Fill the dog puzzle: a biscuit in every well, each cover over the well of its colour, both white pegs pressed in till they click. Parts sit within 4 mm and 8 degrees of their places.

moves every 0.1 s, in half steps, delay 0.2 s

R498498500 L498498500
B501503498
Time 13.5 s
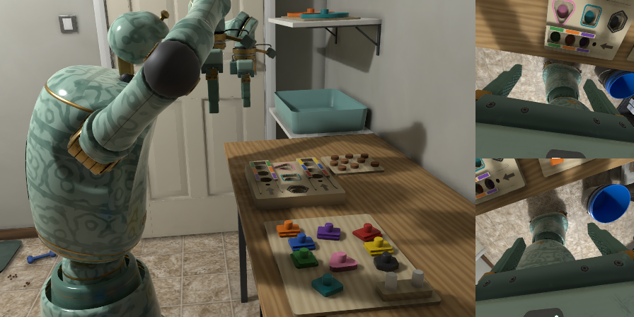C519 R486559501501600500503500400110e473528434 L504577586500600501503501400110e466534646

B504510492
R500500502 B508520484
B512530476
B515538470
B518545465
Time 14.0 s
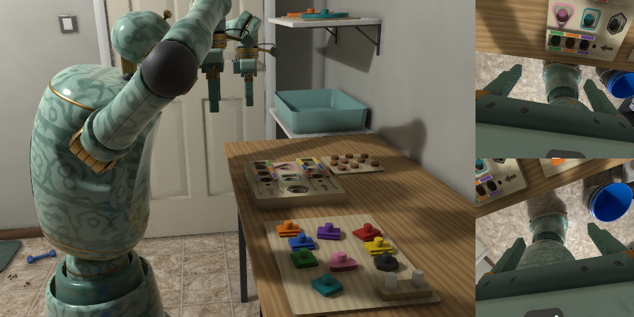C519 R486559504501600500500500400110e472528436 L508576588500600501500501400110e471534649

L500500500 B521550460
B523554457
B523555457
B523555457
B522552459
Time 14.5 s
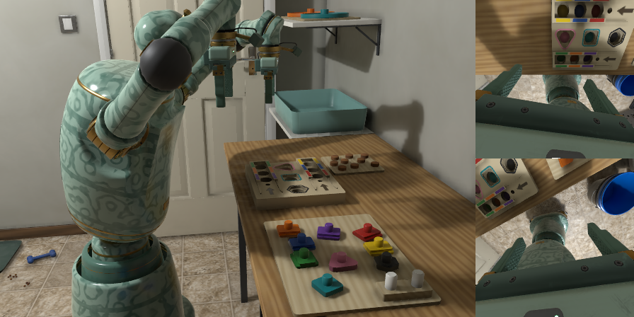C519 R493559518501600500484500401110e467528454 L528577598500600501484501401110e502534664

B519547463
B516541467
B513533473
B510524481
B506514489
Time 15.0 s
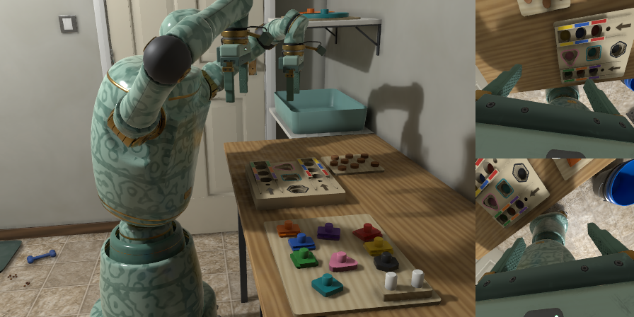C519 R499559529501600500471500404110e465528469 L545577603500600501470501404110e528534672

hold
hold
R498510486 L510510500500500500460 B500500500
R502526471500502500500 L529528504498500500460
R503544455500504502500 L552548506498500498460
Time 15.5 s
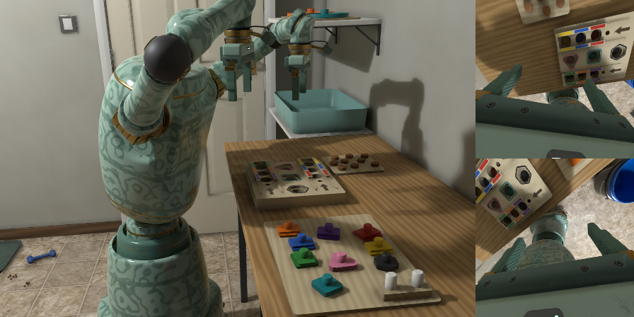C519 R500559529501600500469500405110e465528471 L547577603500600501468501405110e532534673

R499558439500504500500 L562558507500500498467
R492566434500504500500 L566564506
R488568435500506500500 L568570508
R485570442 L566574508
R482572446498504500500 L562574509
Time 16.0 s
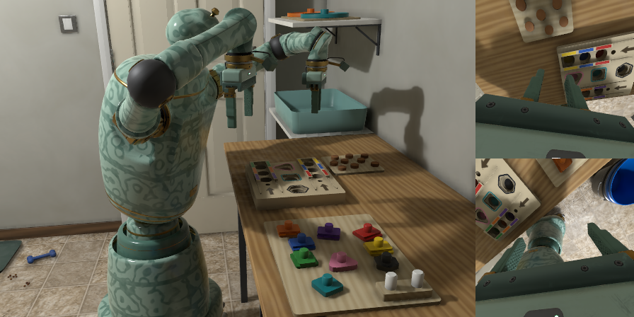C519 R500574515500600500465501406110e458539461 L563592605500600500468500405037e538544673

R478576451498506500500 L556578508
R480576459 L547580505
R486562474500504500500 L531566503
R492542489 L514546502
R495522497 L504524501
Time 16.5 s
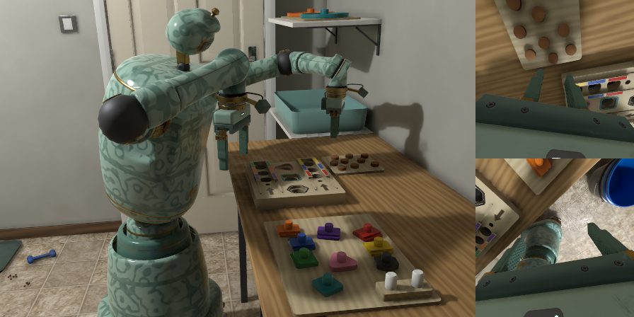C519 R496596501500600500461500408110e444555452 L578614606500600501468500405037e544560670

hold
hold
hold
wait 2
L498496500
R500496500
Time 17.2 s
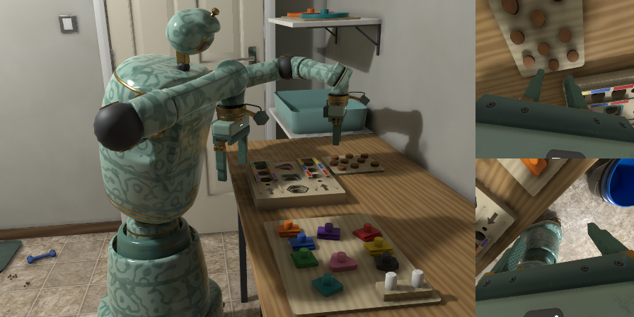C519 R495599500500600500461500408110e443557451 L579618607500600500468500405037e544562670

hold
hold
R498500502
L498502502
L495520505
L491542505
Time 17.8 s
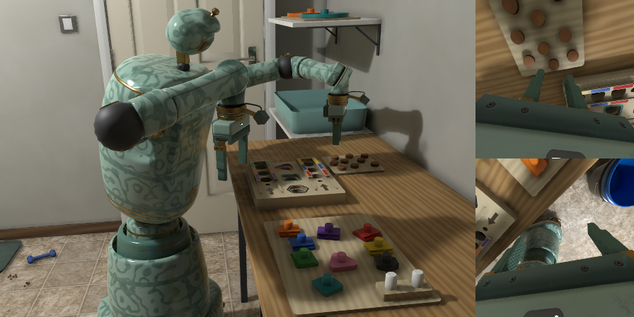C519 R495599501500600500461500408110e443556451 L579617606500600500468500405037e544561670

L492564503
L496578501
L498564500
L500536502
L498514500
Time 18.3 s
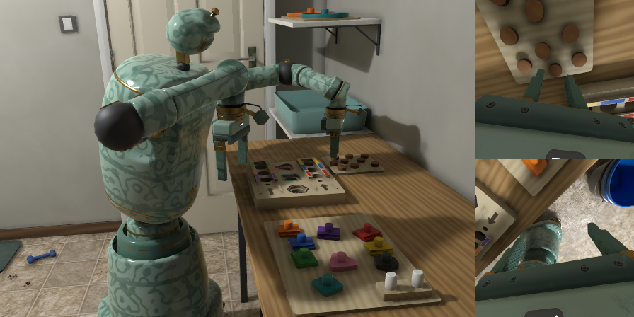C519 R495599501500600500461500408110e443557451 L577633607500600501468500405037e545570671

hold
hold
hold
L500498502498500500486
hold
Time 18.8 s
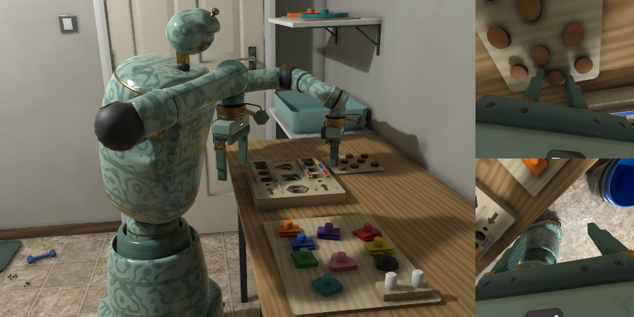C519 R495599501500600500461500408110e443556451 L577636607500600500468500405037e545571671

hold
hold
L498490500
L498472500
L491452491
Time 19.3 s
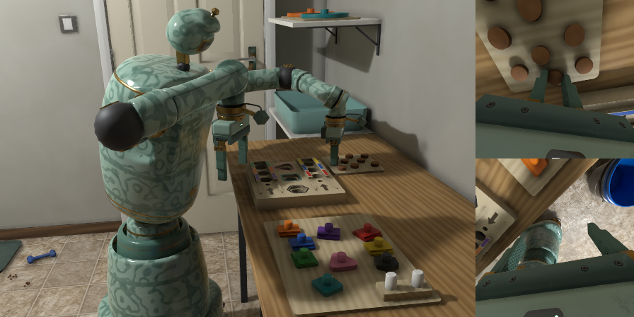C519 R495599501500600500461500408110e443557451 L577635608500600500468500405026e544571672

L476436475
L457438456
L440458438
L433478429
L428492426
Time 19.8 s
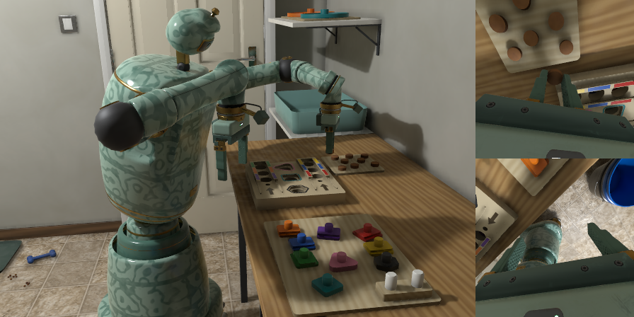C519 R495599501500600500461500408110e443556451 L571622600500600499468499405026e545564670

L428496424
L426498424
L428498424
L428498424
L435506431
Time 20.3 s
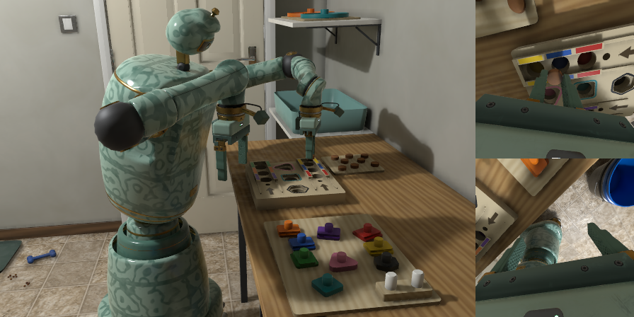C519 R495599501500600500461500408110e443556451 L551621580501600500468500405026e548558654

L443520442
L462530461
L485532484
L498528498
L498524502
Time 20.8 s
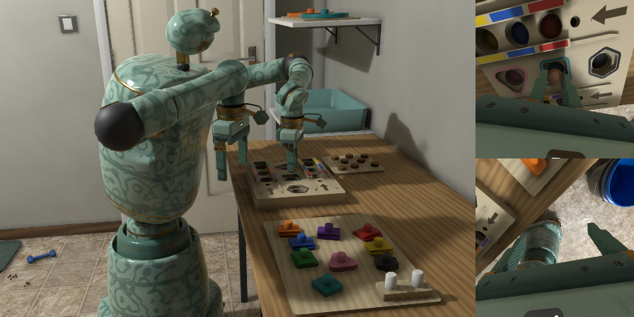C519 R495599501500600500461500408110e443556451 L537625565501600500468500405026e548557636

L498516500
L500506500e502514500
hold
hold
L498498500500500500511
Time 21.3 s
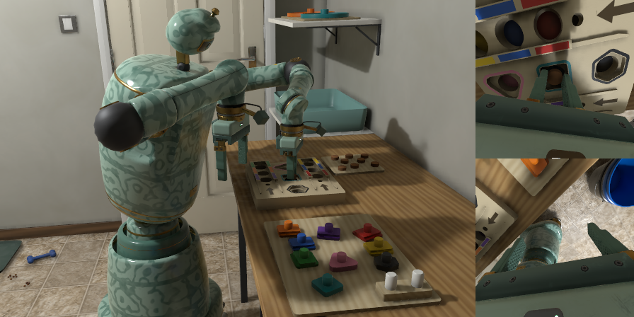C519 R495599501500600500461500408110e443556451 L537630565500600499468500405026e549561636

hold
hold
L500500502
L500496502
L500484500
L505470503
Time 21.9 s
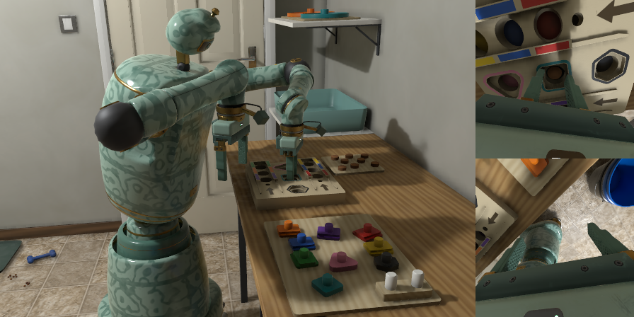C519 R495599501500600500461500408110e443557451 L537630565500600499468500405037e549562636

L527466520
L556470536
L574482547
L581494552
L583498554
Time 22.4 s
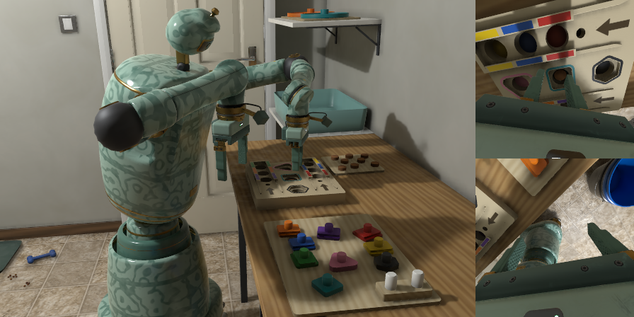C519 R495599501500600500461500408110e443557451 L546623570500600499468499405037e549559644

L583498554
L585500554
L585500554
L583500554
L583500552
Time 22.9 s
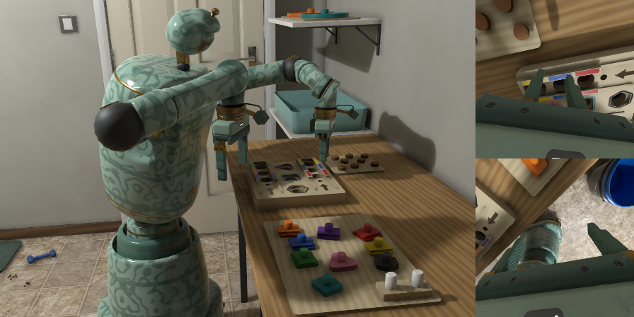C519 R495599501500600500461500408110e443557451 L567623583500600499468499405037e549562654

L583504552
L576512549
L554524534
L529528518
L509518507
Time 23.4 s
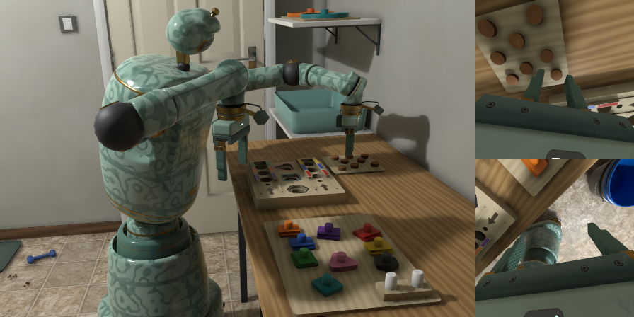C519 R495599501500600500461500408110e443557451 L589624598499600499468499405037e548566658

hold
hold
L500498498
hold
L500502500
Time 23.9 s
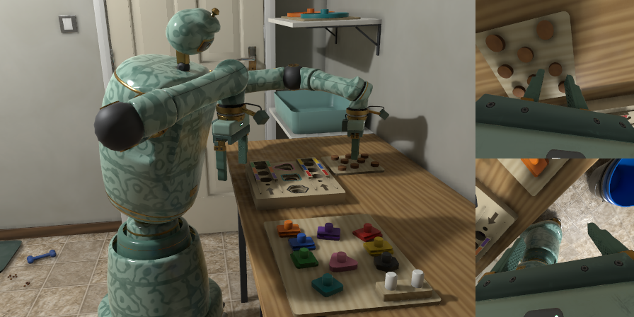C519 R495599501500600500461500408110e443556451 L593628600500600500468500405037e549569658

L498516498
L498530498
L500534498
L500526500
L498514500
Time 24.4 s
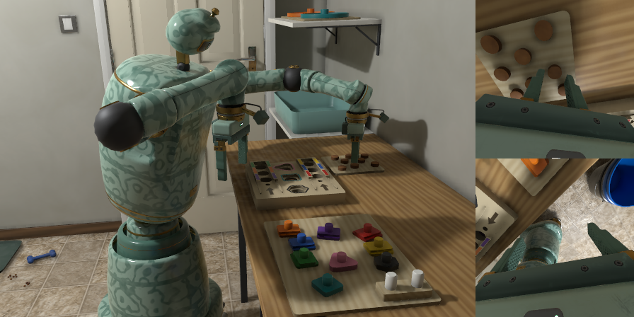C519 R495599501500600500461500408110e443557451 L593633600500600500468500405037e549572657

hold
hold
L498498500500500500487
hold
hold
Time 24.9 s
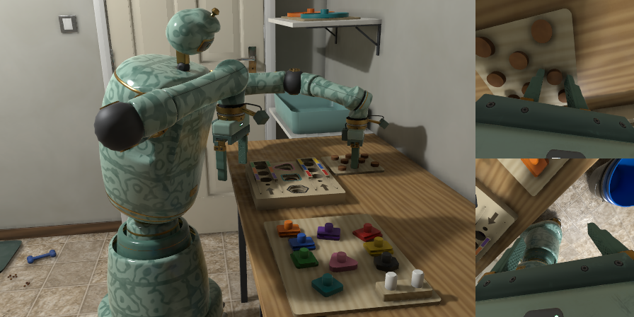C519 R495599501500600500461500408110e443556451 L593636600500600500468500405037e549573657

L500498500
L500496500
L500480500500500498497
L496462499
L475442496
L452434491
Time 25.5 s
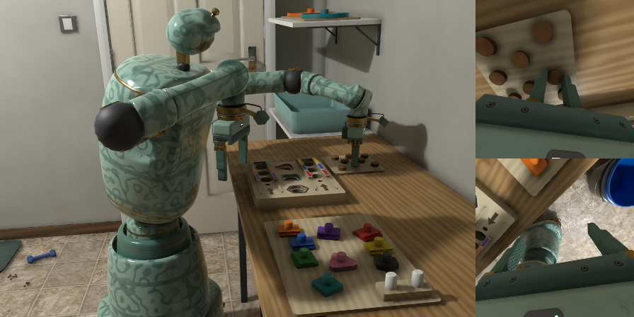C519 R495599501500600500461500408110e443557451 L593632599501600500468500405026e549571657

L425446487
L406468482
L398486479
L393496478
L393498478
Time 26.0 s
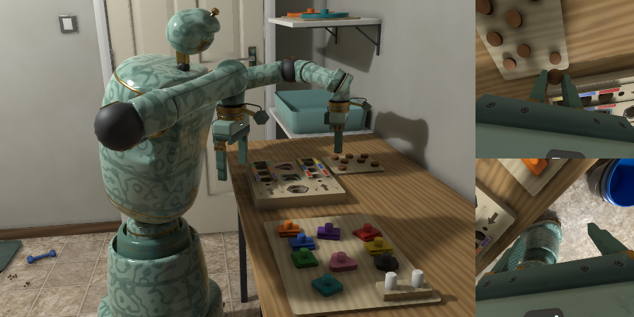C519 R495599501500600500461500408110e443557451 L573620595502600500468500405026e547562663

L393500478501500504500
L393500478
L398504479
L408514482
L427524485
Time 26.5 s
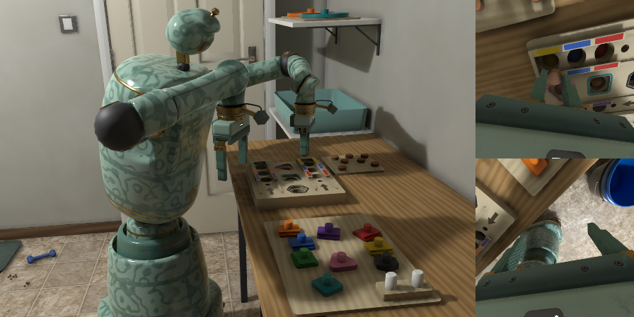C519 R495599501500600500461500408110e443557451 L545620589501600500468500405026e546557661

L458530492
L486532498
L498528500
L498522500500500500500
L498512500
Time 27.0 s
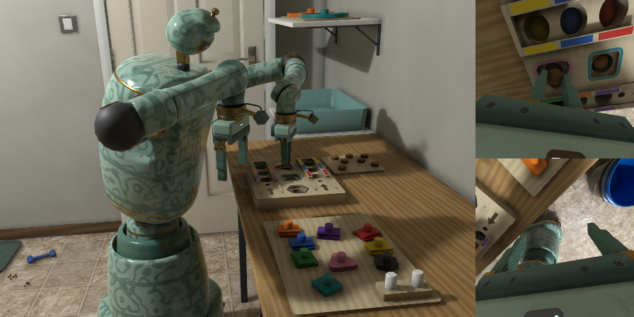C519 R495599501500600500461500408110e443557451 L535627587500600500468500405026e547559658

hold
hold
hold
L500500500500500500511
hold
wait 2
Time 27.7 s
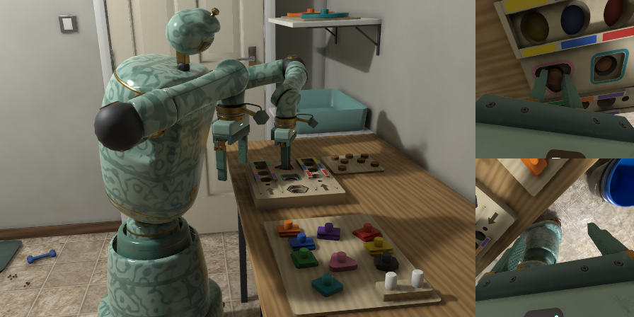C519 R495599501500600500461500408110e443557451 L535630587500600500468500405034e548561657

L498490500
L498474500
L519466505
L556468512
L585478515
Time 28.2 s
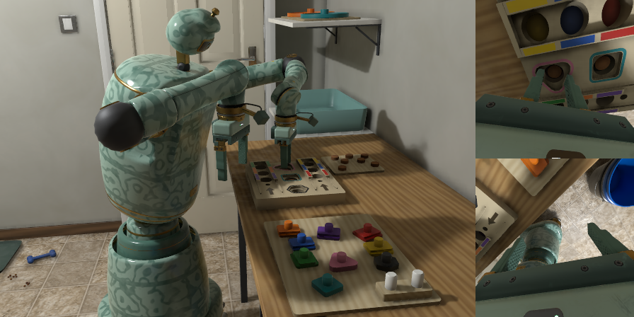C519 R495599501500600500461500408110e443557451 L535627587500600500468500405037e548560657

L598490517
L604496519
L606498520
L606502520
L604508519
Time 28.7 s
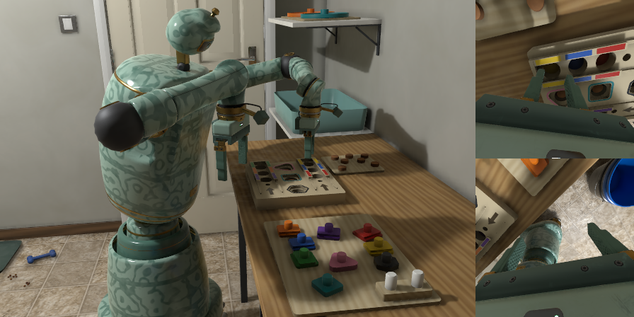C519 R495599501500600500461500408110e443557451 L557623591499600500468500405037e547560662

L583518516
L552528510
L525528506
hold
hold
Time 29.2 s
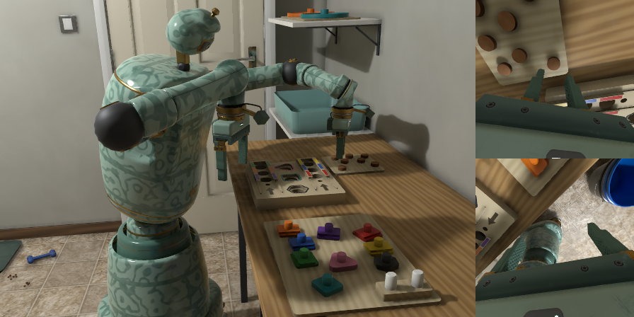C519 R495599501500600500461500408110e443557451 L581627596499600500468500405037e548567660

L500498500
hold
L500508500500494500500
L498524498500486500500
L498532498500484500500
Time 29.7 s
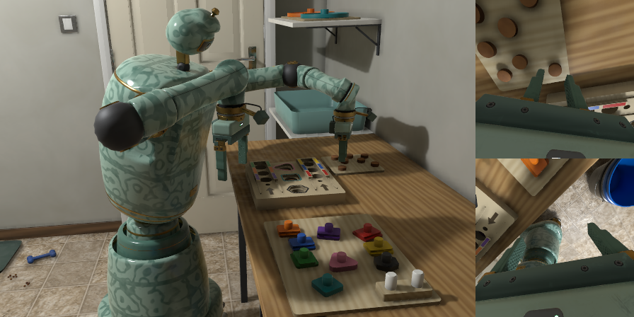C519 R495599501500600500461500408110e443557451 L582628596500600500468500405037e548567660

L498530498
L500520500
hold
hold
L498500500
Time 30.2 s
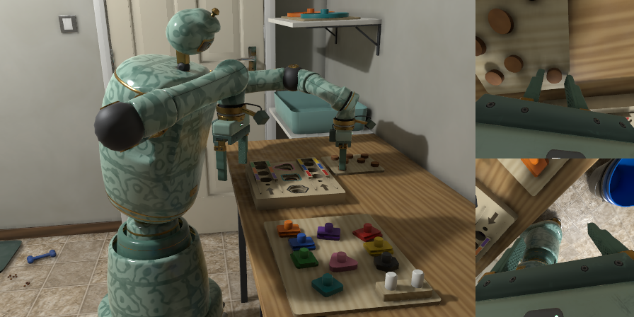C519 R495599501500600500461500408110e443557451 L582635595500600500477500403037e548570659

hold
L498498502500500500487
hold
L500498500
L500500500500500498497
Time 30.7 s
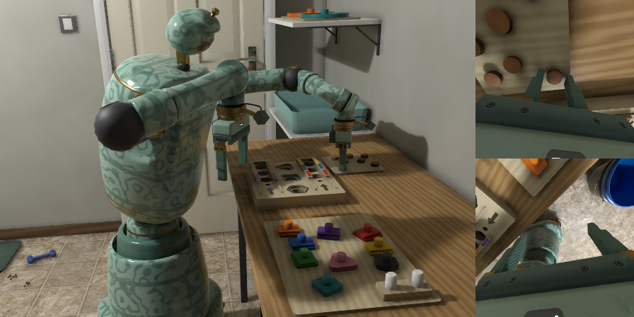C519 R495599501500600500461500408110e443557451 L582636595500600500477500403037e548570659

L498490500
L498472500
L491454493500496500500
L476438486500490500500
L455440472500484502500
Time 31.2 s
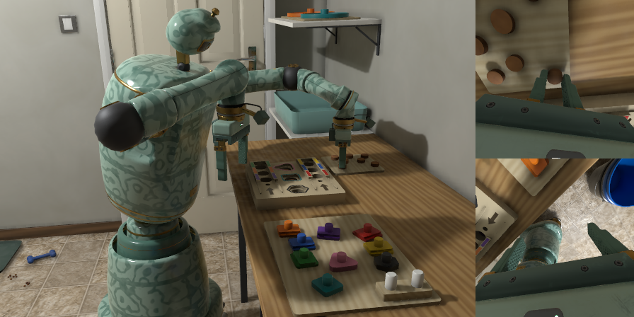C519 R495599501500600500461500408110e443557451 L582633596501600500477500403026e548569660

L435456459500478502506
L424478453500474502500
L422490451500472500500
L429504456500474500500
L440520463500480502500
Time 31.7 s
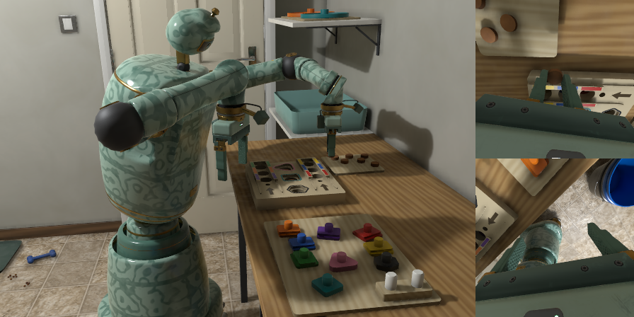C519 R495599501500600500461500408110e443557451 L566621586501600500496500400026e548557654

L460528474498488502500
L482530491498494500500
L496528499
L500526500
L500518500
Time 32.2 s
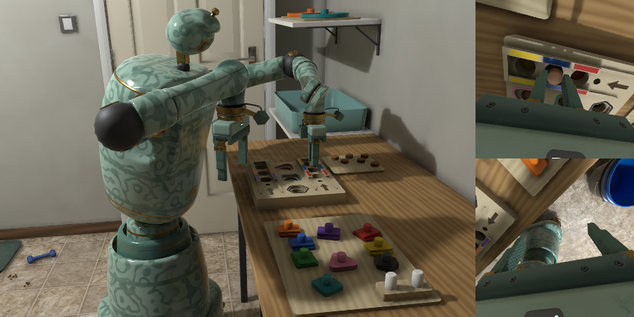C519 R495599501500600500461500408110e443557451 L555626579501600500510500400026e548558650

hold
hold
hold
L500498500500500500511
hold
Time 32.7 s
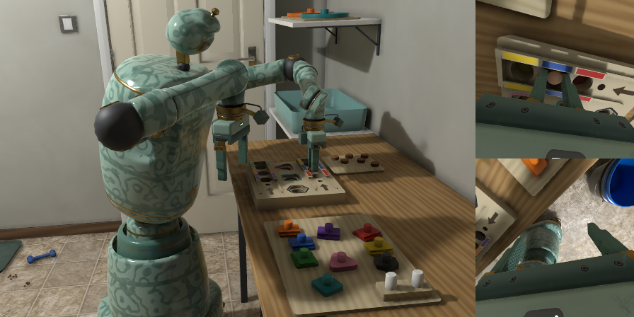C519 R495599501500600500461500408110e443557451 L555630579500600500510500400026e549560650

hold
hold
L498490500
L498476500e498494502
L513468516500502500500
L537470541500506502500
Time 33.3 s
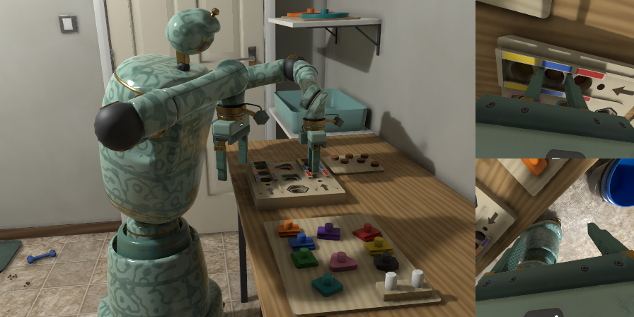C519 R495599501500600500461500408110e443557451 L555629579500600500510500400037e549560649

L558478560500510500500
L567488571500514500500
L570496576500516500500
L570500574500516500500
L572502574502518498500
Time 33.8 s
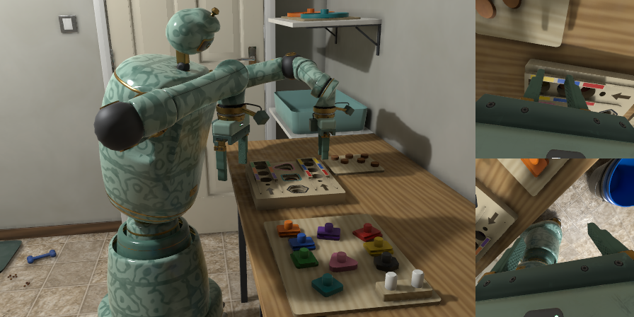C519 R495599501500600500461500408110e443556451 L568623592500600500501500400037e547561663

L570506572502518498500
L556516560500514500500
L536526539500510498500
L517524520502508498500
L503512506
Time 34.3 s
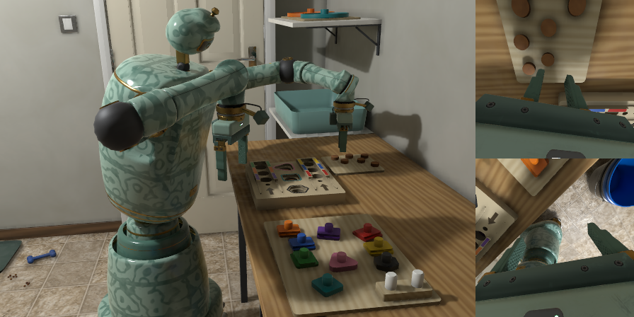C519 R495599501500600500461500408110e443556451 L585625609499600500487499401037e545565670

L500502500
hold
hold
L498516500
L498534502
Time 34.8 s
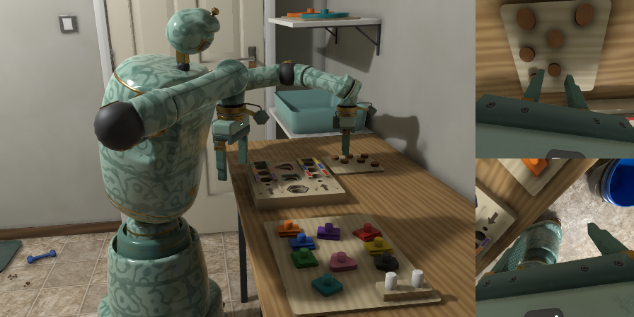C519 R495599501500600500461500408110e443556451 L587628612500600500483500401037e545568670

L500536502
L500526500
L498514500
hold
hold
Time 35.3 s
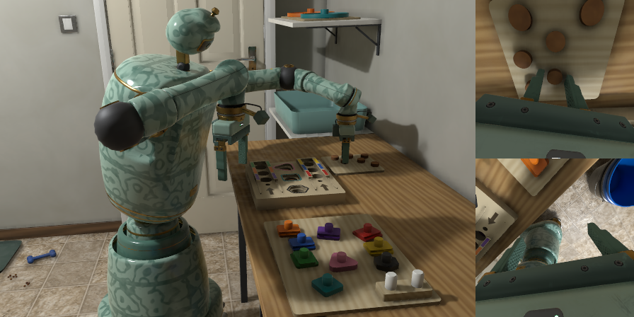C519 R495599501500600500461500408110e443556451 L587636612500600500483500401037e545571670

hold
L500498500500500500487
hold
hold
hold
L498488500
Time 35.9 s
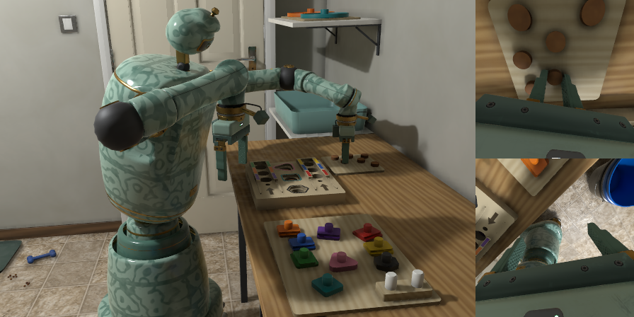C519 R495599501500600500461500408110e443556451 L587636612500600500483500401026e545571670

L498472500498500500497
L487452494498496500500
L467434481500492500500
L442436464502488500500
L418456452500482500500
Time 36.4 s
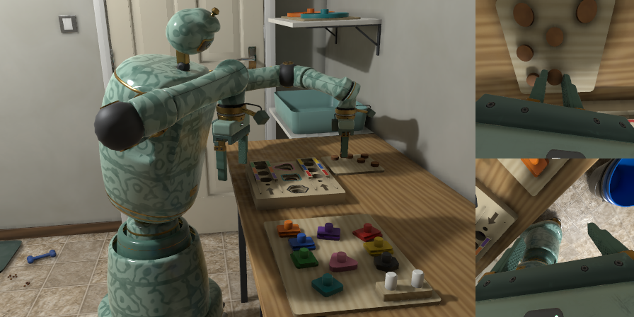C519 R495599501500600500461500408110e443556451 L584626610500600499486499401026e544566671

L405478446500478502500
L402492444500478502500
L409506447500480502500
L422520453500484502500
L445530468500490502500
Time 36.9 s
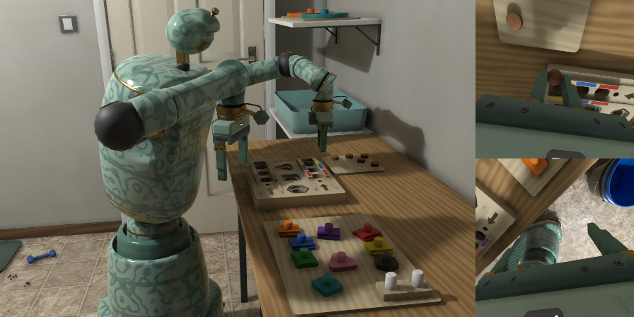C519 R495599501500600500461500408110e443556451 L563620597501600500503500400026e544559668

L476532486
L493530497
L500524500498500500500
L500516500
L498506500
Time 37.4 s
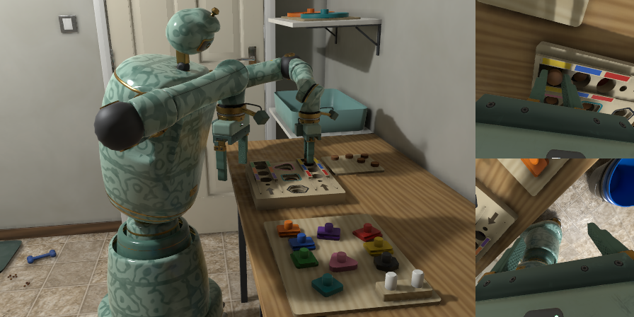C519 R495599501500600500461500408110e443556451 L554628592500600500510500400026e546560663

hold
hold
L500500502
L500500502500500500506
hold
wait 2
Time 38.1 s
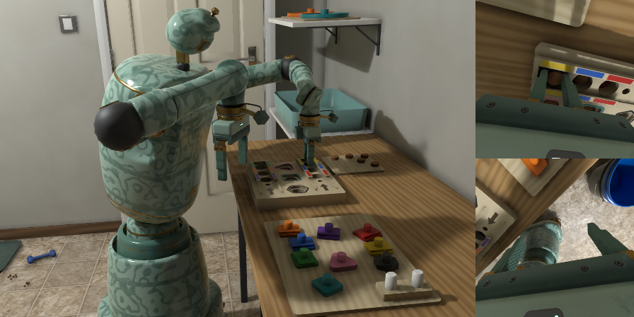C519 R495599501500600500461500408110e443556451 L554630592500600500510500400031e547562663

L498490500
L498476500
L510466513
L532468536
L549478555
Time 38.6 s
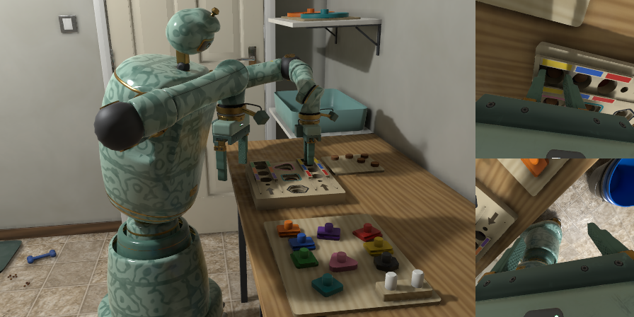C519 R495599501500600500461500408110e443556451 L554627592500600500509500400032e546559664

L559488566
L561496570
L563500569
L563504569502500498500
L559510566
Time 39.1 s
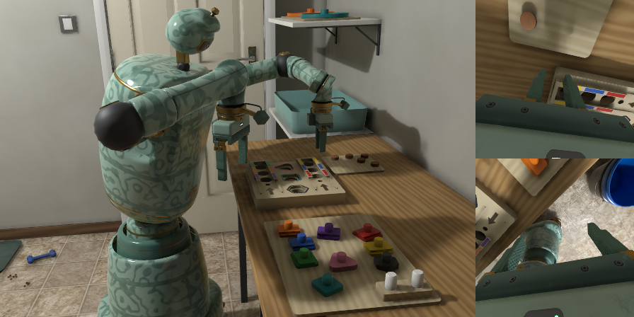C519 R495599501500600500461500408110e443556451 L567623606499600499510499400032e542561675

L547520554
L529528532
L512524514
hold
hold
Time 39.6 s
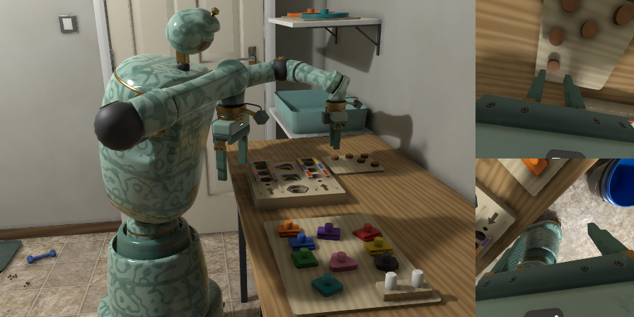C519 R495599501500600500461500408110e443556451 L581628622500600500509500400032e540566681

hold
hold
L500518500500500500505
L500534500
L500534500
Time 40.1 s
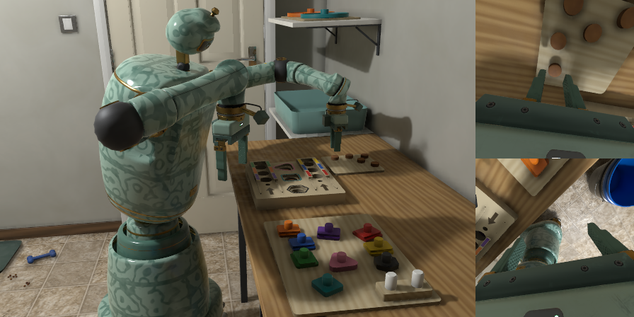C519 R495599501500600500461500408110e443556451 L581628622500600500510500400032e540566681

L498526500
L498514500
hold
hold
L498498500500500500487
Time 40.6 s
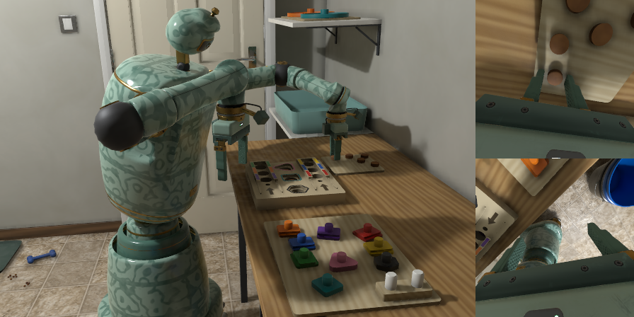C519 R495599501500600500461500408110e443556451 L581636622500600500510500400037e540570681

hold
hold
hold
L500496500500500500497
L500482500
L497464496
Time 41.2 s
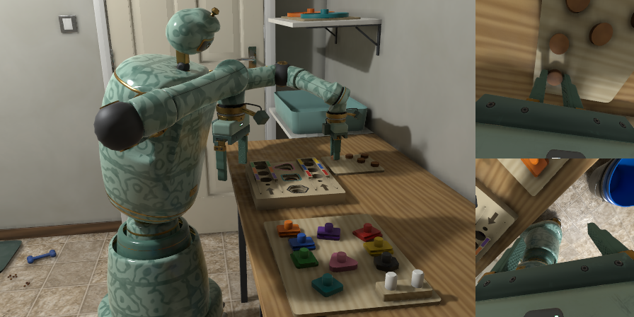C519 R495599501500600500461500408110e443556451 L581636622500600500510500400026e540569681

L488442477
L479430455
L467444430
L460468411
L457484401
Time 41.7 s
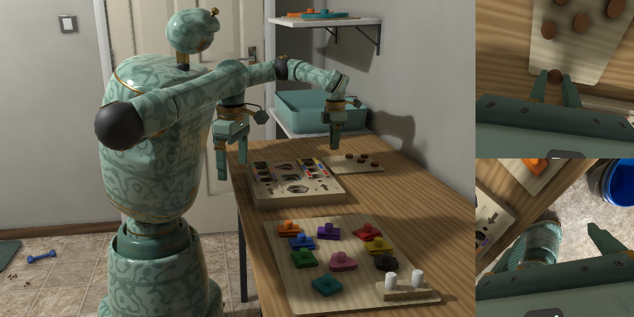C519 R495599501500600500461500408110e443556451 L577622612500600500510500400026e542562676

L454494400
L454498400
L455498402
L455500402
L457502403
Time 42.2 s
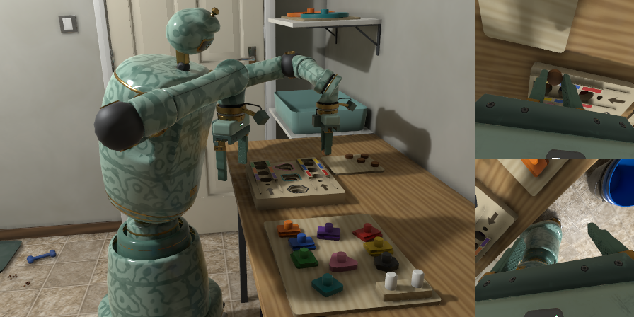C519 R495599501500600500461500408110e443556451 L565620585500600501510501400026e548557655

L461512415
L470524434
L484530464
L494530489
L500528500
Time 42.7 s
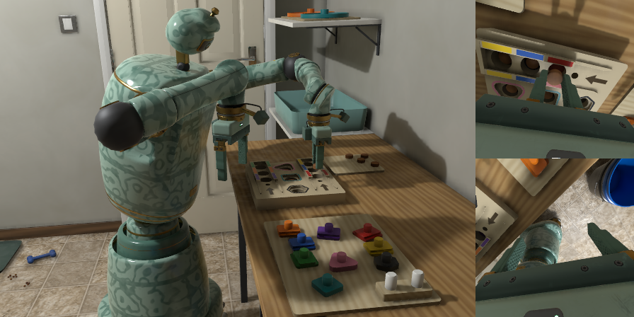C519 R495599501500600500461500408110e443556451 L556625565500600501510501400026e549558636

L500522502
L498512502
hold
L500498500
hold
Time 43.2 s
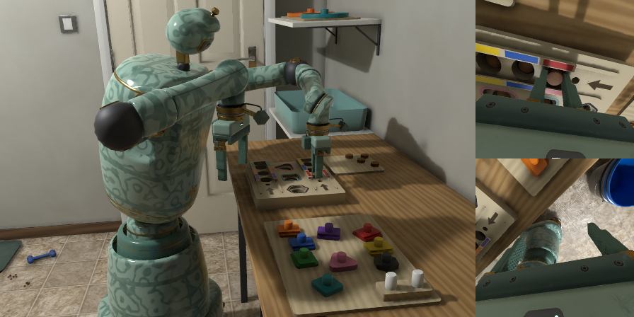C519 R495599501500600500461500408110e443556451 L556630565500600500510500400026e549562636

L500498500498500500511
hold
L498498502500500500500
hold
L500496500
L500484500
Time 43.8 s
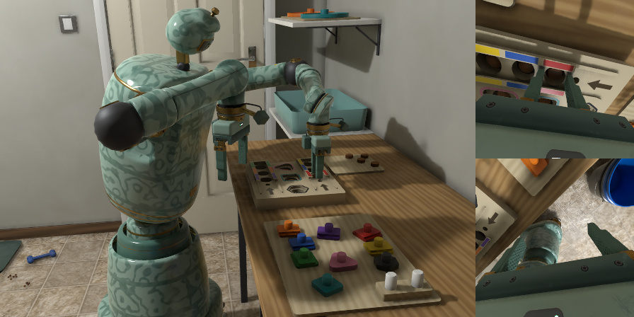C519 R495599501500600500461500408110e443556451 L556630566500600500510500400037e549562637

L503470504
L522466525
L546472550
L563484565
L565494571
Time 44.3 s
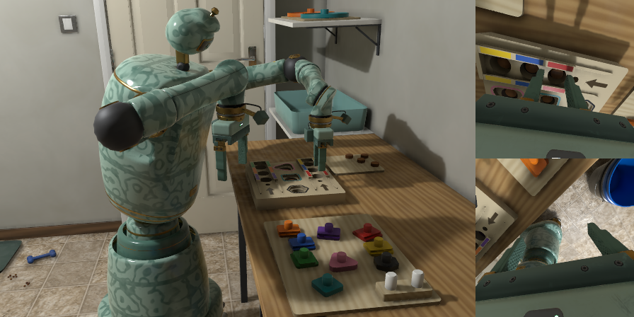C519 R495599501500600500461500408110e443556451 L560624569500600500510500400037e549559639

L568500573
L568500573
L570500572
L568498573
L567498571
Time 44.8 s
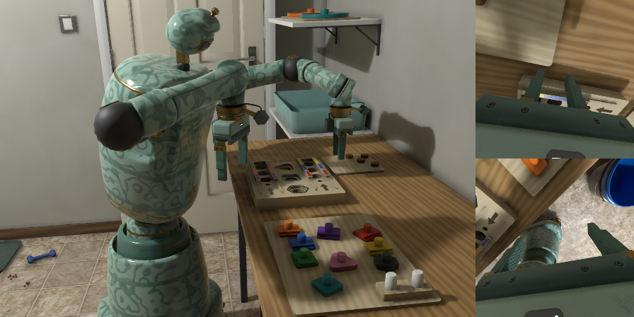C519 R495599501500600500461500408110e443556451 L580623590500600500510500400037e548562655

L568500573
L565506571
L563514565
L543524546
L522530525
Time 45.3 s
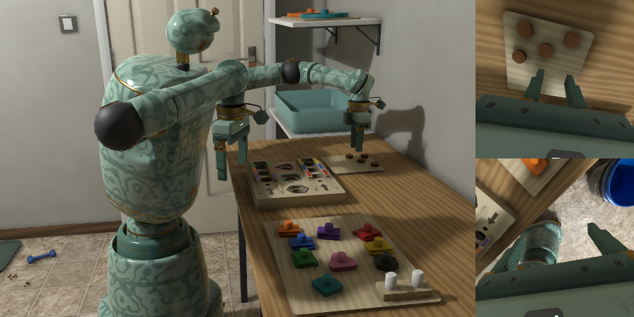C519 R495599501500600500461500408110e443556451 L597624608499600500509500400037e548565661

L509518509
hold
hold
hold
L498500500
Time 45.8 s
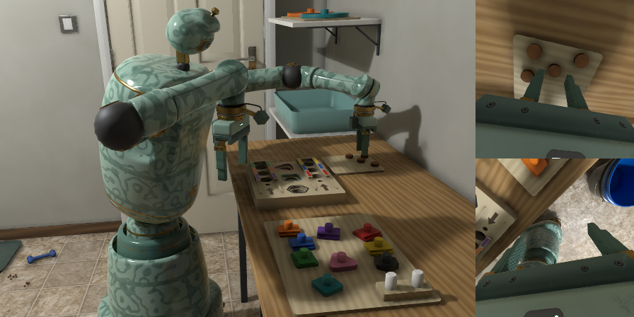C519 R495599501500600500461500408110e443556451 L602629613500600500510500400037e548569661

L498502500
L498516500
L498530500
L498532500
L500526500
L500512498
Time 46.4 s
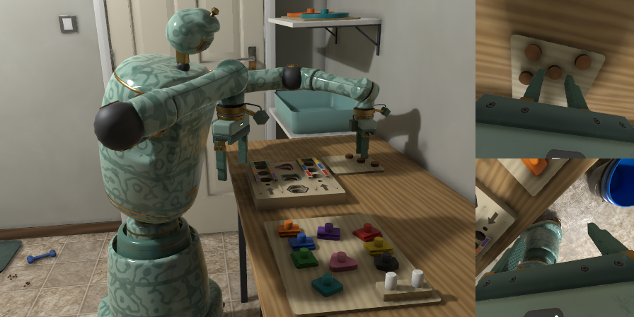C519 R495599501500600500461500408110e443556451 L602632613500600500510500400037e548570661

L498504500
hold
hold
L500498500500500498487
hold
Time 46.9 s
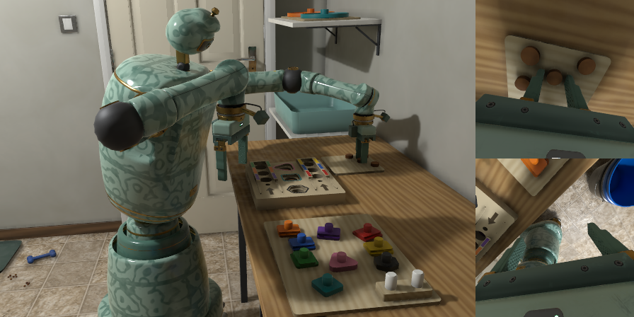C519 R495599501500600500461500408110e443556451 L602636612500600500509500400037e548572661

hold
L498498500500500500497
L498496500
L498482500500500500497
L496462499
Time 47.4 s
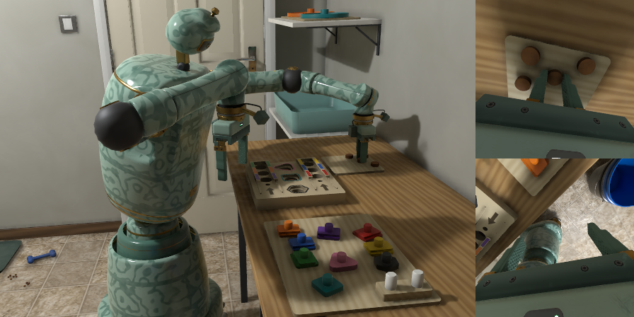C519 R495599501500600500461500408110e443556451 L602636612500600500509500400026e548572661

L478442491
L457432482
L431446472
L413468463
L405484458
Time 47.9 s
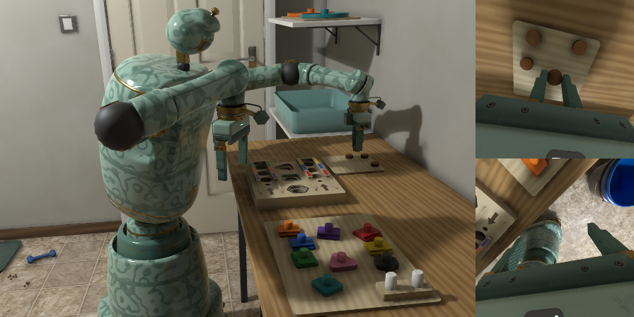C519 R495599501500600500461500408110e443556451 L595623610501600500510500400026e547566664

L403494458
L398500457
L401500459
L400500457
L400500457
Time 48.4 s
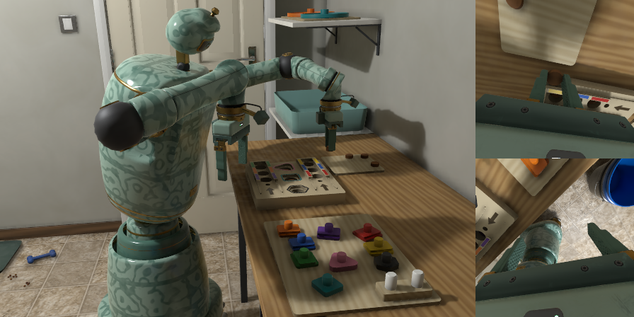C519 R495599501500600500461500408110e443556451 L570620598502600500510500400026e545560667

L400502457
L401500459
L400500457
L402500456
L402500456
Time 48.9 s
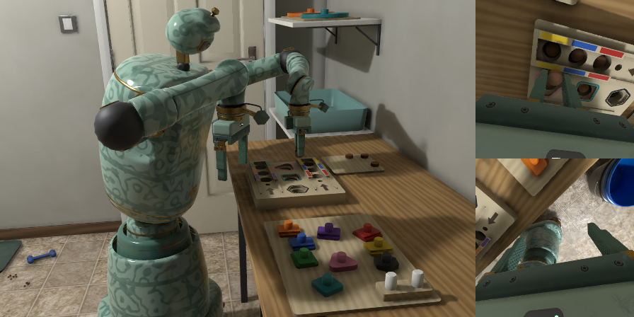C519 R495599501500600500461500408110e443556451 L543620587502600500510500400026e546555660

L405504460
L416514464
L433526472501500504500
L461532484
L487530496
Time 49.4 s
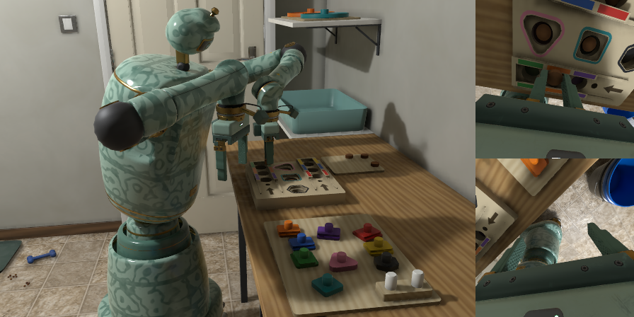C519 R495599501500600500461500408110e443556451 L519623576501600500510500400026e547549642

L498526500
L500522500
L500512500
hold
hold
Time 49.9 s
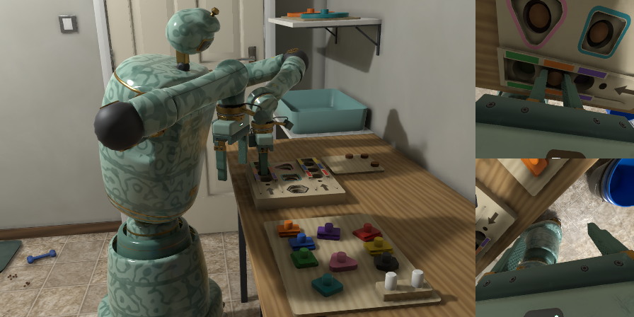C519 R495599501500600500461500408110e443556451 L516630575500600500510500400026e548554637

hold
L498500500500500500511
hold
hold
L500498500
L500496500
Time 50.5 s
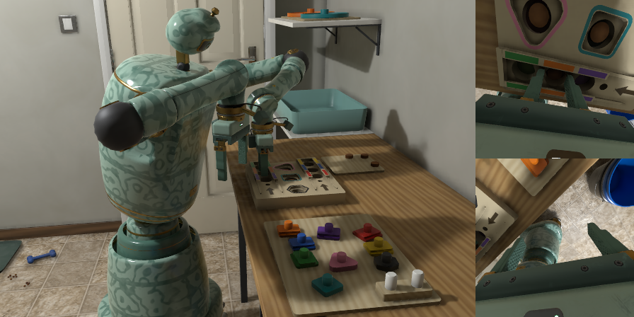C519 R495599501500600500461500408110e443556451 L516630575500600500510500400037e548554637

L500482500
L505470503
L529466520
L559470540
L579482553
L585494556500500498500
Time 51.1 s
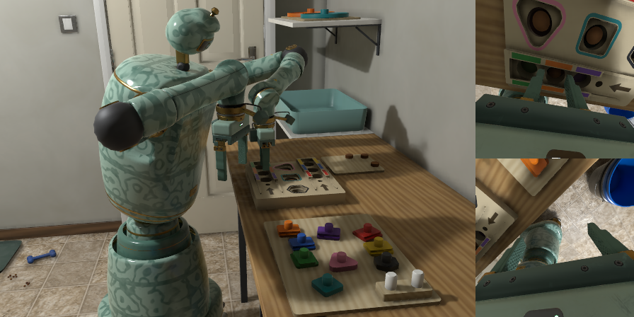C519 R495599500500600500461500408110e443556451 L519625577500600500510500400037e547551641

L588498557
L590498557
L590500557500500500500
L588500557
L590500557
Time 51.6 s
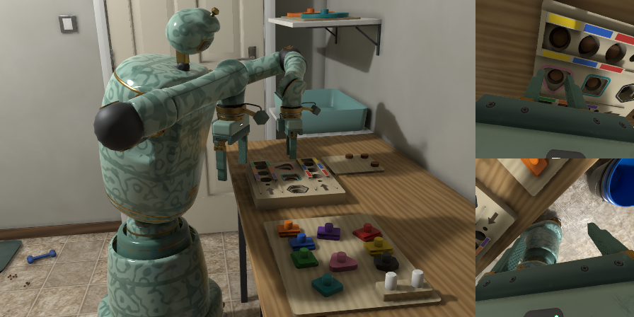C519 R495599501500600500461500408110e443556451 L542622591500600500509500400037e545554663

L587498555
L587498555
L590500557
L590500557
L587500555
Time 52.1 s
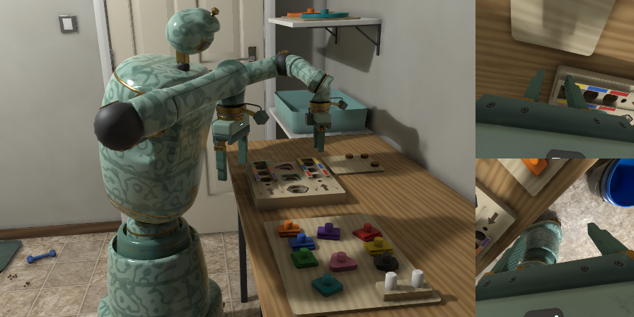C519 R495599501500600500461500408110e443556451 L569623608499600499509500400037e541560676

L587504555
L583512552
L558524536
L531530518
L513520506499500496500
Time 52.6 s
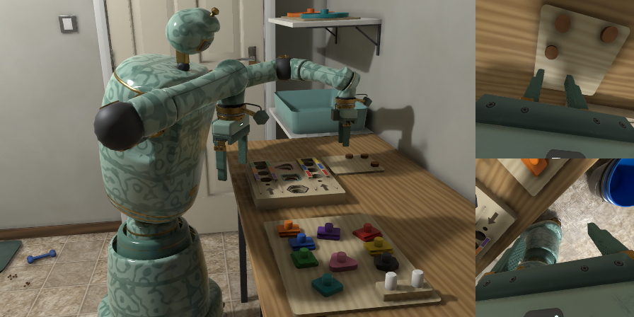C519 R495599501500600500461500408110e443556451 L590624622499600499509500400037e542564676

hold
hold
hold
hold
hold
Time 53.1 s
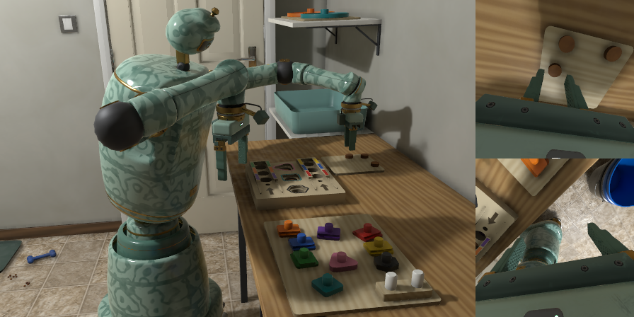C519 R495599501500600500461500408110e443556451 L594629625500600499509499400037e542567676

L500516498
L500534498502500500500
L498536500
L500526500500500500500
L498514500
hold
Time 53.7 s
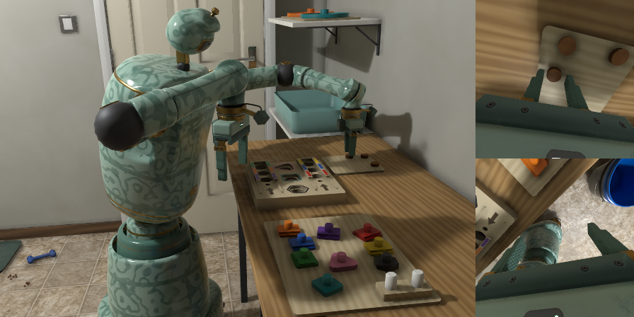C519 R495599501500600500461500408110e443556451 L594635625500600500509500400037e543570675

hold
L500498502500500500487
hold
hold
L498498500500500500496
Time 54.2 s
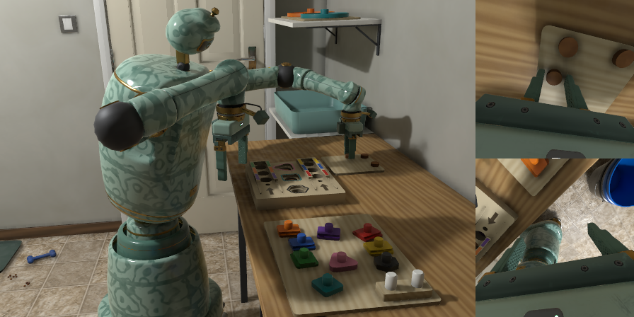C519 R495599501500600500461500408110e443556451 L594636625500600500509500400026e543570675

L498496500
L498482500
L496462499
L476440489
L452430479
L428442466
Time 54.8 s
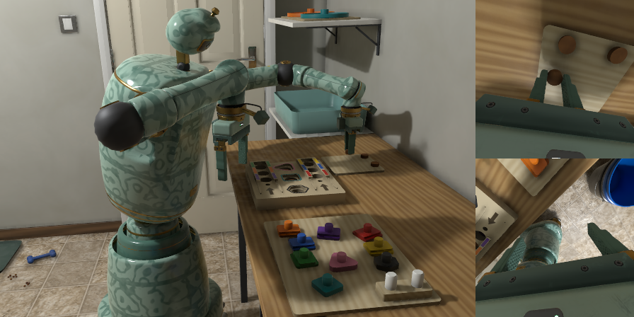C519 R495599501500600500461500408110e443556451 L593631624500600500510500400026e543568675

L409466459
L398486455
L396496453
L394500453
L396500453
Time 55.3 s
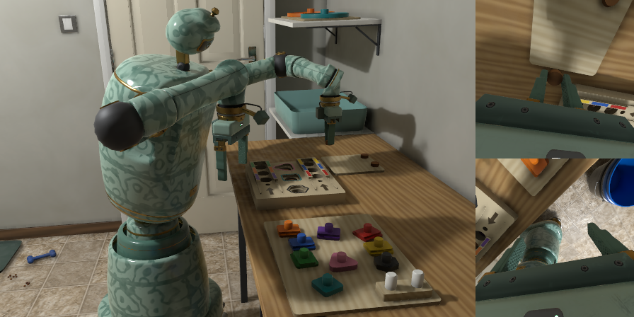C519 R495599501500600500461500408110e443556451 L572620614501600500509500400026e540561679

L393500452
L393500452
L393500452
L396500453
L396500453
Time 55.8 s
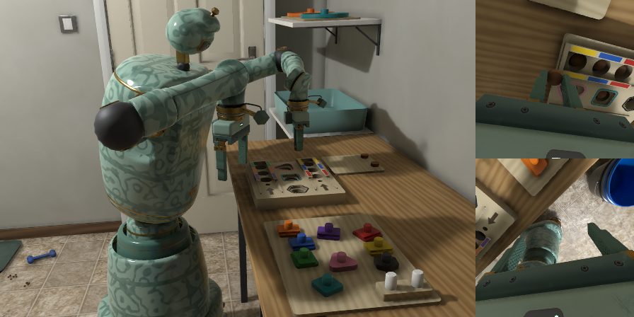C519 R495599501500600500461500408110e443556451 L544620601501600500509500400026e541556674

L398504453
L409514457
L426526469
L459532482
L485532494
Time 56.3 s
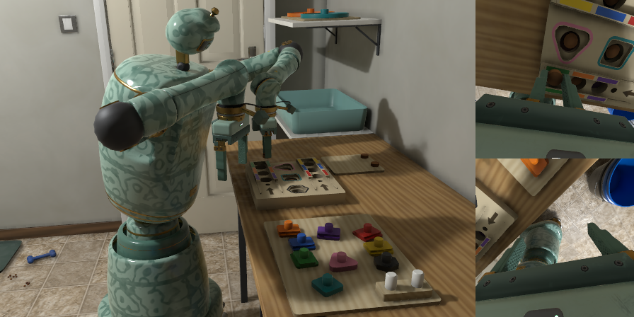C519 R495599501500600500461500408110e443556451 L517623589501600500509500400026e546549652

L496528501500500502500
L498524500
hold
hold
hold
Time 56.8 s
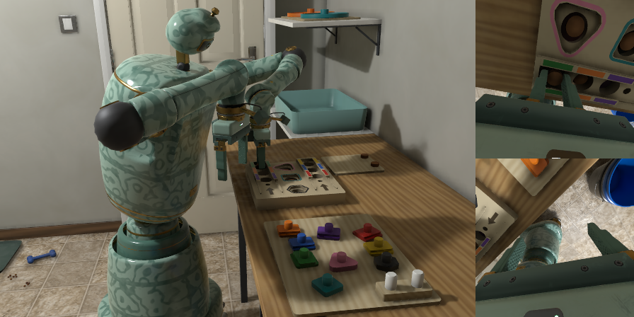C519 R495599501500600500461500408110e443556451 L515630588500600500509500400026e547553649

L498500500500500500510
L500500500500500500506
hold
hold
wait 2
L498496500
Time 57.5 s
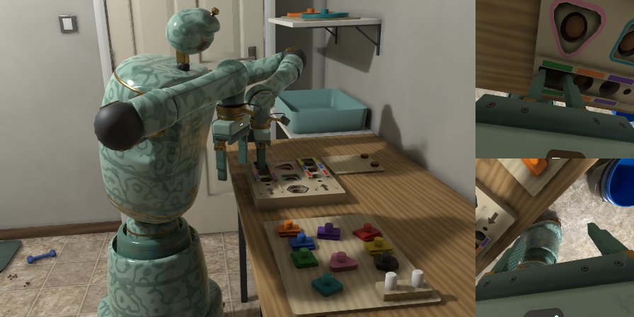C519 R495599501500600500461500408110e443556451 L515630588500600500509500400032e547553649

L498484500
L504470501
L537466506
L575472513498500500500e492508554
L595484516e495522559
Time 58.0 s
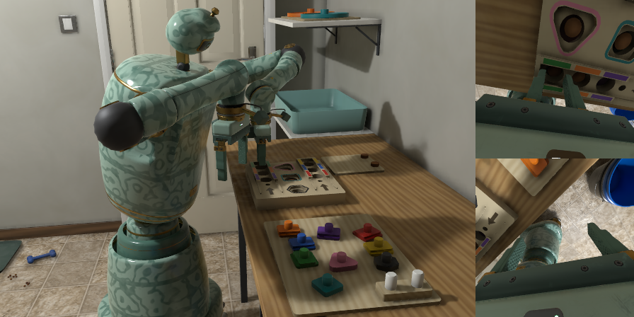C519 R495599501500600500461500408110e443556451 L516625588500600500509500400032e547551650

L606494516
L608498516
L608500518
L606500518
L610500518
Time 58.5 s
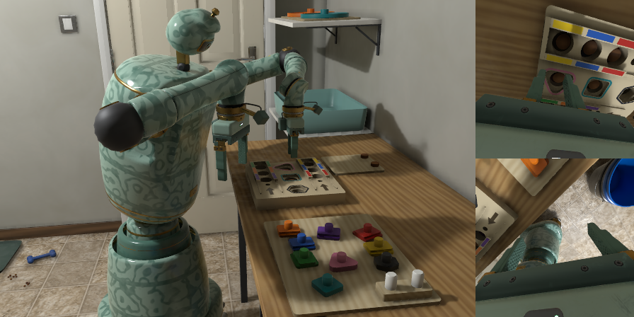C519 R495599501500600500461500408110e443557451 L543622592499600499509499400032e545555664

L610500516
L608500516
L608498516
L607498514
L607500514
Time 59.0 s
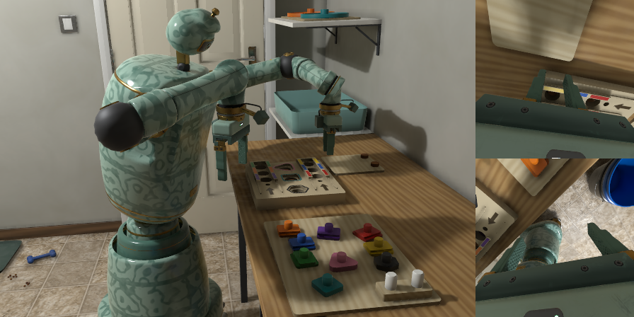C519 R495599501500600500461500408110e443557451 L576623597499600500509500400032e546561663

L608502516
L610506516
L601512513
L570526508
L537534504501500496500
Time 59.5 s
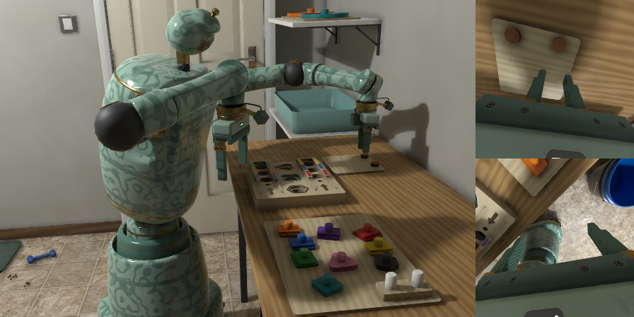C519 R495599501500600500461500408110e443557451 L605624602498600500509500400032e550567648

R498498500 L516524502
hold
hold
hold
hold
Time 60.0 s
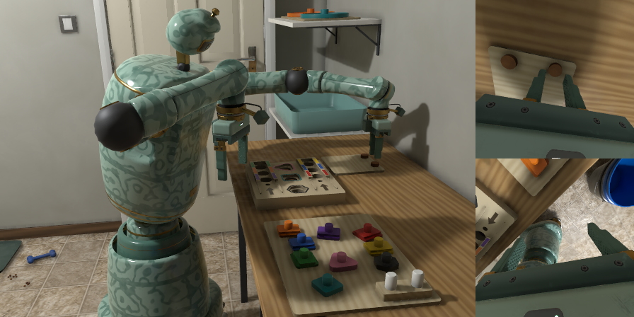C519 R495599501500600500461500408110e443557451 L610629602500600500509500400032e550570643

L500498500
L500506500500500500505
L500522498
L500530498
L500528500500500498500
L500520502
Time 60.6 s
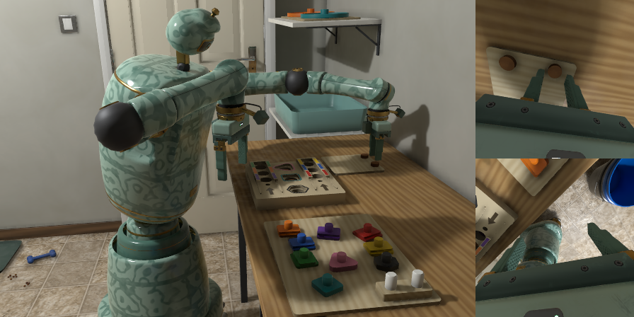C519 R495599501500600500461500408110e443557451 L610631602500600500509500400037e550571642

hold
hold
hold
L498498500500500500487
hold
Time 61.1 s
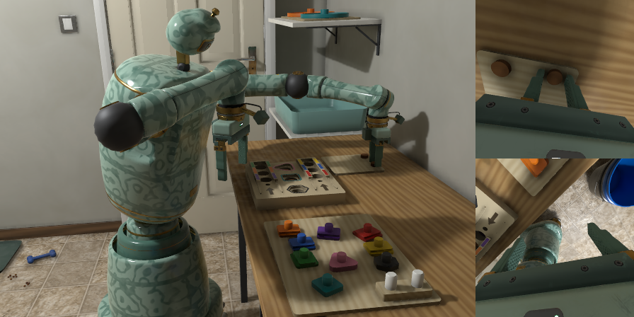C519 R495599501500600500461500408110e443557451 L610636602500600500509500400037e550574643

hold
L500498500500500500497
L500490500
L498472500
L485450496
L463432485
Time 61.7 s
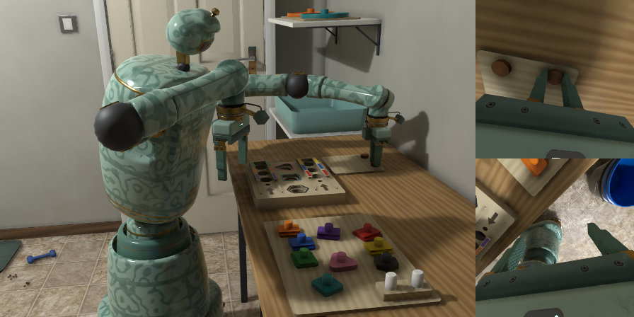C519 R495599501500600500461500408110e443557451 L611634602500600500509500400026e550573643

L439434473
L413454463
L398478457
L392492456e493470523
L394498455
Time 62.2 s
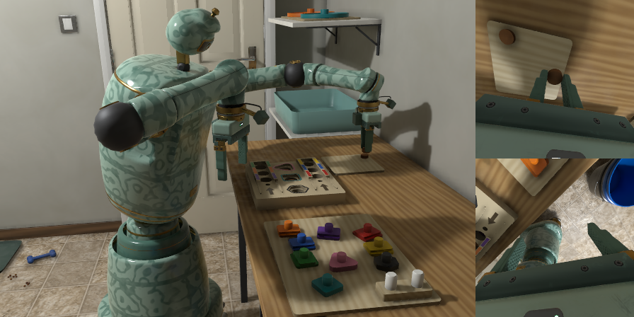C519 R495599501500600500461500408110e443557451 L598621597501600500509500400026e549564651

L394498453499500504500
L392500454
L392500454
L392500454
L394500453
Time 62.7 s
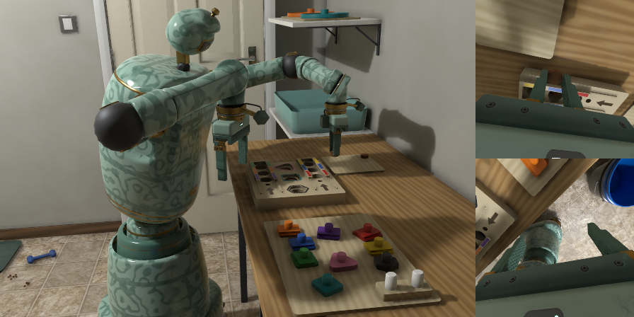C519 R495599501500600500461500408110e443557451 L570620584501600500509500400026e548558654

L392498454
L392498454
L392500454
L392500454
L402508456
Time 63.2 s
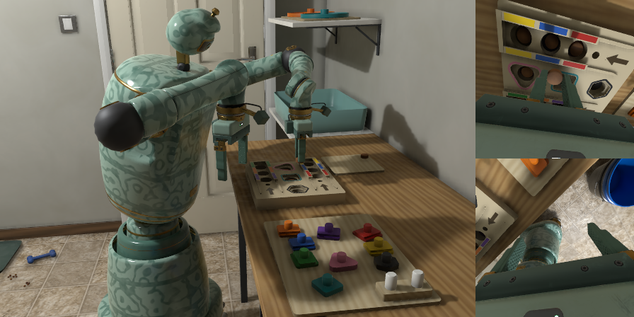C519 R495599501500600500461500408110e443557451 L539620571501600500509500400026e547550640

L415520462e492504434
L441530475
L474532490
L494530499
L498526500
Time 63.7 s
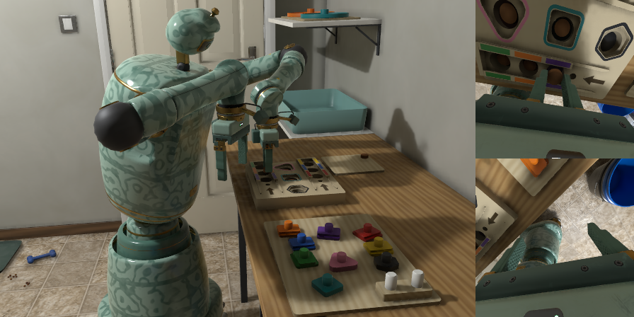C519 R495599500500600500461500408110e443556451 L518625562500600500509500400026e545550626

L500518500
hold
hold
hold
L498498500500500500511
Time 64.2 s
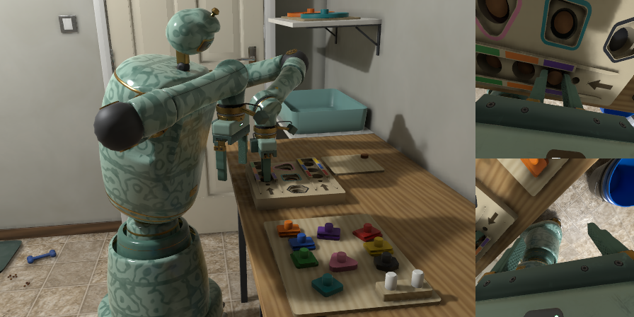C519 R495599501500600500461500408110e443556451 L518630562500600499509499400026e546553625

hold
hold
hold
L500490500
L500476500
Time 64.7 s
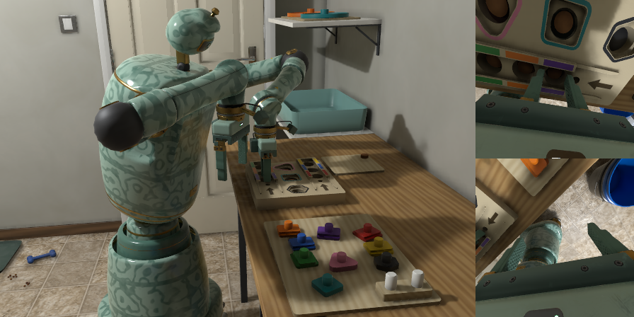C519 R495599501500600500461500408110e443556451 L517629562500600499509499400037e546553625

L516468514502500500500
L548468535
L573478552500500500500
L584490560
L589496563
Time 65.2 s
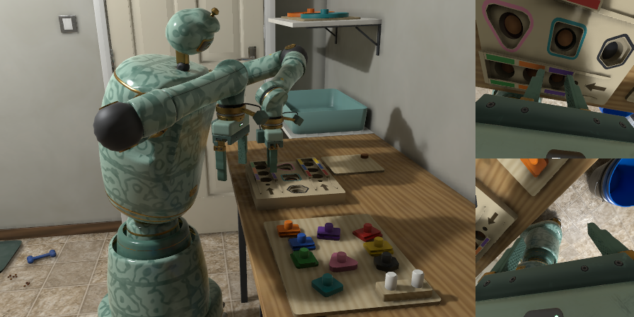C519 R495599500500600500461500408110e443556451 L524623566500600500509500400037e546550631

L591498563e504526578
L591500563
L591500563
L591498563
L588500561
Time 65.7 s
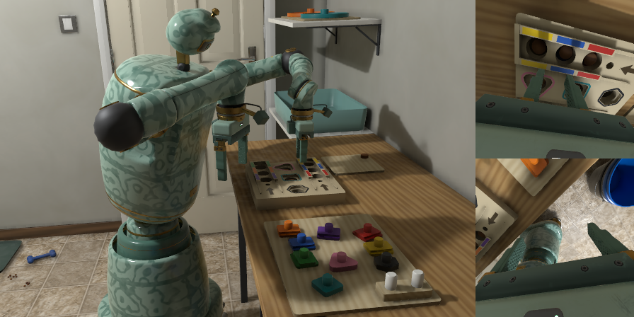C519 R495599501500600500461500408110e443557451 L549622583499600500509500400037e547555653

L589500563
L589498563500500498500
L588498561
L590498561
L590498561
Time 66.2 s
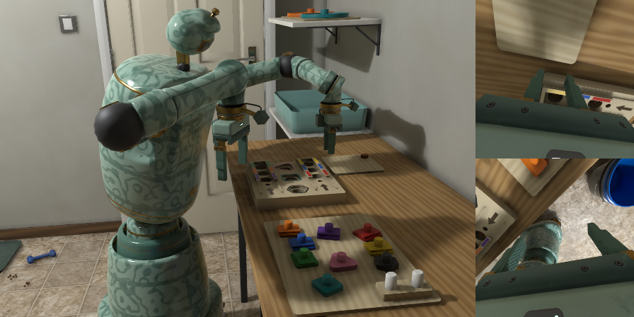C519 R495599501500600500461500408110e443557451 L576622602499600500509500400037e545561668

L591500563
L590502561
L588506559
L572514550
L547528531
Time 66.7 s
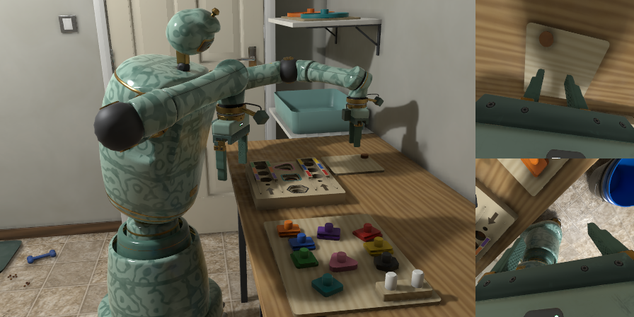C519 R495599501500600500461500408110e443557451 L601623619499600500509500400037e546565666

L524526512
L509512503
hold
hold
hold
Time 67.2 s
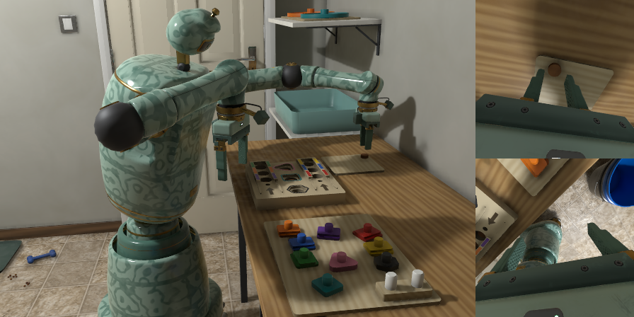C519 R495599501500600500461500408110e443557451 L608628624499600500509500400037e547569664

hold
L500498498
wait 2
L498500498
hold
L498502500
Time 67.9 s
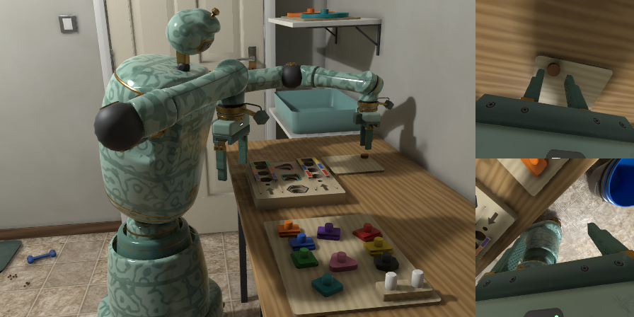C519 R495599501500600500461500408110e443557451 L608628624500600500509500400037e547569663

L498518502500500498500
L499534504
L498536502
L500528500
L500512500
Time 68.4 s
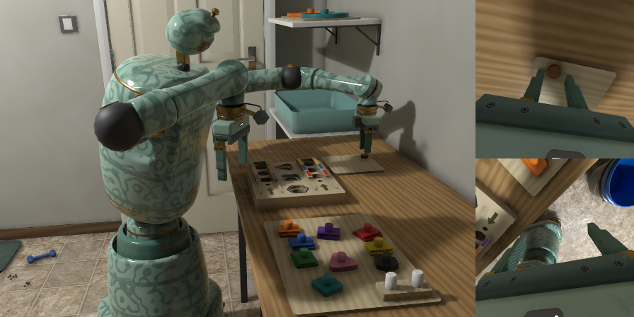C519 R495599501500600500461500408110e443557451 L607633624500600500509500400037e547572664

hold
L498498500
hold
L500498500500500500487
hold
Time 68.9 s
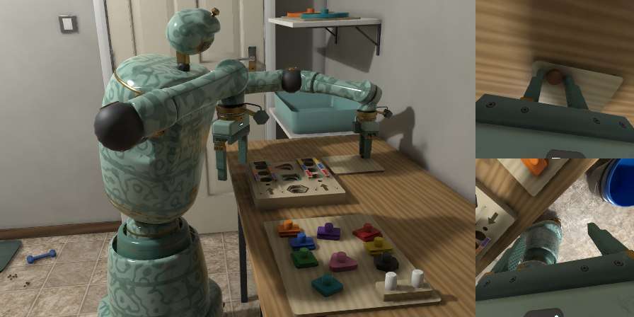C519 R495599501500600500461500408110e443557451 L607636624500600500509500400037e547573664

hold
L498500500
L498496500
L498482500500500500497
L496462499
L483442482
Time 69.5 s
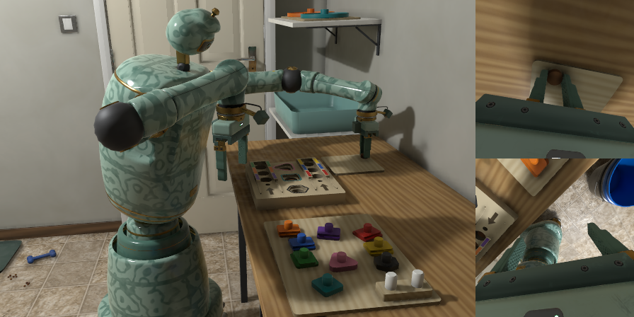C519 R495599501500600500461500408110e443557451 L607635624500600500509500400026e547573664

L468430464
L451442443
L439464428e502468488
L433484419500500502500e503472479
L431494417
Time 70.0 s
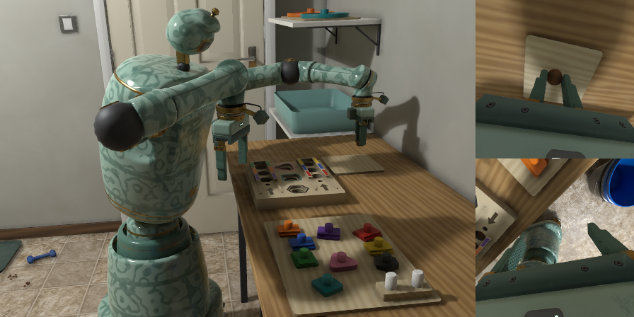C519 R495599501500600500461500408110e443557451 L599621614501600500509500400026e547565665

L429498418
L431498417
L428500416
L428500416
L431498417
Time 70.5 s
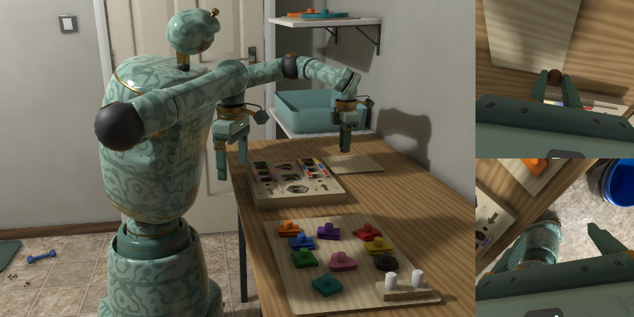C519 R495599501500600500461500408110e443557451 L581620592501600500509500400026e548560658

L431498419
L429500418500500502500
L429500418
L431498419
L431498417
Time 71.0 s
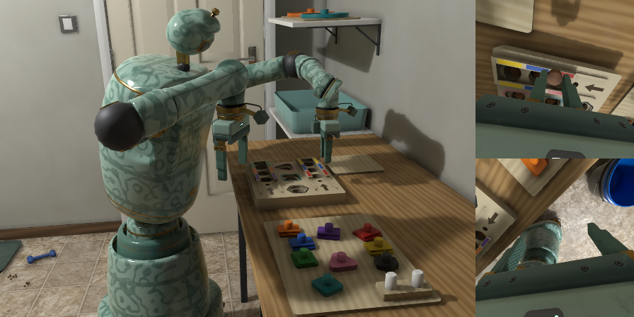C519 R495599501500600500461500408110e443557451 L560620567500600501509501400026e548555637

L431498417
L433502419
L441516432
L454528448
L475534471
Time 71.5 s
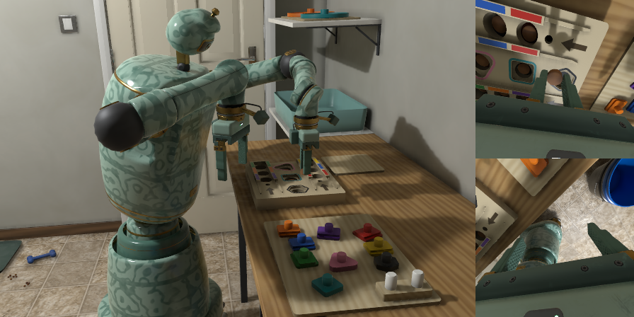C519 R495599500500600500461500408110e443557451 L543621547500600501509501400026e544553620

L493530491
L500528500
L500522502
L500512502
hold
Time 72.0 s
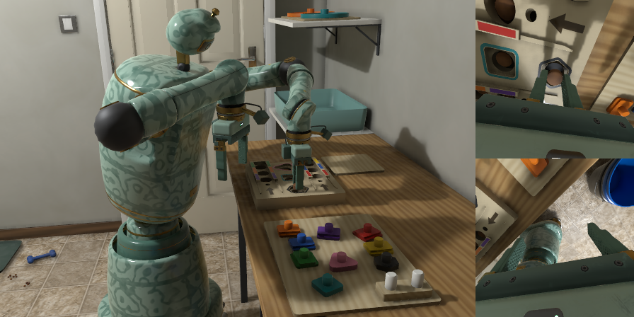C519 R495599501500600500461500408110e443557451 L539629542500600500509500400026e543558612

hold
L498498500
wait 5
L498498502500500500511
hold
hold
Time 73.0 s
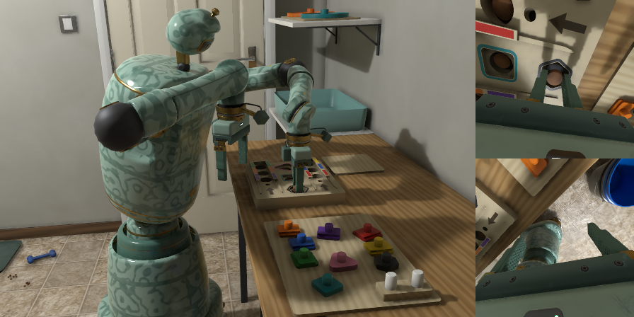C519 R495599501500600500461500408110e443557451 L539630542500600500509500400026e543559612

L500500500
L500492500
L498476500
L499448504
L502418512
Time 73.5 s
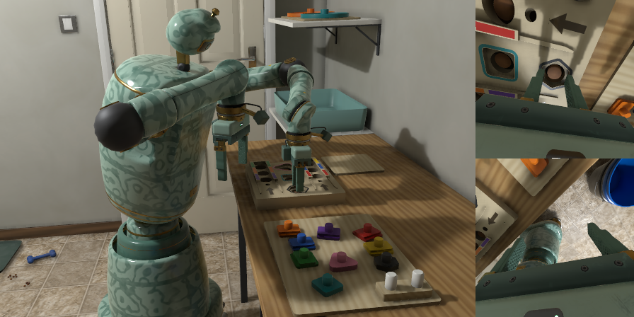C519 R495599501500600500461500408110e443557451 L539629542500600500509500400037e543559612

L504402526
L507404545
L513420569
L518442590
L520466604
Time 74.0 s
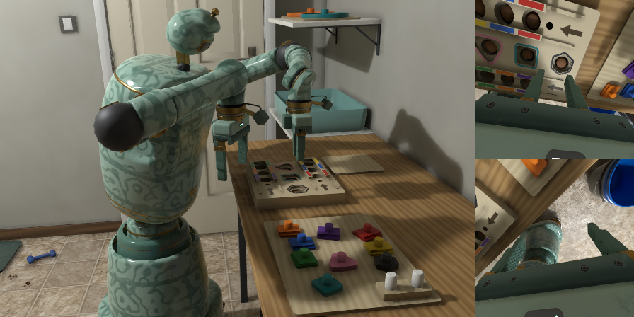C519 R495599500500600500461500408110e443557451 L540607549500600500509500400037e542546619

L521486612
L523496614e505510611
L523500614
L523500614
L521502612502500500500
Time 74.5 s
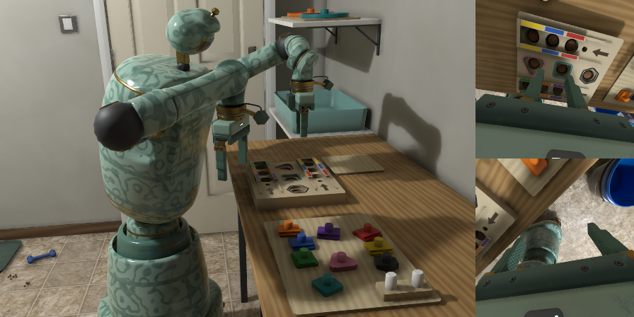C519 R495599501500600500461500408110e443557451 L546600577500600499509499400037e543541647

L521502612
L523500614
L523500614
L523502614
L523502614
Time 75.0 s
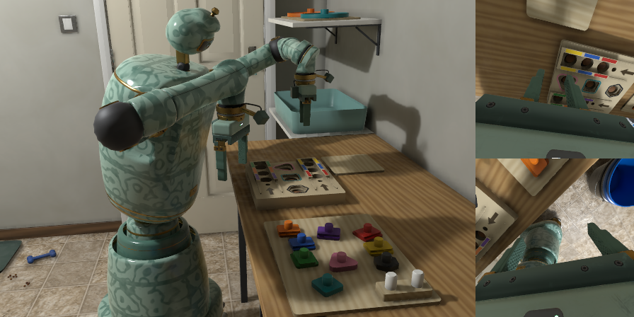C519 R495599501500600500461500408110e443556451 L553600608500600499509499400037e537546676

L521502614
L518502603
L514500579
L510500549
L505502521
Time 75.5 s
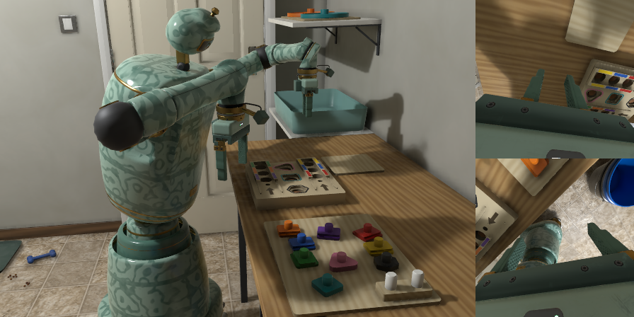C519 R495599501500600500461500408110e443556451 L558600636500600499509499400037e524555698

hold
hold
hold
B500497504
B499489515
B499478530
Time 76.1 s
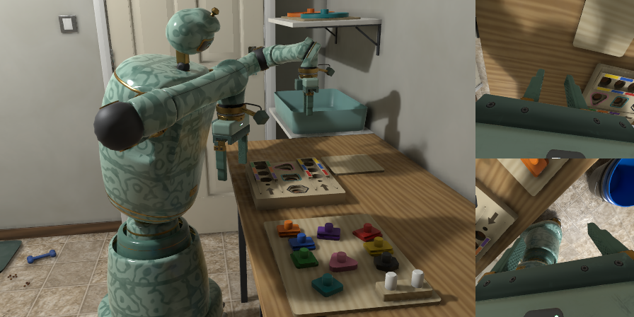C519 R495599501500600500461500408110e443556451 L559600640500600500509500400037e521557701

B499467545
B499459557
B499453565
B499450570
B499450569
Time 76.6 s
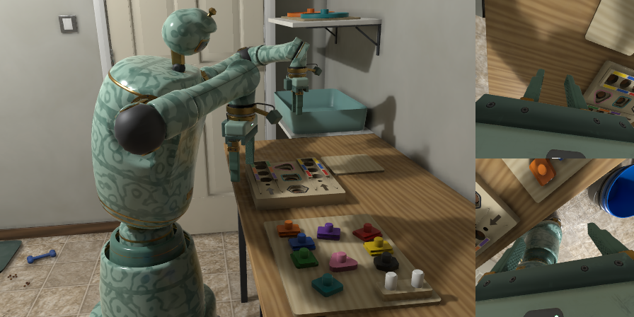C519 R504599498500600500475500403110e463556440 L546600646500600500525500403037e495557699

B499453565
B499458557
B498467545
B499477532
B499489515
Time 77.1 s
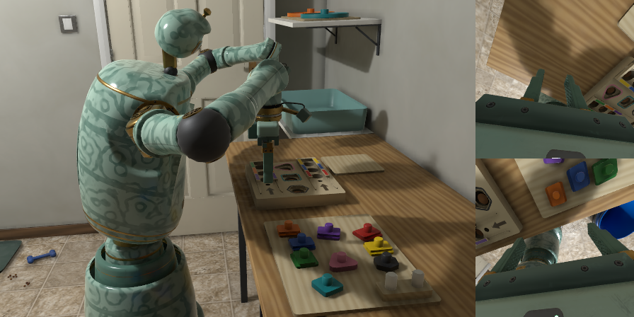C519 R517599496500600500497500400110e487556431 L525600650500600500545500411037e467557692

hold
hold
L498498500
hold
hold
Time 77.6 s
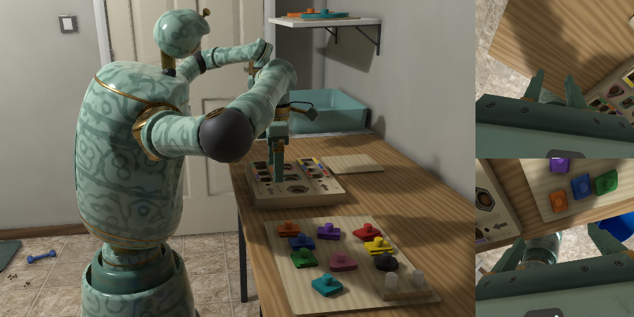C519 R520599496500600500503500400110e494556430 L519600650500600500551500414037e459557689

hold
R515502492500506500460
R535508480500514500460
R558514469500520500460
R577518460500524500460
R586520454500526500500
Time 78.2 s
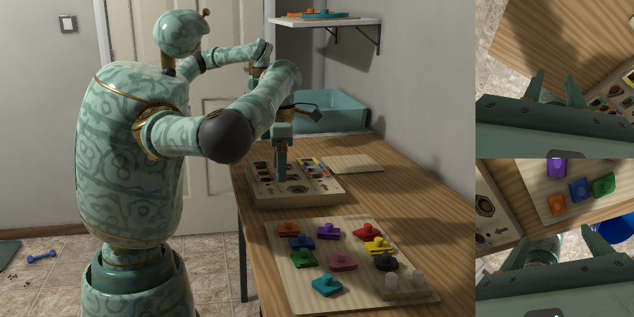C519 R524600494500600500498500400074e494557429 L519600650500600500551500414037e459557689

R588520454498526498500
R586522454498526498500
R588522454500526498500
R588524454500526498500
R586526454500526498500
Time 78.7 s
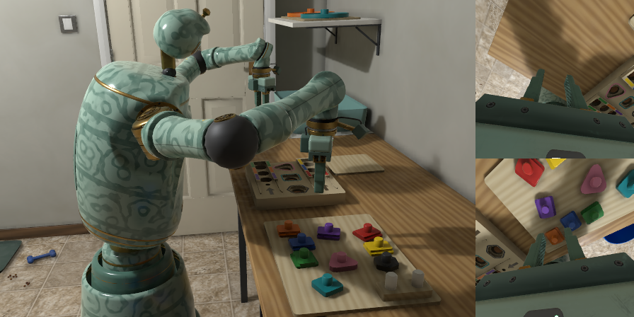C519 R547605483499600500475500403034e497559431 L519600650500600500551500414037e459557689

R584528457498526498500
R581530459498526498500
R560528469500522498500
R539524480500516498500
R519514491500508498500
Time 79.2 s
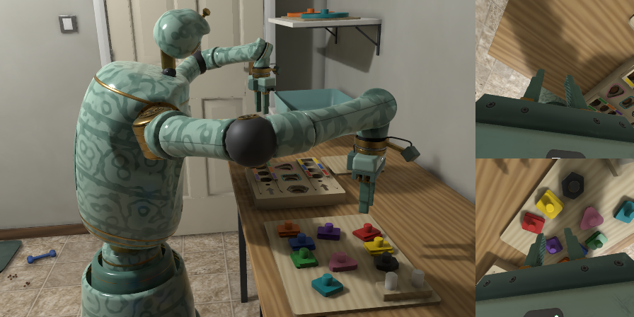C519 R570613470499600500452499412034e506561437 L519600650500600500551500414037e459557689

hold
R500498500
hold
R500500500
R502514502
R502530502
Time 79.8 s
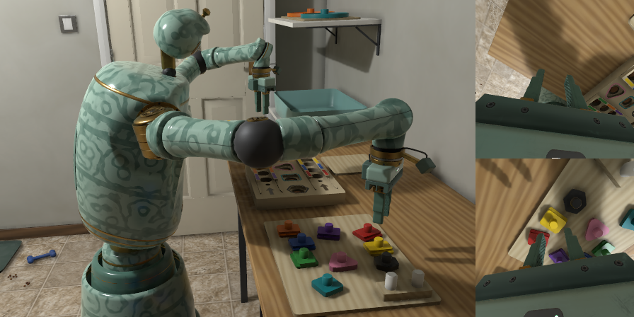C519 R575616468500600500446500416034e508563440 L519600650500600500551500414037e459557689

R502550502
R500562500
R498558500
R498544500
R498524500
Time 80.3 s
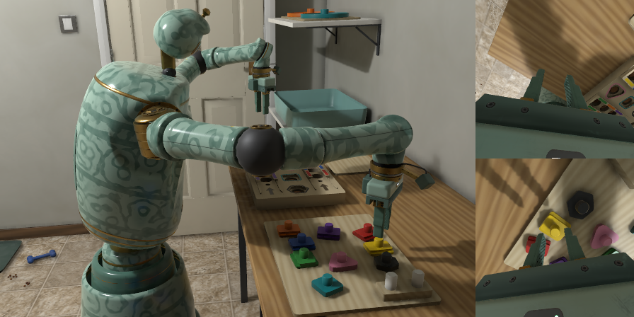C519 R576627468500600500446500416034e509568440 L519600650500600500551500414037e459557689

hold
hold
hold
R500498500500500498478
hold
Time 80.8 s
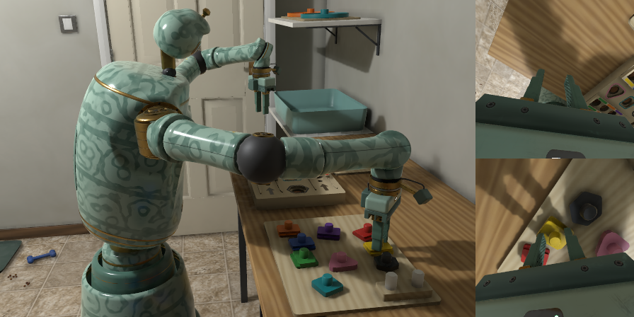C519 R576633468500600500446500416034e509570440 L519600650500600500551500414037e459557689

R498498500500500500500
hold
R500488500
R500470500
R498454502500508500490
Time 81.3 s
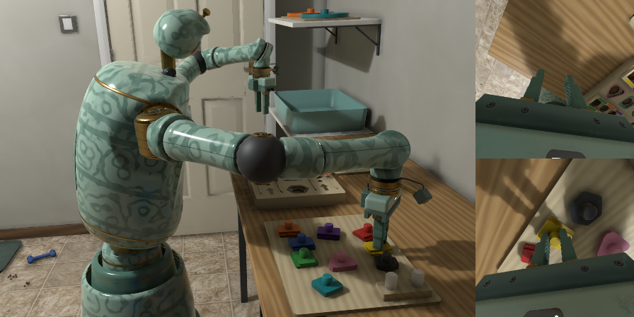C519 R576633468500600500446500416019e509570440 L519600650500600500551500414037e459557689

R497448507500522500500
R495448517500532500500
R491450532500536500500
R489458544500536500500
R487470550500534500500
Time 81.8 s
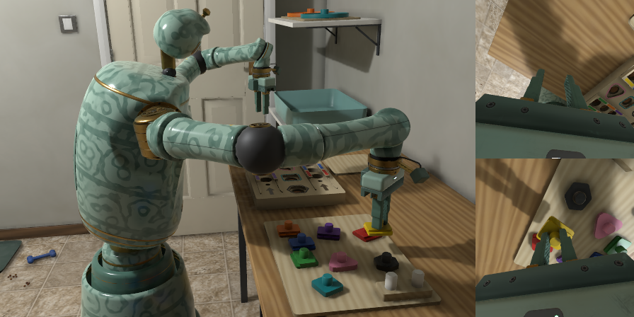C519 R575620471501600500431500427018e509566440 L519600650500600500551500414037e459557689

R486478555500534500500
R484484557500534500500
R485490559500534500500
R485496559500534502500
R485498559500536500500
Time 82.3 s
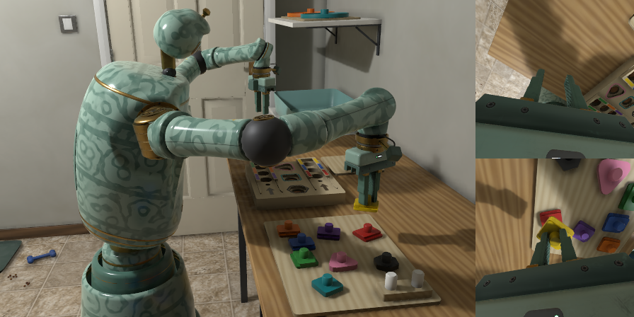C519 R571614487501600500410500456018e513563444 L519600650500600500551500414037e459557689

R485498559500536500500
R483498559500534500500
R483498559500534500500
R485498559502536500500
R485500559502536500500
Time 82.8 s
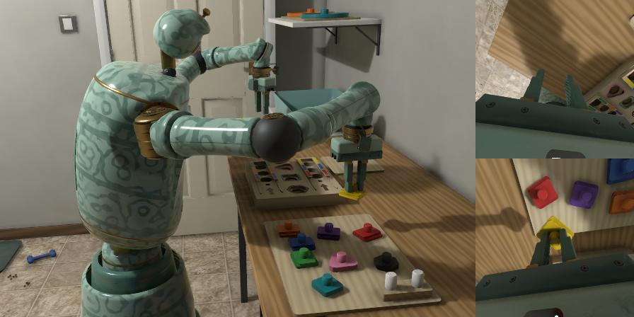C519 R567613503500600499401500488018e518564451 L519600650500600500551500414037e459557689

R485500559500534500500
R485498559500534500500
R485498559500534500500
R485500559500534500500
R484506557500534500500
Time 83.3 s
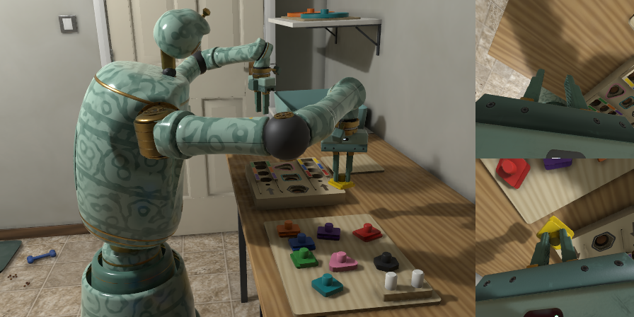C519 R563613520500600500402500522018e523566460 L519600650500600500551500414037e459557689

R484514555500536500500
R489522544500536498500
R492528528500534498500
R496532513502526500500
R499532504
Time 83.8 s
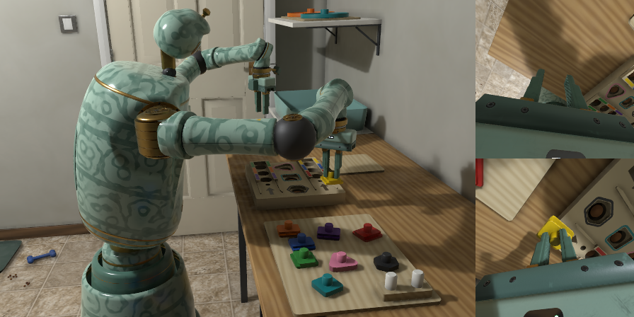C519 R561617532500600499413501550018e527569468 L519600650500600500551500414037e459557689

R498522500500502500500
R498510498
hold
hold
hold
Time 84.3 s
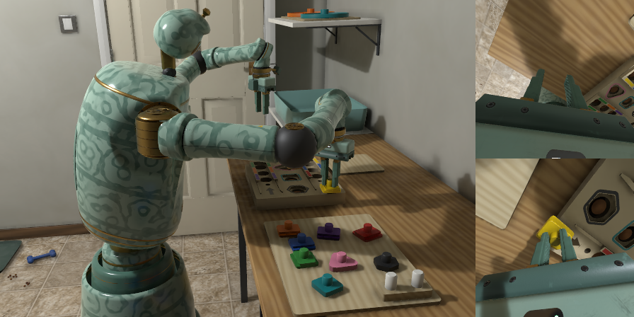C519 R560623533500600500418500557018e527574469 L519600650500600500551500414037e459557689

R498500500500494500500
R496504503500484500500
R496506503500484500500
R496506501
R498506500
R500506498
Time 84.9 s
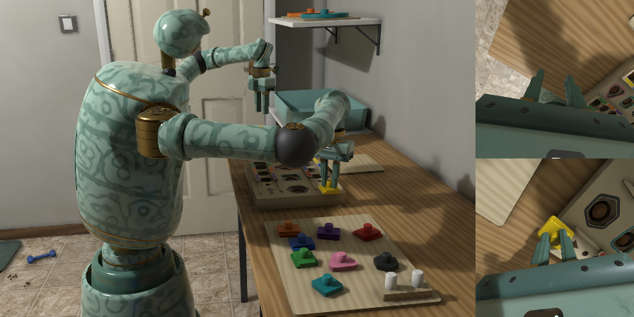C519 R560625534500600500413500550018e527575469 L519600650500600500551500414037e459557689

R500506500
R498502500
R498498500
hold
hold
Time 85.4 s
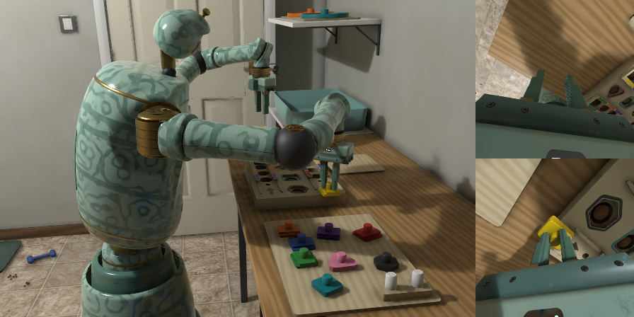C519 R560626534500600500413500550018e527575469 L519600650500600500551500414037e459557689

hold
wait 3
R497500507
R495500517500498500500
R493500533
R493500550
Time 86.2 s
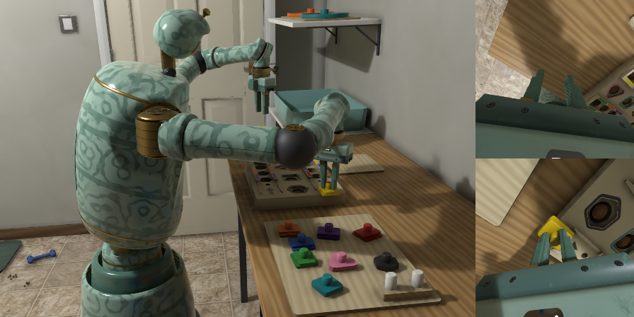C519 R559626535500600500413500549018e528575470 L519600650500600500551500414037e459557689

R494500564
R491500576
R488500583
R491498584
R491498584
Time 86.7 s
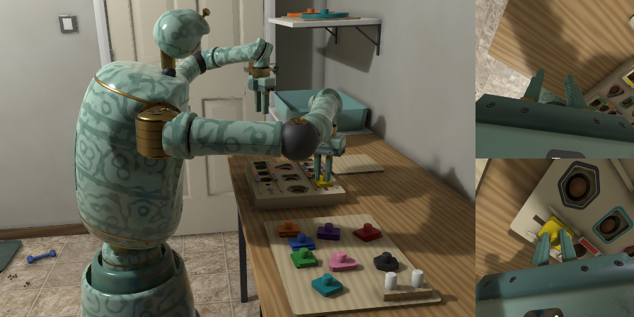C519 R558626551500600500413500549018e531575482 L519600650500600500551500414037e459557689

R491498584
R489498585502500500500
R489498585
R490498582
R490498580
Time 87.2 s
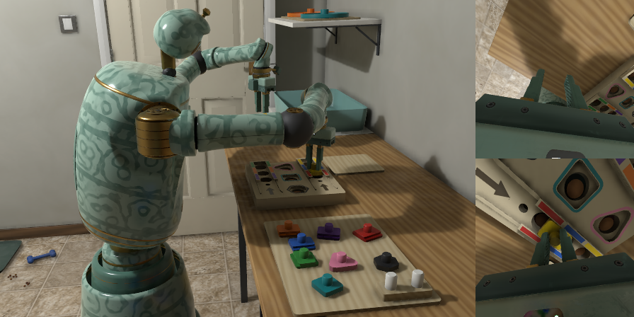C519 R555626577500600500413500549018e531574509 L519600650500600500551500414037e459557689

R492498566
R494498543
R497498521
R499498506500500500500
hold
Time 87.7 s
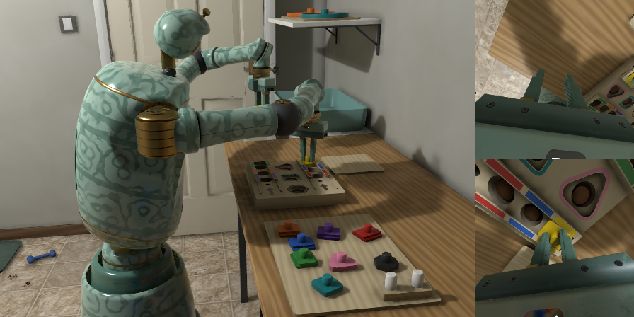C519 R553626592500600500413500549018e526573524 L519600650500600500551500414037e459557689

hold
R498498500500500500500
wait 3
R498498500500500500516
hold
R500500500
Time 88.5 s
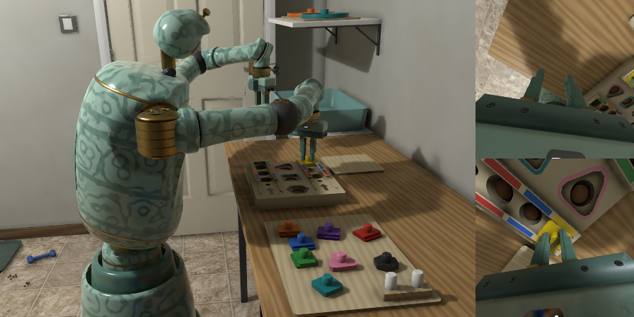C519 R553626592500600499413501550018e526573525 L519600650500600500551500414037e459557689

hold
R500494498
R498478500502498500500
R497464492
R494462458
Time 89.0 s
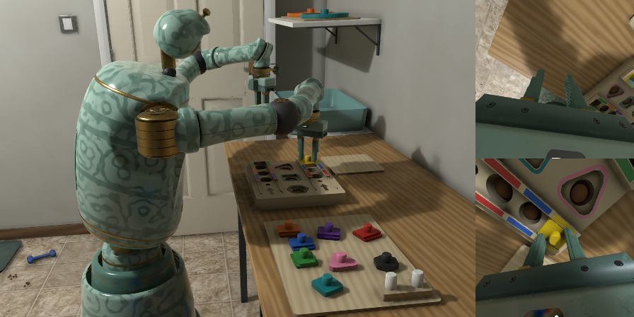C519 R553625592500600499413500549034e526573525 L519600650500600500551500414037e459557689

R489468425
R485480401
R482492394
R481498392
R481500392e502510391
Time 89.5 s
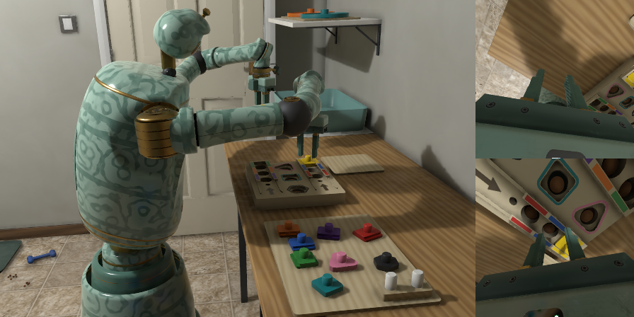C519 R551617575501600500413500549034e531569508 L519600650500600500551500414037e459557689

R481500390
R481500392
R481500392
R481500392
R481500390
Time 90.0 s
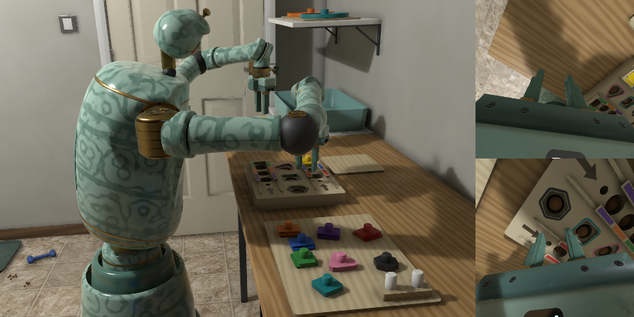C519 R545617543501600501413500549034e529570473 L519600650500600500551500414037e459557689

R481500390
R479500392
R479500392
R481498392
R481498392
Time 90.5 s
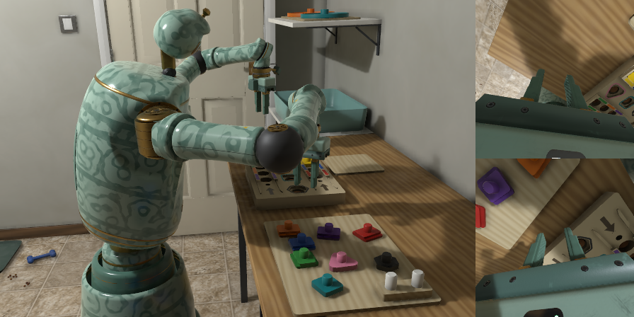C519 R540618514501600501413500549034e515570446 L519600650500600500551500414037e459557689

R481500392
R481502390
R481506392
R483512401
R487524431
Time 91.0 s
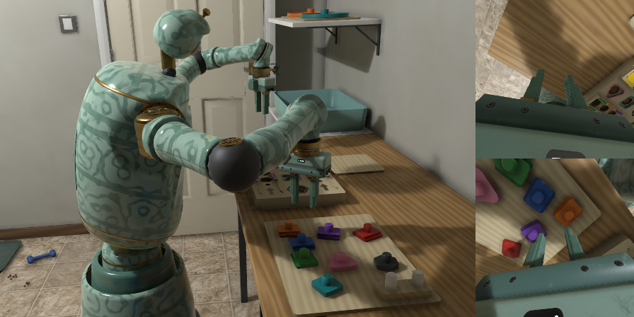C519 R536618485500600501413500549034e492570427 L519600650500600500551500414037e459557689

R492532463
R496522484
hold
hold
hold
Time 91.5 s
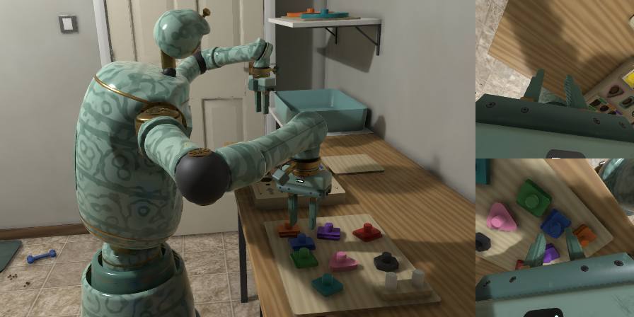C519 R534623475500600500413500549034e484572422 L519600650500600500551500414037e459557689

R498516500
R496534503
R496540501
R498538500
R500522500
hold
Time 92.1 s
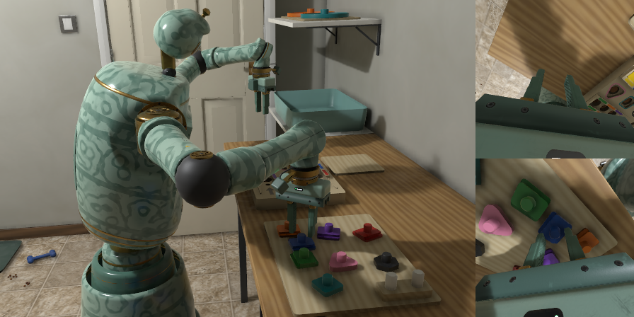C519 R534630475500600500413500549034e484573422 L519600650500600500551500414037e459557689

hold
hold
R498500500500500500478
hold
hold
hold
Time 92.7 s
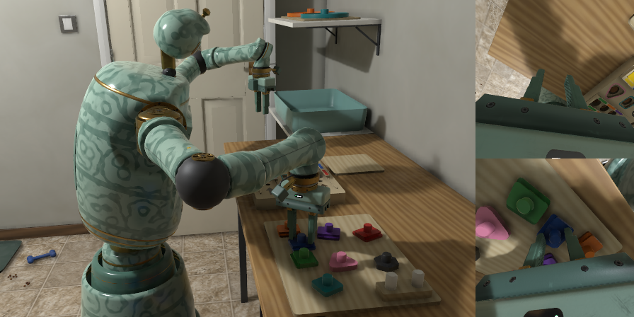C519 R534633475500600500413500549026e484574422 L519600650500600500551500414037e459557689

R500488500
R500470500
R501454504500492500490
R503446510500478500500
R509448521500468500500
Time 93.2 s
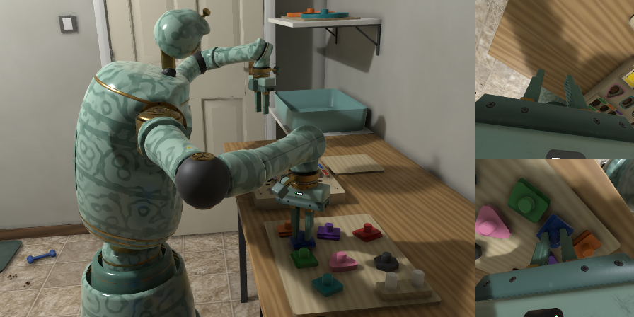C519 R534630475500600500413500549019e484573422 L519600650500600500551500414037e459557689

R515454534500464500500
R519462546500462500500
R522472551500464502500
R525482555500466500500
R525490557502464500500
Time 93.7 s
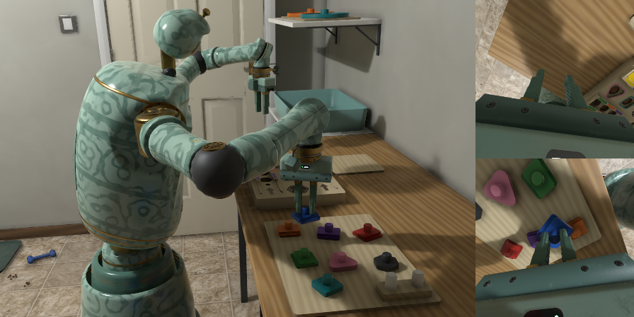C519 R537617482500600500402500522018e491570426 L519600650500600500551500414037e459557689

R525494559502464500500
R525496559500464500500
R525498559500464500500
R525498559502464500500
R525500559502464498500
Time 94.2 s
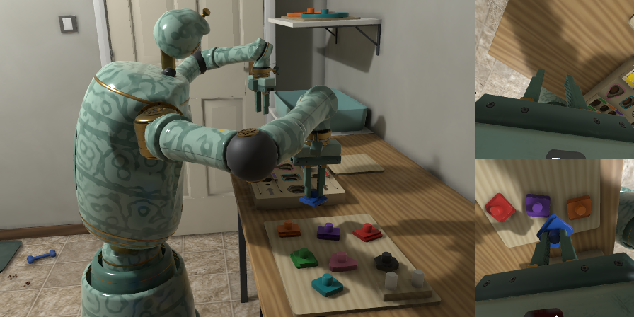C519 R544614498499600499401499488018e506567437 L519600650500600500551500414037e459557689

R525500559502464498500
R525500559502466500500
R525498559500466500500
R525500559500464500500
R525504559502464500500
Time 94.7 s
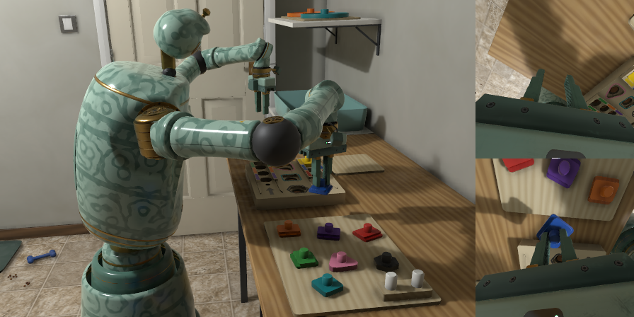C519 R551614514499600500410499456018e518565450 L519600650500600500551500414037e459557689

R523510557502464500500
R522520553502464498500
R518528542502464498500
R510534525500464500500
R504534512500474500500
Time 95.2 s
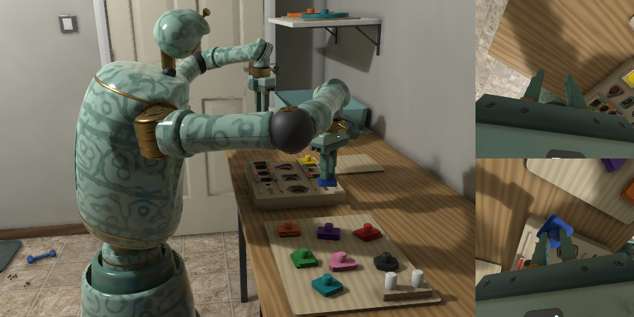C519 R558617530499600500431499428018e526565465 L519600650500600500551500414037e459557689

R501532504502488500500
R498524500
R498510498
hold
hold
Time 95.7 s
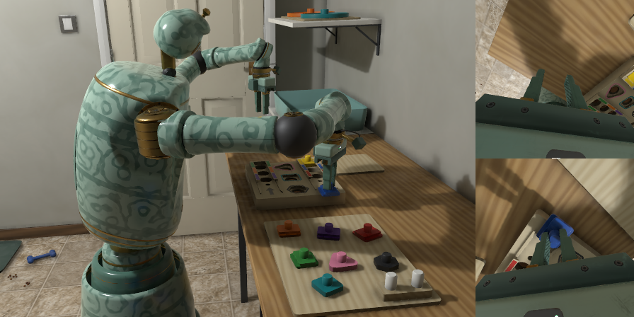C519 R560625534500600500446500416018e527569469 L519600650500600500551500414037e459557689

R498502500
R497502509500500500500
R497500521500498500500
R496500537
R494500552
R492500564
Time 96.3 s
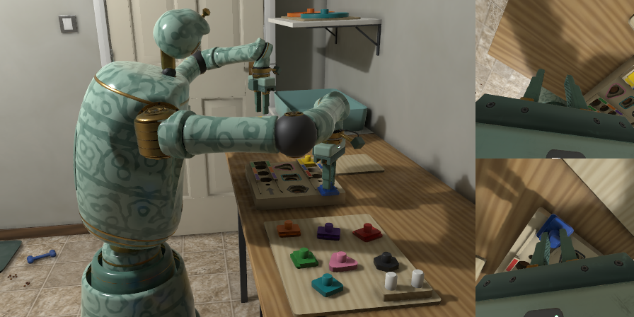C519 R560625536500600500447500415018e528569471 L519600650500600500551500414037e459557689

R491500572
R491500576
R491500574
R491500574
R491500574
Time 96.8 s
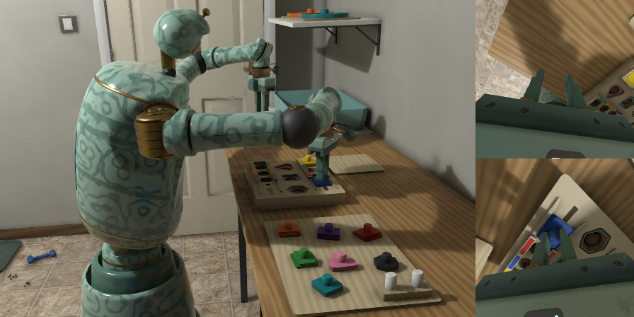C519 R558625554500600500447500415018e531569486 L519600650500600500551500414037e459557689

R491502574
R493502572500500500500
R494502555
R496502537
R496502517
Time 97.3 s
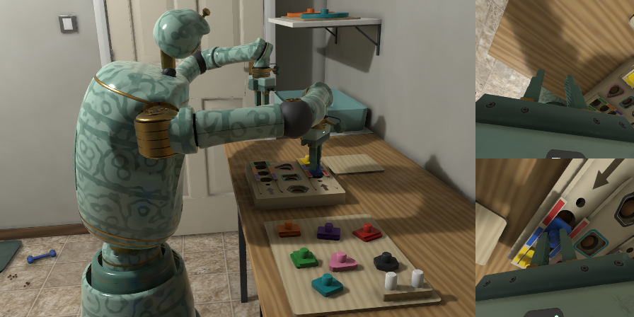C519 R556625576500600500446500416018e530569509 L519600650500600500551500414037e459557689

R499502504
hold
hold
R500500500
hold
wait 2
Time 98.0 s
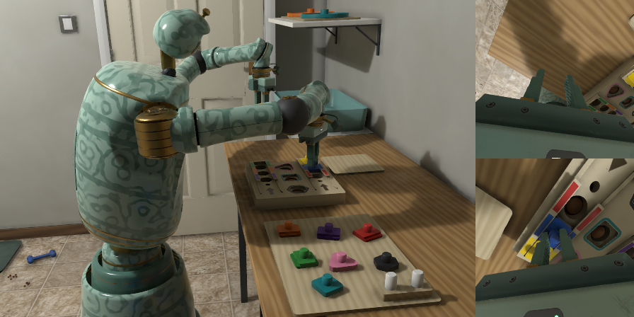C519 R555625579500600500446500416018e530569511 L519600650500600500551500414037e459557689

R500500500500500500516
hold
hold
hold
R498496498
R498484498
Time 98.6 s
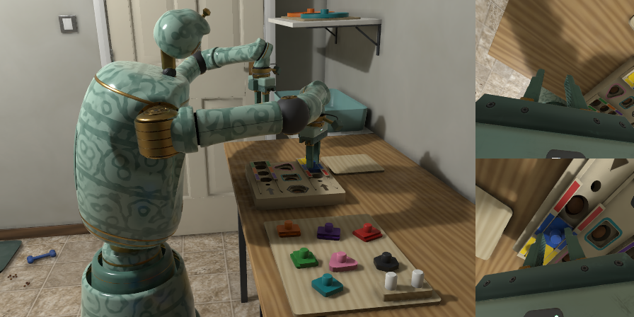C519 R555626579500600499446499416034e530569512 L519600650500600500551500414037e459557689

R499470496
R505466469500504500500
R514470431500508500500
R520480406500514500500
R521492398500518500500
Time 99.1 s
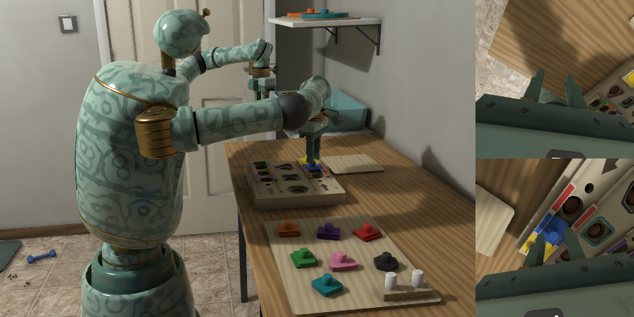C519 R556620575500600500445499417034e531564504 L519600650500600500551500414037e459557689

R520498394500520500500
R520500394500520500500
R520500392498520502500e487506413
R520500394498518502500
R520500394498520500500
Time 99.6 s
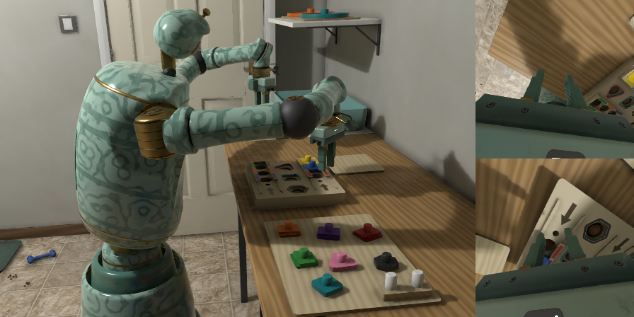C519 R562618546500600500431500427034e530564478 L519600650500600500551500414037e459557689

R520498394500520500500
R520498394500520500500
R520500394498520500500
R522500393498520500500
R521498396498518500500
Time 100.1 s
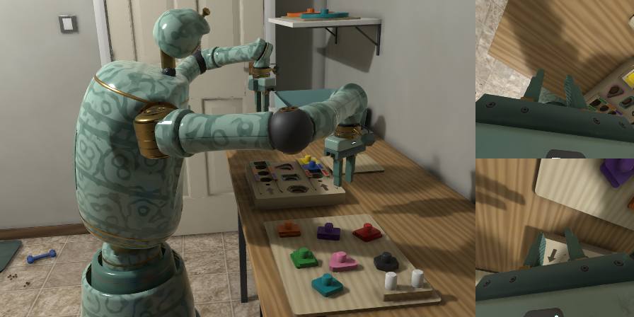C519 R567618520500600501420500440034e524564461 L519600650500600500551500414037e459557689

R521502396498520500500
R519508398500520500500
R515520423500516500500
R509532454498512500500
R503524481498508498500
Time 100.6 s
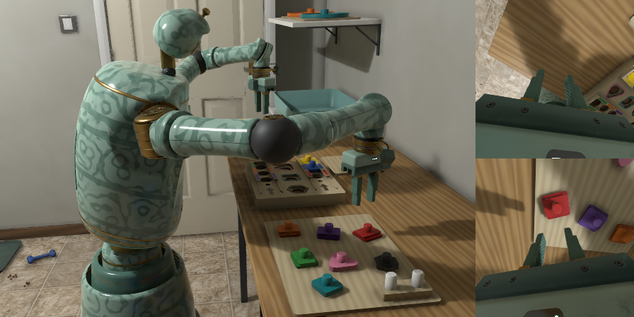C519 R574620489499600501409500458034e514566446 L519600650500600500551500414037e459557689

hold
R498500498500500500500
hold
hold
R498514502500510500500
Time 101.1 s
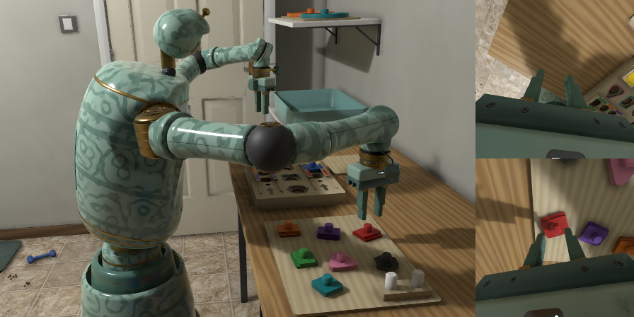C519 R574624485500600500408500462034e514567445 L519600650500600500551500414037e459557689

R496530503500518498500
R496538501500512498500
R496536501
R498522500
R500506500500500500500
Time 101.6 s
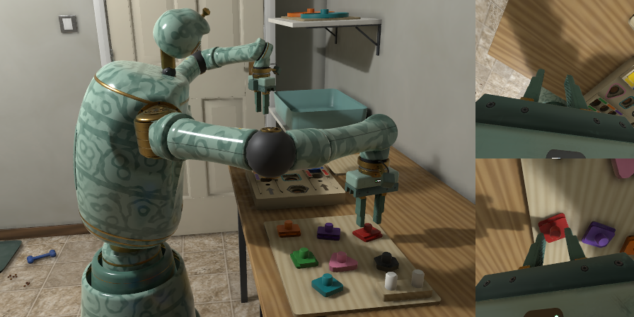C519 R574631485500600500405500470034e514571445 L519600650500600500551500414037e459557689

hold
hold
R498500500500500500478
hold
hold
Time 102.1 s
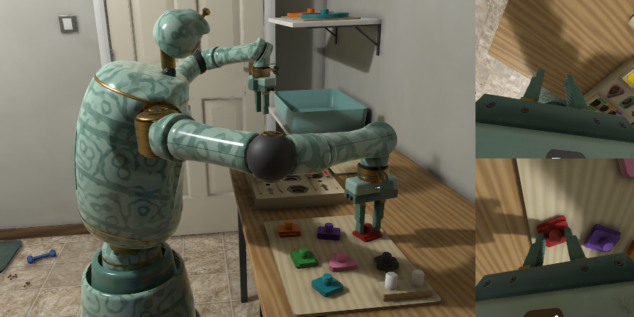C519 R574633485500600500405500470034e514572445 L519600650500600500551500414037e459557689

hold
R500496500
R500480500500500500490
R498460500500498500500
R497448507500486500500
R494446515500472500500
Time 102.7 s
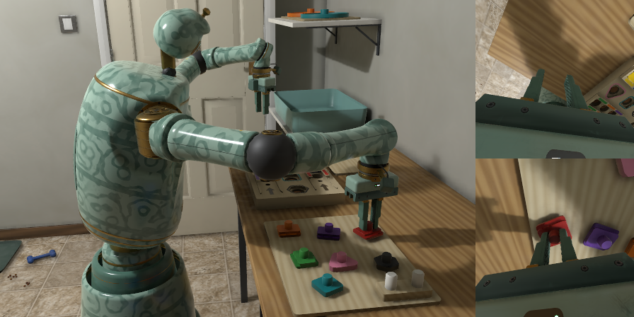C519 R574630485500600500405500469018e514571445 L519600650500600500551500414037e459557689

R490450530500466500500
R486456543500464500500
R484468553500464500500
R481478560500466500500
R481486562502466500500
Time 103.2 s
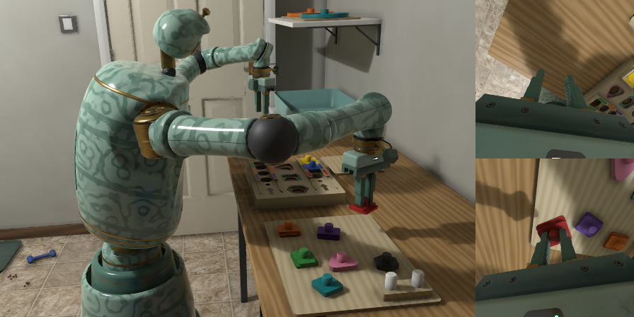C519 R572617493500600500417500444018e515564447 L519600650500600500551500414037e459557689

R481490562502464500500
R481494562500464500500
R481496562500466500500
R479498564502466502500
R479500562502466502500
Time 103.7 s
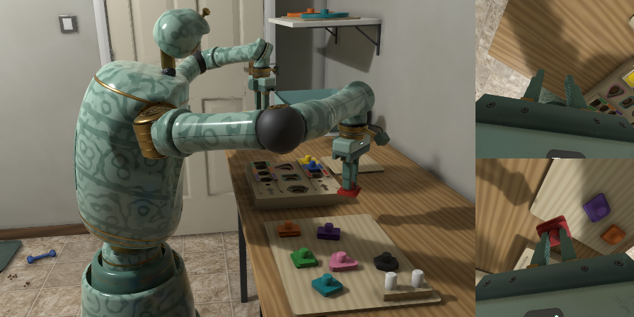C519 R566614511500600499442500418018e520560455 L519600650500600500551500414037e459557689

R481502562500464500500
R481504562500464500500
R481514560500466500500
R484522553502466500500
R487530536502464500500e511520521
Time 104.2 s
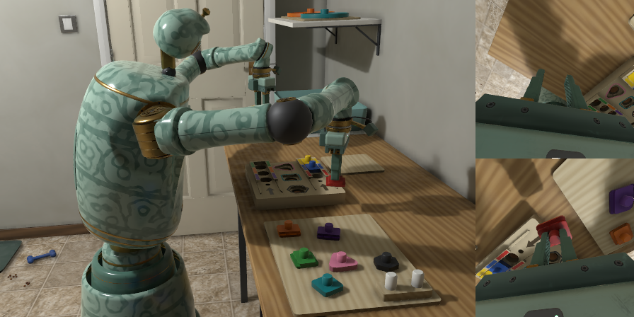C519 R562615527500600500469499405018e524560464 L519600650500600500551500414037e459557689

R493534519502468500500e508524511
R497534507500480500500
R498528502
R498516500
hold
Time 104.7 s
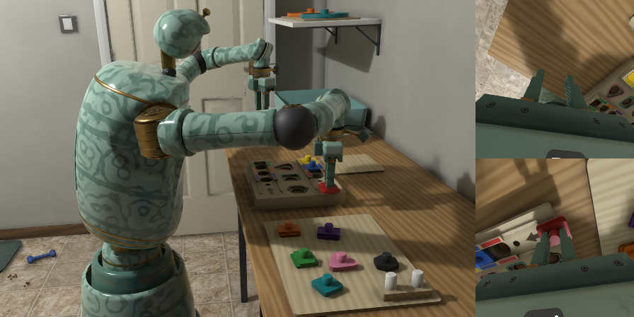C519 R560625534500600500495500400018e527565469 L519600650500600500551500414037e459557689

R500500498
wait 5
R498500498
hold
hold
hold
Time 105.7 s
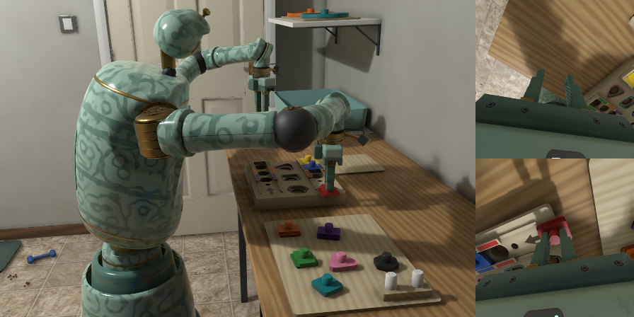C519 R560626534500600500494500400018e527565469 L519600650500600500551500414037e459557689

R499500504
R498502514
R497502531
R493500548
R492500564
R492500578
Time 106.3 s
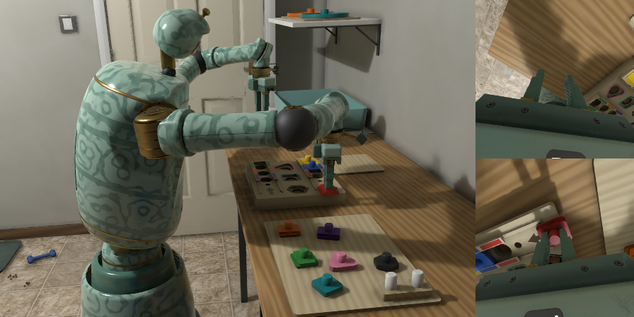C519 R559626537500600499494499400018e528565472 L519600650500600500551500414037e459557689

R491500588
R490500591
R490500578
R492500554
R496500529
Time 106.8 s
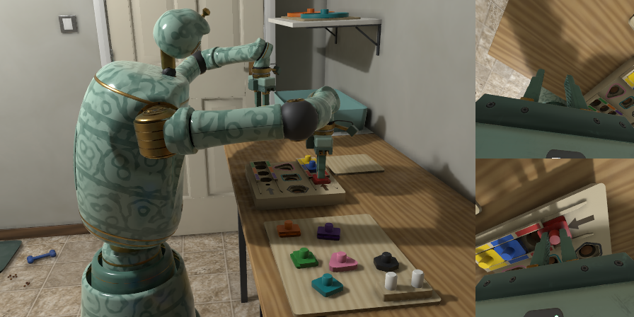C519 R557626558500600499494499400018e531566491 L519600650500600500551500414037e459557689

hold
hold
hold
R498500500500500500516
hold
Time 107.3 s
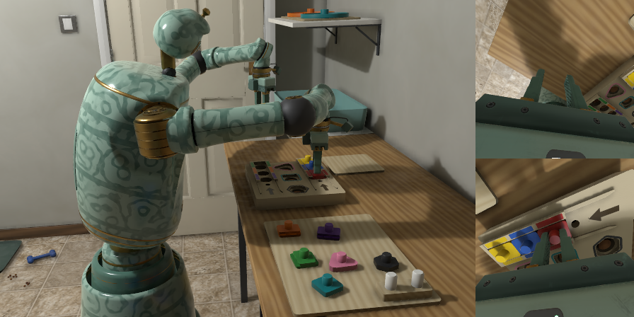C519 R556626566500600499494499400018e531566498 L519600650500600500551500414037e459557689

hold
hold
R500494498
R500480500
R499466494502500500500
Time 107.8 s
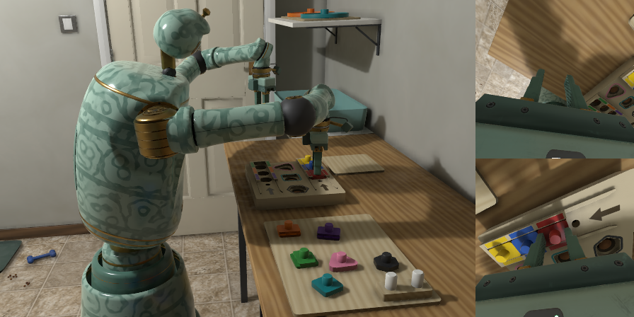C519 R556626566500600499494499400034e531566498 L519600650500600500551500414037e459557689

R490462463502502500500
R483468426500504500500
R479482402500506500500
R476494394500510500500
R476498392498510500500
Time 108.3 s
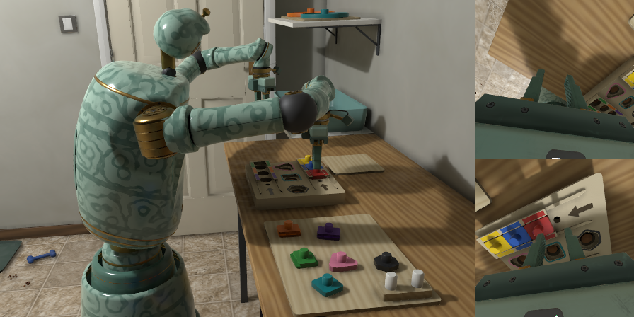C519 R553618552500600501491501400034e530561483 L519600650500600500551500414037e459557689

R475500390498510502500e468506396
R475500390498510502500e460510399
R475500389498510502500
R473500391498510500500
R473500391498510500500
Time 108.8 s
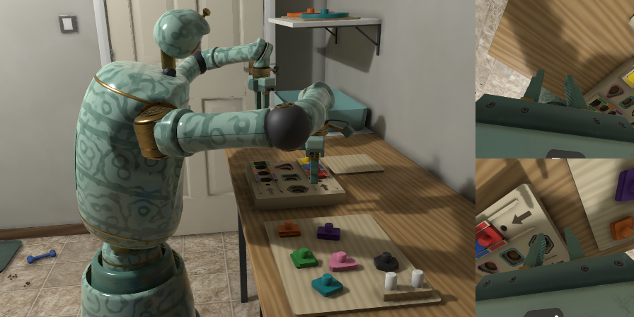C519 R548618526500600501483501401034e523562460 L519600650500600500551500414037e459557689

R475500390500510500500
R475500390500510502500
R476500392498510502500
R475500390498510500500
R475500390498510500500
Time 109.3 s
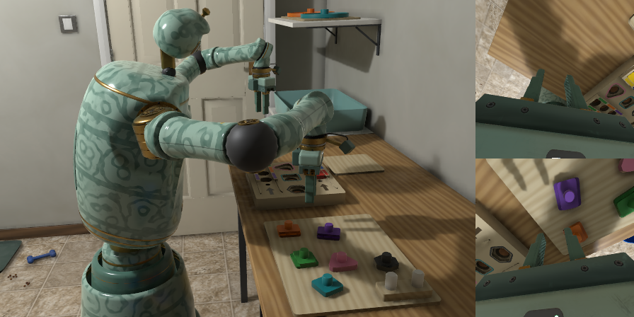C519 R541618497500600501474501404034e505563436 L519600650500600500551500414037e459557689

R473502391498512502500
R476506392498512500500
R476512396498510500500
R482524424498508500500
R489532457498506500500
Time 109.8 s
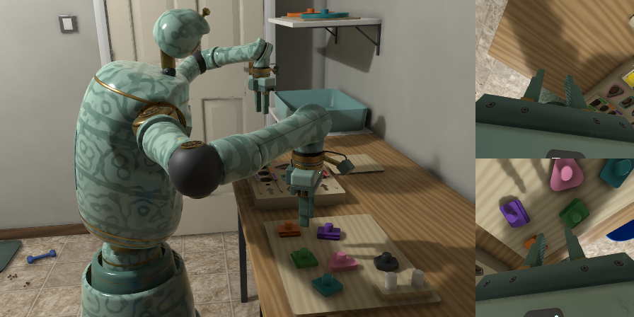C519 R535619468500600501464501407034e481568422 L519600650500600500551500414037e459557689

R495522481
hold
hold
hold
R502516500500510500500
R502534498500518500500
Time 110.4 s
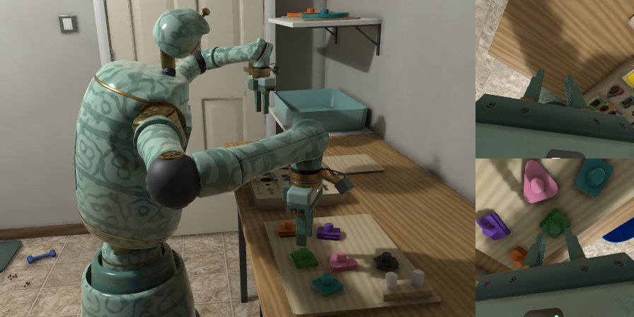C519 R533624459500600500461500408034e472571419 L519600650500600500551500414037e459557689

R500542498500514500500
R500538498
R500522500
R498506500
hold
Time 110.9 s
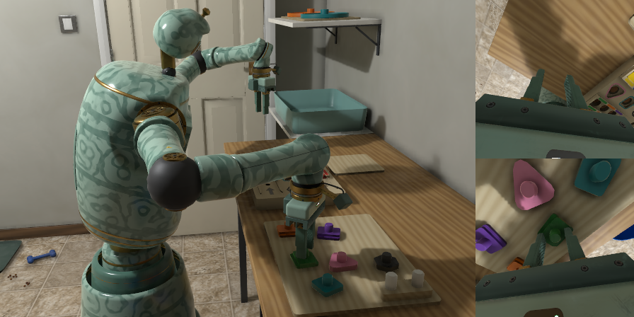C519 R533632459500600500453500412034e473572419 L519600650500600500551500414037e459557689

hold
R500498500500500500478
hold
hold
hold
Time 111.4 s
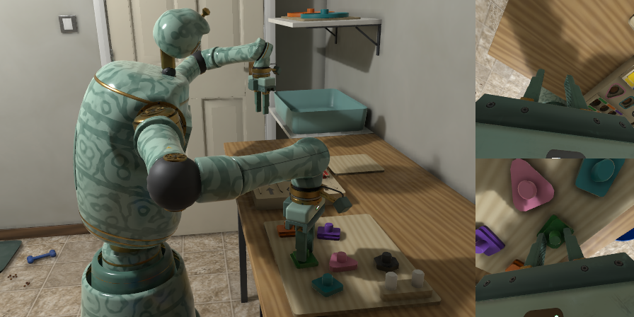C519 R533633459500600500453500412019e473572419 L519600650500600500551500414037e459557689

R498496500
R500480500500500500490
R498460502
R497436521
R495424545498502500500
R491440574
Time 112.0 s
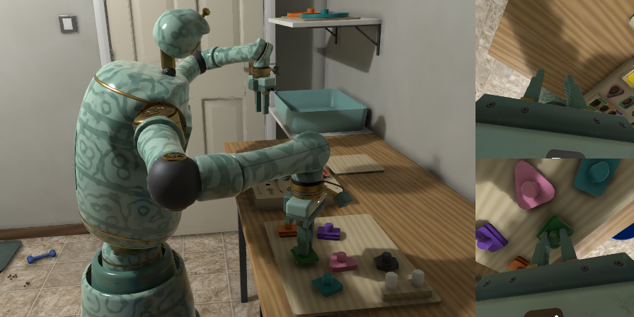C519 R533627459500600500453500412018e473571419 L519600650500600500551500414037e459557689

R488462595500502502500
R486480605502504502500e569472530
R484492610502504500500e575472539
R481498612500504500500e580474546
R479500612
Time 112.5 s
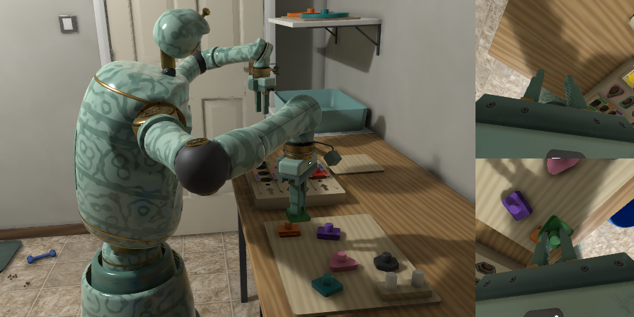C519 R531615483500600499450499413018e490565426 L519600650500600500551500414037e459557689

R479500612502502500500
R478500611504504499500
R476506609502504500500
R476514607502504500500
R481532586
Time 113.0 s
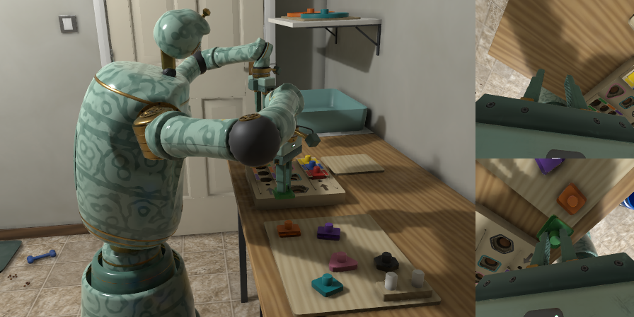C519 R526615510500600499448499415018e508561440 L519600650500600500551500414037e459557689

R485548559
R491548532
R498536510502502500500
R498520502
hold
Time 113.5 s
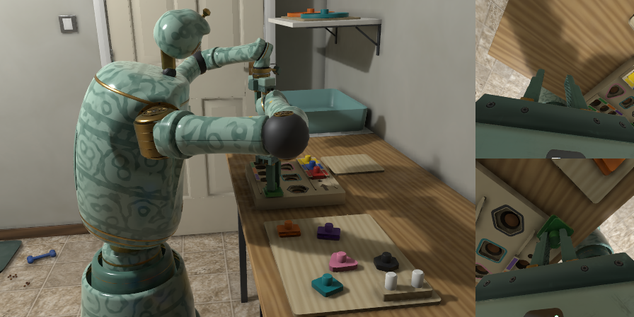C519 R521624529500600499447499415018e522566457 L519600650500600500551500414037e459557689

hold
hold
R499502504
R498502514500498500500
R496502529
R495502545
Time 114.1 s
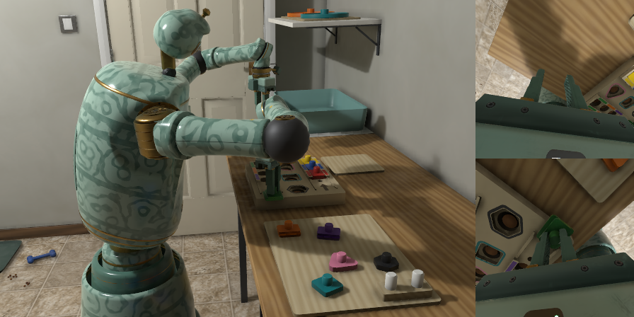C519 R521626530500600500446500416018e522567458 L519600650500600500551500414037e459557689

R493502562
R491502574
R490502582
R491500586
R491500586
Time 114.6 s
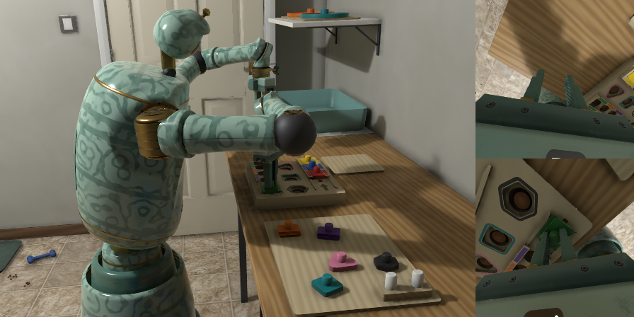C519 R520626544500600500447500415018e528567472 L519600650500600500551500414037e459557689

R489500587
R491500584
R490500582500500500500
R491500584
R491502584
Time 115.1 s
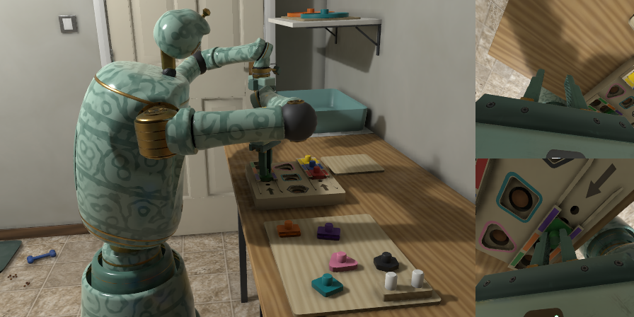C519 R517626567500600499447499415018e532568496 L519600650500600500551500414037e459557689

R491502572
R494502552500500500500
R496502529
R498502510
hold
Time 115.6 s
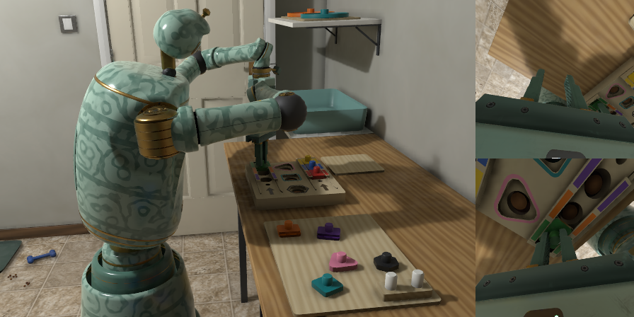C519 R515626588500600499446499416018e528567517 L519600650500600500551500414037e459557689

hold
hold
R500500500500500500500
hold
hold
hold
R498500500500500500516
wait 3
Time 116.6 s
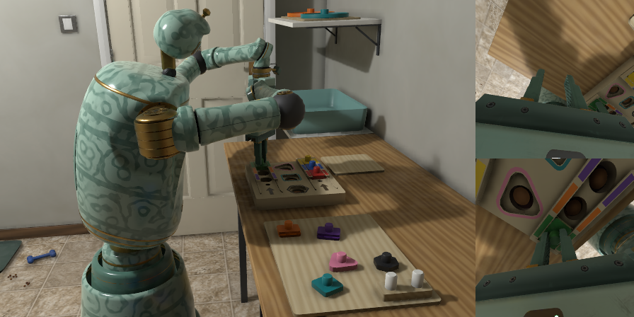C519 R515626588500600498446499416018e528567518 L519600650500600500551500414037e459557689

hold
hold
hold
hold
R500492498
R500478498
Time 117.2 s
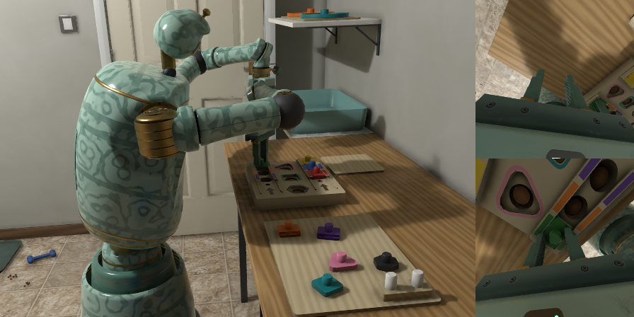C519 R515626588500600499446499416034e528567518 L519600650500600500551500414037e459557689

R502466486
R507462450
R510470418
R513484397
R514494391
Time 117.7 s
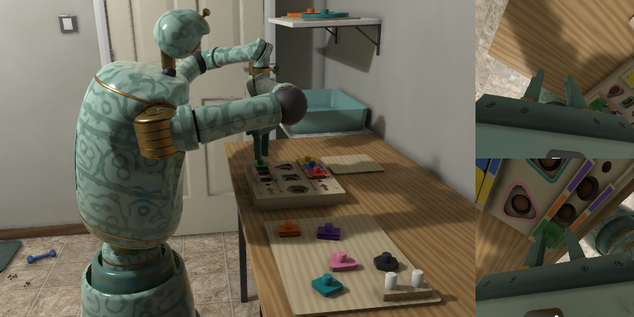C519 R516619581500600499446499416034e529563513 L519600650500600500551500414037e459557689

R513498389e501502389
R513498389e493504386
R513500389
R513500387
R513498389
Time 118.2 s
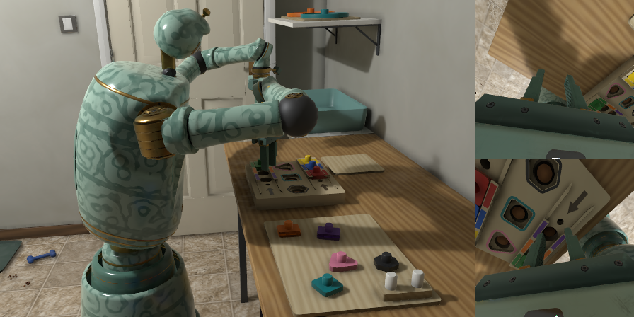C519 R520618549500600499446500416034e529562477 L519600650500600500551500414037e459557689

R513498389
R513500387
R511500389
R511498389
R513500389
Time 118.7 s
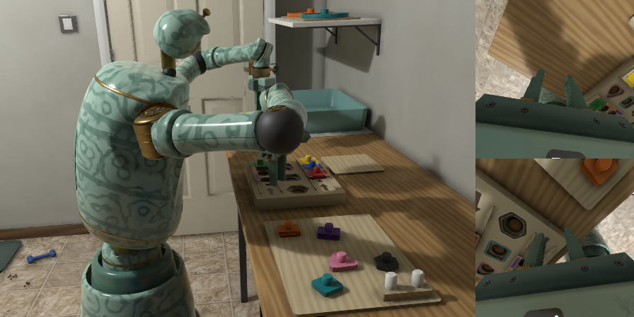C519 R524617522500600499446500416034e519561453 L519600650500600500551500414037e459557689

R513504389
R511514401
R508526432
R503530465
R502518486
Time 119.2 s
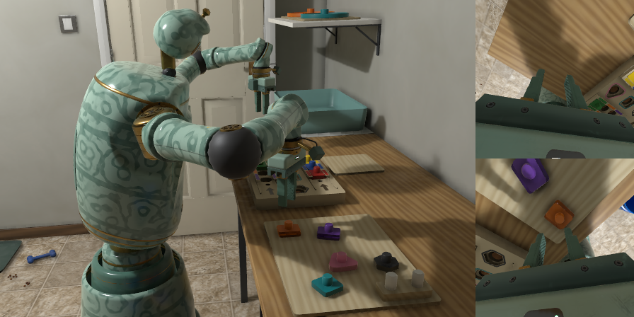C519 R527619494500600500446500416034e497564430 L519600650500600500551500414037e459557689

R499504496
R498498498500500500500
hold
R500500500
R500508500
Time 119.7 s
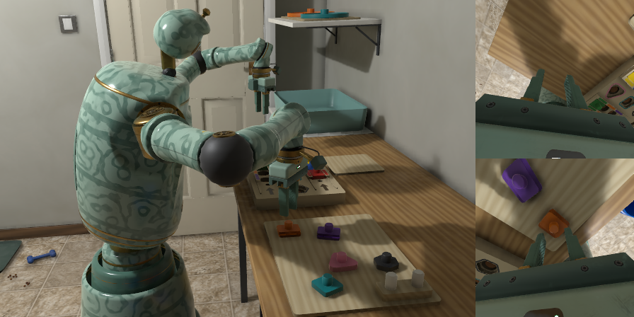C519 R528623492500600499446499416034e494566428 L519600650500600500551500414037e459557689

R502526502
R502542502
R500544502
R498534500
R498518498
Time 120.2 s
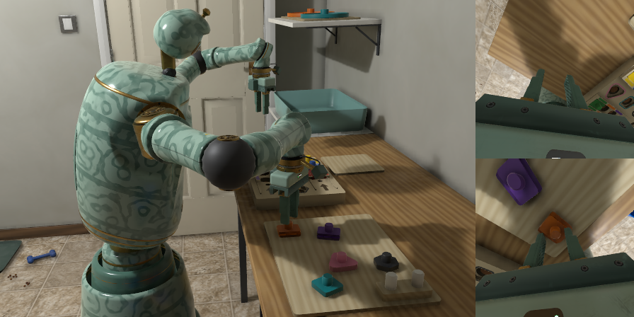C519 R528629492500600499446499416034e495568428 L519600650500600500551500414037e459557689

hold
R500498500
hold
hold
R498498500502500500478
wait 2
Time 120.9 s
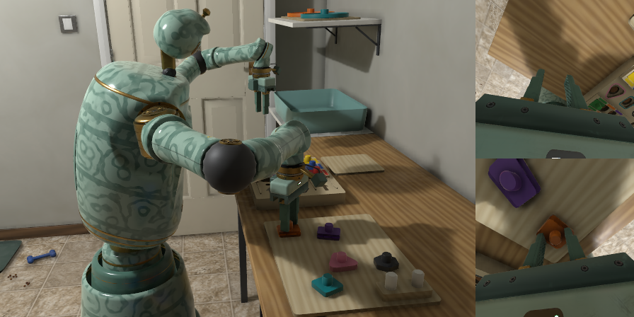C519 R528633492500600499446499416034e495570428 L519600650500600500551500414037e459557689

R500500500
R500498500
R500484500
R500466500500500500490
R498458502500512500500
R499460506500528500500
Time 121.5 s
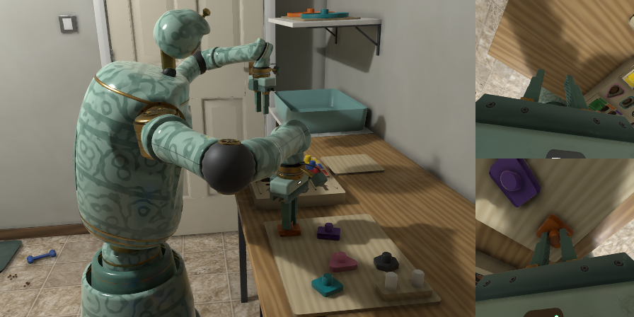C519 R528631492500600500446500416019e494569428 L519600650500600500551500414037e459557689

R498464512500534500500
R497464521500536500500
R496468527500536500500
R497474533500538500500
R496480537500536500500
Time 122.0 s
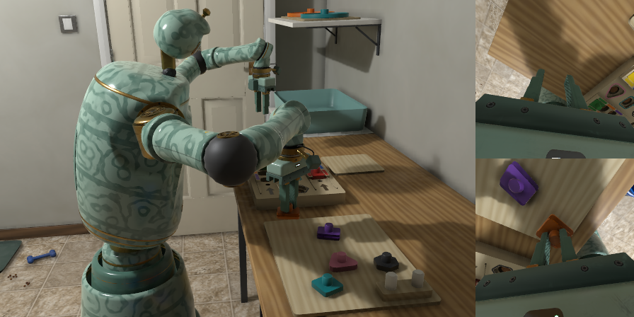C519 R528621495500600500428500430018e496566429 L519600650500600500551500414037e459557689

R494486539500536500500
R494488539500536500500
R494492539500536500500
R492494542500536500500
R491496544500536500500e531492530
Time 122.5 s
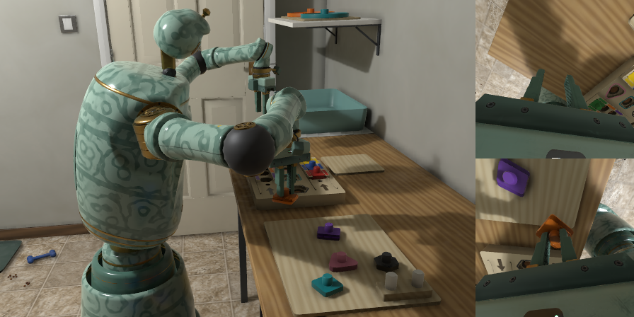C519 R527616505500600500409500460018e504564436 L519600650500600500551500414037e459557689

R490496542500536498500e529494530
R490498542500538498500
R488500542502538500500
R488502540502536500500
R488508538500536500500
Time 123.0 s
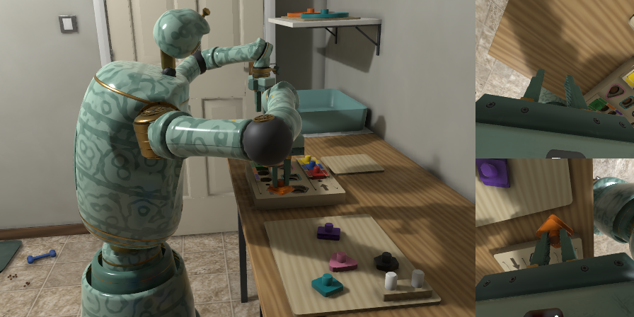C519 R524615518500600499400500497018e515564447 L519600650500600500551500414037e459557689

R488512538500536500500
R489518534500536500500
R492522528500536500500
R495524517500536500500
R497522509500536498500
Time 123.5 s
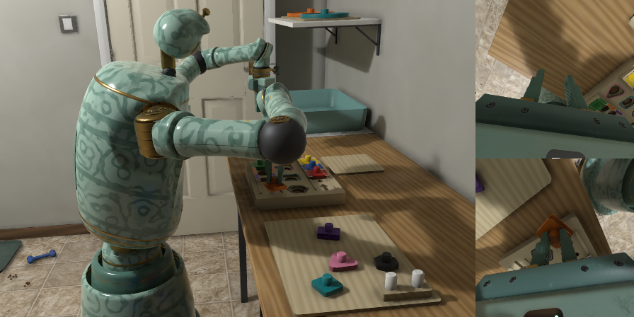C519 R522618527500600500404500528018e520567455 L519600650500600500551500414037e459557689

R496524503500524500500
R498528500
R500520498
R500506498502500498500
hold
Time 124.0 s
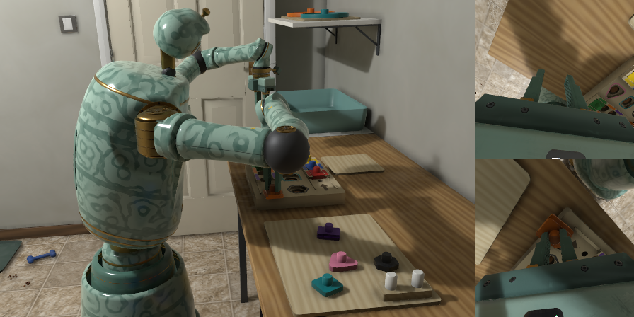C519 R521626529499600500414500551019e522574457 L519600650500600500551500414037e459557689

hold
R498502500
R497502509500500500500
R495500521
R496500537500502500500
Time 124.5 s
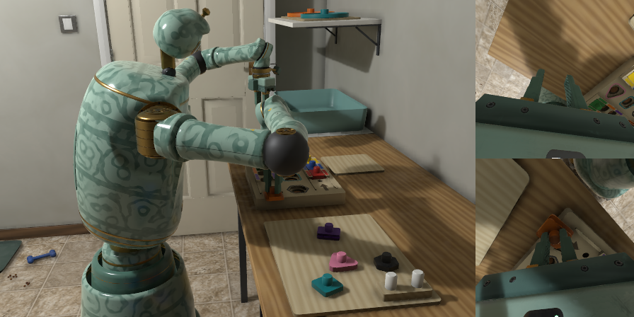C519 R521626530500600500414500551018e522574457 L519600650500600500551500414037e459557689

R494500552
R491500562
R490500570
R493500574
R493498574
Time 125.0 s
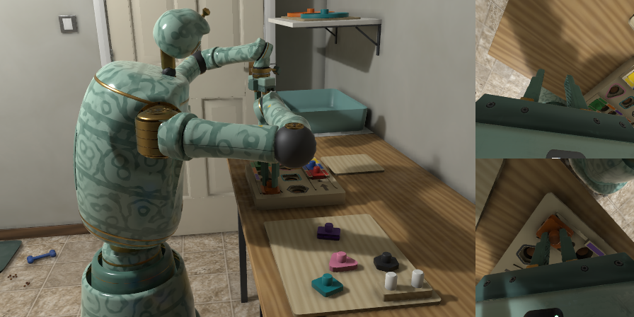C519 R519626545500600500414500552018e529574473 L519600650500600500551500414037e459557689

R491500574
R491500576
R491502576
R491502572500500498500
R493504560
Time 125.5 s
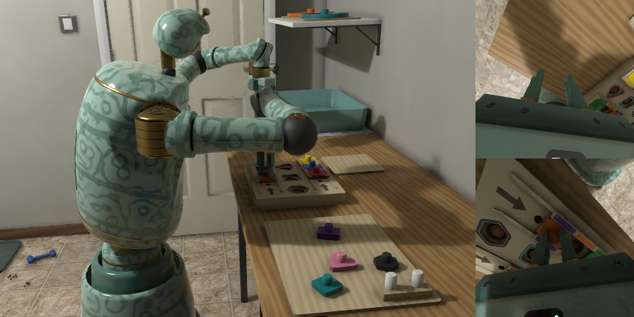C519 R517626563500600500414500552018e532574490 L519600650500600500551500414037e459557689

R496504543
R497504521
R499504504
R500504500
hold
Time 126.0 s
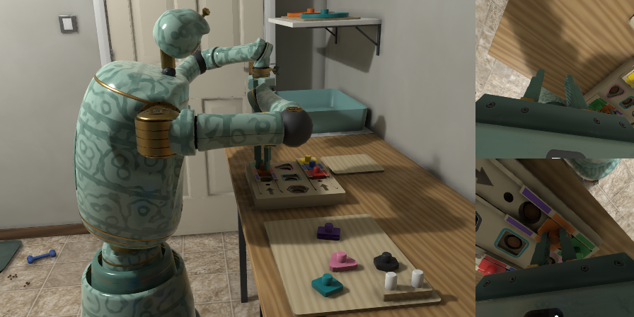C519 R516626575500600499414500552018e531574504 L519600650500600500551500414037e459557689

R500500500500500500500
hold
hold
hold
R500500500500500500500
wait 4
R500500500500500500516
hold
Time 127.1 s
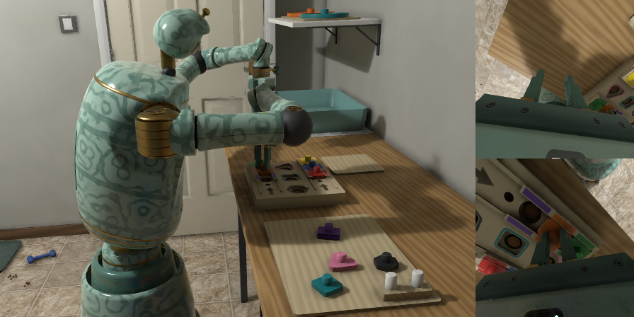C519 R516626575500600499414501552018e531574505 L519600650500600500551500414037e459557689

hold
hold
R498490498502500500500
R498476498
R505466483
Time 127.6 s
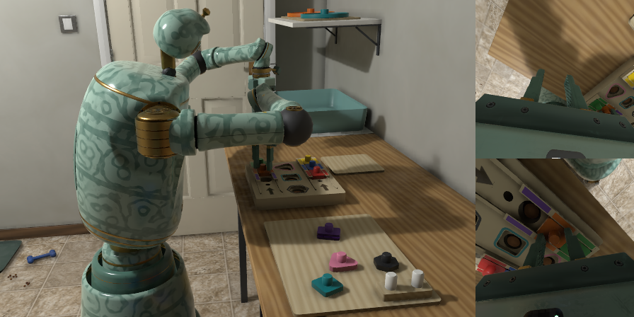C519 R516626575500600499414501552034e531574505 L519600650500600500551500414037e459557689

R519464453
R531470424
R536484407
R538496401
R539500399
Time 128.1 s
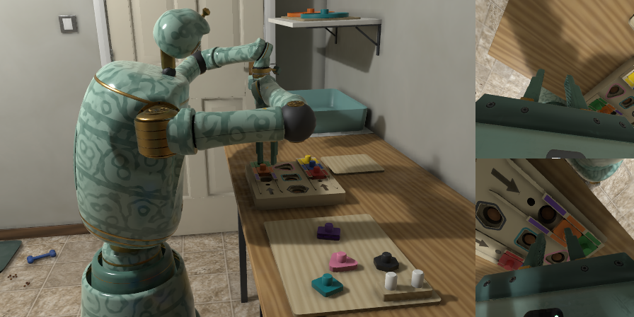C519 R520618566500600500414500552034e532569494 L519600650500600500551500414037e459557689

R539500399
R539498399
R539498399
R539500399
R537500399
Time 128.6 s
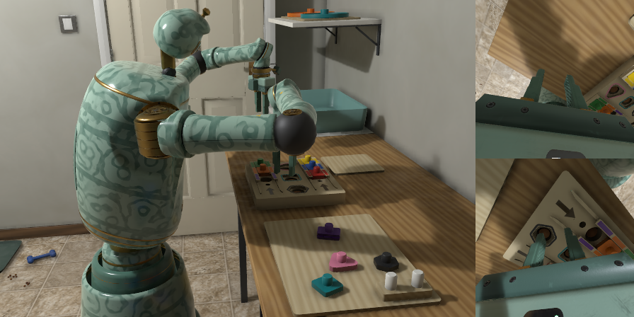C519 R531618539500600500414500552034e526567466 L519600650500600500551500414037e459557689

R539500399
R540498401
R540500401
R539502399
R540506401
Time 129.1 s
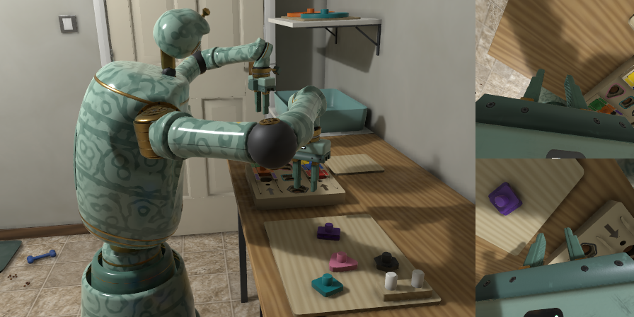C519 R542617511500600500414500551034e513566445 L519600650500600500551500414037e459557689

R534514416
R522528444
R510528472
R503516491
R500502498
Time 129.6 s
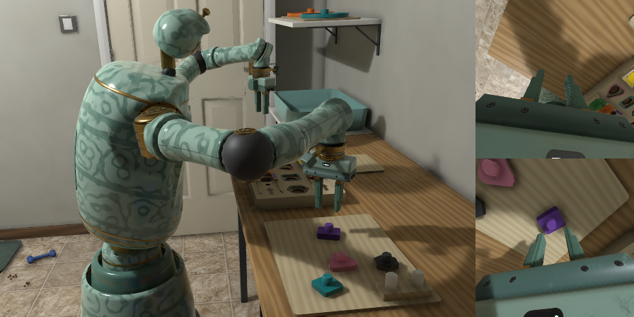C519 R551621488500600500414500551034e503567434 L519600650500600500551500414037e459557689

hold
hold
R498520502
R496538503502500500500
R498544500
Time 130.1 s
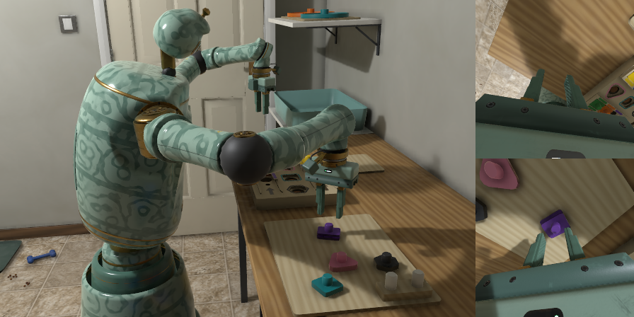C519 R552623487500600499414501552034e502569434 L519600650500600500551500414037e459557689

R498538500
R498522500
hold
hold
hold
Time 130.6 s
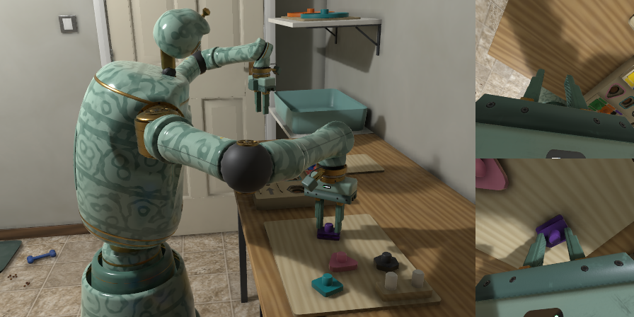C519 R551633487500600500414500552034e502572433 L519600650500600500551500414037e459557689

R500498500500500500478
hold
hold
hold
R498488500
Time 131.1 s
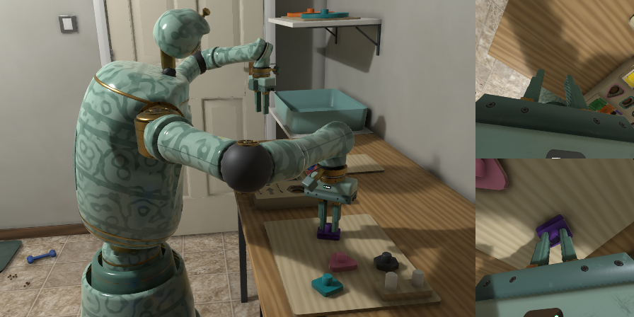C519 R551633487500600500414500552019e502572433 L519600650500600500551500414037e459557689

R498470500
R496454503500508500490
R493446509500522500500
R485448521498532500500
R477454532498536500500
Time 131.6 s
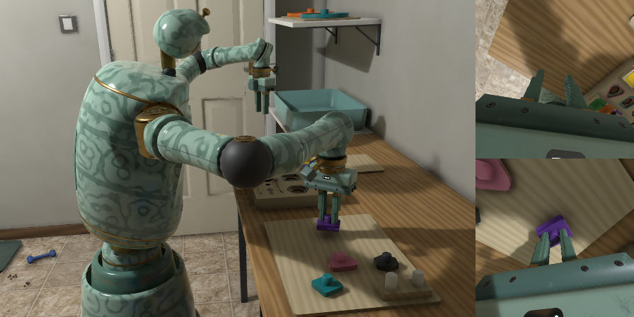C519 R551624488500600500419500558018e502569433 L519600650500600500551500414037e459557689

R468464543500536500500
R463474550500536500500
R461484552500536502500
R461490552500536502500
R461494552500536500500
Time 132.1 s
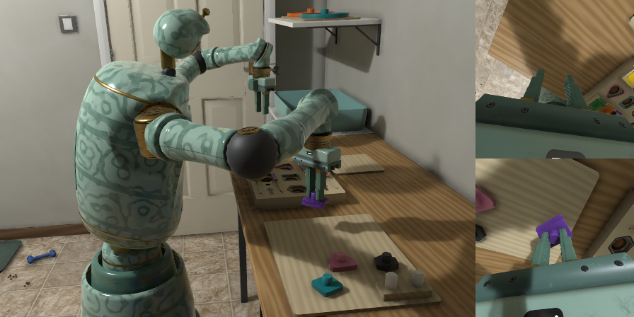C519 R542615500500600499443501582018e506567437 L519600650500600500551500414037e459557689

R459496553500536500500
R460498555502536500500
R460500555502536500500
R460500555500536500500
R460502555500536500500
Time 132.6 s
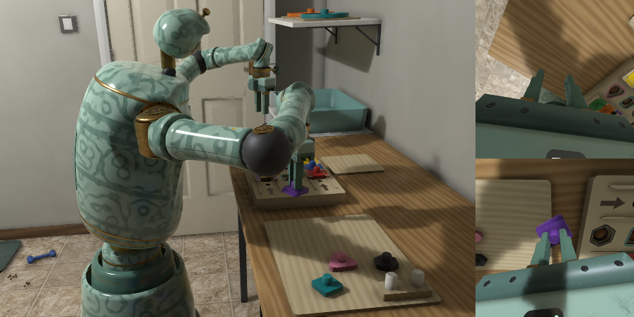C519 R533615513500600500470500595018e512568443 L519600650500600500551500414037e459557689

R461508552500536500500
R463518548500536500500
R472526539500536500500
R481534523500536500500
R490536512500528500500
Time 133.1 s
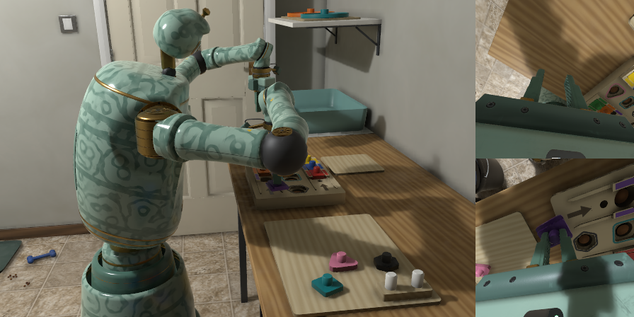C519 R522618527500600499504501600018e521573455 L519600650500600500551500414037e459557689

R496534503502514500500
R500524500
R500510500500500500500
hold
hold
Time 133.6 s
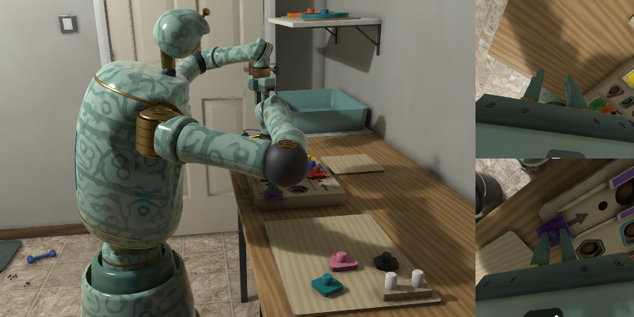C519 R521626530500600500521500598018e522580457 L519600650500600500551500414037e459557689

hold
R499502504
R498500514500498500500
R498500529
R497500545
R493500562
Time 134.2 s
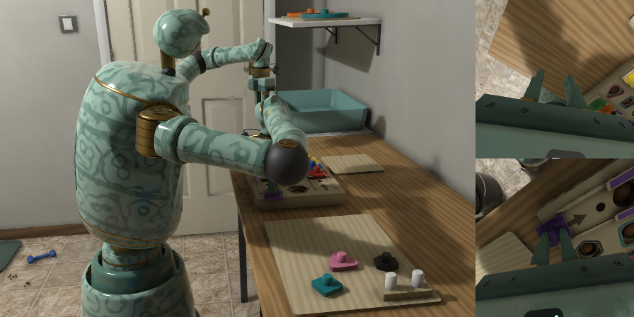C519 R521626531500600500520500598018e523580459 L519600650500600500551500414037e459557689

R492502578
R489500589
R490500591
R491500576
R492500554
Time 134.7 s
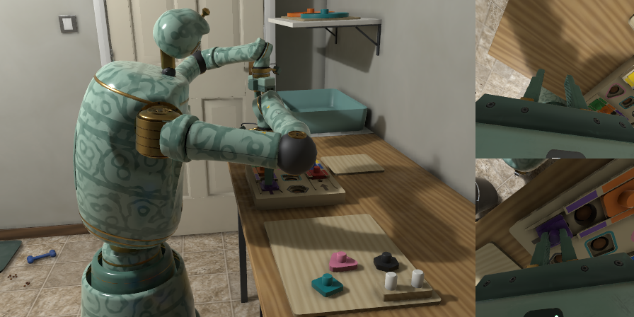C519 R519626549500600500520500598018e530581478 L519600650500600500551500414037e459557689

R494500529
R498500512
R500500502
hold
hold
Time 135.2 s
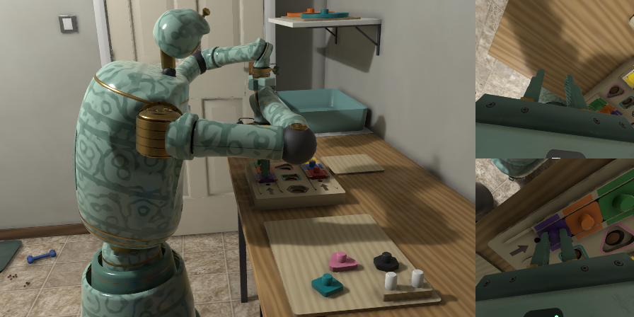C519 R518626562500600500520500598018e531581491 L519600650500600500551500414037e459557689

R500500498500500500516
hold
hold
R498498500
R498488500
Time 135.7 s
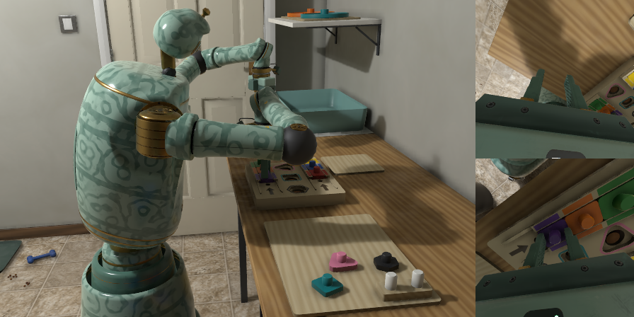C519 R518626562500600500520500598034e531581491 L519600650500600500551500414037e459557689

R498472500
R505464481
R516466449
R524474421
R528488407
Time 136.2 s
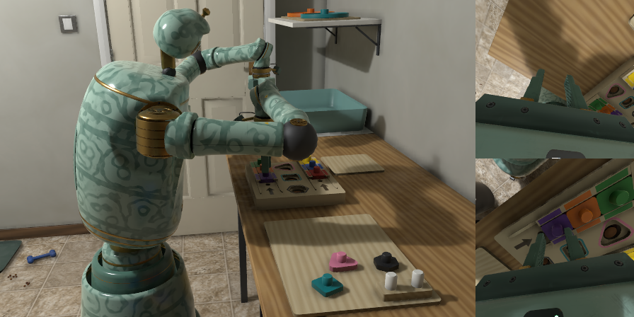C519 R518620559500600500520500598034e531578490 L519600650500600500551500414037e459557689

R530498402
R529500400
R529498400
R532498402498500500500
R531500400
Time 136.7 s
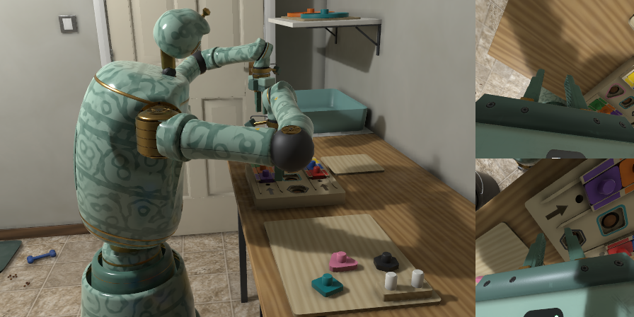C519 R527618531500600501520499598034e523574458 L519600650500600500551500414037e459557689

R529500400
R529500400
R532500402
R532498402
R530498404
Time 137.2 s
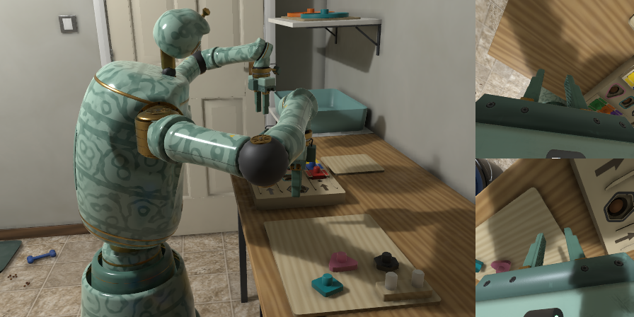C519 R536618503500600500520500598034e507572437 L519600650500600500551500414037e459557689

R530500404
R530500402
R529498400
R532498402
R530502404
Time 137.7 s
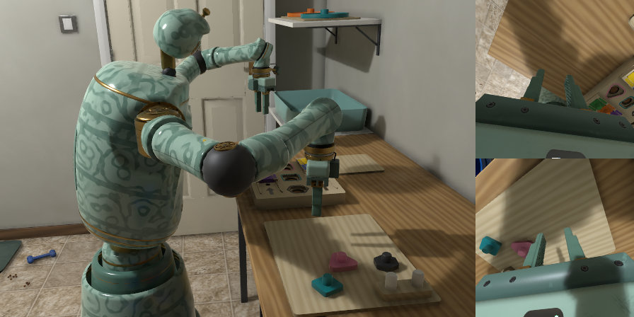C519 R545618476500600500520500598034e492571427 L519600650500600500551500414037e459557689

R530508404
R524518421
R515528451
R509526478
R503512493
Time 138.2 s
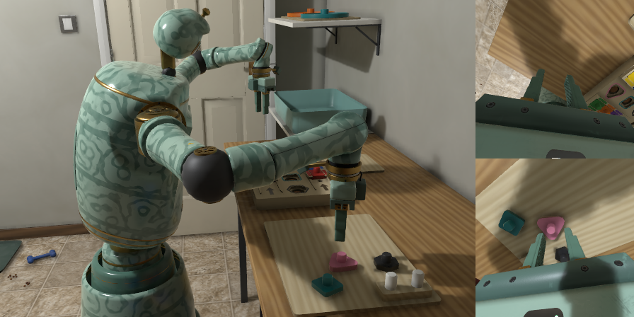C519 R551621455500600500520500598034e486571424 L519600650500600500551500414037e459557689

hold
hold
R500500500
R500510500
R498526502
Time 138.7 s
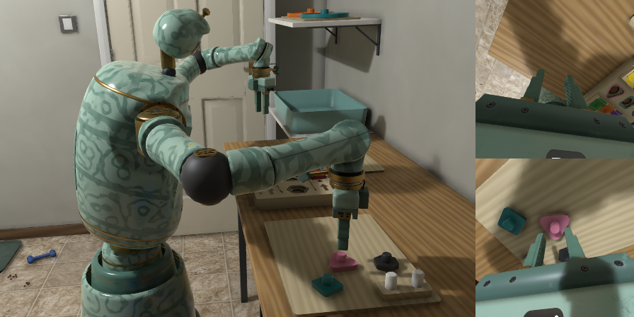C519 R552623454500600500520500598034e486572423 L519600650500600500551500414037e459557689

R498536502
R500540500
R500530500
R498514500
hold
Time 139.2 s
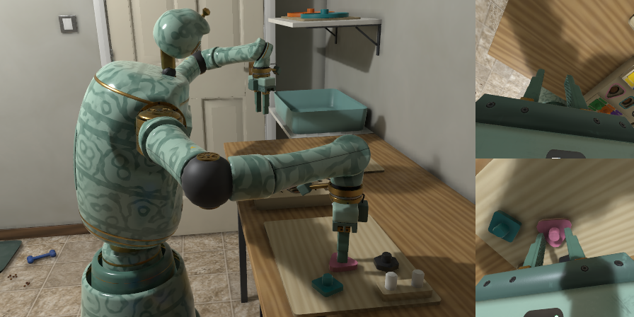C519 R552632454500600500520500598034e486574423 L519600650500600500551500414037e459557689

hold
hold
R500498500500500500475
hold
hold
hold
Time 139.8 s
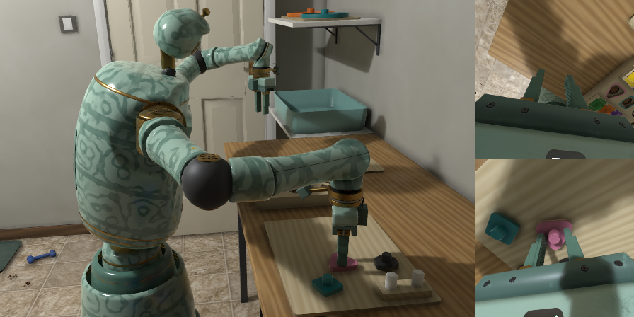C519 R552633454500600500520500598019e486575423 L519600650500600500551500414037e459557689

R498488500
R498470500
R498448510500502500500
R497428531500504500500
R493430560500508500500
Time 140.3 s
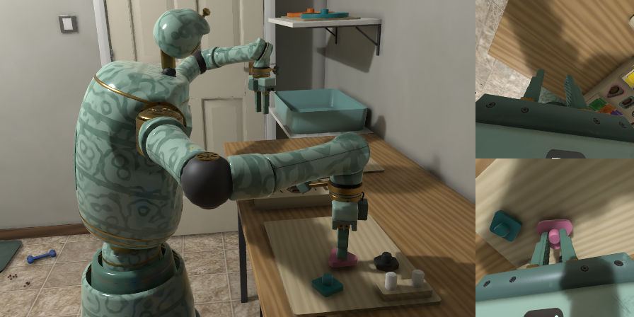C519 R552628454500600500520500598019e486574423 L519600650500600500551500414037e459557689

R487448587500512502500
R485472601500514502500
R486488607500514500500e549494529
R484494610502514500500e554496536
R485496612502514500500e557502542
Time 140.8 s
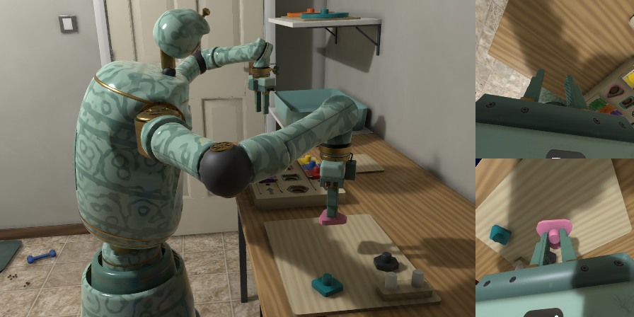C519 R549615475500600499529501596019e493571427 L519600650500600500551500414037e459557689

R483500612500514500500e563504553
R484500610500514500500
R484500610502514500500
R485500612502514500500
R484500608502514500500
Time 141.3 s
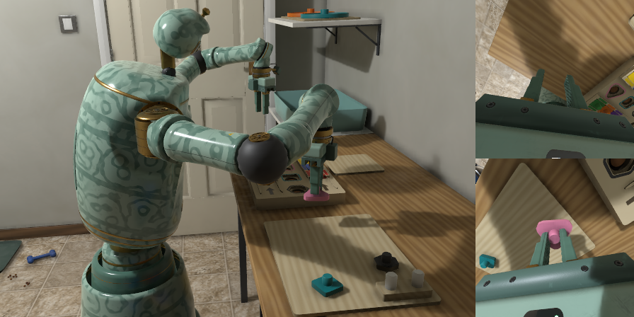C519 R545614505500600499542501591019e510571440 L519600650500600500551500414037e459557689

R484498610502514502500
R486498609500514500500
R486498607500514500500
R484498610502514500500
R484498610502514500500
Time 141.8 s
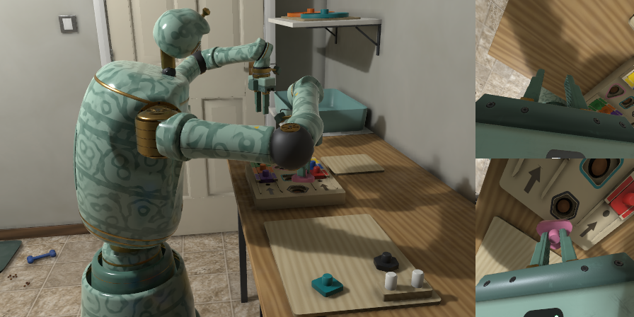C519 R541615536500600499554501584019e525573463 L519600650500600500551500414037e459557689

R484500610502514498500
R485500612502514498500
R487500611502514500500
R486500607502514500500
R487514599502512500500
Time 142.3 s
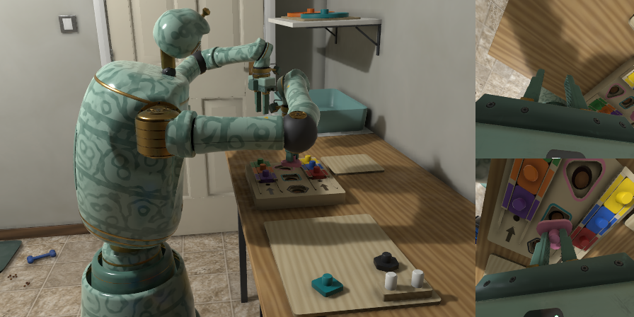C519 R537615569500600500566501575019e532574498 L519600650500600500551500414037e459557689

R490536582502510498500
R494546555500508498500
R497536523
R501522504502500500500
R500508498
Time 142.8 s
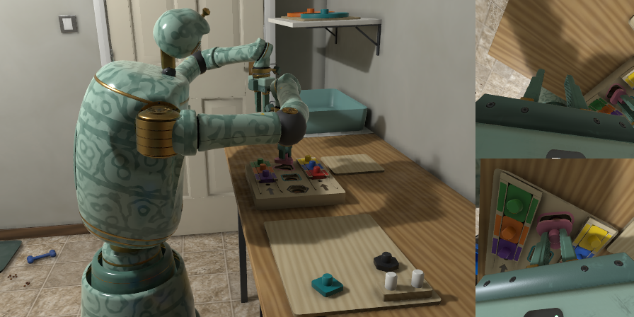C519 R534622587500600499572501569019e529577515 L519600650500600500551500414037e459557689

R500502498
hold
hold
R502502498
R502506500
R500510500
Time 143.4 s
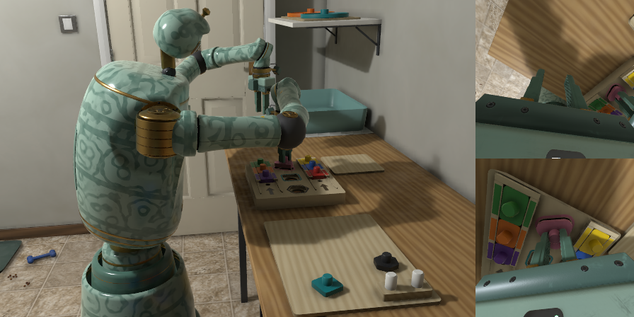C519 R534624587500600500572500570019e529579516 L519600650500600500551500414037e459557689

R500510500
R500510500
R500510500e498514500
hold
hold
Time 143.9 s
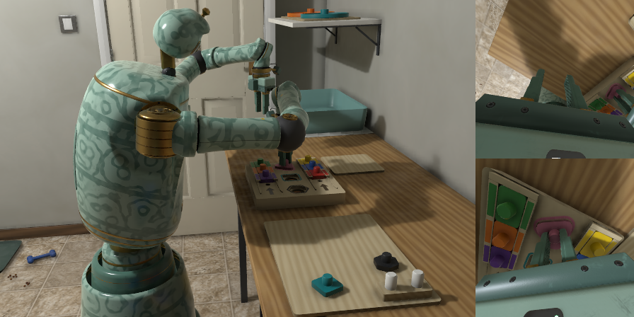C519 R535627587500600500572500570019e528581516 L519600650500600500551500414037e459557689

hold
R500500498500500500516
hold
hold
hold
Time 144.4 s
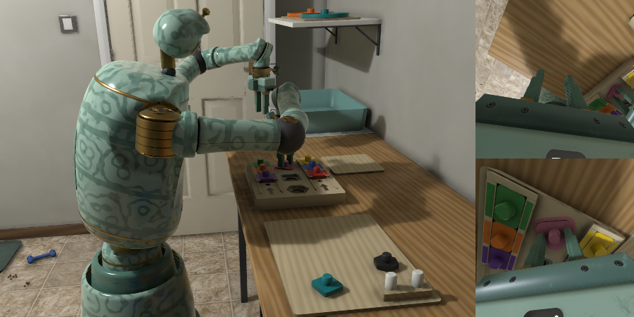C519 R535628587500600500572500570035e528582515 L519600650500600500551500414037e459557689

R498486500
R500466500
R499456482
R500458447
R503468415
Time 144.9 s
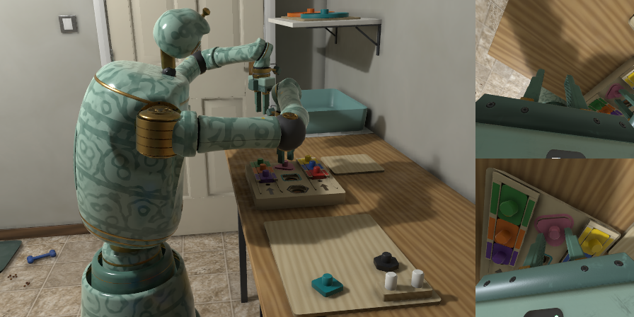C519 R535622586500600500572500570035e529578514 L519600650500600500551500414037e459557689

R505484398
R504496394
R502500392
R502500391498500500500
R503500390e482506397
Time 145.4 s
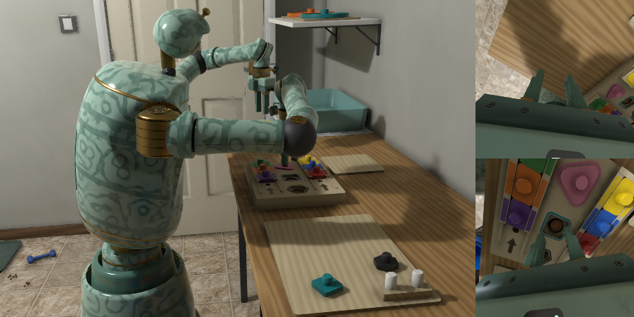C519 R536618563500600501572499570035e532577494 L519600650500600500551500414037e459557689

R503500390
R503500388
R502500391
R502500392
R504500392
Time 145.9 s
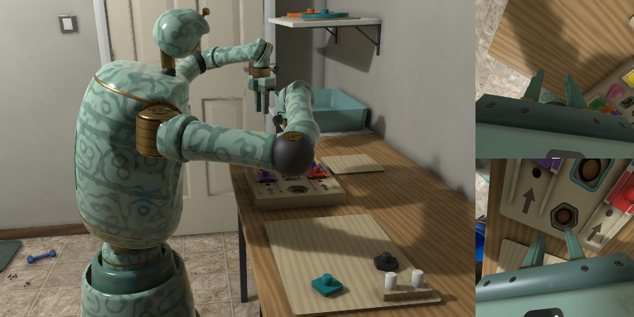C519 R537618533500600501572499570035e526578465 L519600650500600500551500414037e459557689

R503500390
R503500390
R504500392
R502500394
R502498392
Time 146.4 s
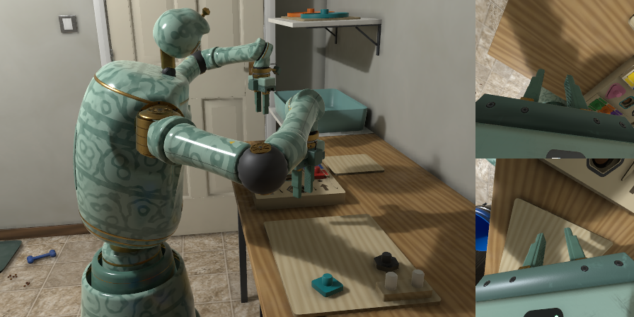C519 R538618504500600501572500570035e510576440 L519600650500600500551500414037e459557689

R504498392
R504498392
R504500394
R504500392
R502500394
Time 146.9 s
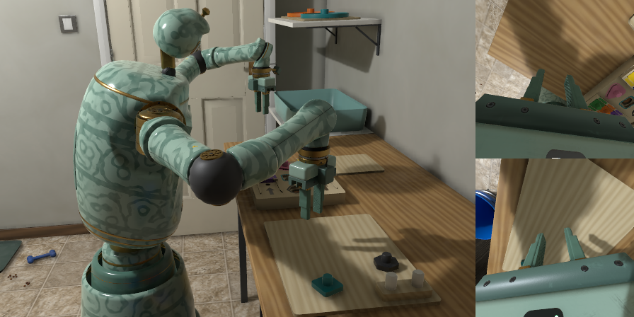C519 R539618471500600500572500570035e485573423 L519600650500600500551500414037e459557689

R502498392
R504502394
R504508396
R503516415
R502528445
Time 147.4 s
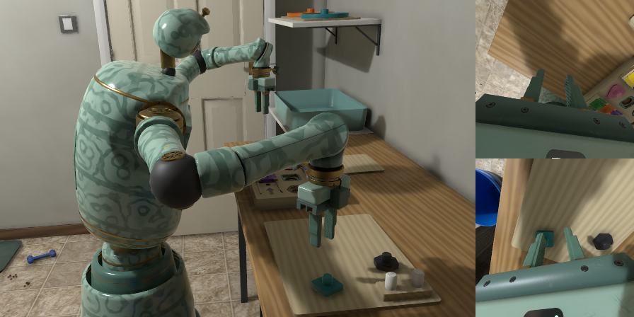C519 R540618445500600500572500570035e474572419 L519600650500600500551500414037e459557689

R502528471
R501514492
hold
hold
hold
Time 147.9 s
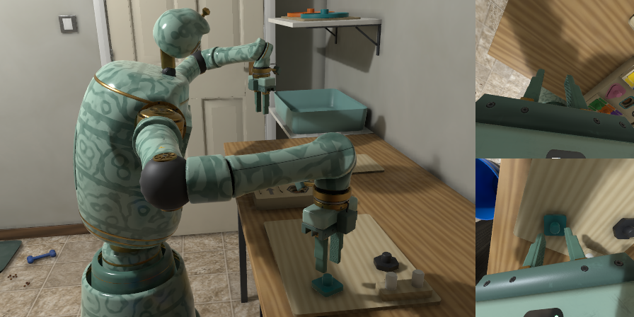C519 R541624434500600500572500570035e470572418 L519600650500600500551500414037e459557689

hold
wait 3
R500516500
R500534500
R500540500
R500536500
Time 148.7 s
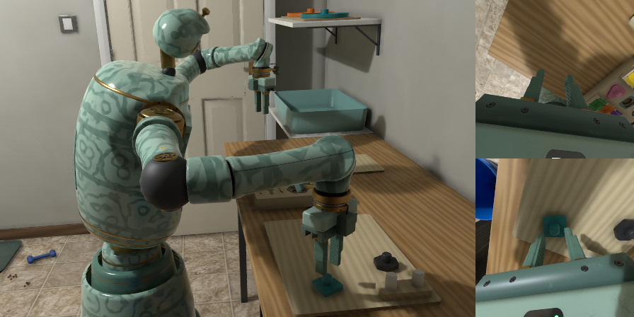C519 R541627434500600500572500570035e470572418 L519600650500600500551500414037e459557689

R498522500
hold
R498500500
hold
R500500500500500500475
hold
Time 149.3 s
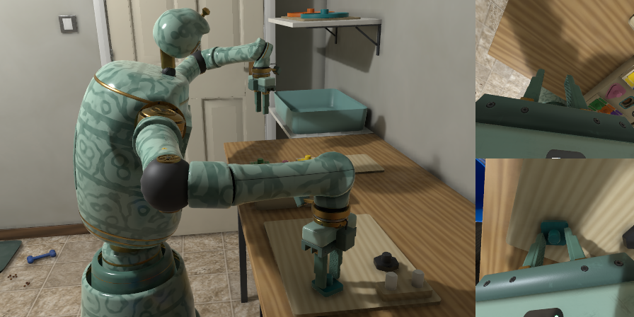C519 R541633434500600500572500570035e470573418 L519600650500600500551500414037e459557689

hold
hold
R498496500
R498480500
R498458502
R499436520500502500500
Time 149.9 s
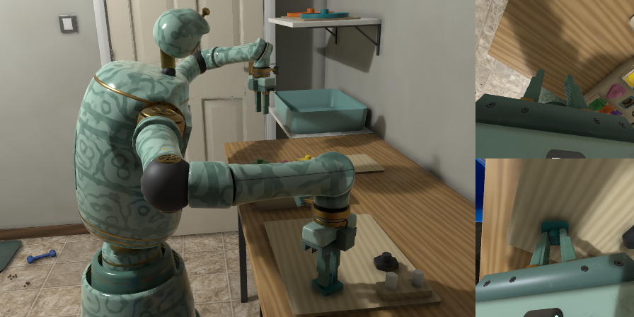C519 R541632434500600500572500570018e470573418 L519600650500600500551500414037e459557689

R498426543500506500500
R497438571500508502500
R496460594500508502500
R498480604502508500500
R496490608502510500500
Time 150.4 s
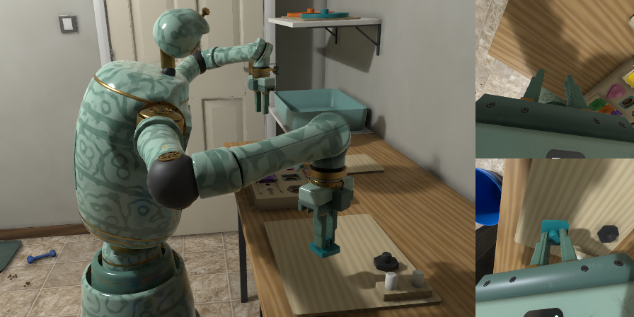C519 R541616446500600500575500566018e473572419 L519600650500600500551500414037e459557689

R495498610500510500500e558500522
R496500608500510500500
R496498608502510500500
R497500610502510502500
R495500610502510500500
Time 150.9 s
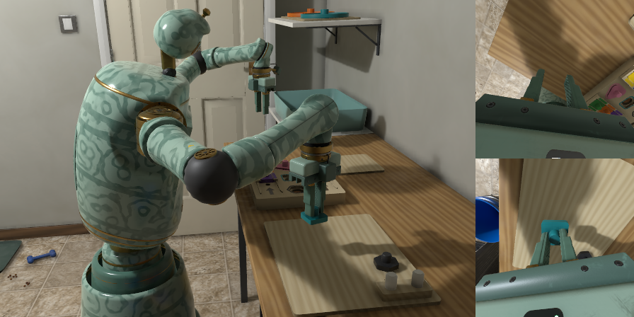C519 R540614475500600499581500559018e487573424 L519600650500600500551500414037e459557689

R496500608502510500500
R496500608500510500500
R496500608500510500500
R497500610502510500500
R494498608502510500500
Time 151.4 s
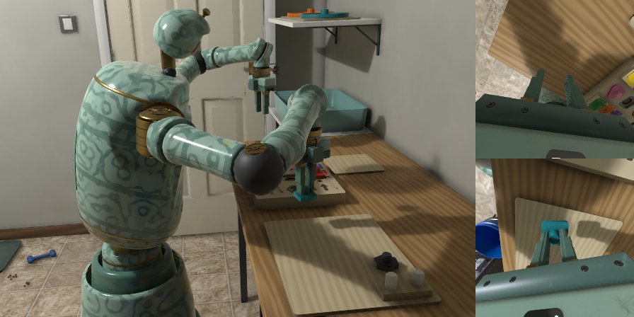C519 R539614505500600499586500551018e508575438 L519600650500600500551500414037e459557689

R496498608502510500500
R496498608502508500500
R496500608500508500500
R496500608500510500500
R497500610502510500500
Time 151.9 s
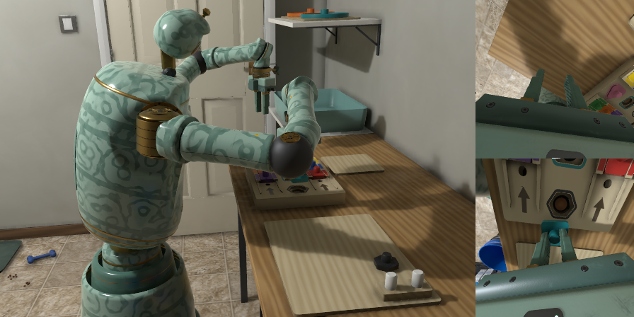C519 R538614538500600499591501542018e527577468 L519600650500600500551500414037e459557689

R498506604502510498500
R497526589502508498500
R498542567502506500500e503518558
R499542536e498516529
R500530510
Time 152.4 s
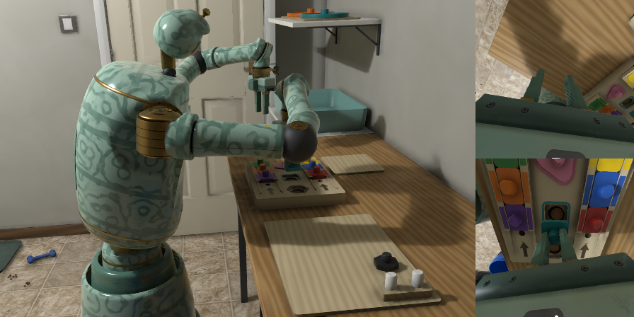C519 R537620563500600499594501535018e531580493 L519600650500600500551500414037e459557689

R500516498
hold
hold
hold
hold
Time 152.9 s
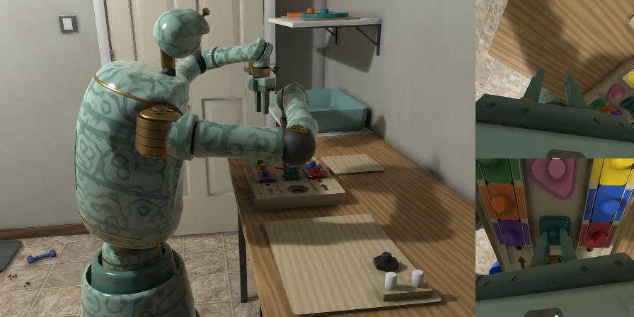C519 R537624565500600500594500534018e531582493 L519600650500600500551500414037e459557689

hold
R500498498
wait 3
R498500498
R498504498
R500508500500498498500
R500510500
R498510500500500500500
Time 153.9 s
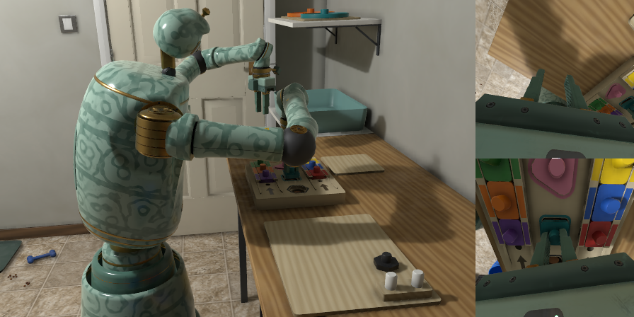C519 R537625564500600500594500535018e531583493 L519600650500600500551500414037e459557689

R498510500
hold
R500502500
hold
hold
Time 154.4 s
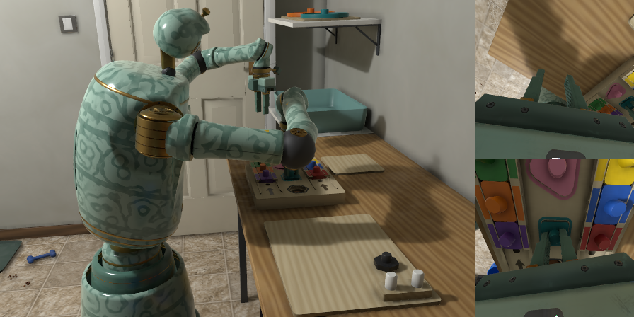C519 R537627565500600500594500535018e531584493 L519600650500600500551500414037e459557689

R498498498500500500516
hold
hold
R500498500
R500496500
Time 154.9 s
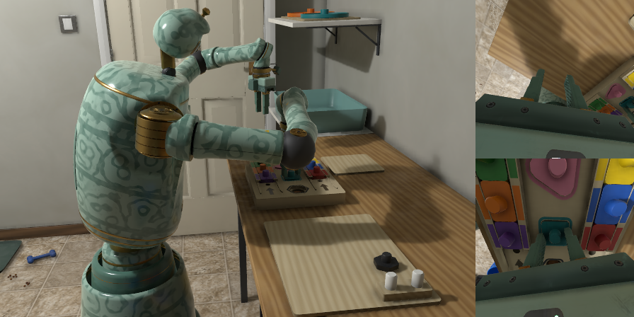C519 R537627565500600500594500535034e531584493 L519600650500600500551500414037e459557689

R500478500
R501460494
R509454466
R520460434
R529478411
R531494400
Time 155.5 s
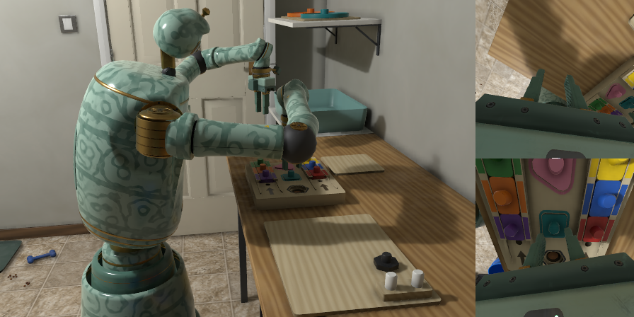C519 R539619560500600500594500535034e531578486 L519600650500600500551500414037e459557689

R535498398
R535498398
R533500398
R533500398
R533498398
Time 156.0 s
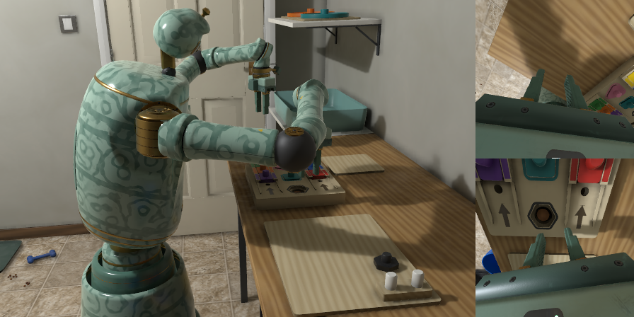C519 R547618535500600500594500535034e526576467 L519600650500600500551500414037e459557689

R533498396
R533500398
R535500398
R535498398
R533498398
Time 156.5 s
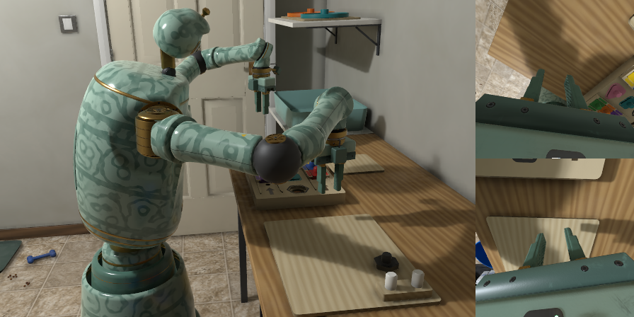C519 R556618507500600500594500535034e516574448 L519600650500600500551500414037e459557689

R533500398
R533500400
R535498400
R535498400
R533504400
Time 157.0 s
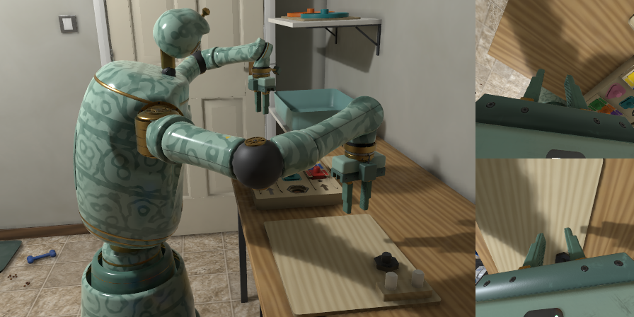C519 R566618479500600500594500535034e507572437 L519600650500600500551500414037e459557689

R530512406
R524524432
R512532462
R506522485
hold
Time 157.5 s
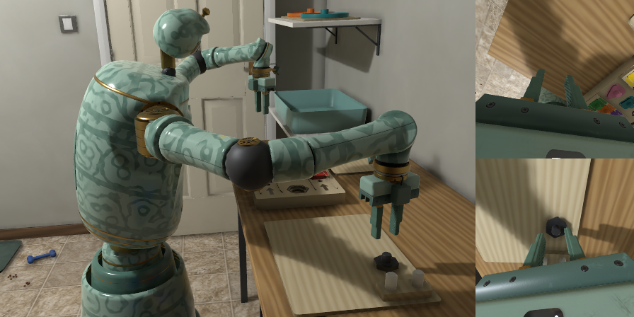C519 R574621454500600500594500535034e504572435 L519600650500600500551500414037e459557689

hold
hold
hold
hold
R498500502
hold
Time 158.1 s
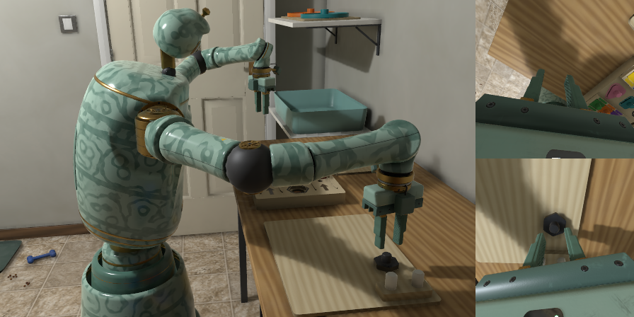C519 R575623452500600500594500535034e504573435 L519600650500600500551500414037e459557689

hold
hold
R498516500
R498532502502500500500
R498540500
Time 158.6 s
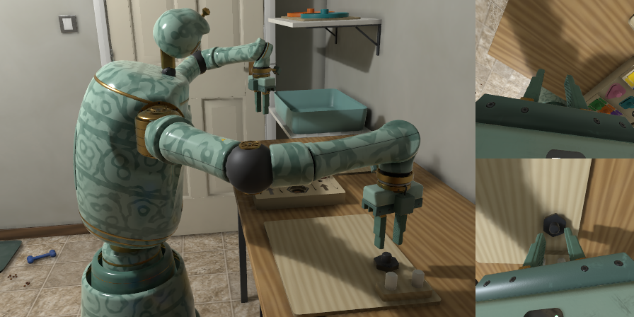C519 R575624452500600500594500535034e504573435 L519600650500600500551500414037e459557689

R498538500
R498522500
hold
hold
R500498500500500500475
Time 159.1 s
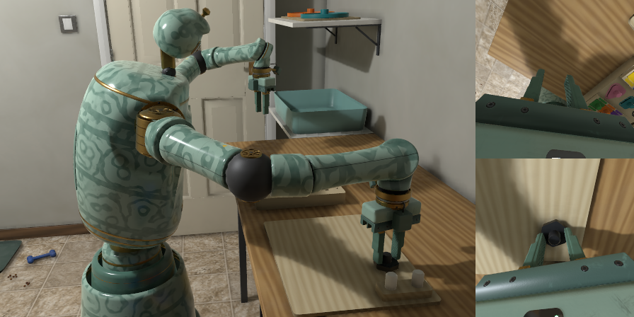C519 R575633453500600501594500535034e504577435 L519600650500600500551500414037e459557689

R500500500
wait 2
R498496498
R498480498
R498460502
R493436519498504500500
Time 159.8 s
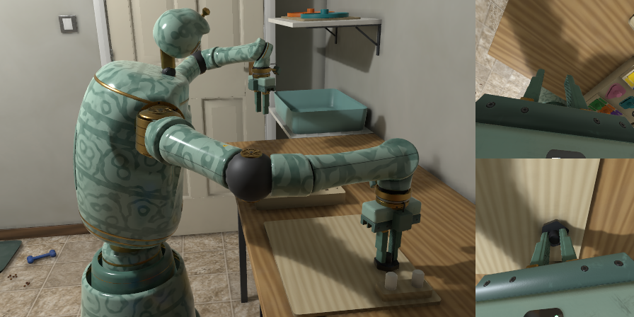C519 R575632452500600501594500535019e504576435 L519600650500600500551500414037e459557689

R482424541498506500500
R472436567500510500500
R465460586500512500500
R460480597500514502500
R459490601502514502500
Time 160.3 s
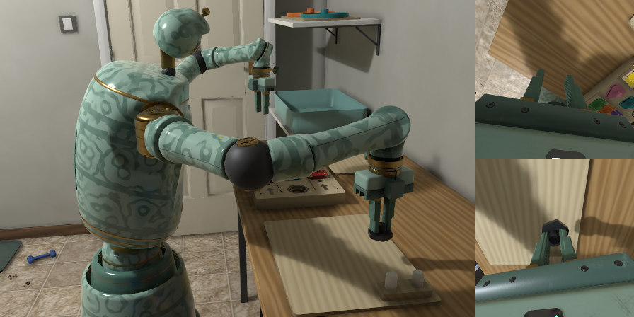C519 R572617461501600500595499530019e504571435 L519600650500600500551500414037e459557689

R457496604502514500500
R457500604500514500500
R459500601500512502500
R457500606502514502500
R457500604502514500500
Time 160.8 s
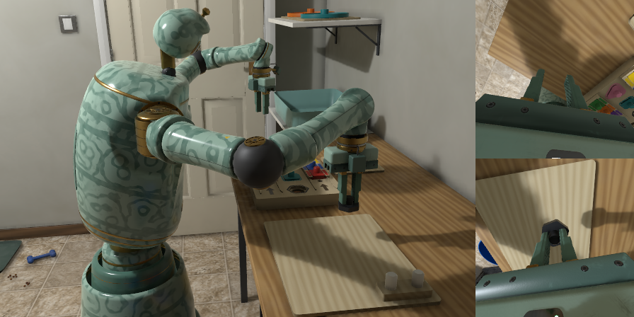C519 R561614488501600499598499518019e509572439 L519600650500600500551500414037e459557689

R459498601500514500500
R459500601500514502500
R457500604502512502500
R457500602502512500500
R460506597500514500500
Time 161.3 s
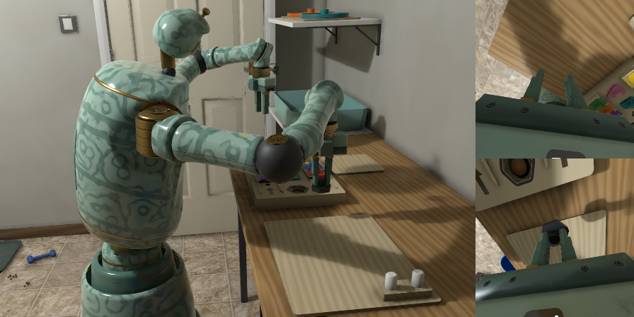C519 R550614516500600499600500505019e519575453 L519600650500600500551500414037e459557689

R466526584500512500500
R473544565502508500500
R485542535
R494530511
R498516500
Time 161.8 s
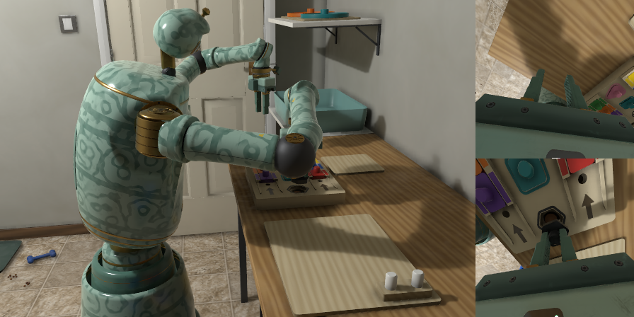C519 R540620541500600499600500494019e527582471 L519600650500600500551500414037e459557689

hold
hold
hold
R500500498
R502504498500498500500
R500508500
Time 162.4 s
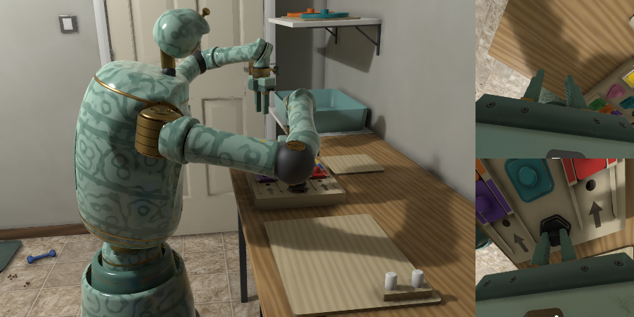C519 R539624542500600500600500493019e527585472 L519600650500600500551500414037e459557689

R500510500
R498510500
R500510500
hold
hold
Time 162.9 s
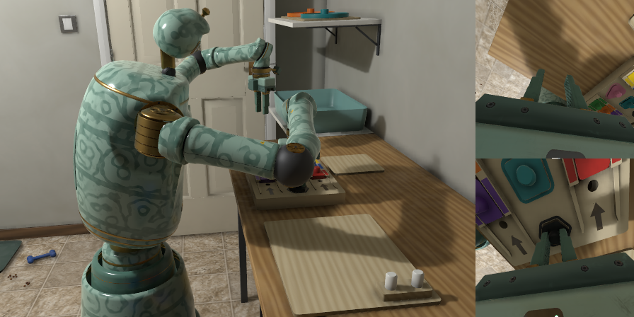C519 R539627542500600500600500494019e527586472 L519600650500600500551500414037e459557689

hold
R500498498500500500516
hold
hold
hold
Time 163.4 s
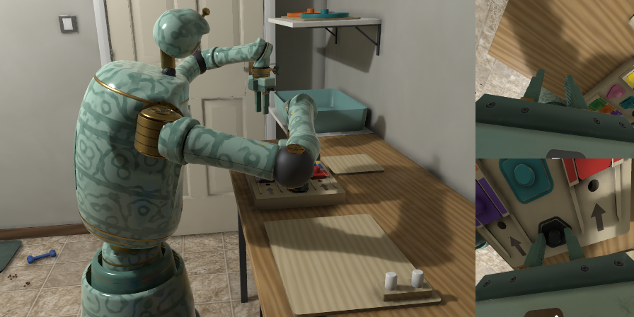C519 R540627542500600500600500494035e527587471 L519600650500600500551500414037e459557689

R498488500
R498468500
R503456481500500498500
R513456450
R520468420
R524486405
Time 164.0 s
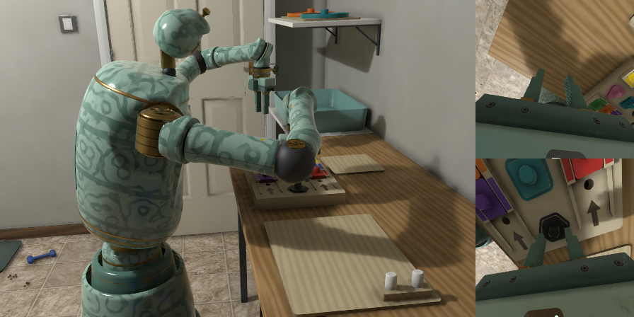C519 R540621539501600500600499494035e526581467 L519600650500600500551500414037e459557689

R525496397
R525498397
R525498399
R525500399
R525500397
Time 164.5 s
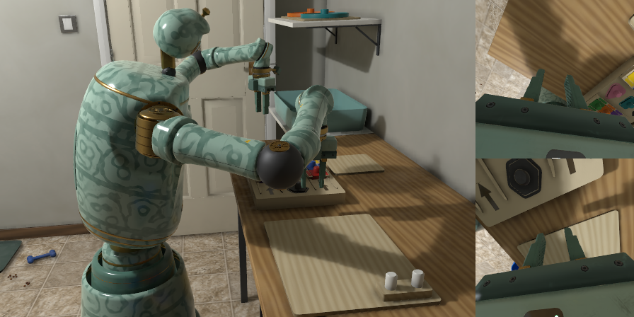C519 R546618515500600500600500494035e517578450 L519600650500600500551500414037e459557689

R526498395
R527498397
R525498397498500500500
R525500397
R527500397
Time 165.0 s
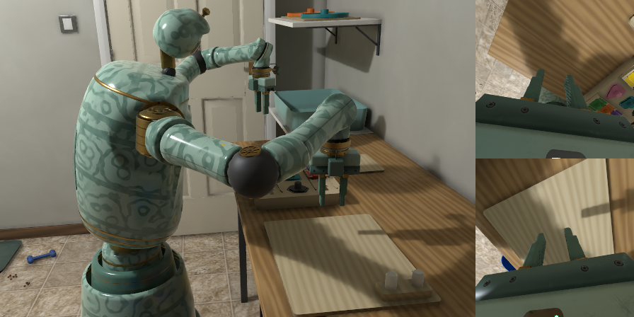C519 R554618487500600501600500494035e504576435 L519600650500600500551500414037e459557689

R527498399
R525498399
R525498399
R527498397
R527498399
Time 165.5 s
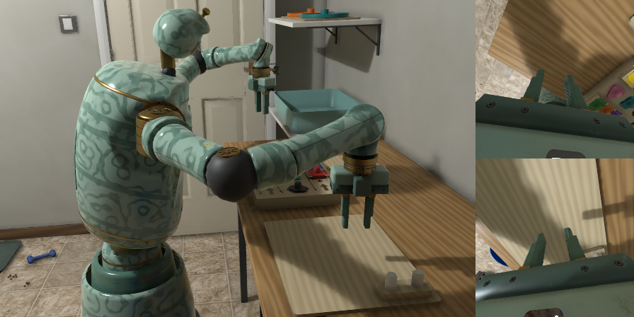C519 R561618459500600500600500494035e495574429 L519600650500600500551500414037e459557689

R527500399
R523504414
R517508439
R511508464
R504504485
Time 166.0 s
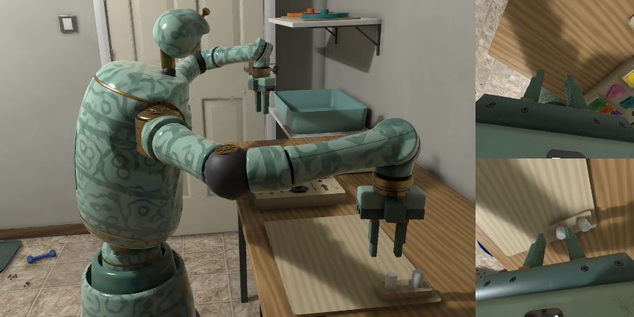C519 R568618431500600500600500494035e496572429 L519600650500600500551500414037e459557689

hold
hold
R503518508500500500500
R504536514
R502544510
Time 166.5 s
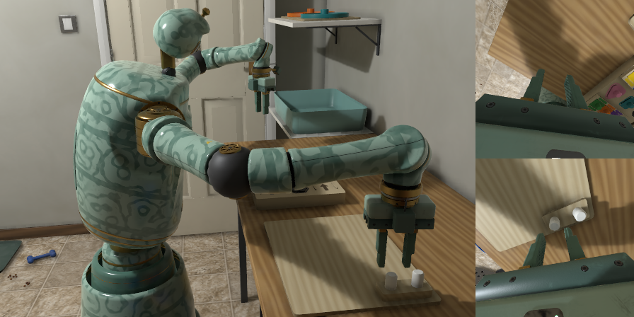C519 R569620427500600499600500494035e497573430 L519600650500600500551500414037e459557689

R501540504
R500522500
hold
hold
hold
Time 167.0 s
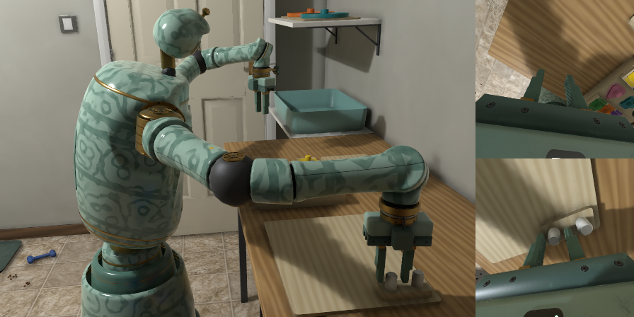C519 R570629428500600500600500494035e497576430 L519600650500600500551500414037e459557689

R498500500
R498500500500500500475
hold
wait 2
R500486500
R500464500502500500500
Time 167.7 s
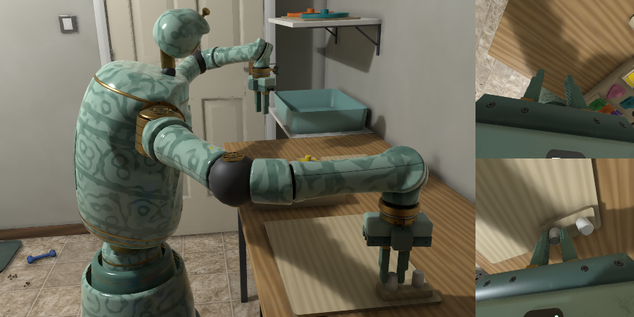C519 R570629428500600500600500494019e497576430 L519600650500600500551500414037e459557689

R498442510
R495428533
R493434560
R493456584
R491476599
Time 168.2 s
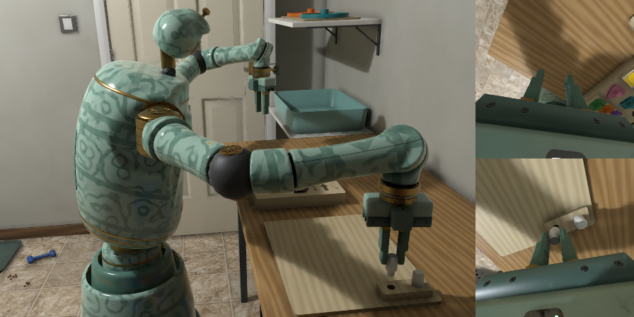C519 R569618432500600500600500494019e497572430 L519600650500600500551500414037e459557689

R488488605
R488496607
R488500607
R488500607
R488500605
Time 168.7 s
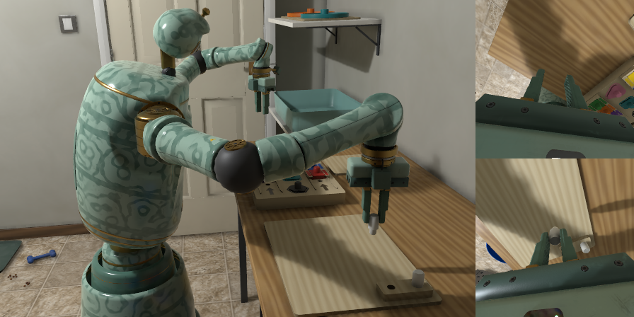C519 R567611458500600500600500494019e500571432 L519600650500600500551500414037e459557689

R490498605500500500500
R490498605
R490500605
R488500605
R488498605
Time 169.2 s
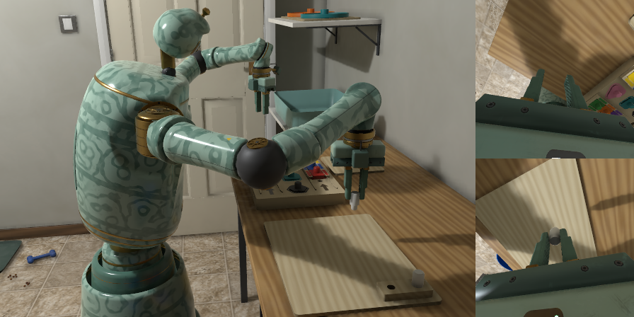C519 R564611489500600500600500494019e513574444 L519600650500600500551500414037e459557689

R490498605
R490498605
R490498605
R488498605
R488500605
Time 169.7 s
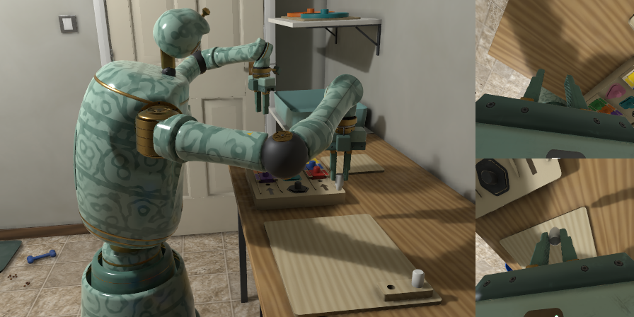C519 R562611516500600500600500494019e522575457 L519600650500600500551500414037e459557689

R490500605
R489500603e521486582
R490512595e515490575
R491530576
R495542547
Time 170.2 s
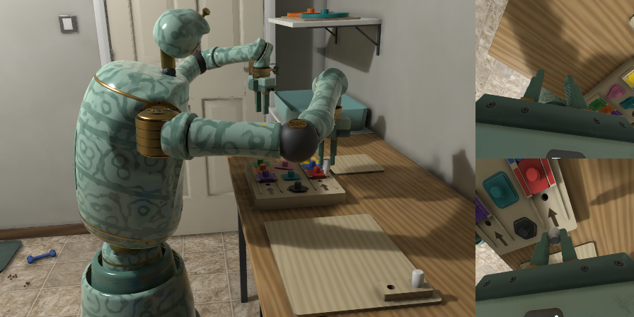C519 R558611547500600500600500494019e531573484 L519600650500600500551500414037e459557689

R497540519
R498528502
hold
hold
hold
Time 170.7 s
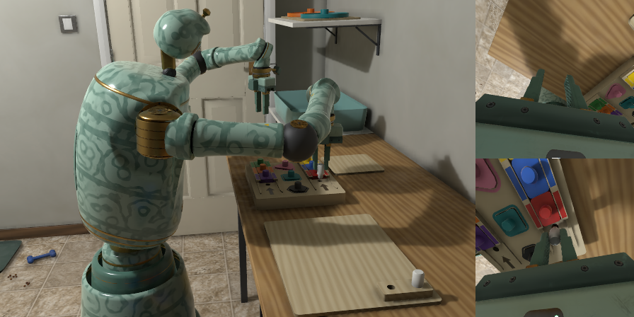C519 R558621556500600500600500494019e531579489 L519600650500600500551500414037e459557689

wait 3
R498500500
R498502500
R500506500
R500510500
R498510500
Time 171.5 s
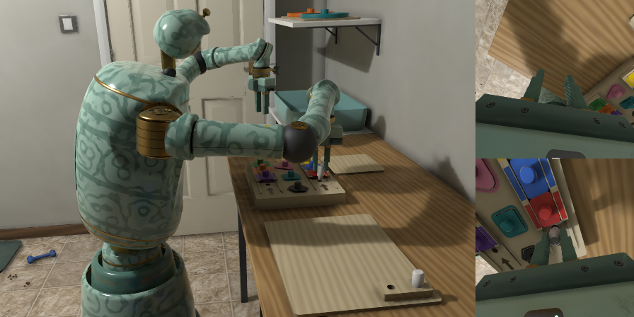C519 R558621556500600500600500494019e531579489 L519600650500600500551500414037e459557689

R498510500
R500510498
R500512498
R500514498
R500516498
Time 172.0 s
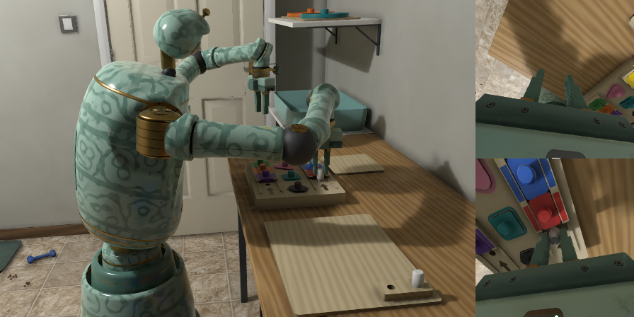C519 R557624556500600501600500494019e531581489 L519600650500600500551500414037e459557689

R500518498
R500520498
R500524498
R500526498
R500524498
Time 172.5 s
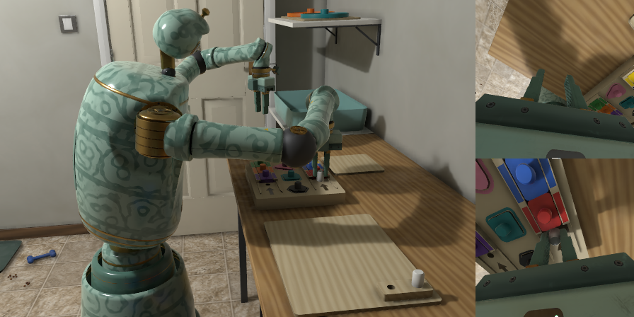C519 R557626556501600501600499494019e531582489 L519600650500600500551500414037e459557689

hold
hold
hold
R500512498
R500502498
R500500498
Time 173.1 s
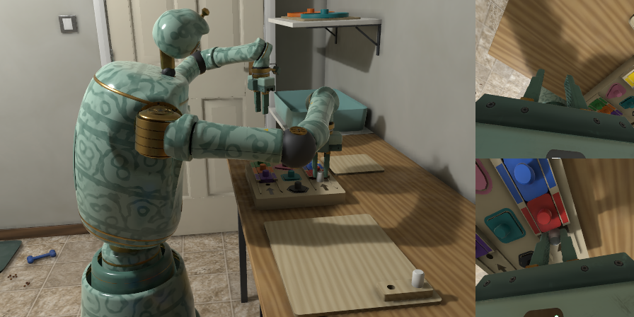C519 R557626556501600500600499494019e531582489 L519600650500600500551500414037e459557689

hold
hold
hold
R500498498500500502515
hold
hold
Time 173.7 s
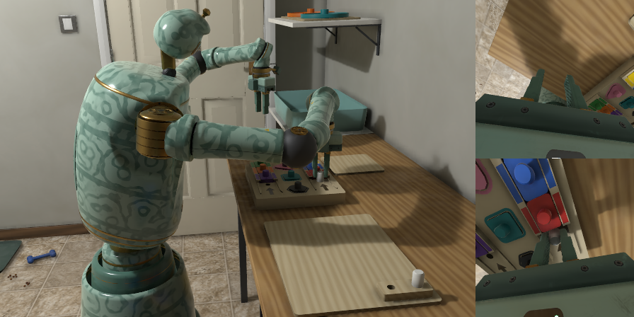C519 R557626556500600500600500494019e531582489 L519600650500600500551500414037e459557689

R498500500
R498496500
R498482500
R501466494
R507462465
R512466431
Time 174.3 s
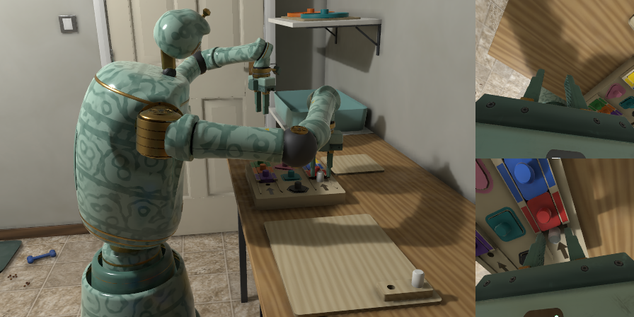C519 R558623556500600500600500494034e531579489 L519600650500600500551500414037e459557689

R516480408
R519492400
R521500396
R519500398498500500500
R519500396
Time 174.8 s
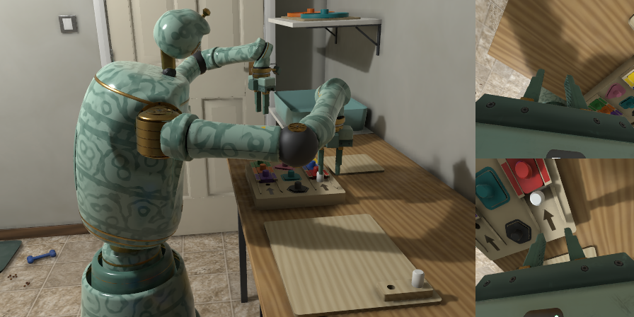C519 R562618535500600501600500494034e528576469 L519600650500600500551500414037e459557689

R519500398
R521500398
R519498398
R519498396
R519498398
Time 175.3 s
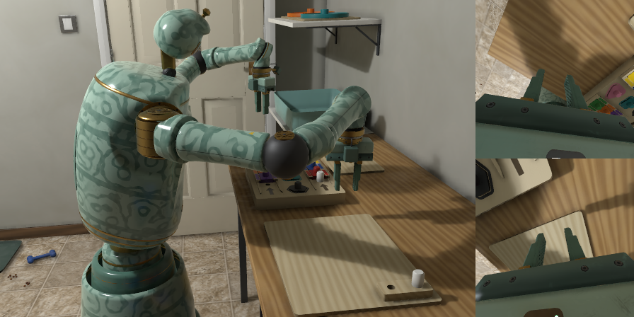C519 R568618507500600500600500494034e519574451 L519600650500600500551500414037e459557689

R521500398
R521500398
R519500398
R519498398
R519498398
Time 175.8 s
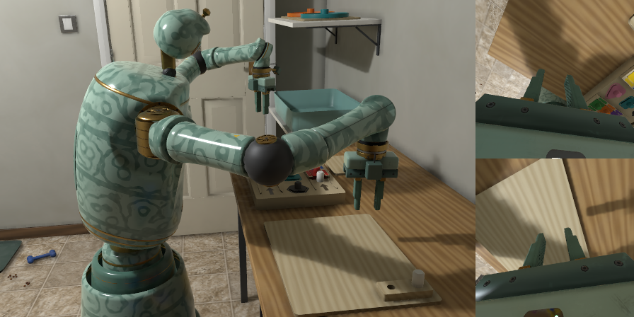C519 R573618478499600500600501494034e510573441 L519600650500600500551500414037e459557689

R521500396
R521500400
R521498398
R519498400
R517502402
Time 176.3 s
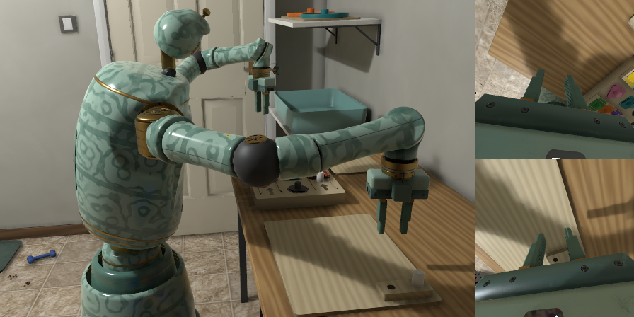C519 R578618453499600500600501494034e508571438 L519600650500600500551500414037e459557689

R515506423
R511510450
R506508475
hold
R500498502500500500500
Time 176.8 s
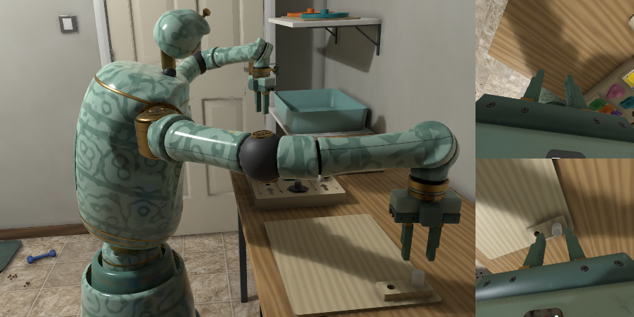C519 R582620430499600500600501494034e511570442 L519600650500600500551500414037e459557689

hold
hold
R500516500
R500534500
R500542500
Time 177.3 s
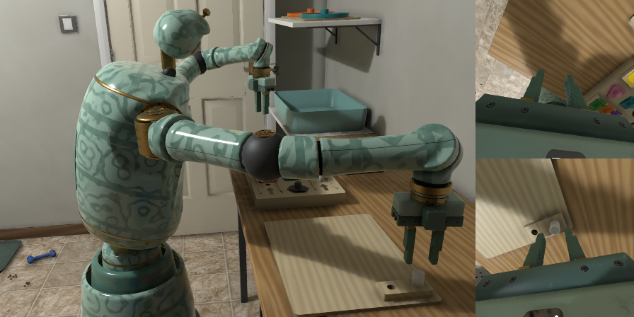C519 R583620429499600500600501494034e512570442 L519600650500600500551500414037e459557689

R498538500
R498522500
hold
R500500500
hold
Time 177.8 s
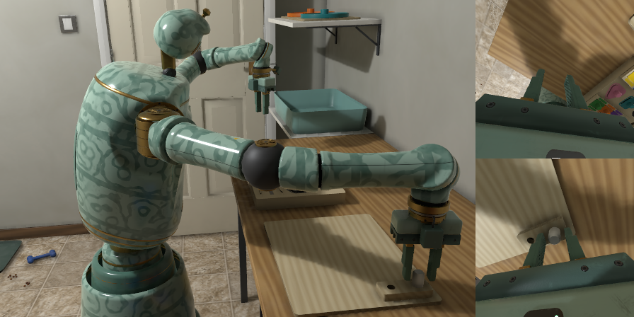C519 R583629429499600500600501494034e511575442 L519600650500600500551500414037e459557689

R498498500500500498475
R498498500
R498500500500500500500
hold
R500494500
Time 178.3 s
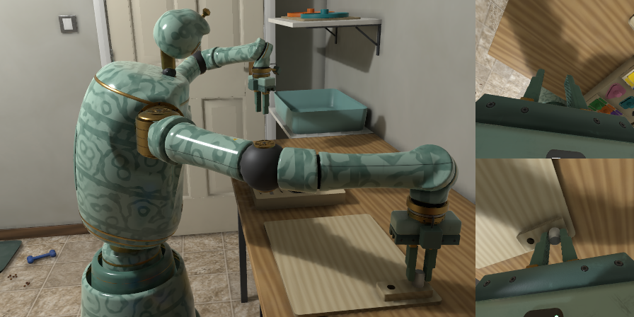C519 R583629429500600500600500494019e511575442 L519600650500600500551500414037e459557689

R500476498
R496452503
R489434520
R478428540
R465444564500498500500
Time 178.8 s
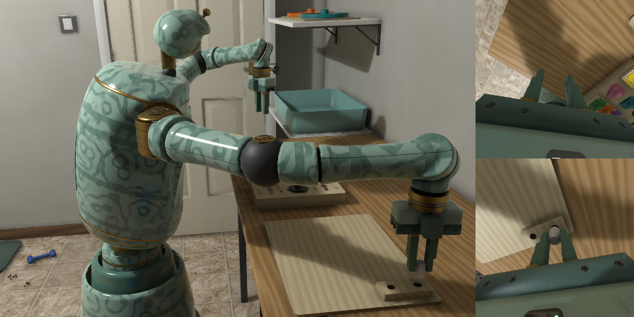C519 R582622430500600500600500494019e511572441 L519600650500600500551500414037e459557689

R455466580
R451482588502498502500
R450492595502498502500
R450498595
R448500595500498502500
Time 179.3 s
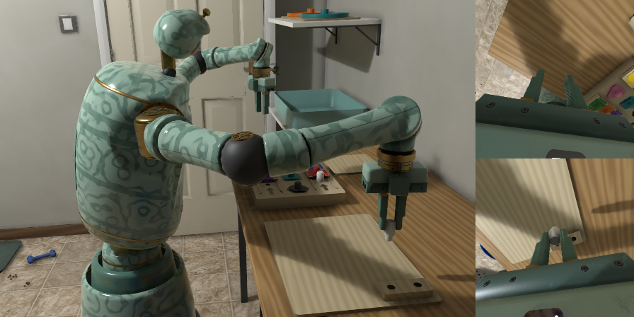C519 R571611452501600499600499496019e502569433 L519600650500600500551500414037e459557689

R448500595
R448500595502498502500
R450500595
R450500597502496502500
R450500595
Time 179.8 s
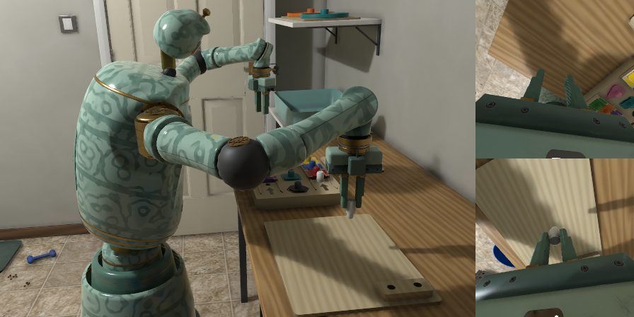C519 R559611475501600499600499497019e501570432 L519600650500600500551500414037e459557689

R450500595
R450500595500498500500
R450500595
R450500595502498502500
R450500595502498502500
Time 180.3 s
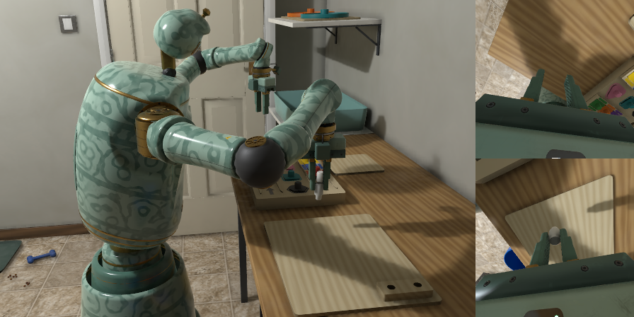C519 R545611501501600499600499499019e508572439 L519600650500600500551500414037e459557689

R450500595
R450500595502498500500
R450498595
R452500594500498502500
R450502595500496502500
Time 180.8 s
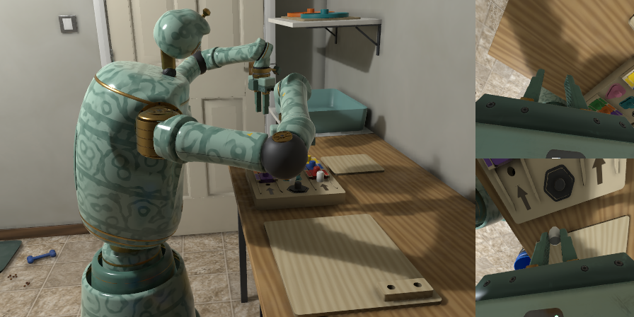C519 R532611526501600500600499501019e521575455 L519600650500600500551500414037e459557689

R451506590
R459522575
R470540555
R484542531
R493536509
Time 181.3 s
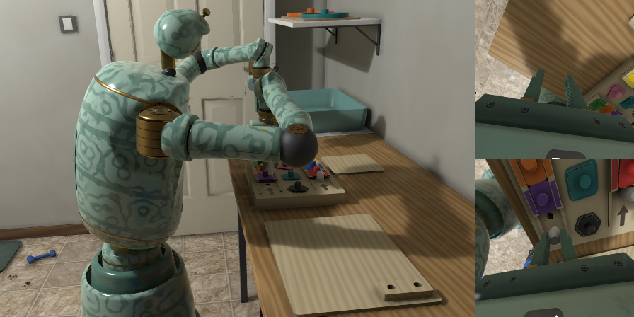C519 R519616551500600499600500503019e530580482 L519600650500600500551500414037e459557689

R498520500
R500506498
hold
hold
hold
R500500500
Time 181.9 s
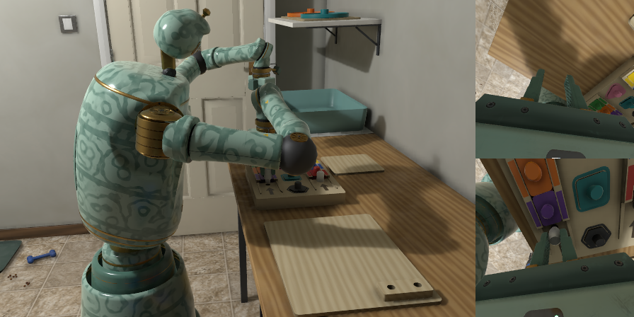C519 R519621552500600500600500503019e530584482 L519600650500600500551500414037e459557689

R500504500
R498508500
R498508500
R500510500
R500510500
R498510500
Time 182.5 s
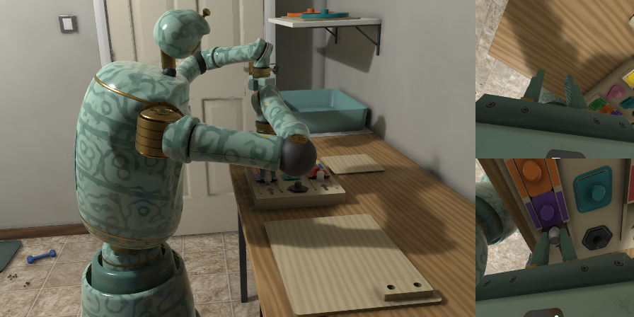C519 R519623552500600500600500503019e530584482 L519600650500600500551500414037e459557689

R498514498
R498516498
R500516498
R500518498
R500522498
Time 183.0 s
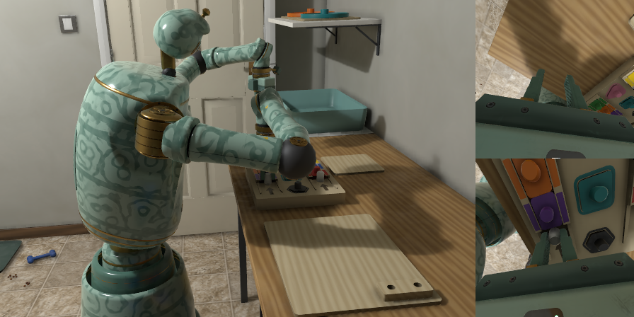C519 R519625552500600500600500503019e530586482 L519600650500600500551500414037e459557689

R500526498
R500528498
hold
R502500500500500500500
hold
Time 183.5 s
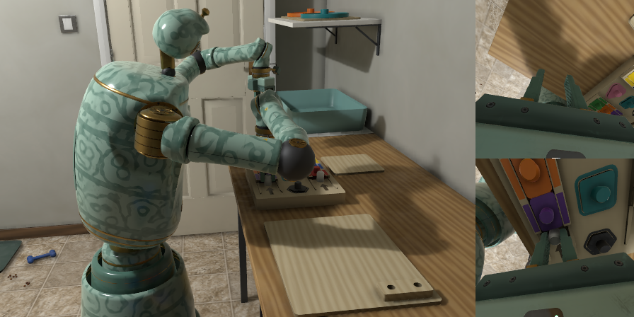C519 R519626552501600500600499503019e529587482 L519600650500600500551500414037e459557689

hold
hold
hold
hold
R500500500500500500500
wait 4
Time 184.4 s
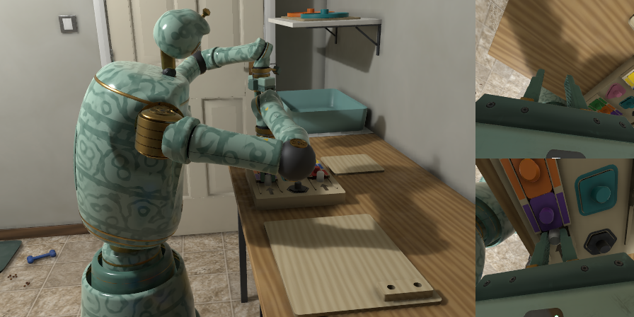C519 R519626552500600500600500503019e529587482 L519600650500600500551500414037e459557689

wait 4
R500500500500500500515
hold
hold
hold
R498490500
R500474500
R500456498
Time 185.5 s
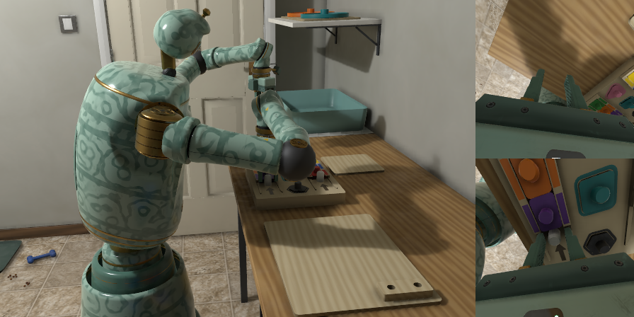C519 R519626552500600500600500503034e530586482 L519600650500600500551500414037e459557689

R496436499
R492422499500498498500
R486418500500496500500
R474422500500496500500
R457430498500496500500
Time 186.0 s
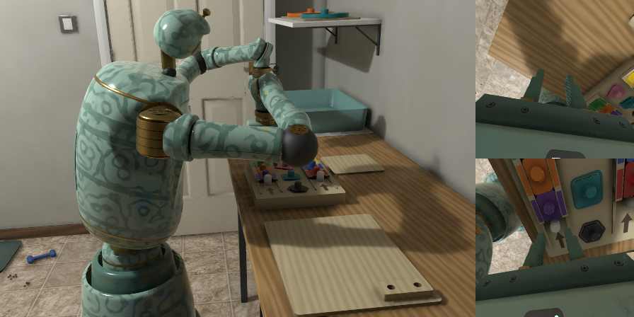C519 R518613552501600500600499503034e531578483 L519600650500600500551500414037e459557689

R451450499
R457474498498498500500
R469490499
hold
R496500501
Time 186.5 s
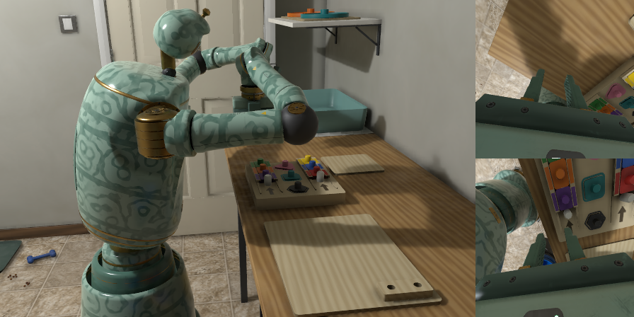C519 R508597552501600500600499506034e531568488 L519600650500600500551500414037e459557689

R498500500
hold
hold
hold
hold
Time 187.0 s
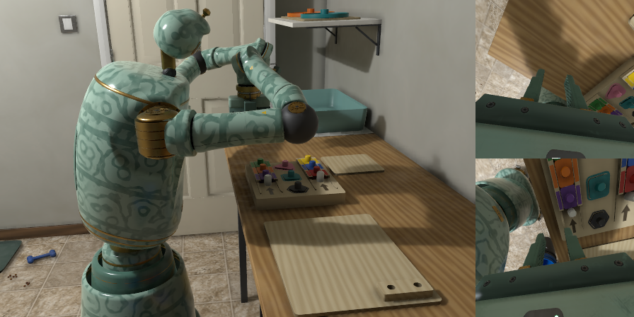C519 R506597552501600500600499506034e532568489 L519600650500600500551500414037e459557689

hold
hold
hold
hold
hold
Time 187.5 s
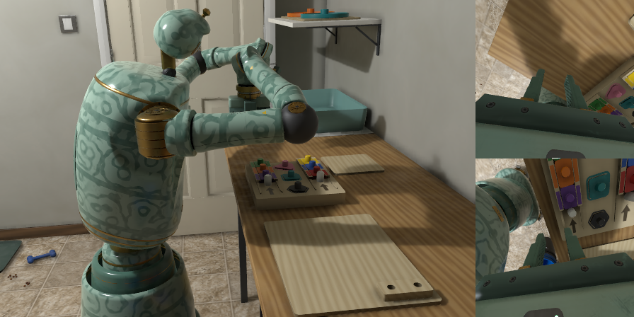C519 R506597552501600500600499507034e532568489 L519600650500600500551500414037e459557689

done
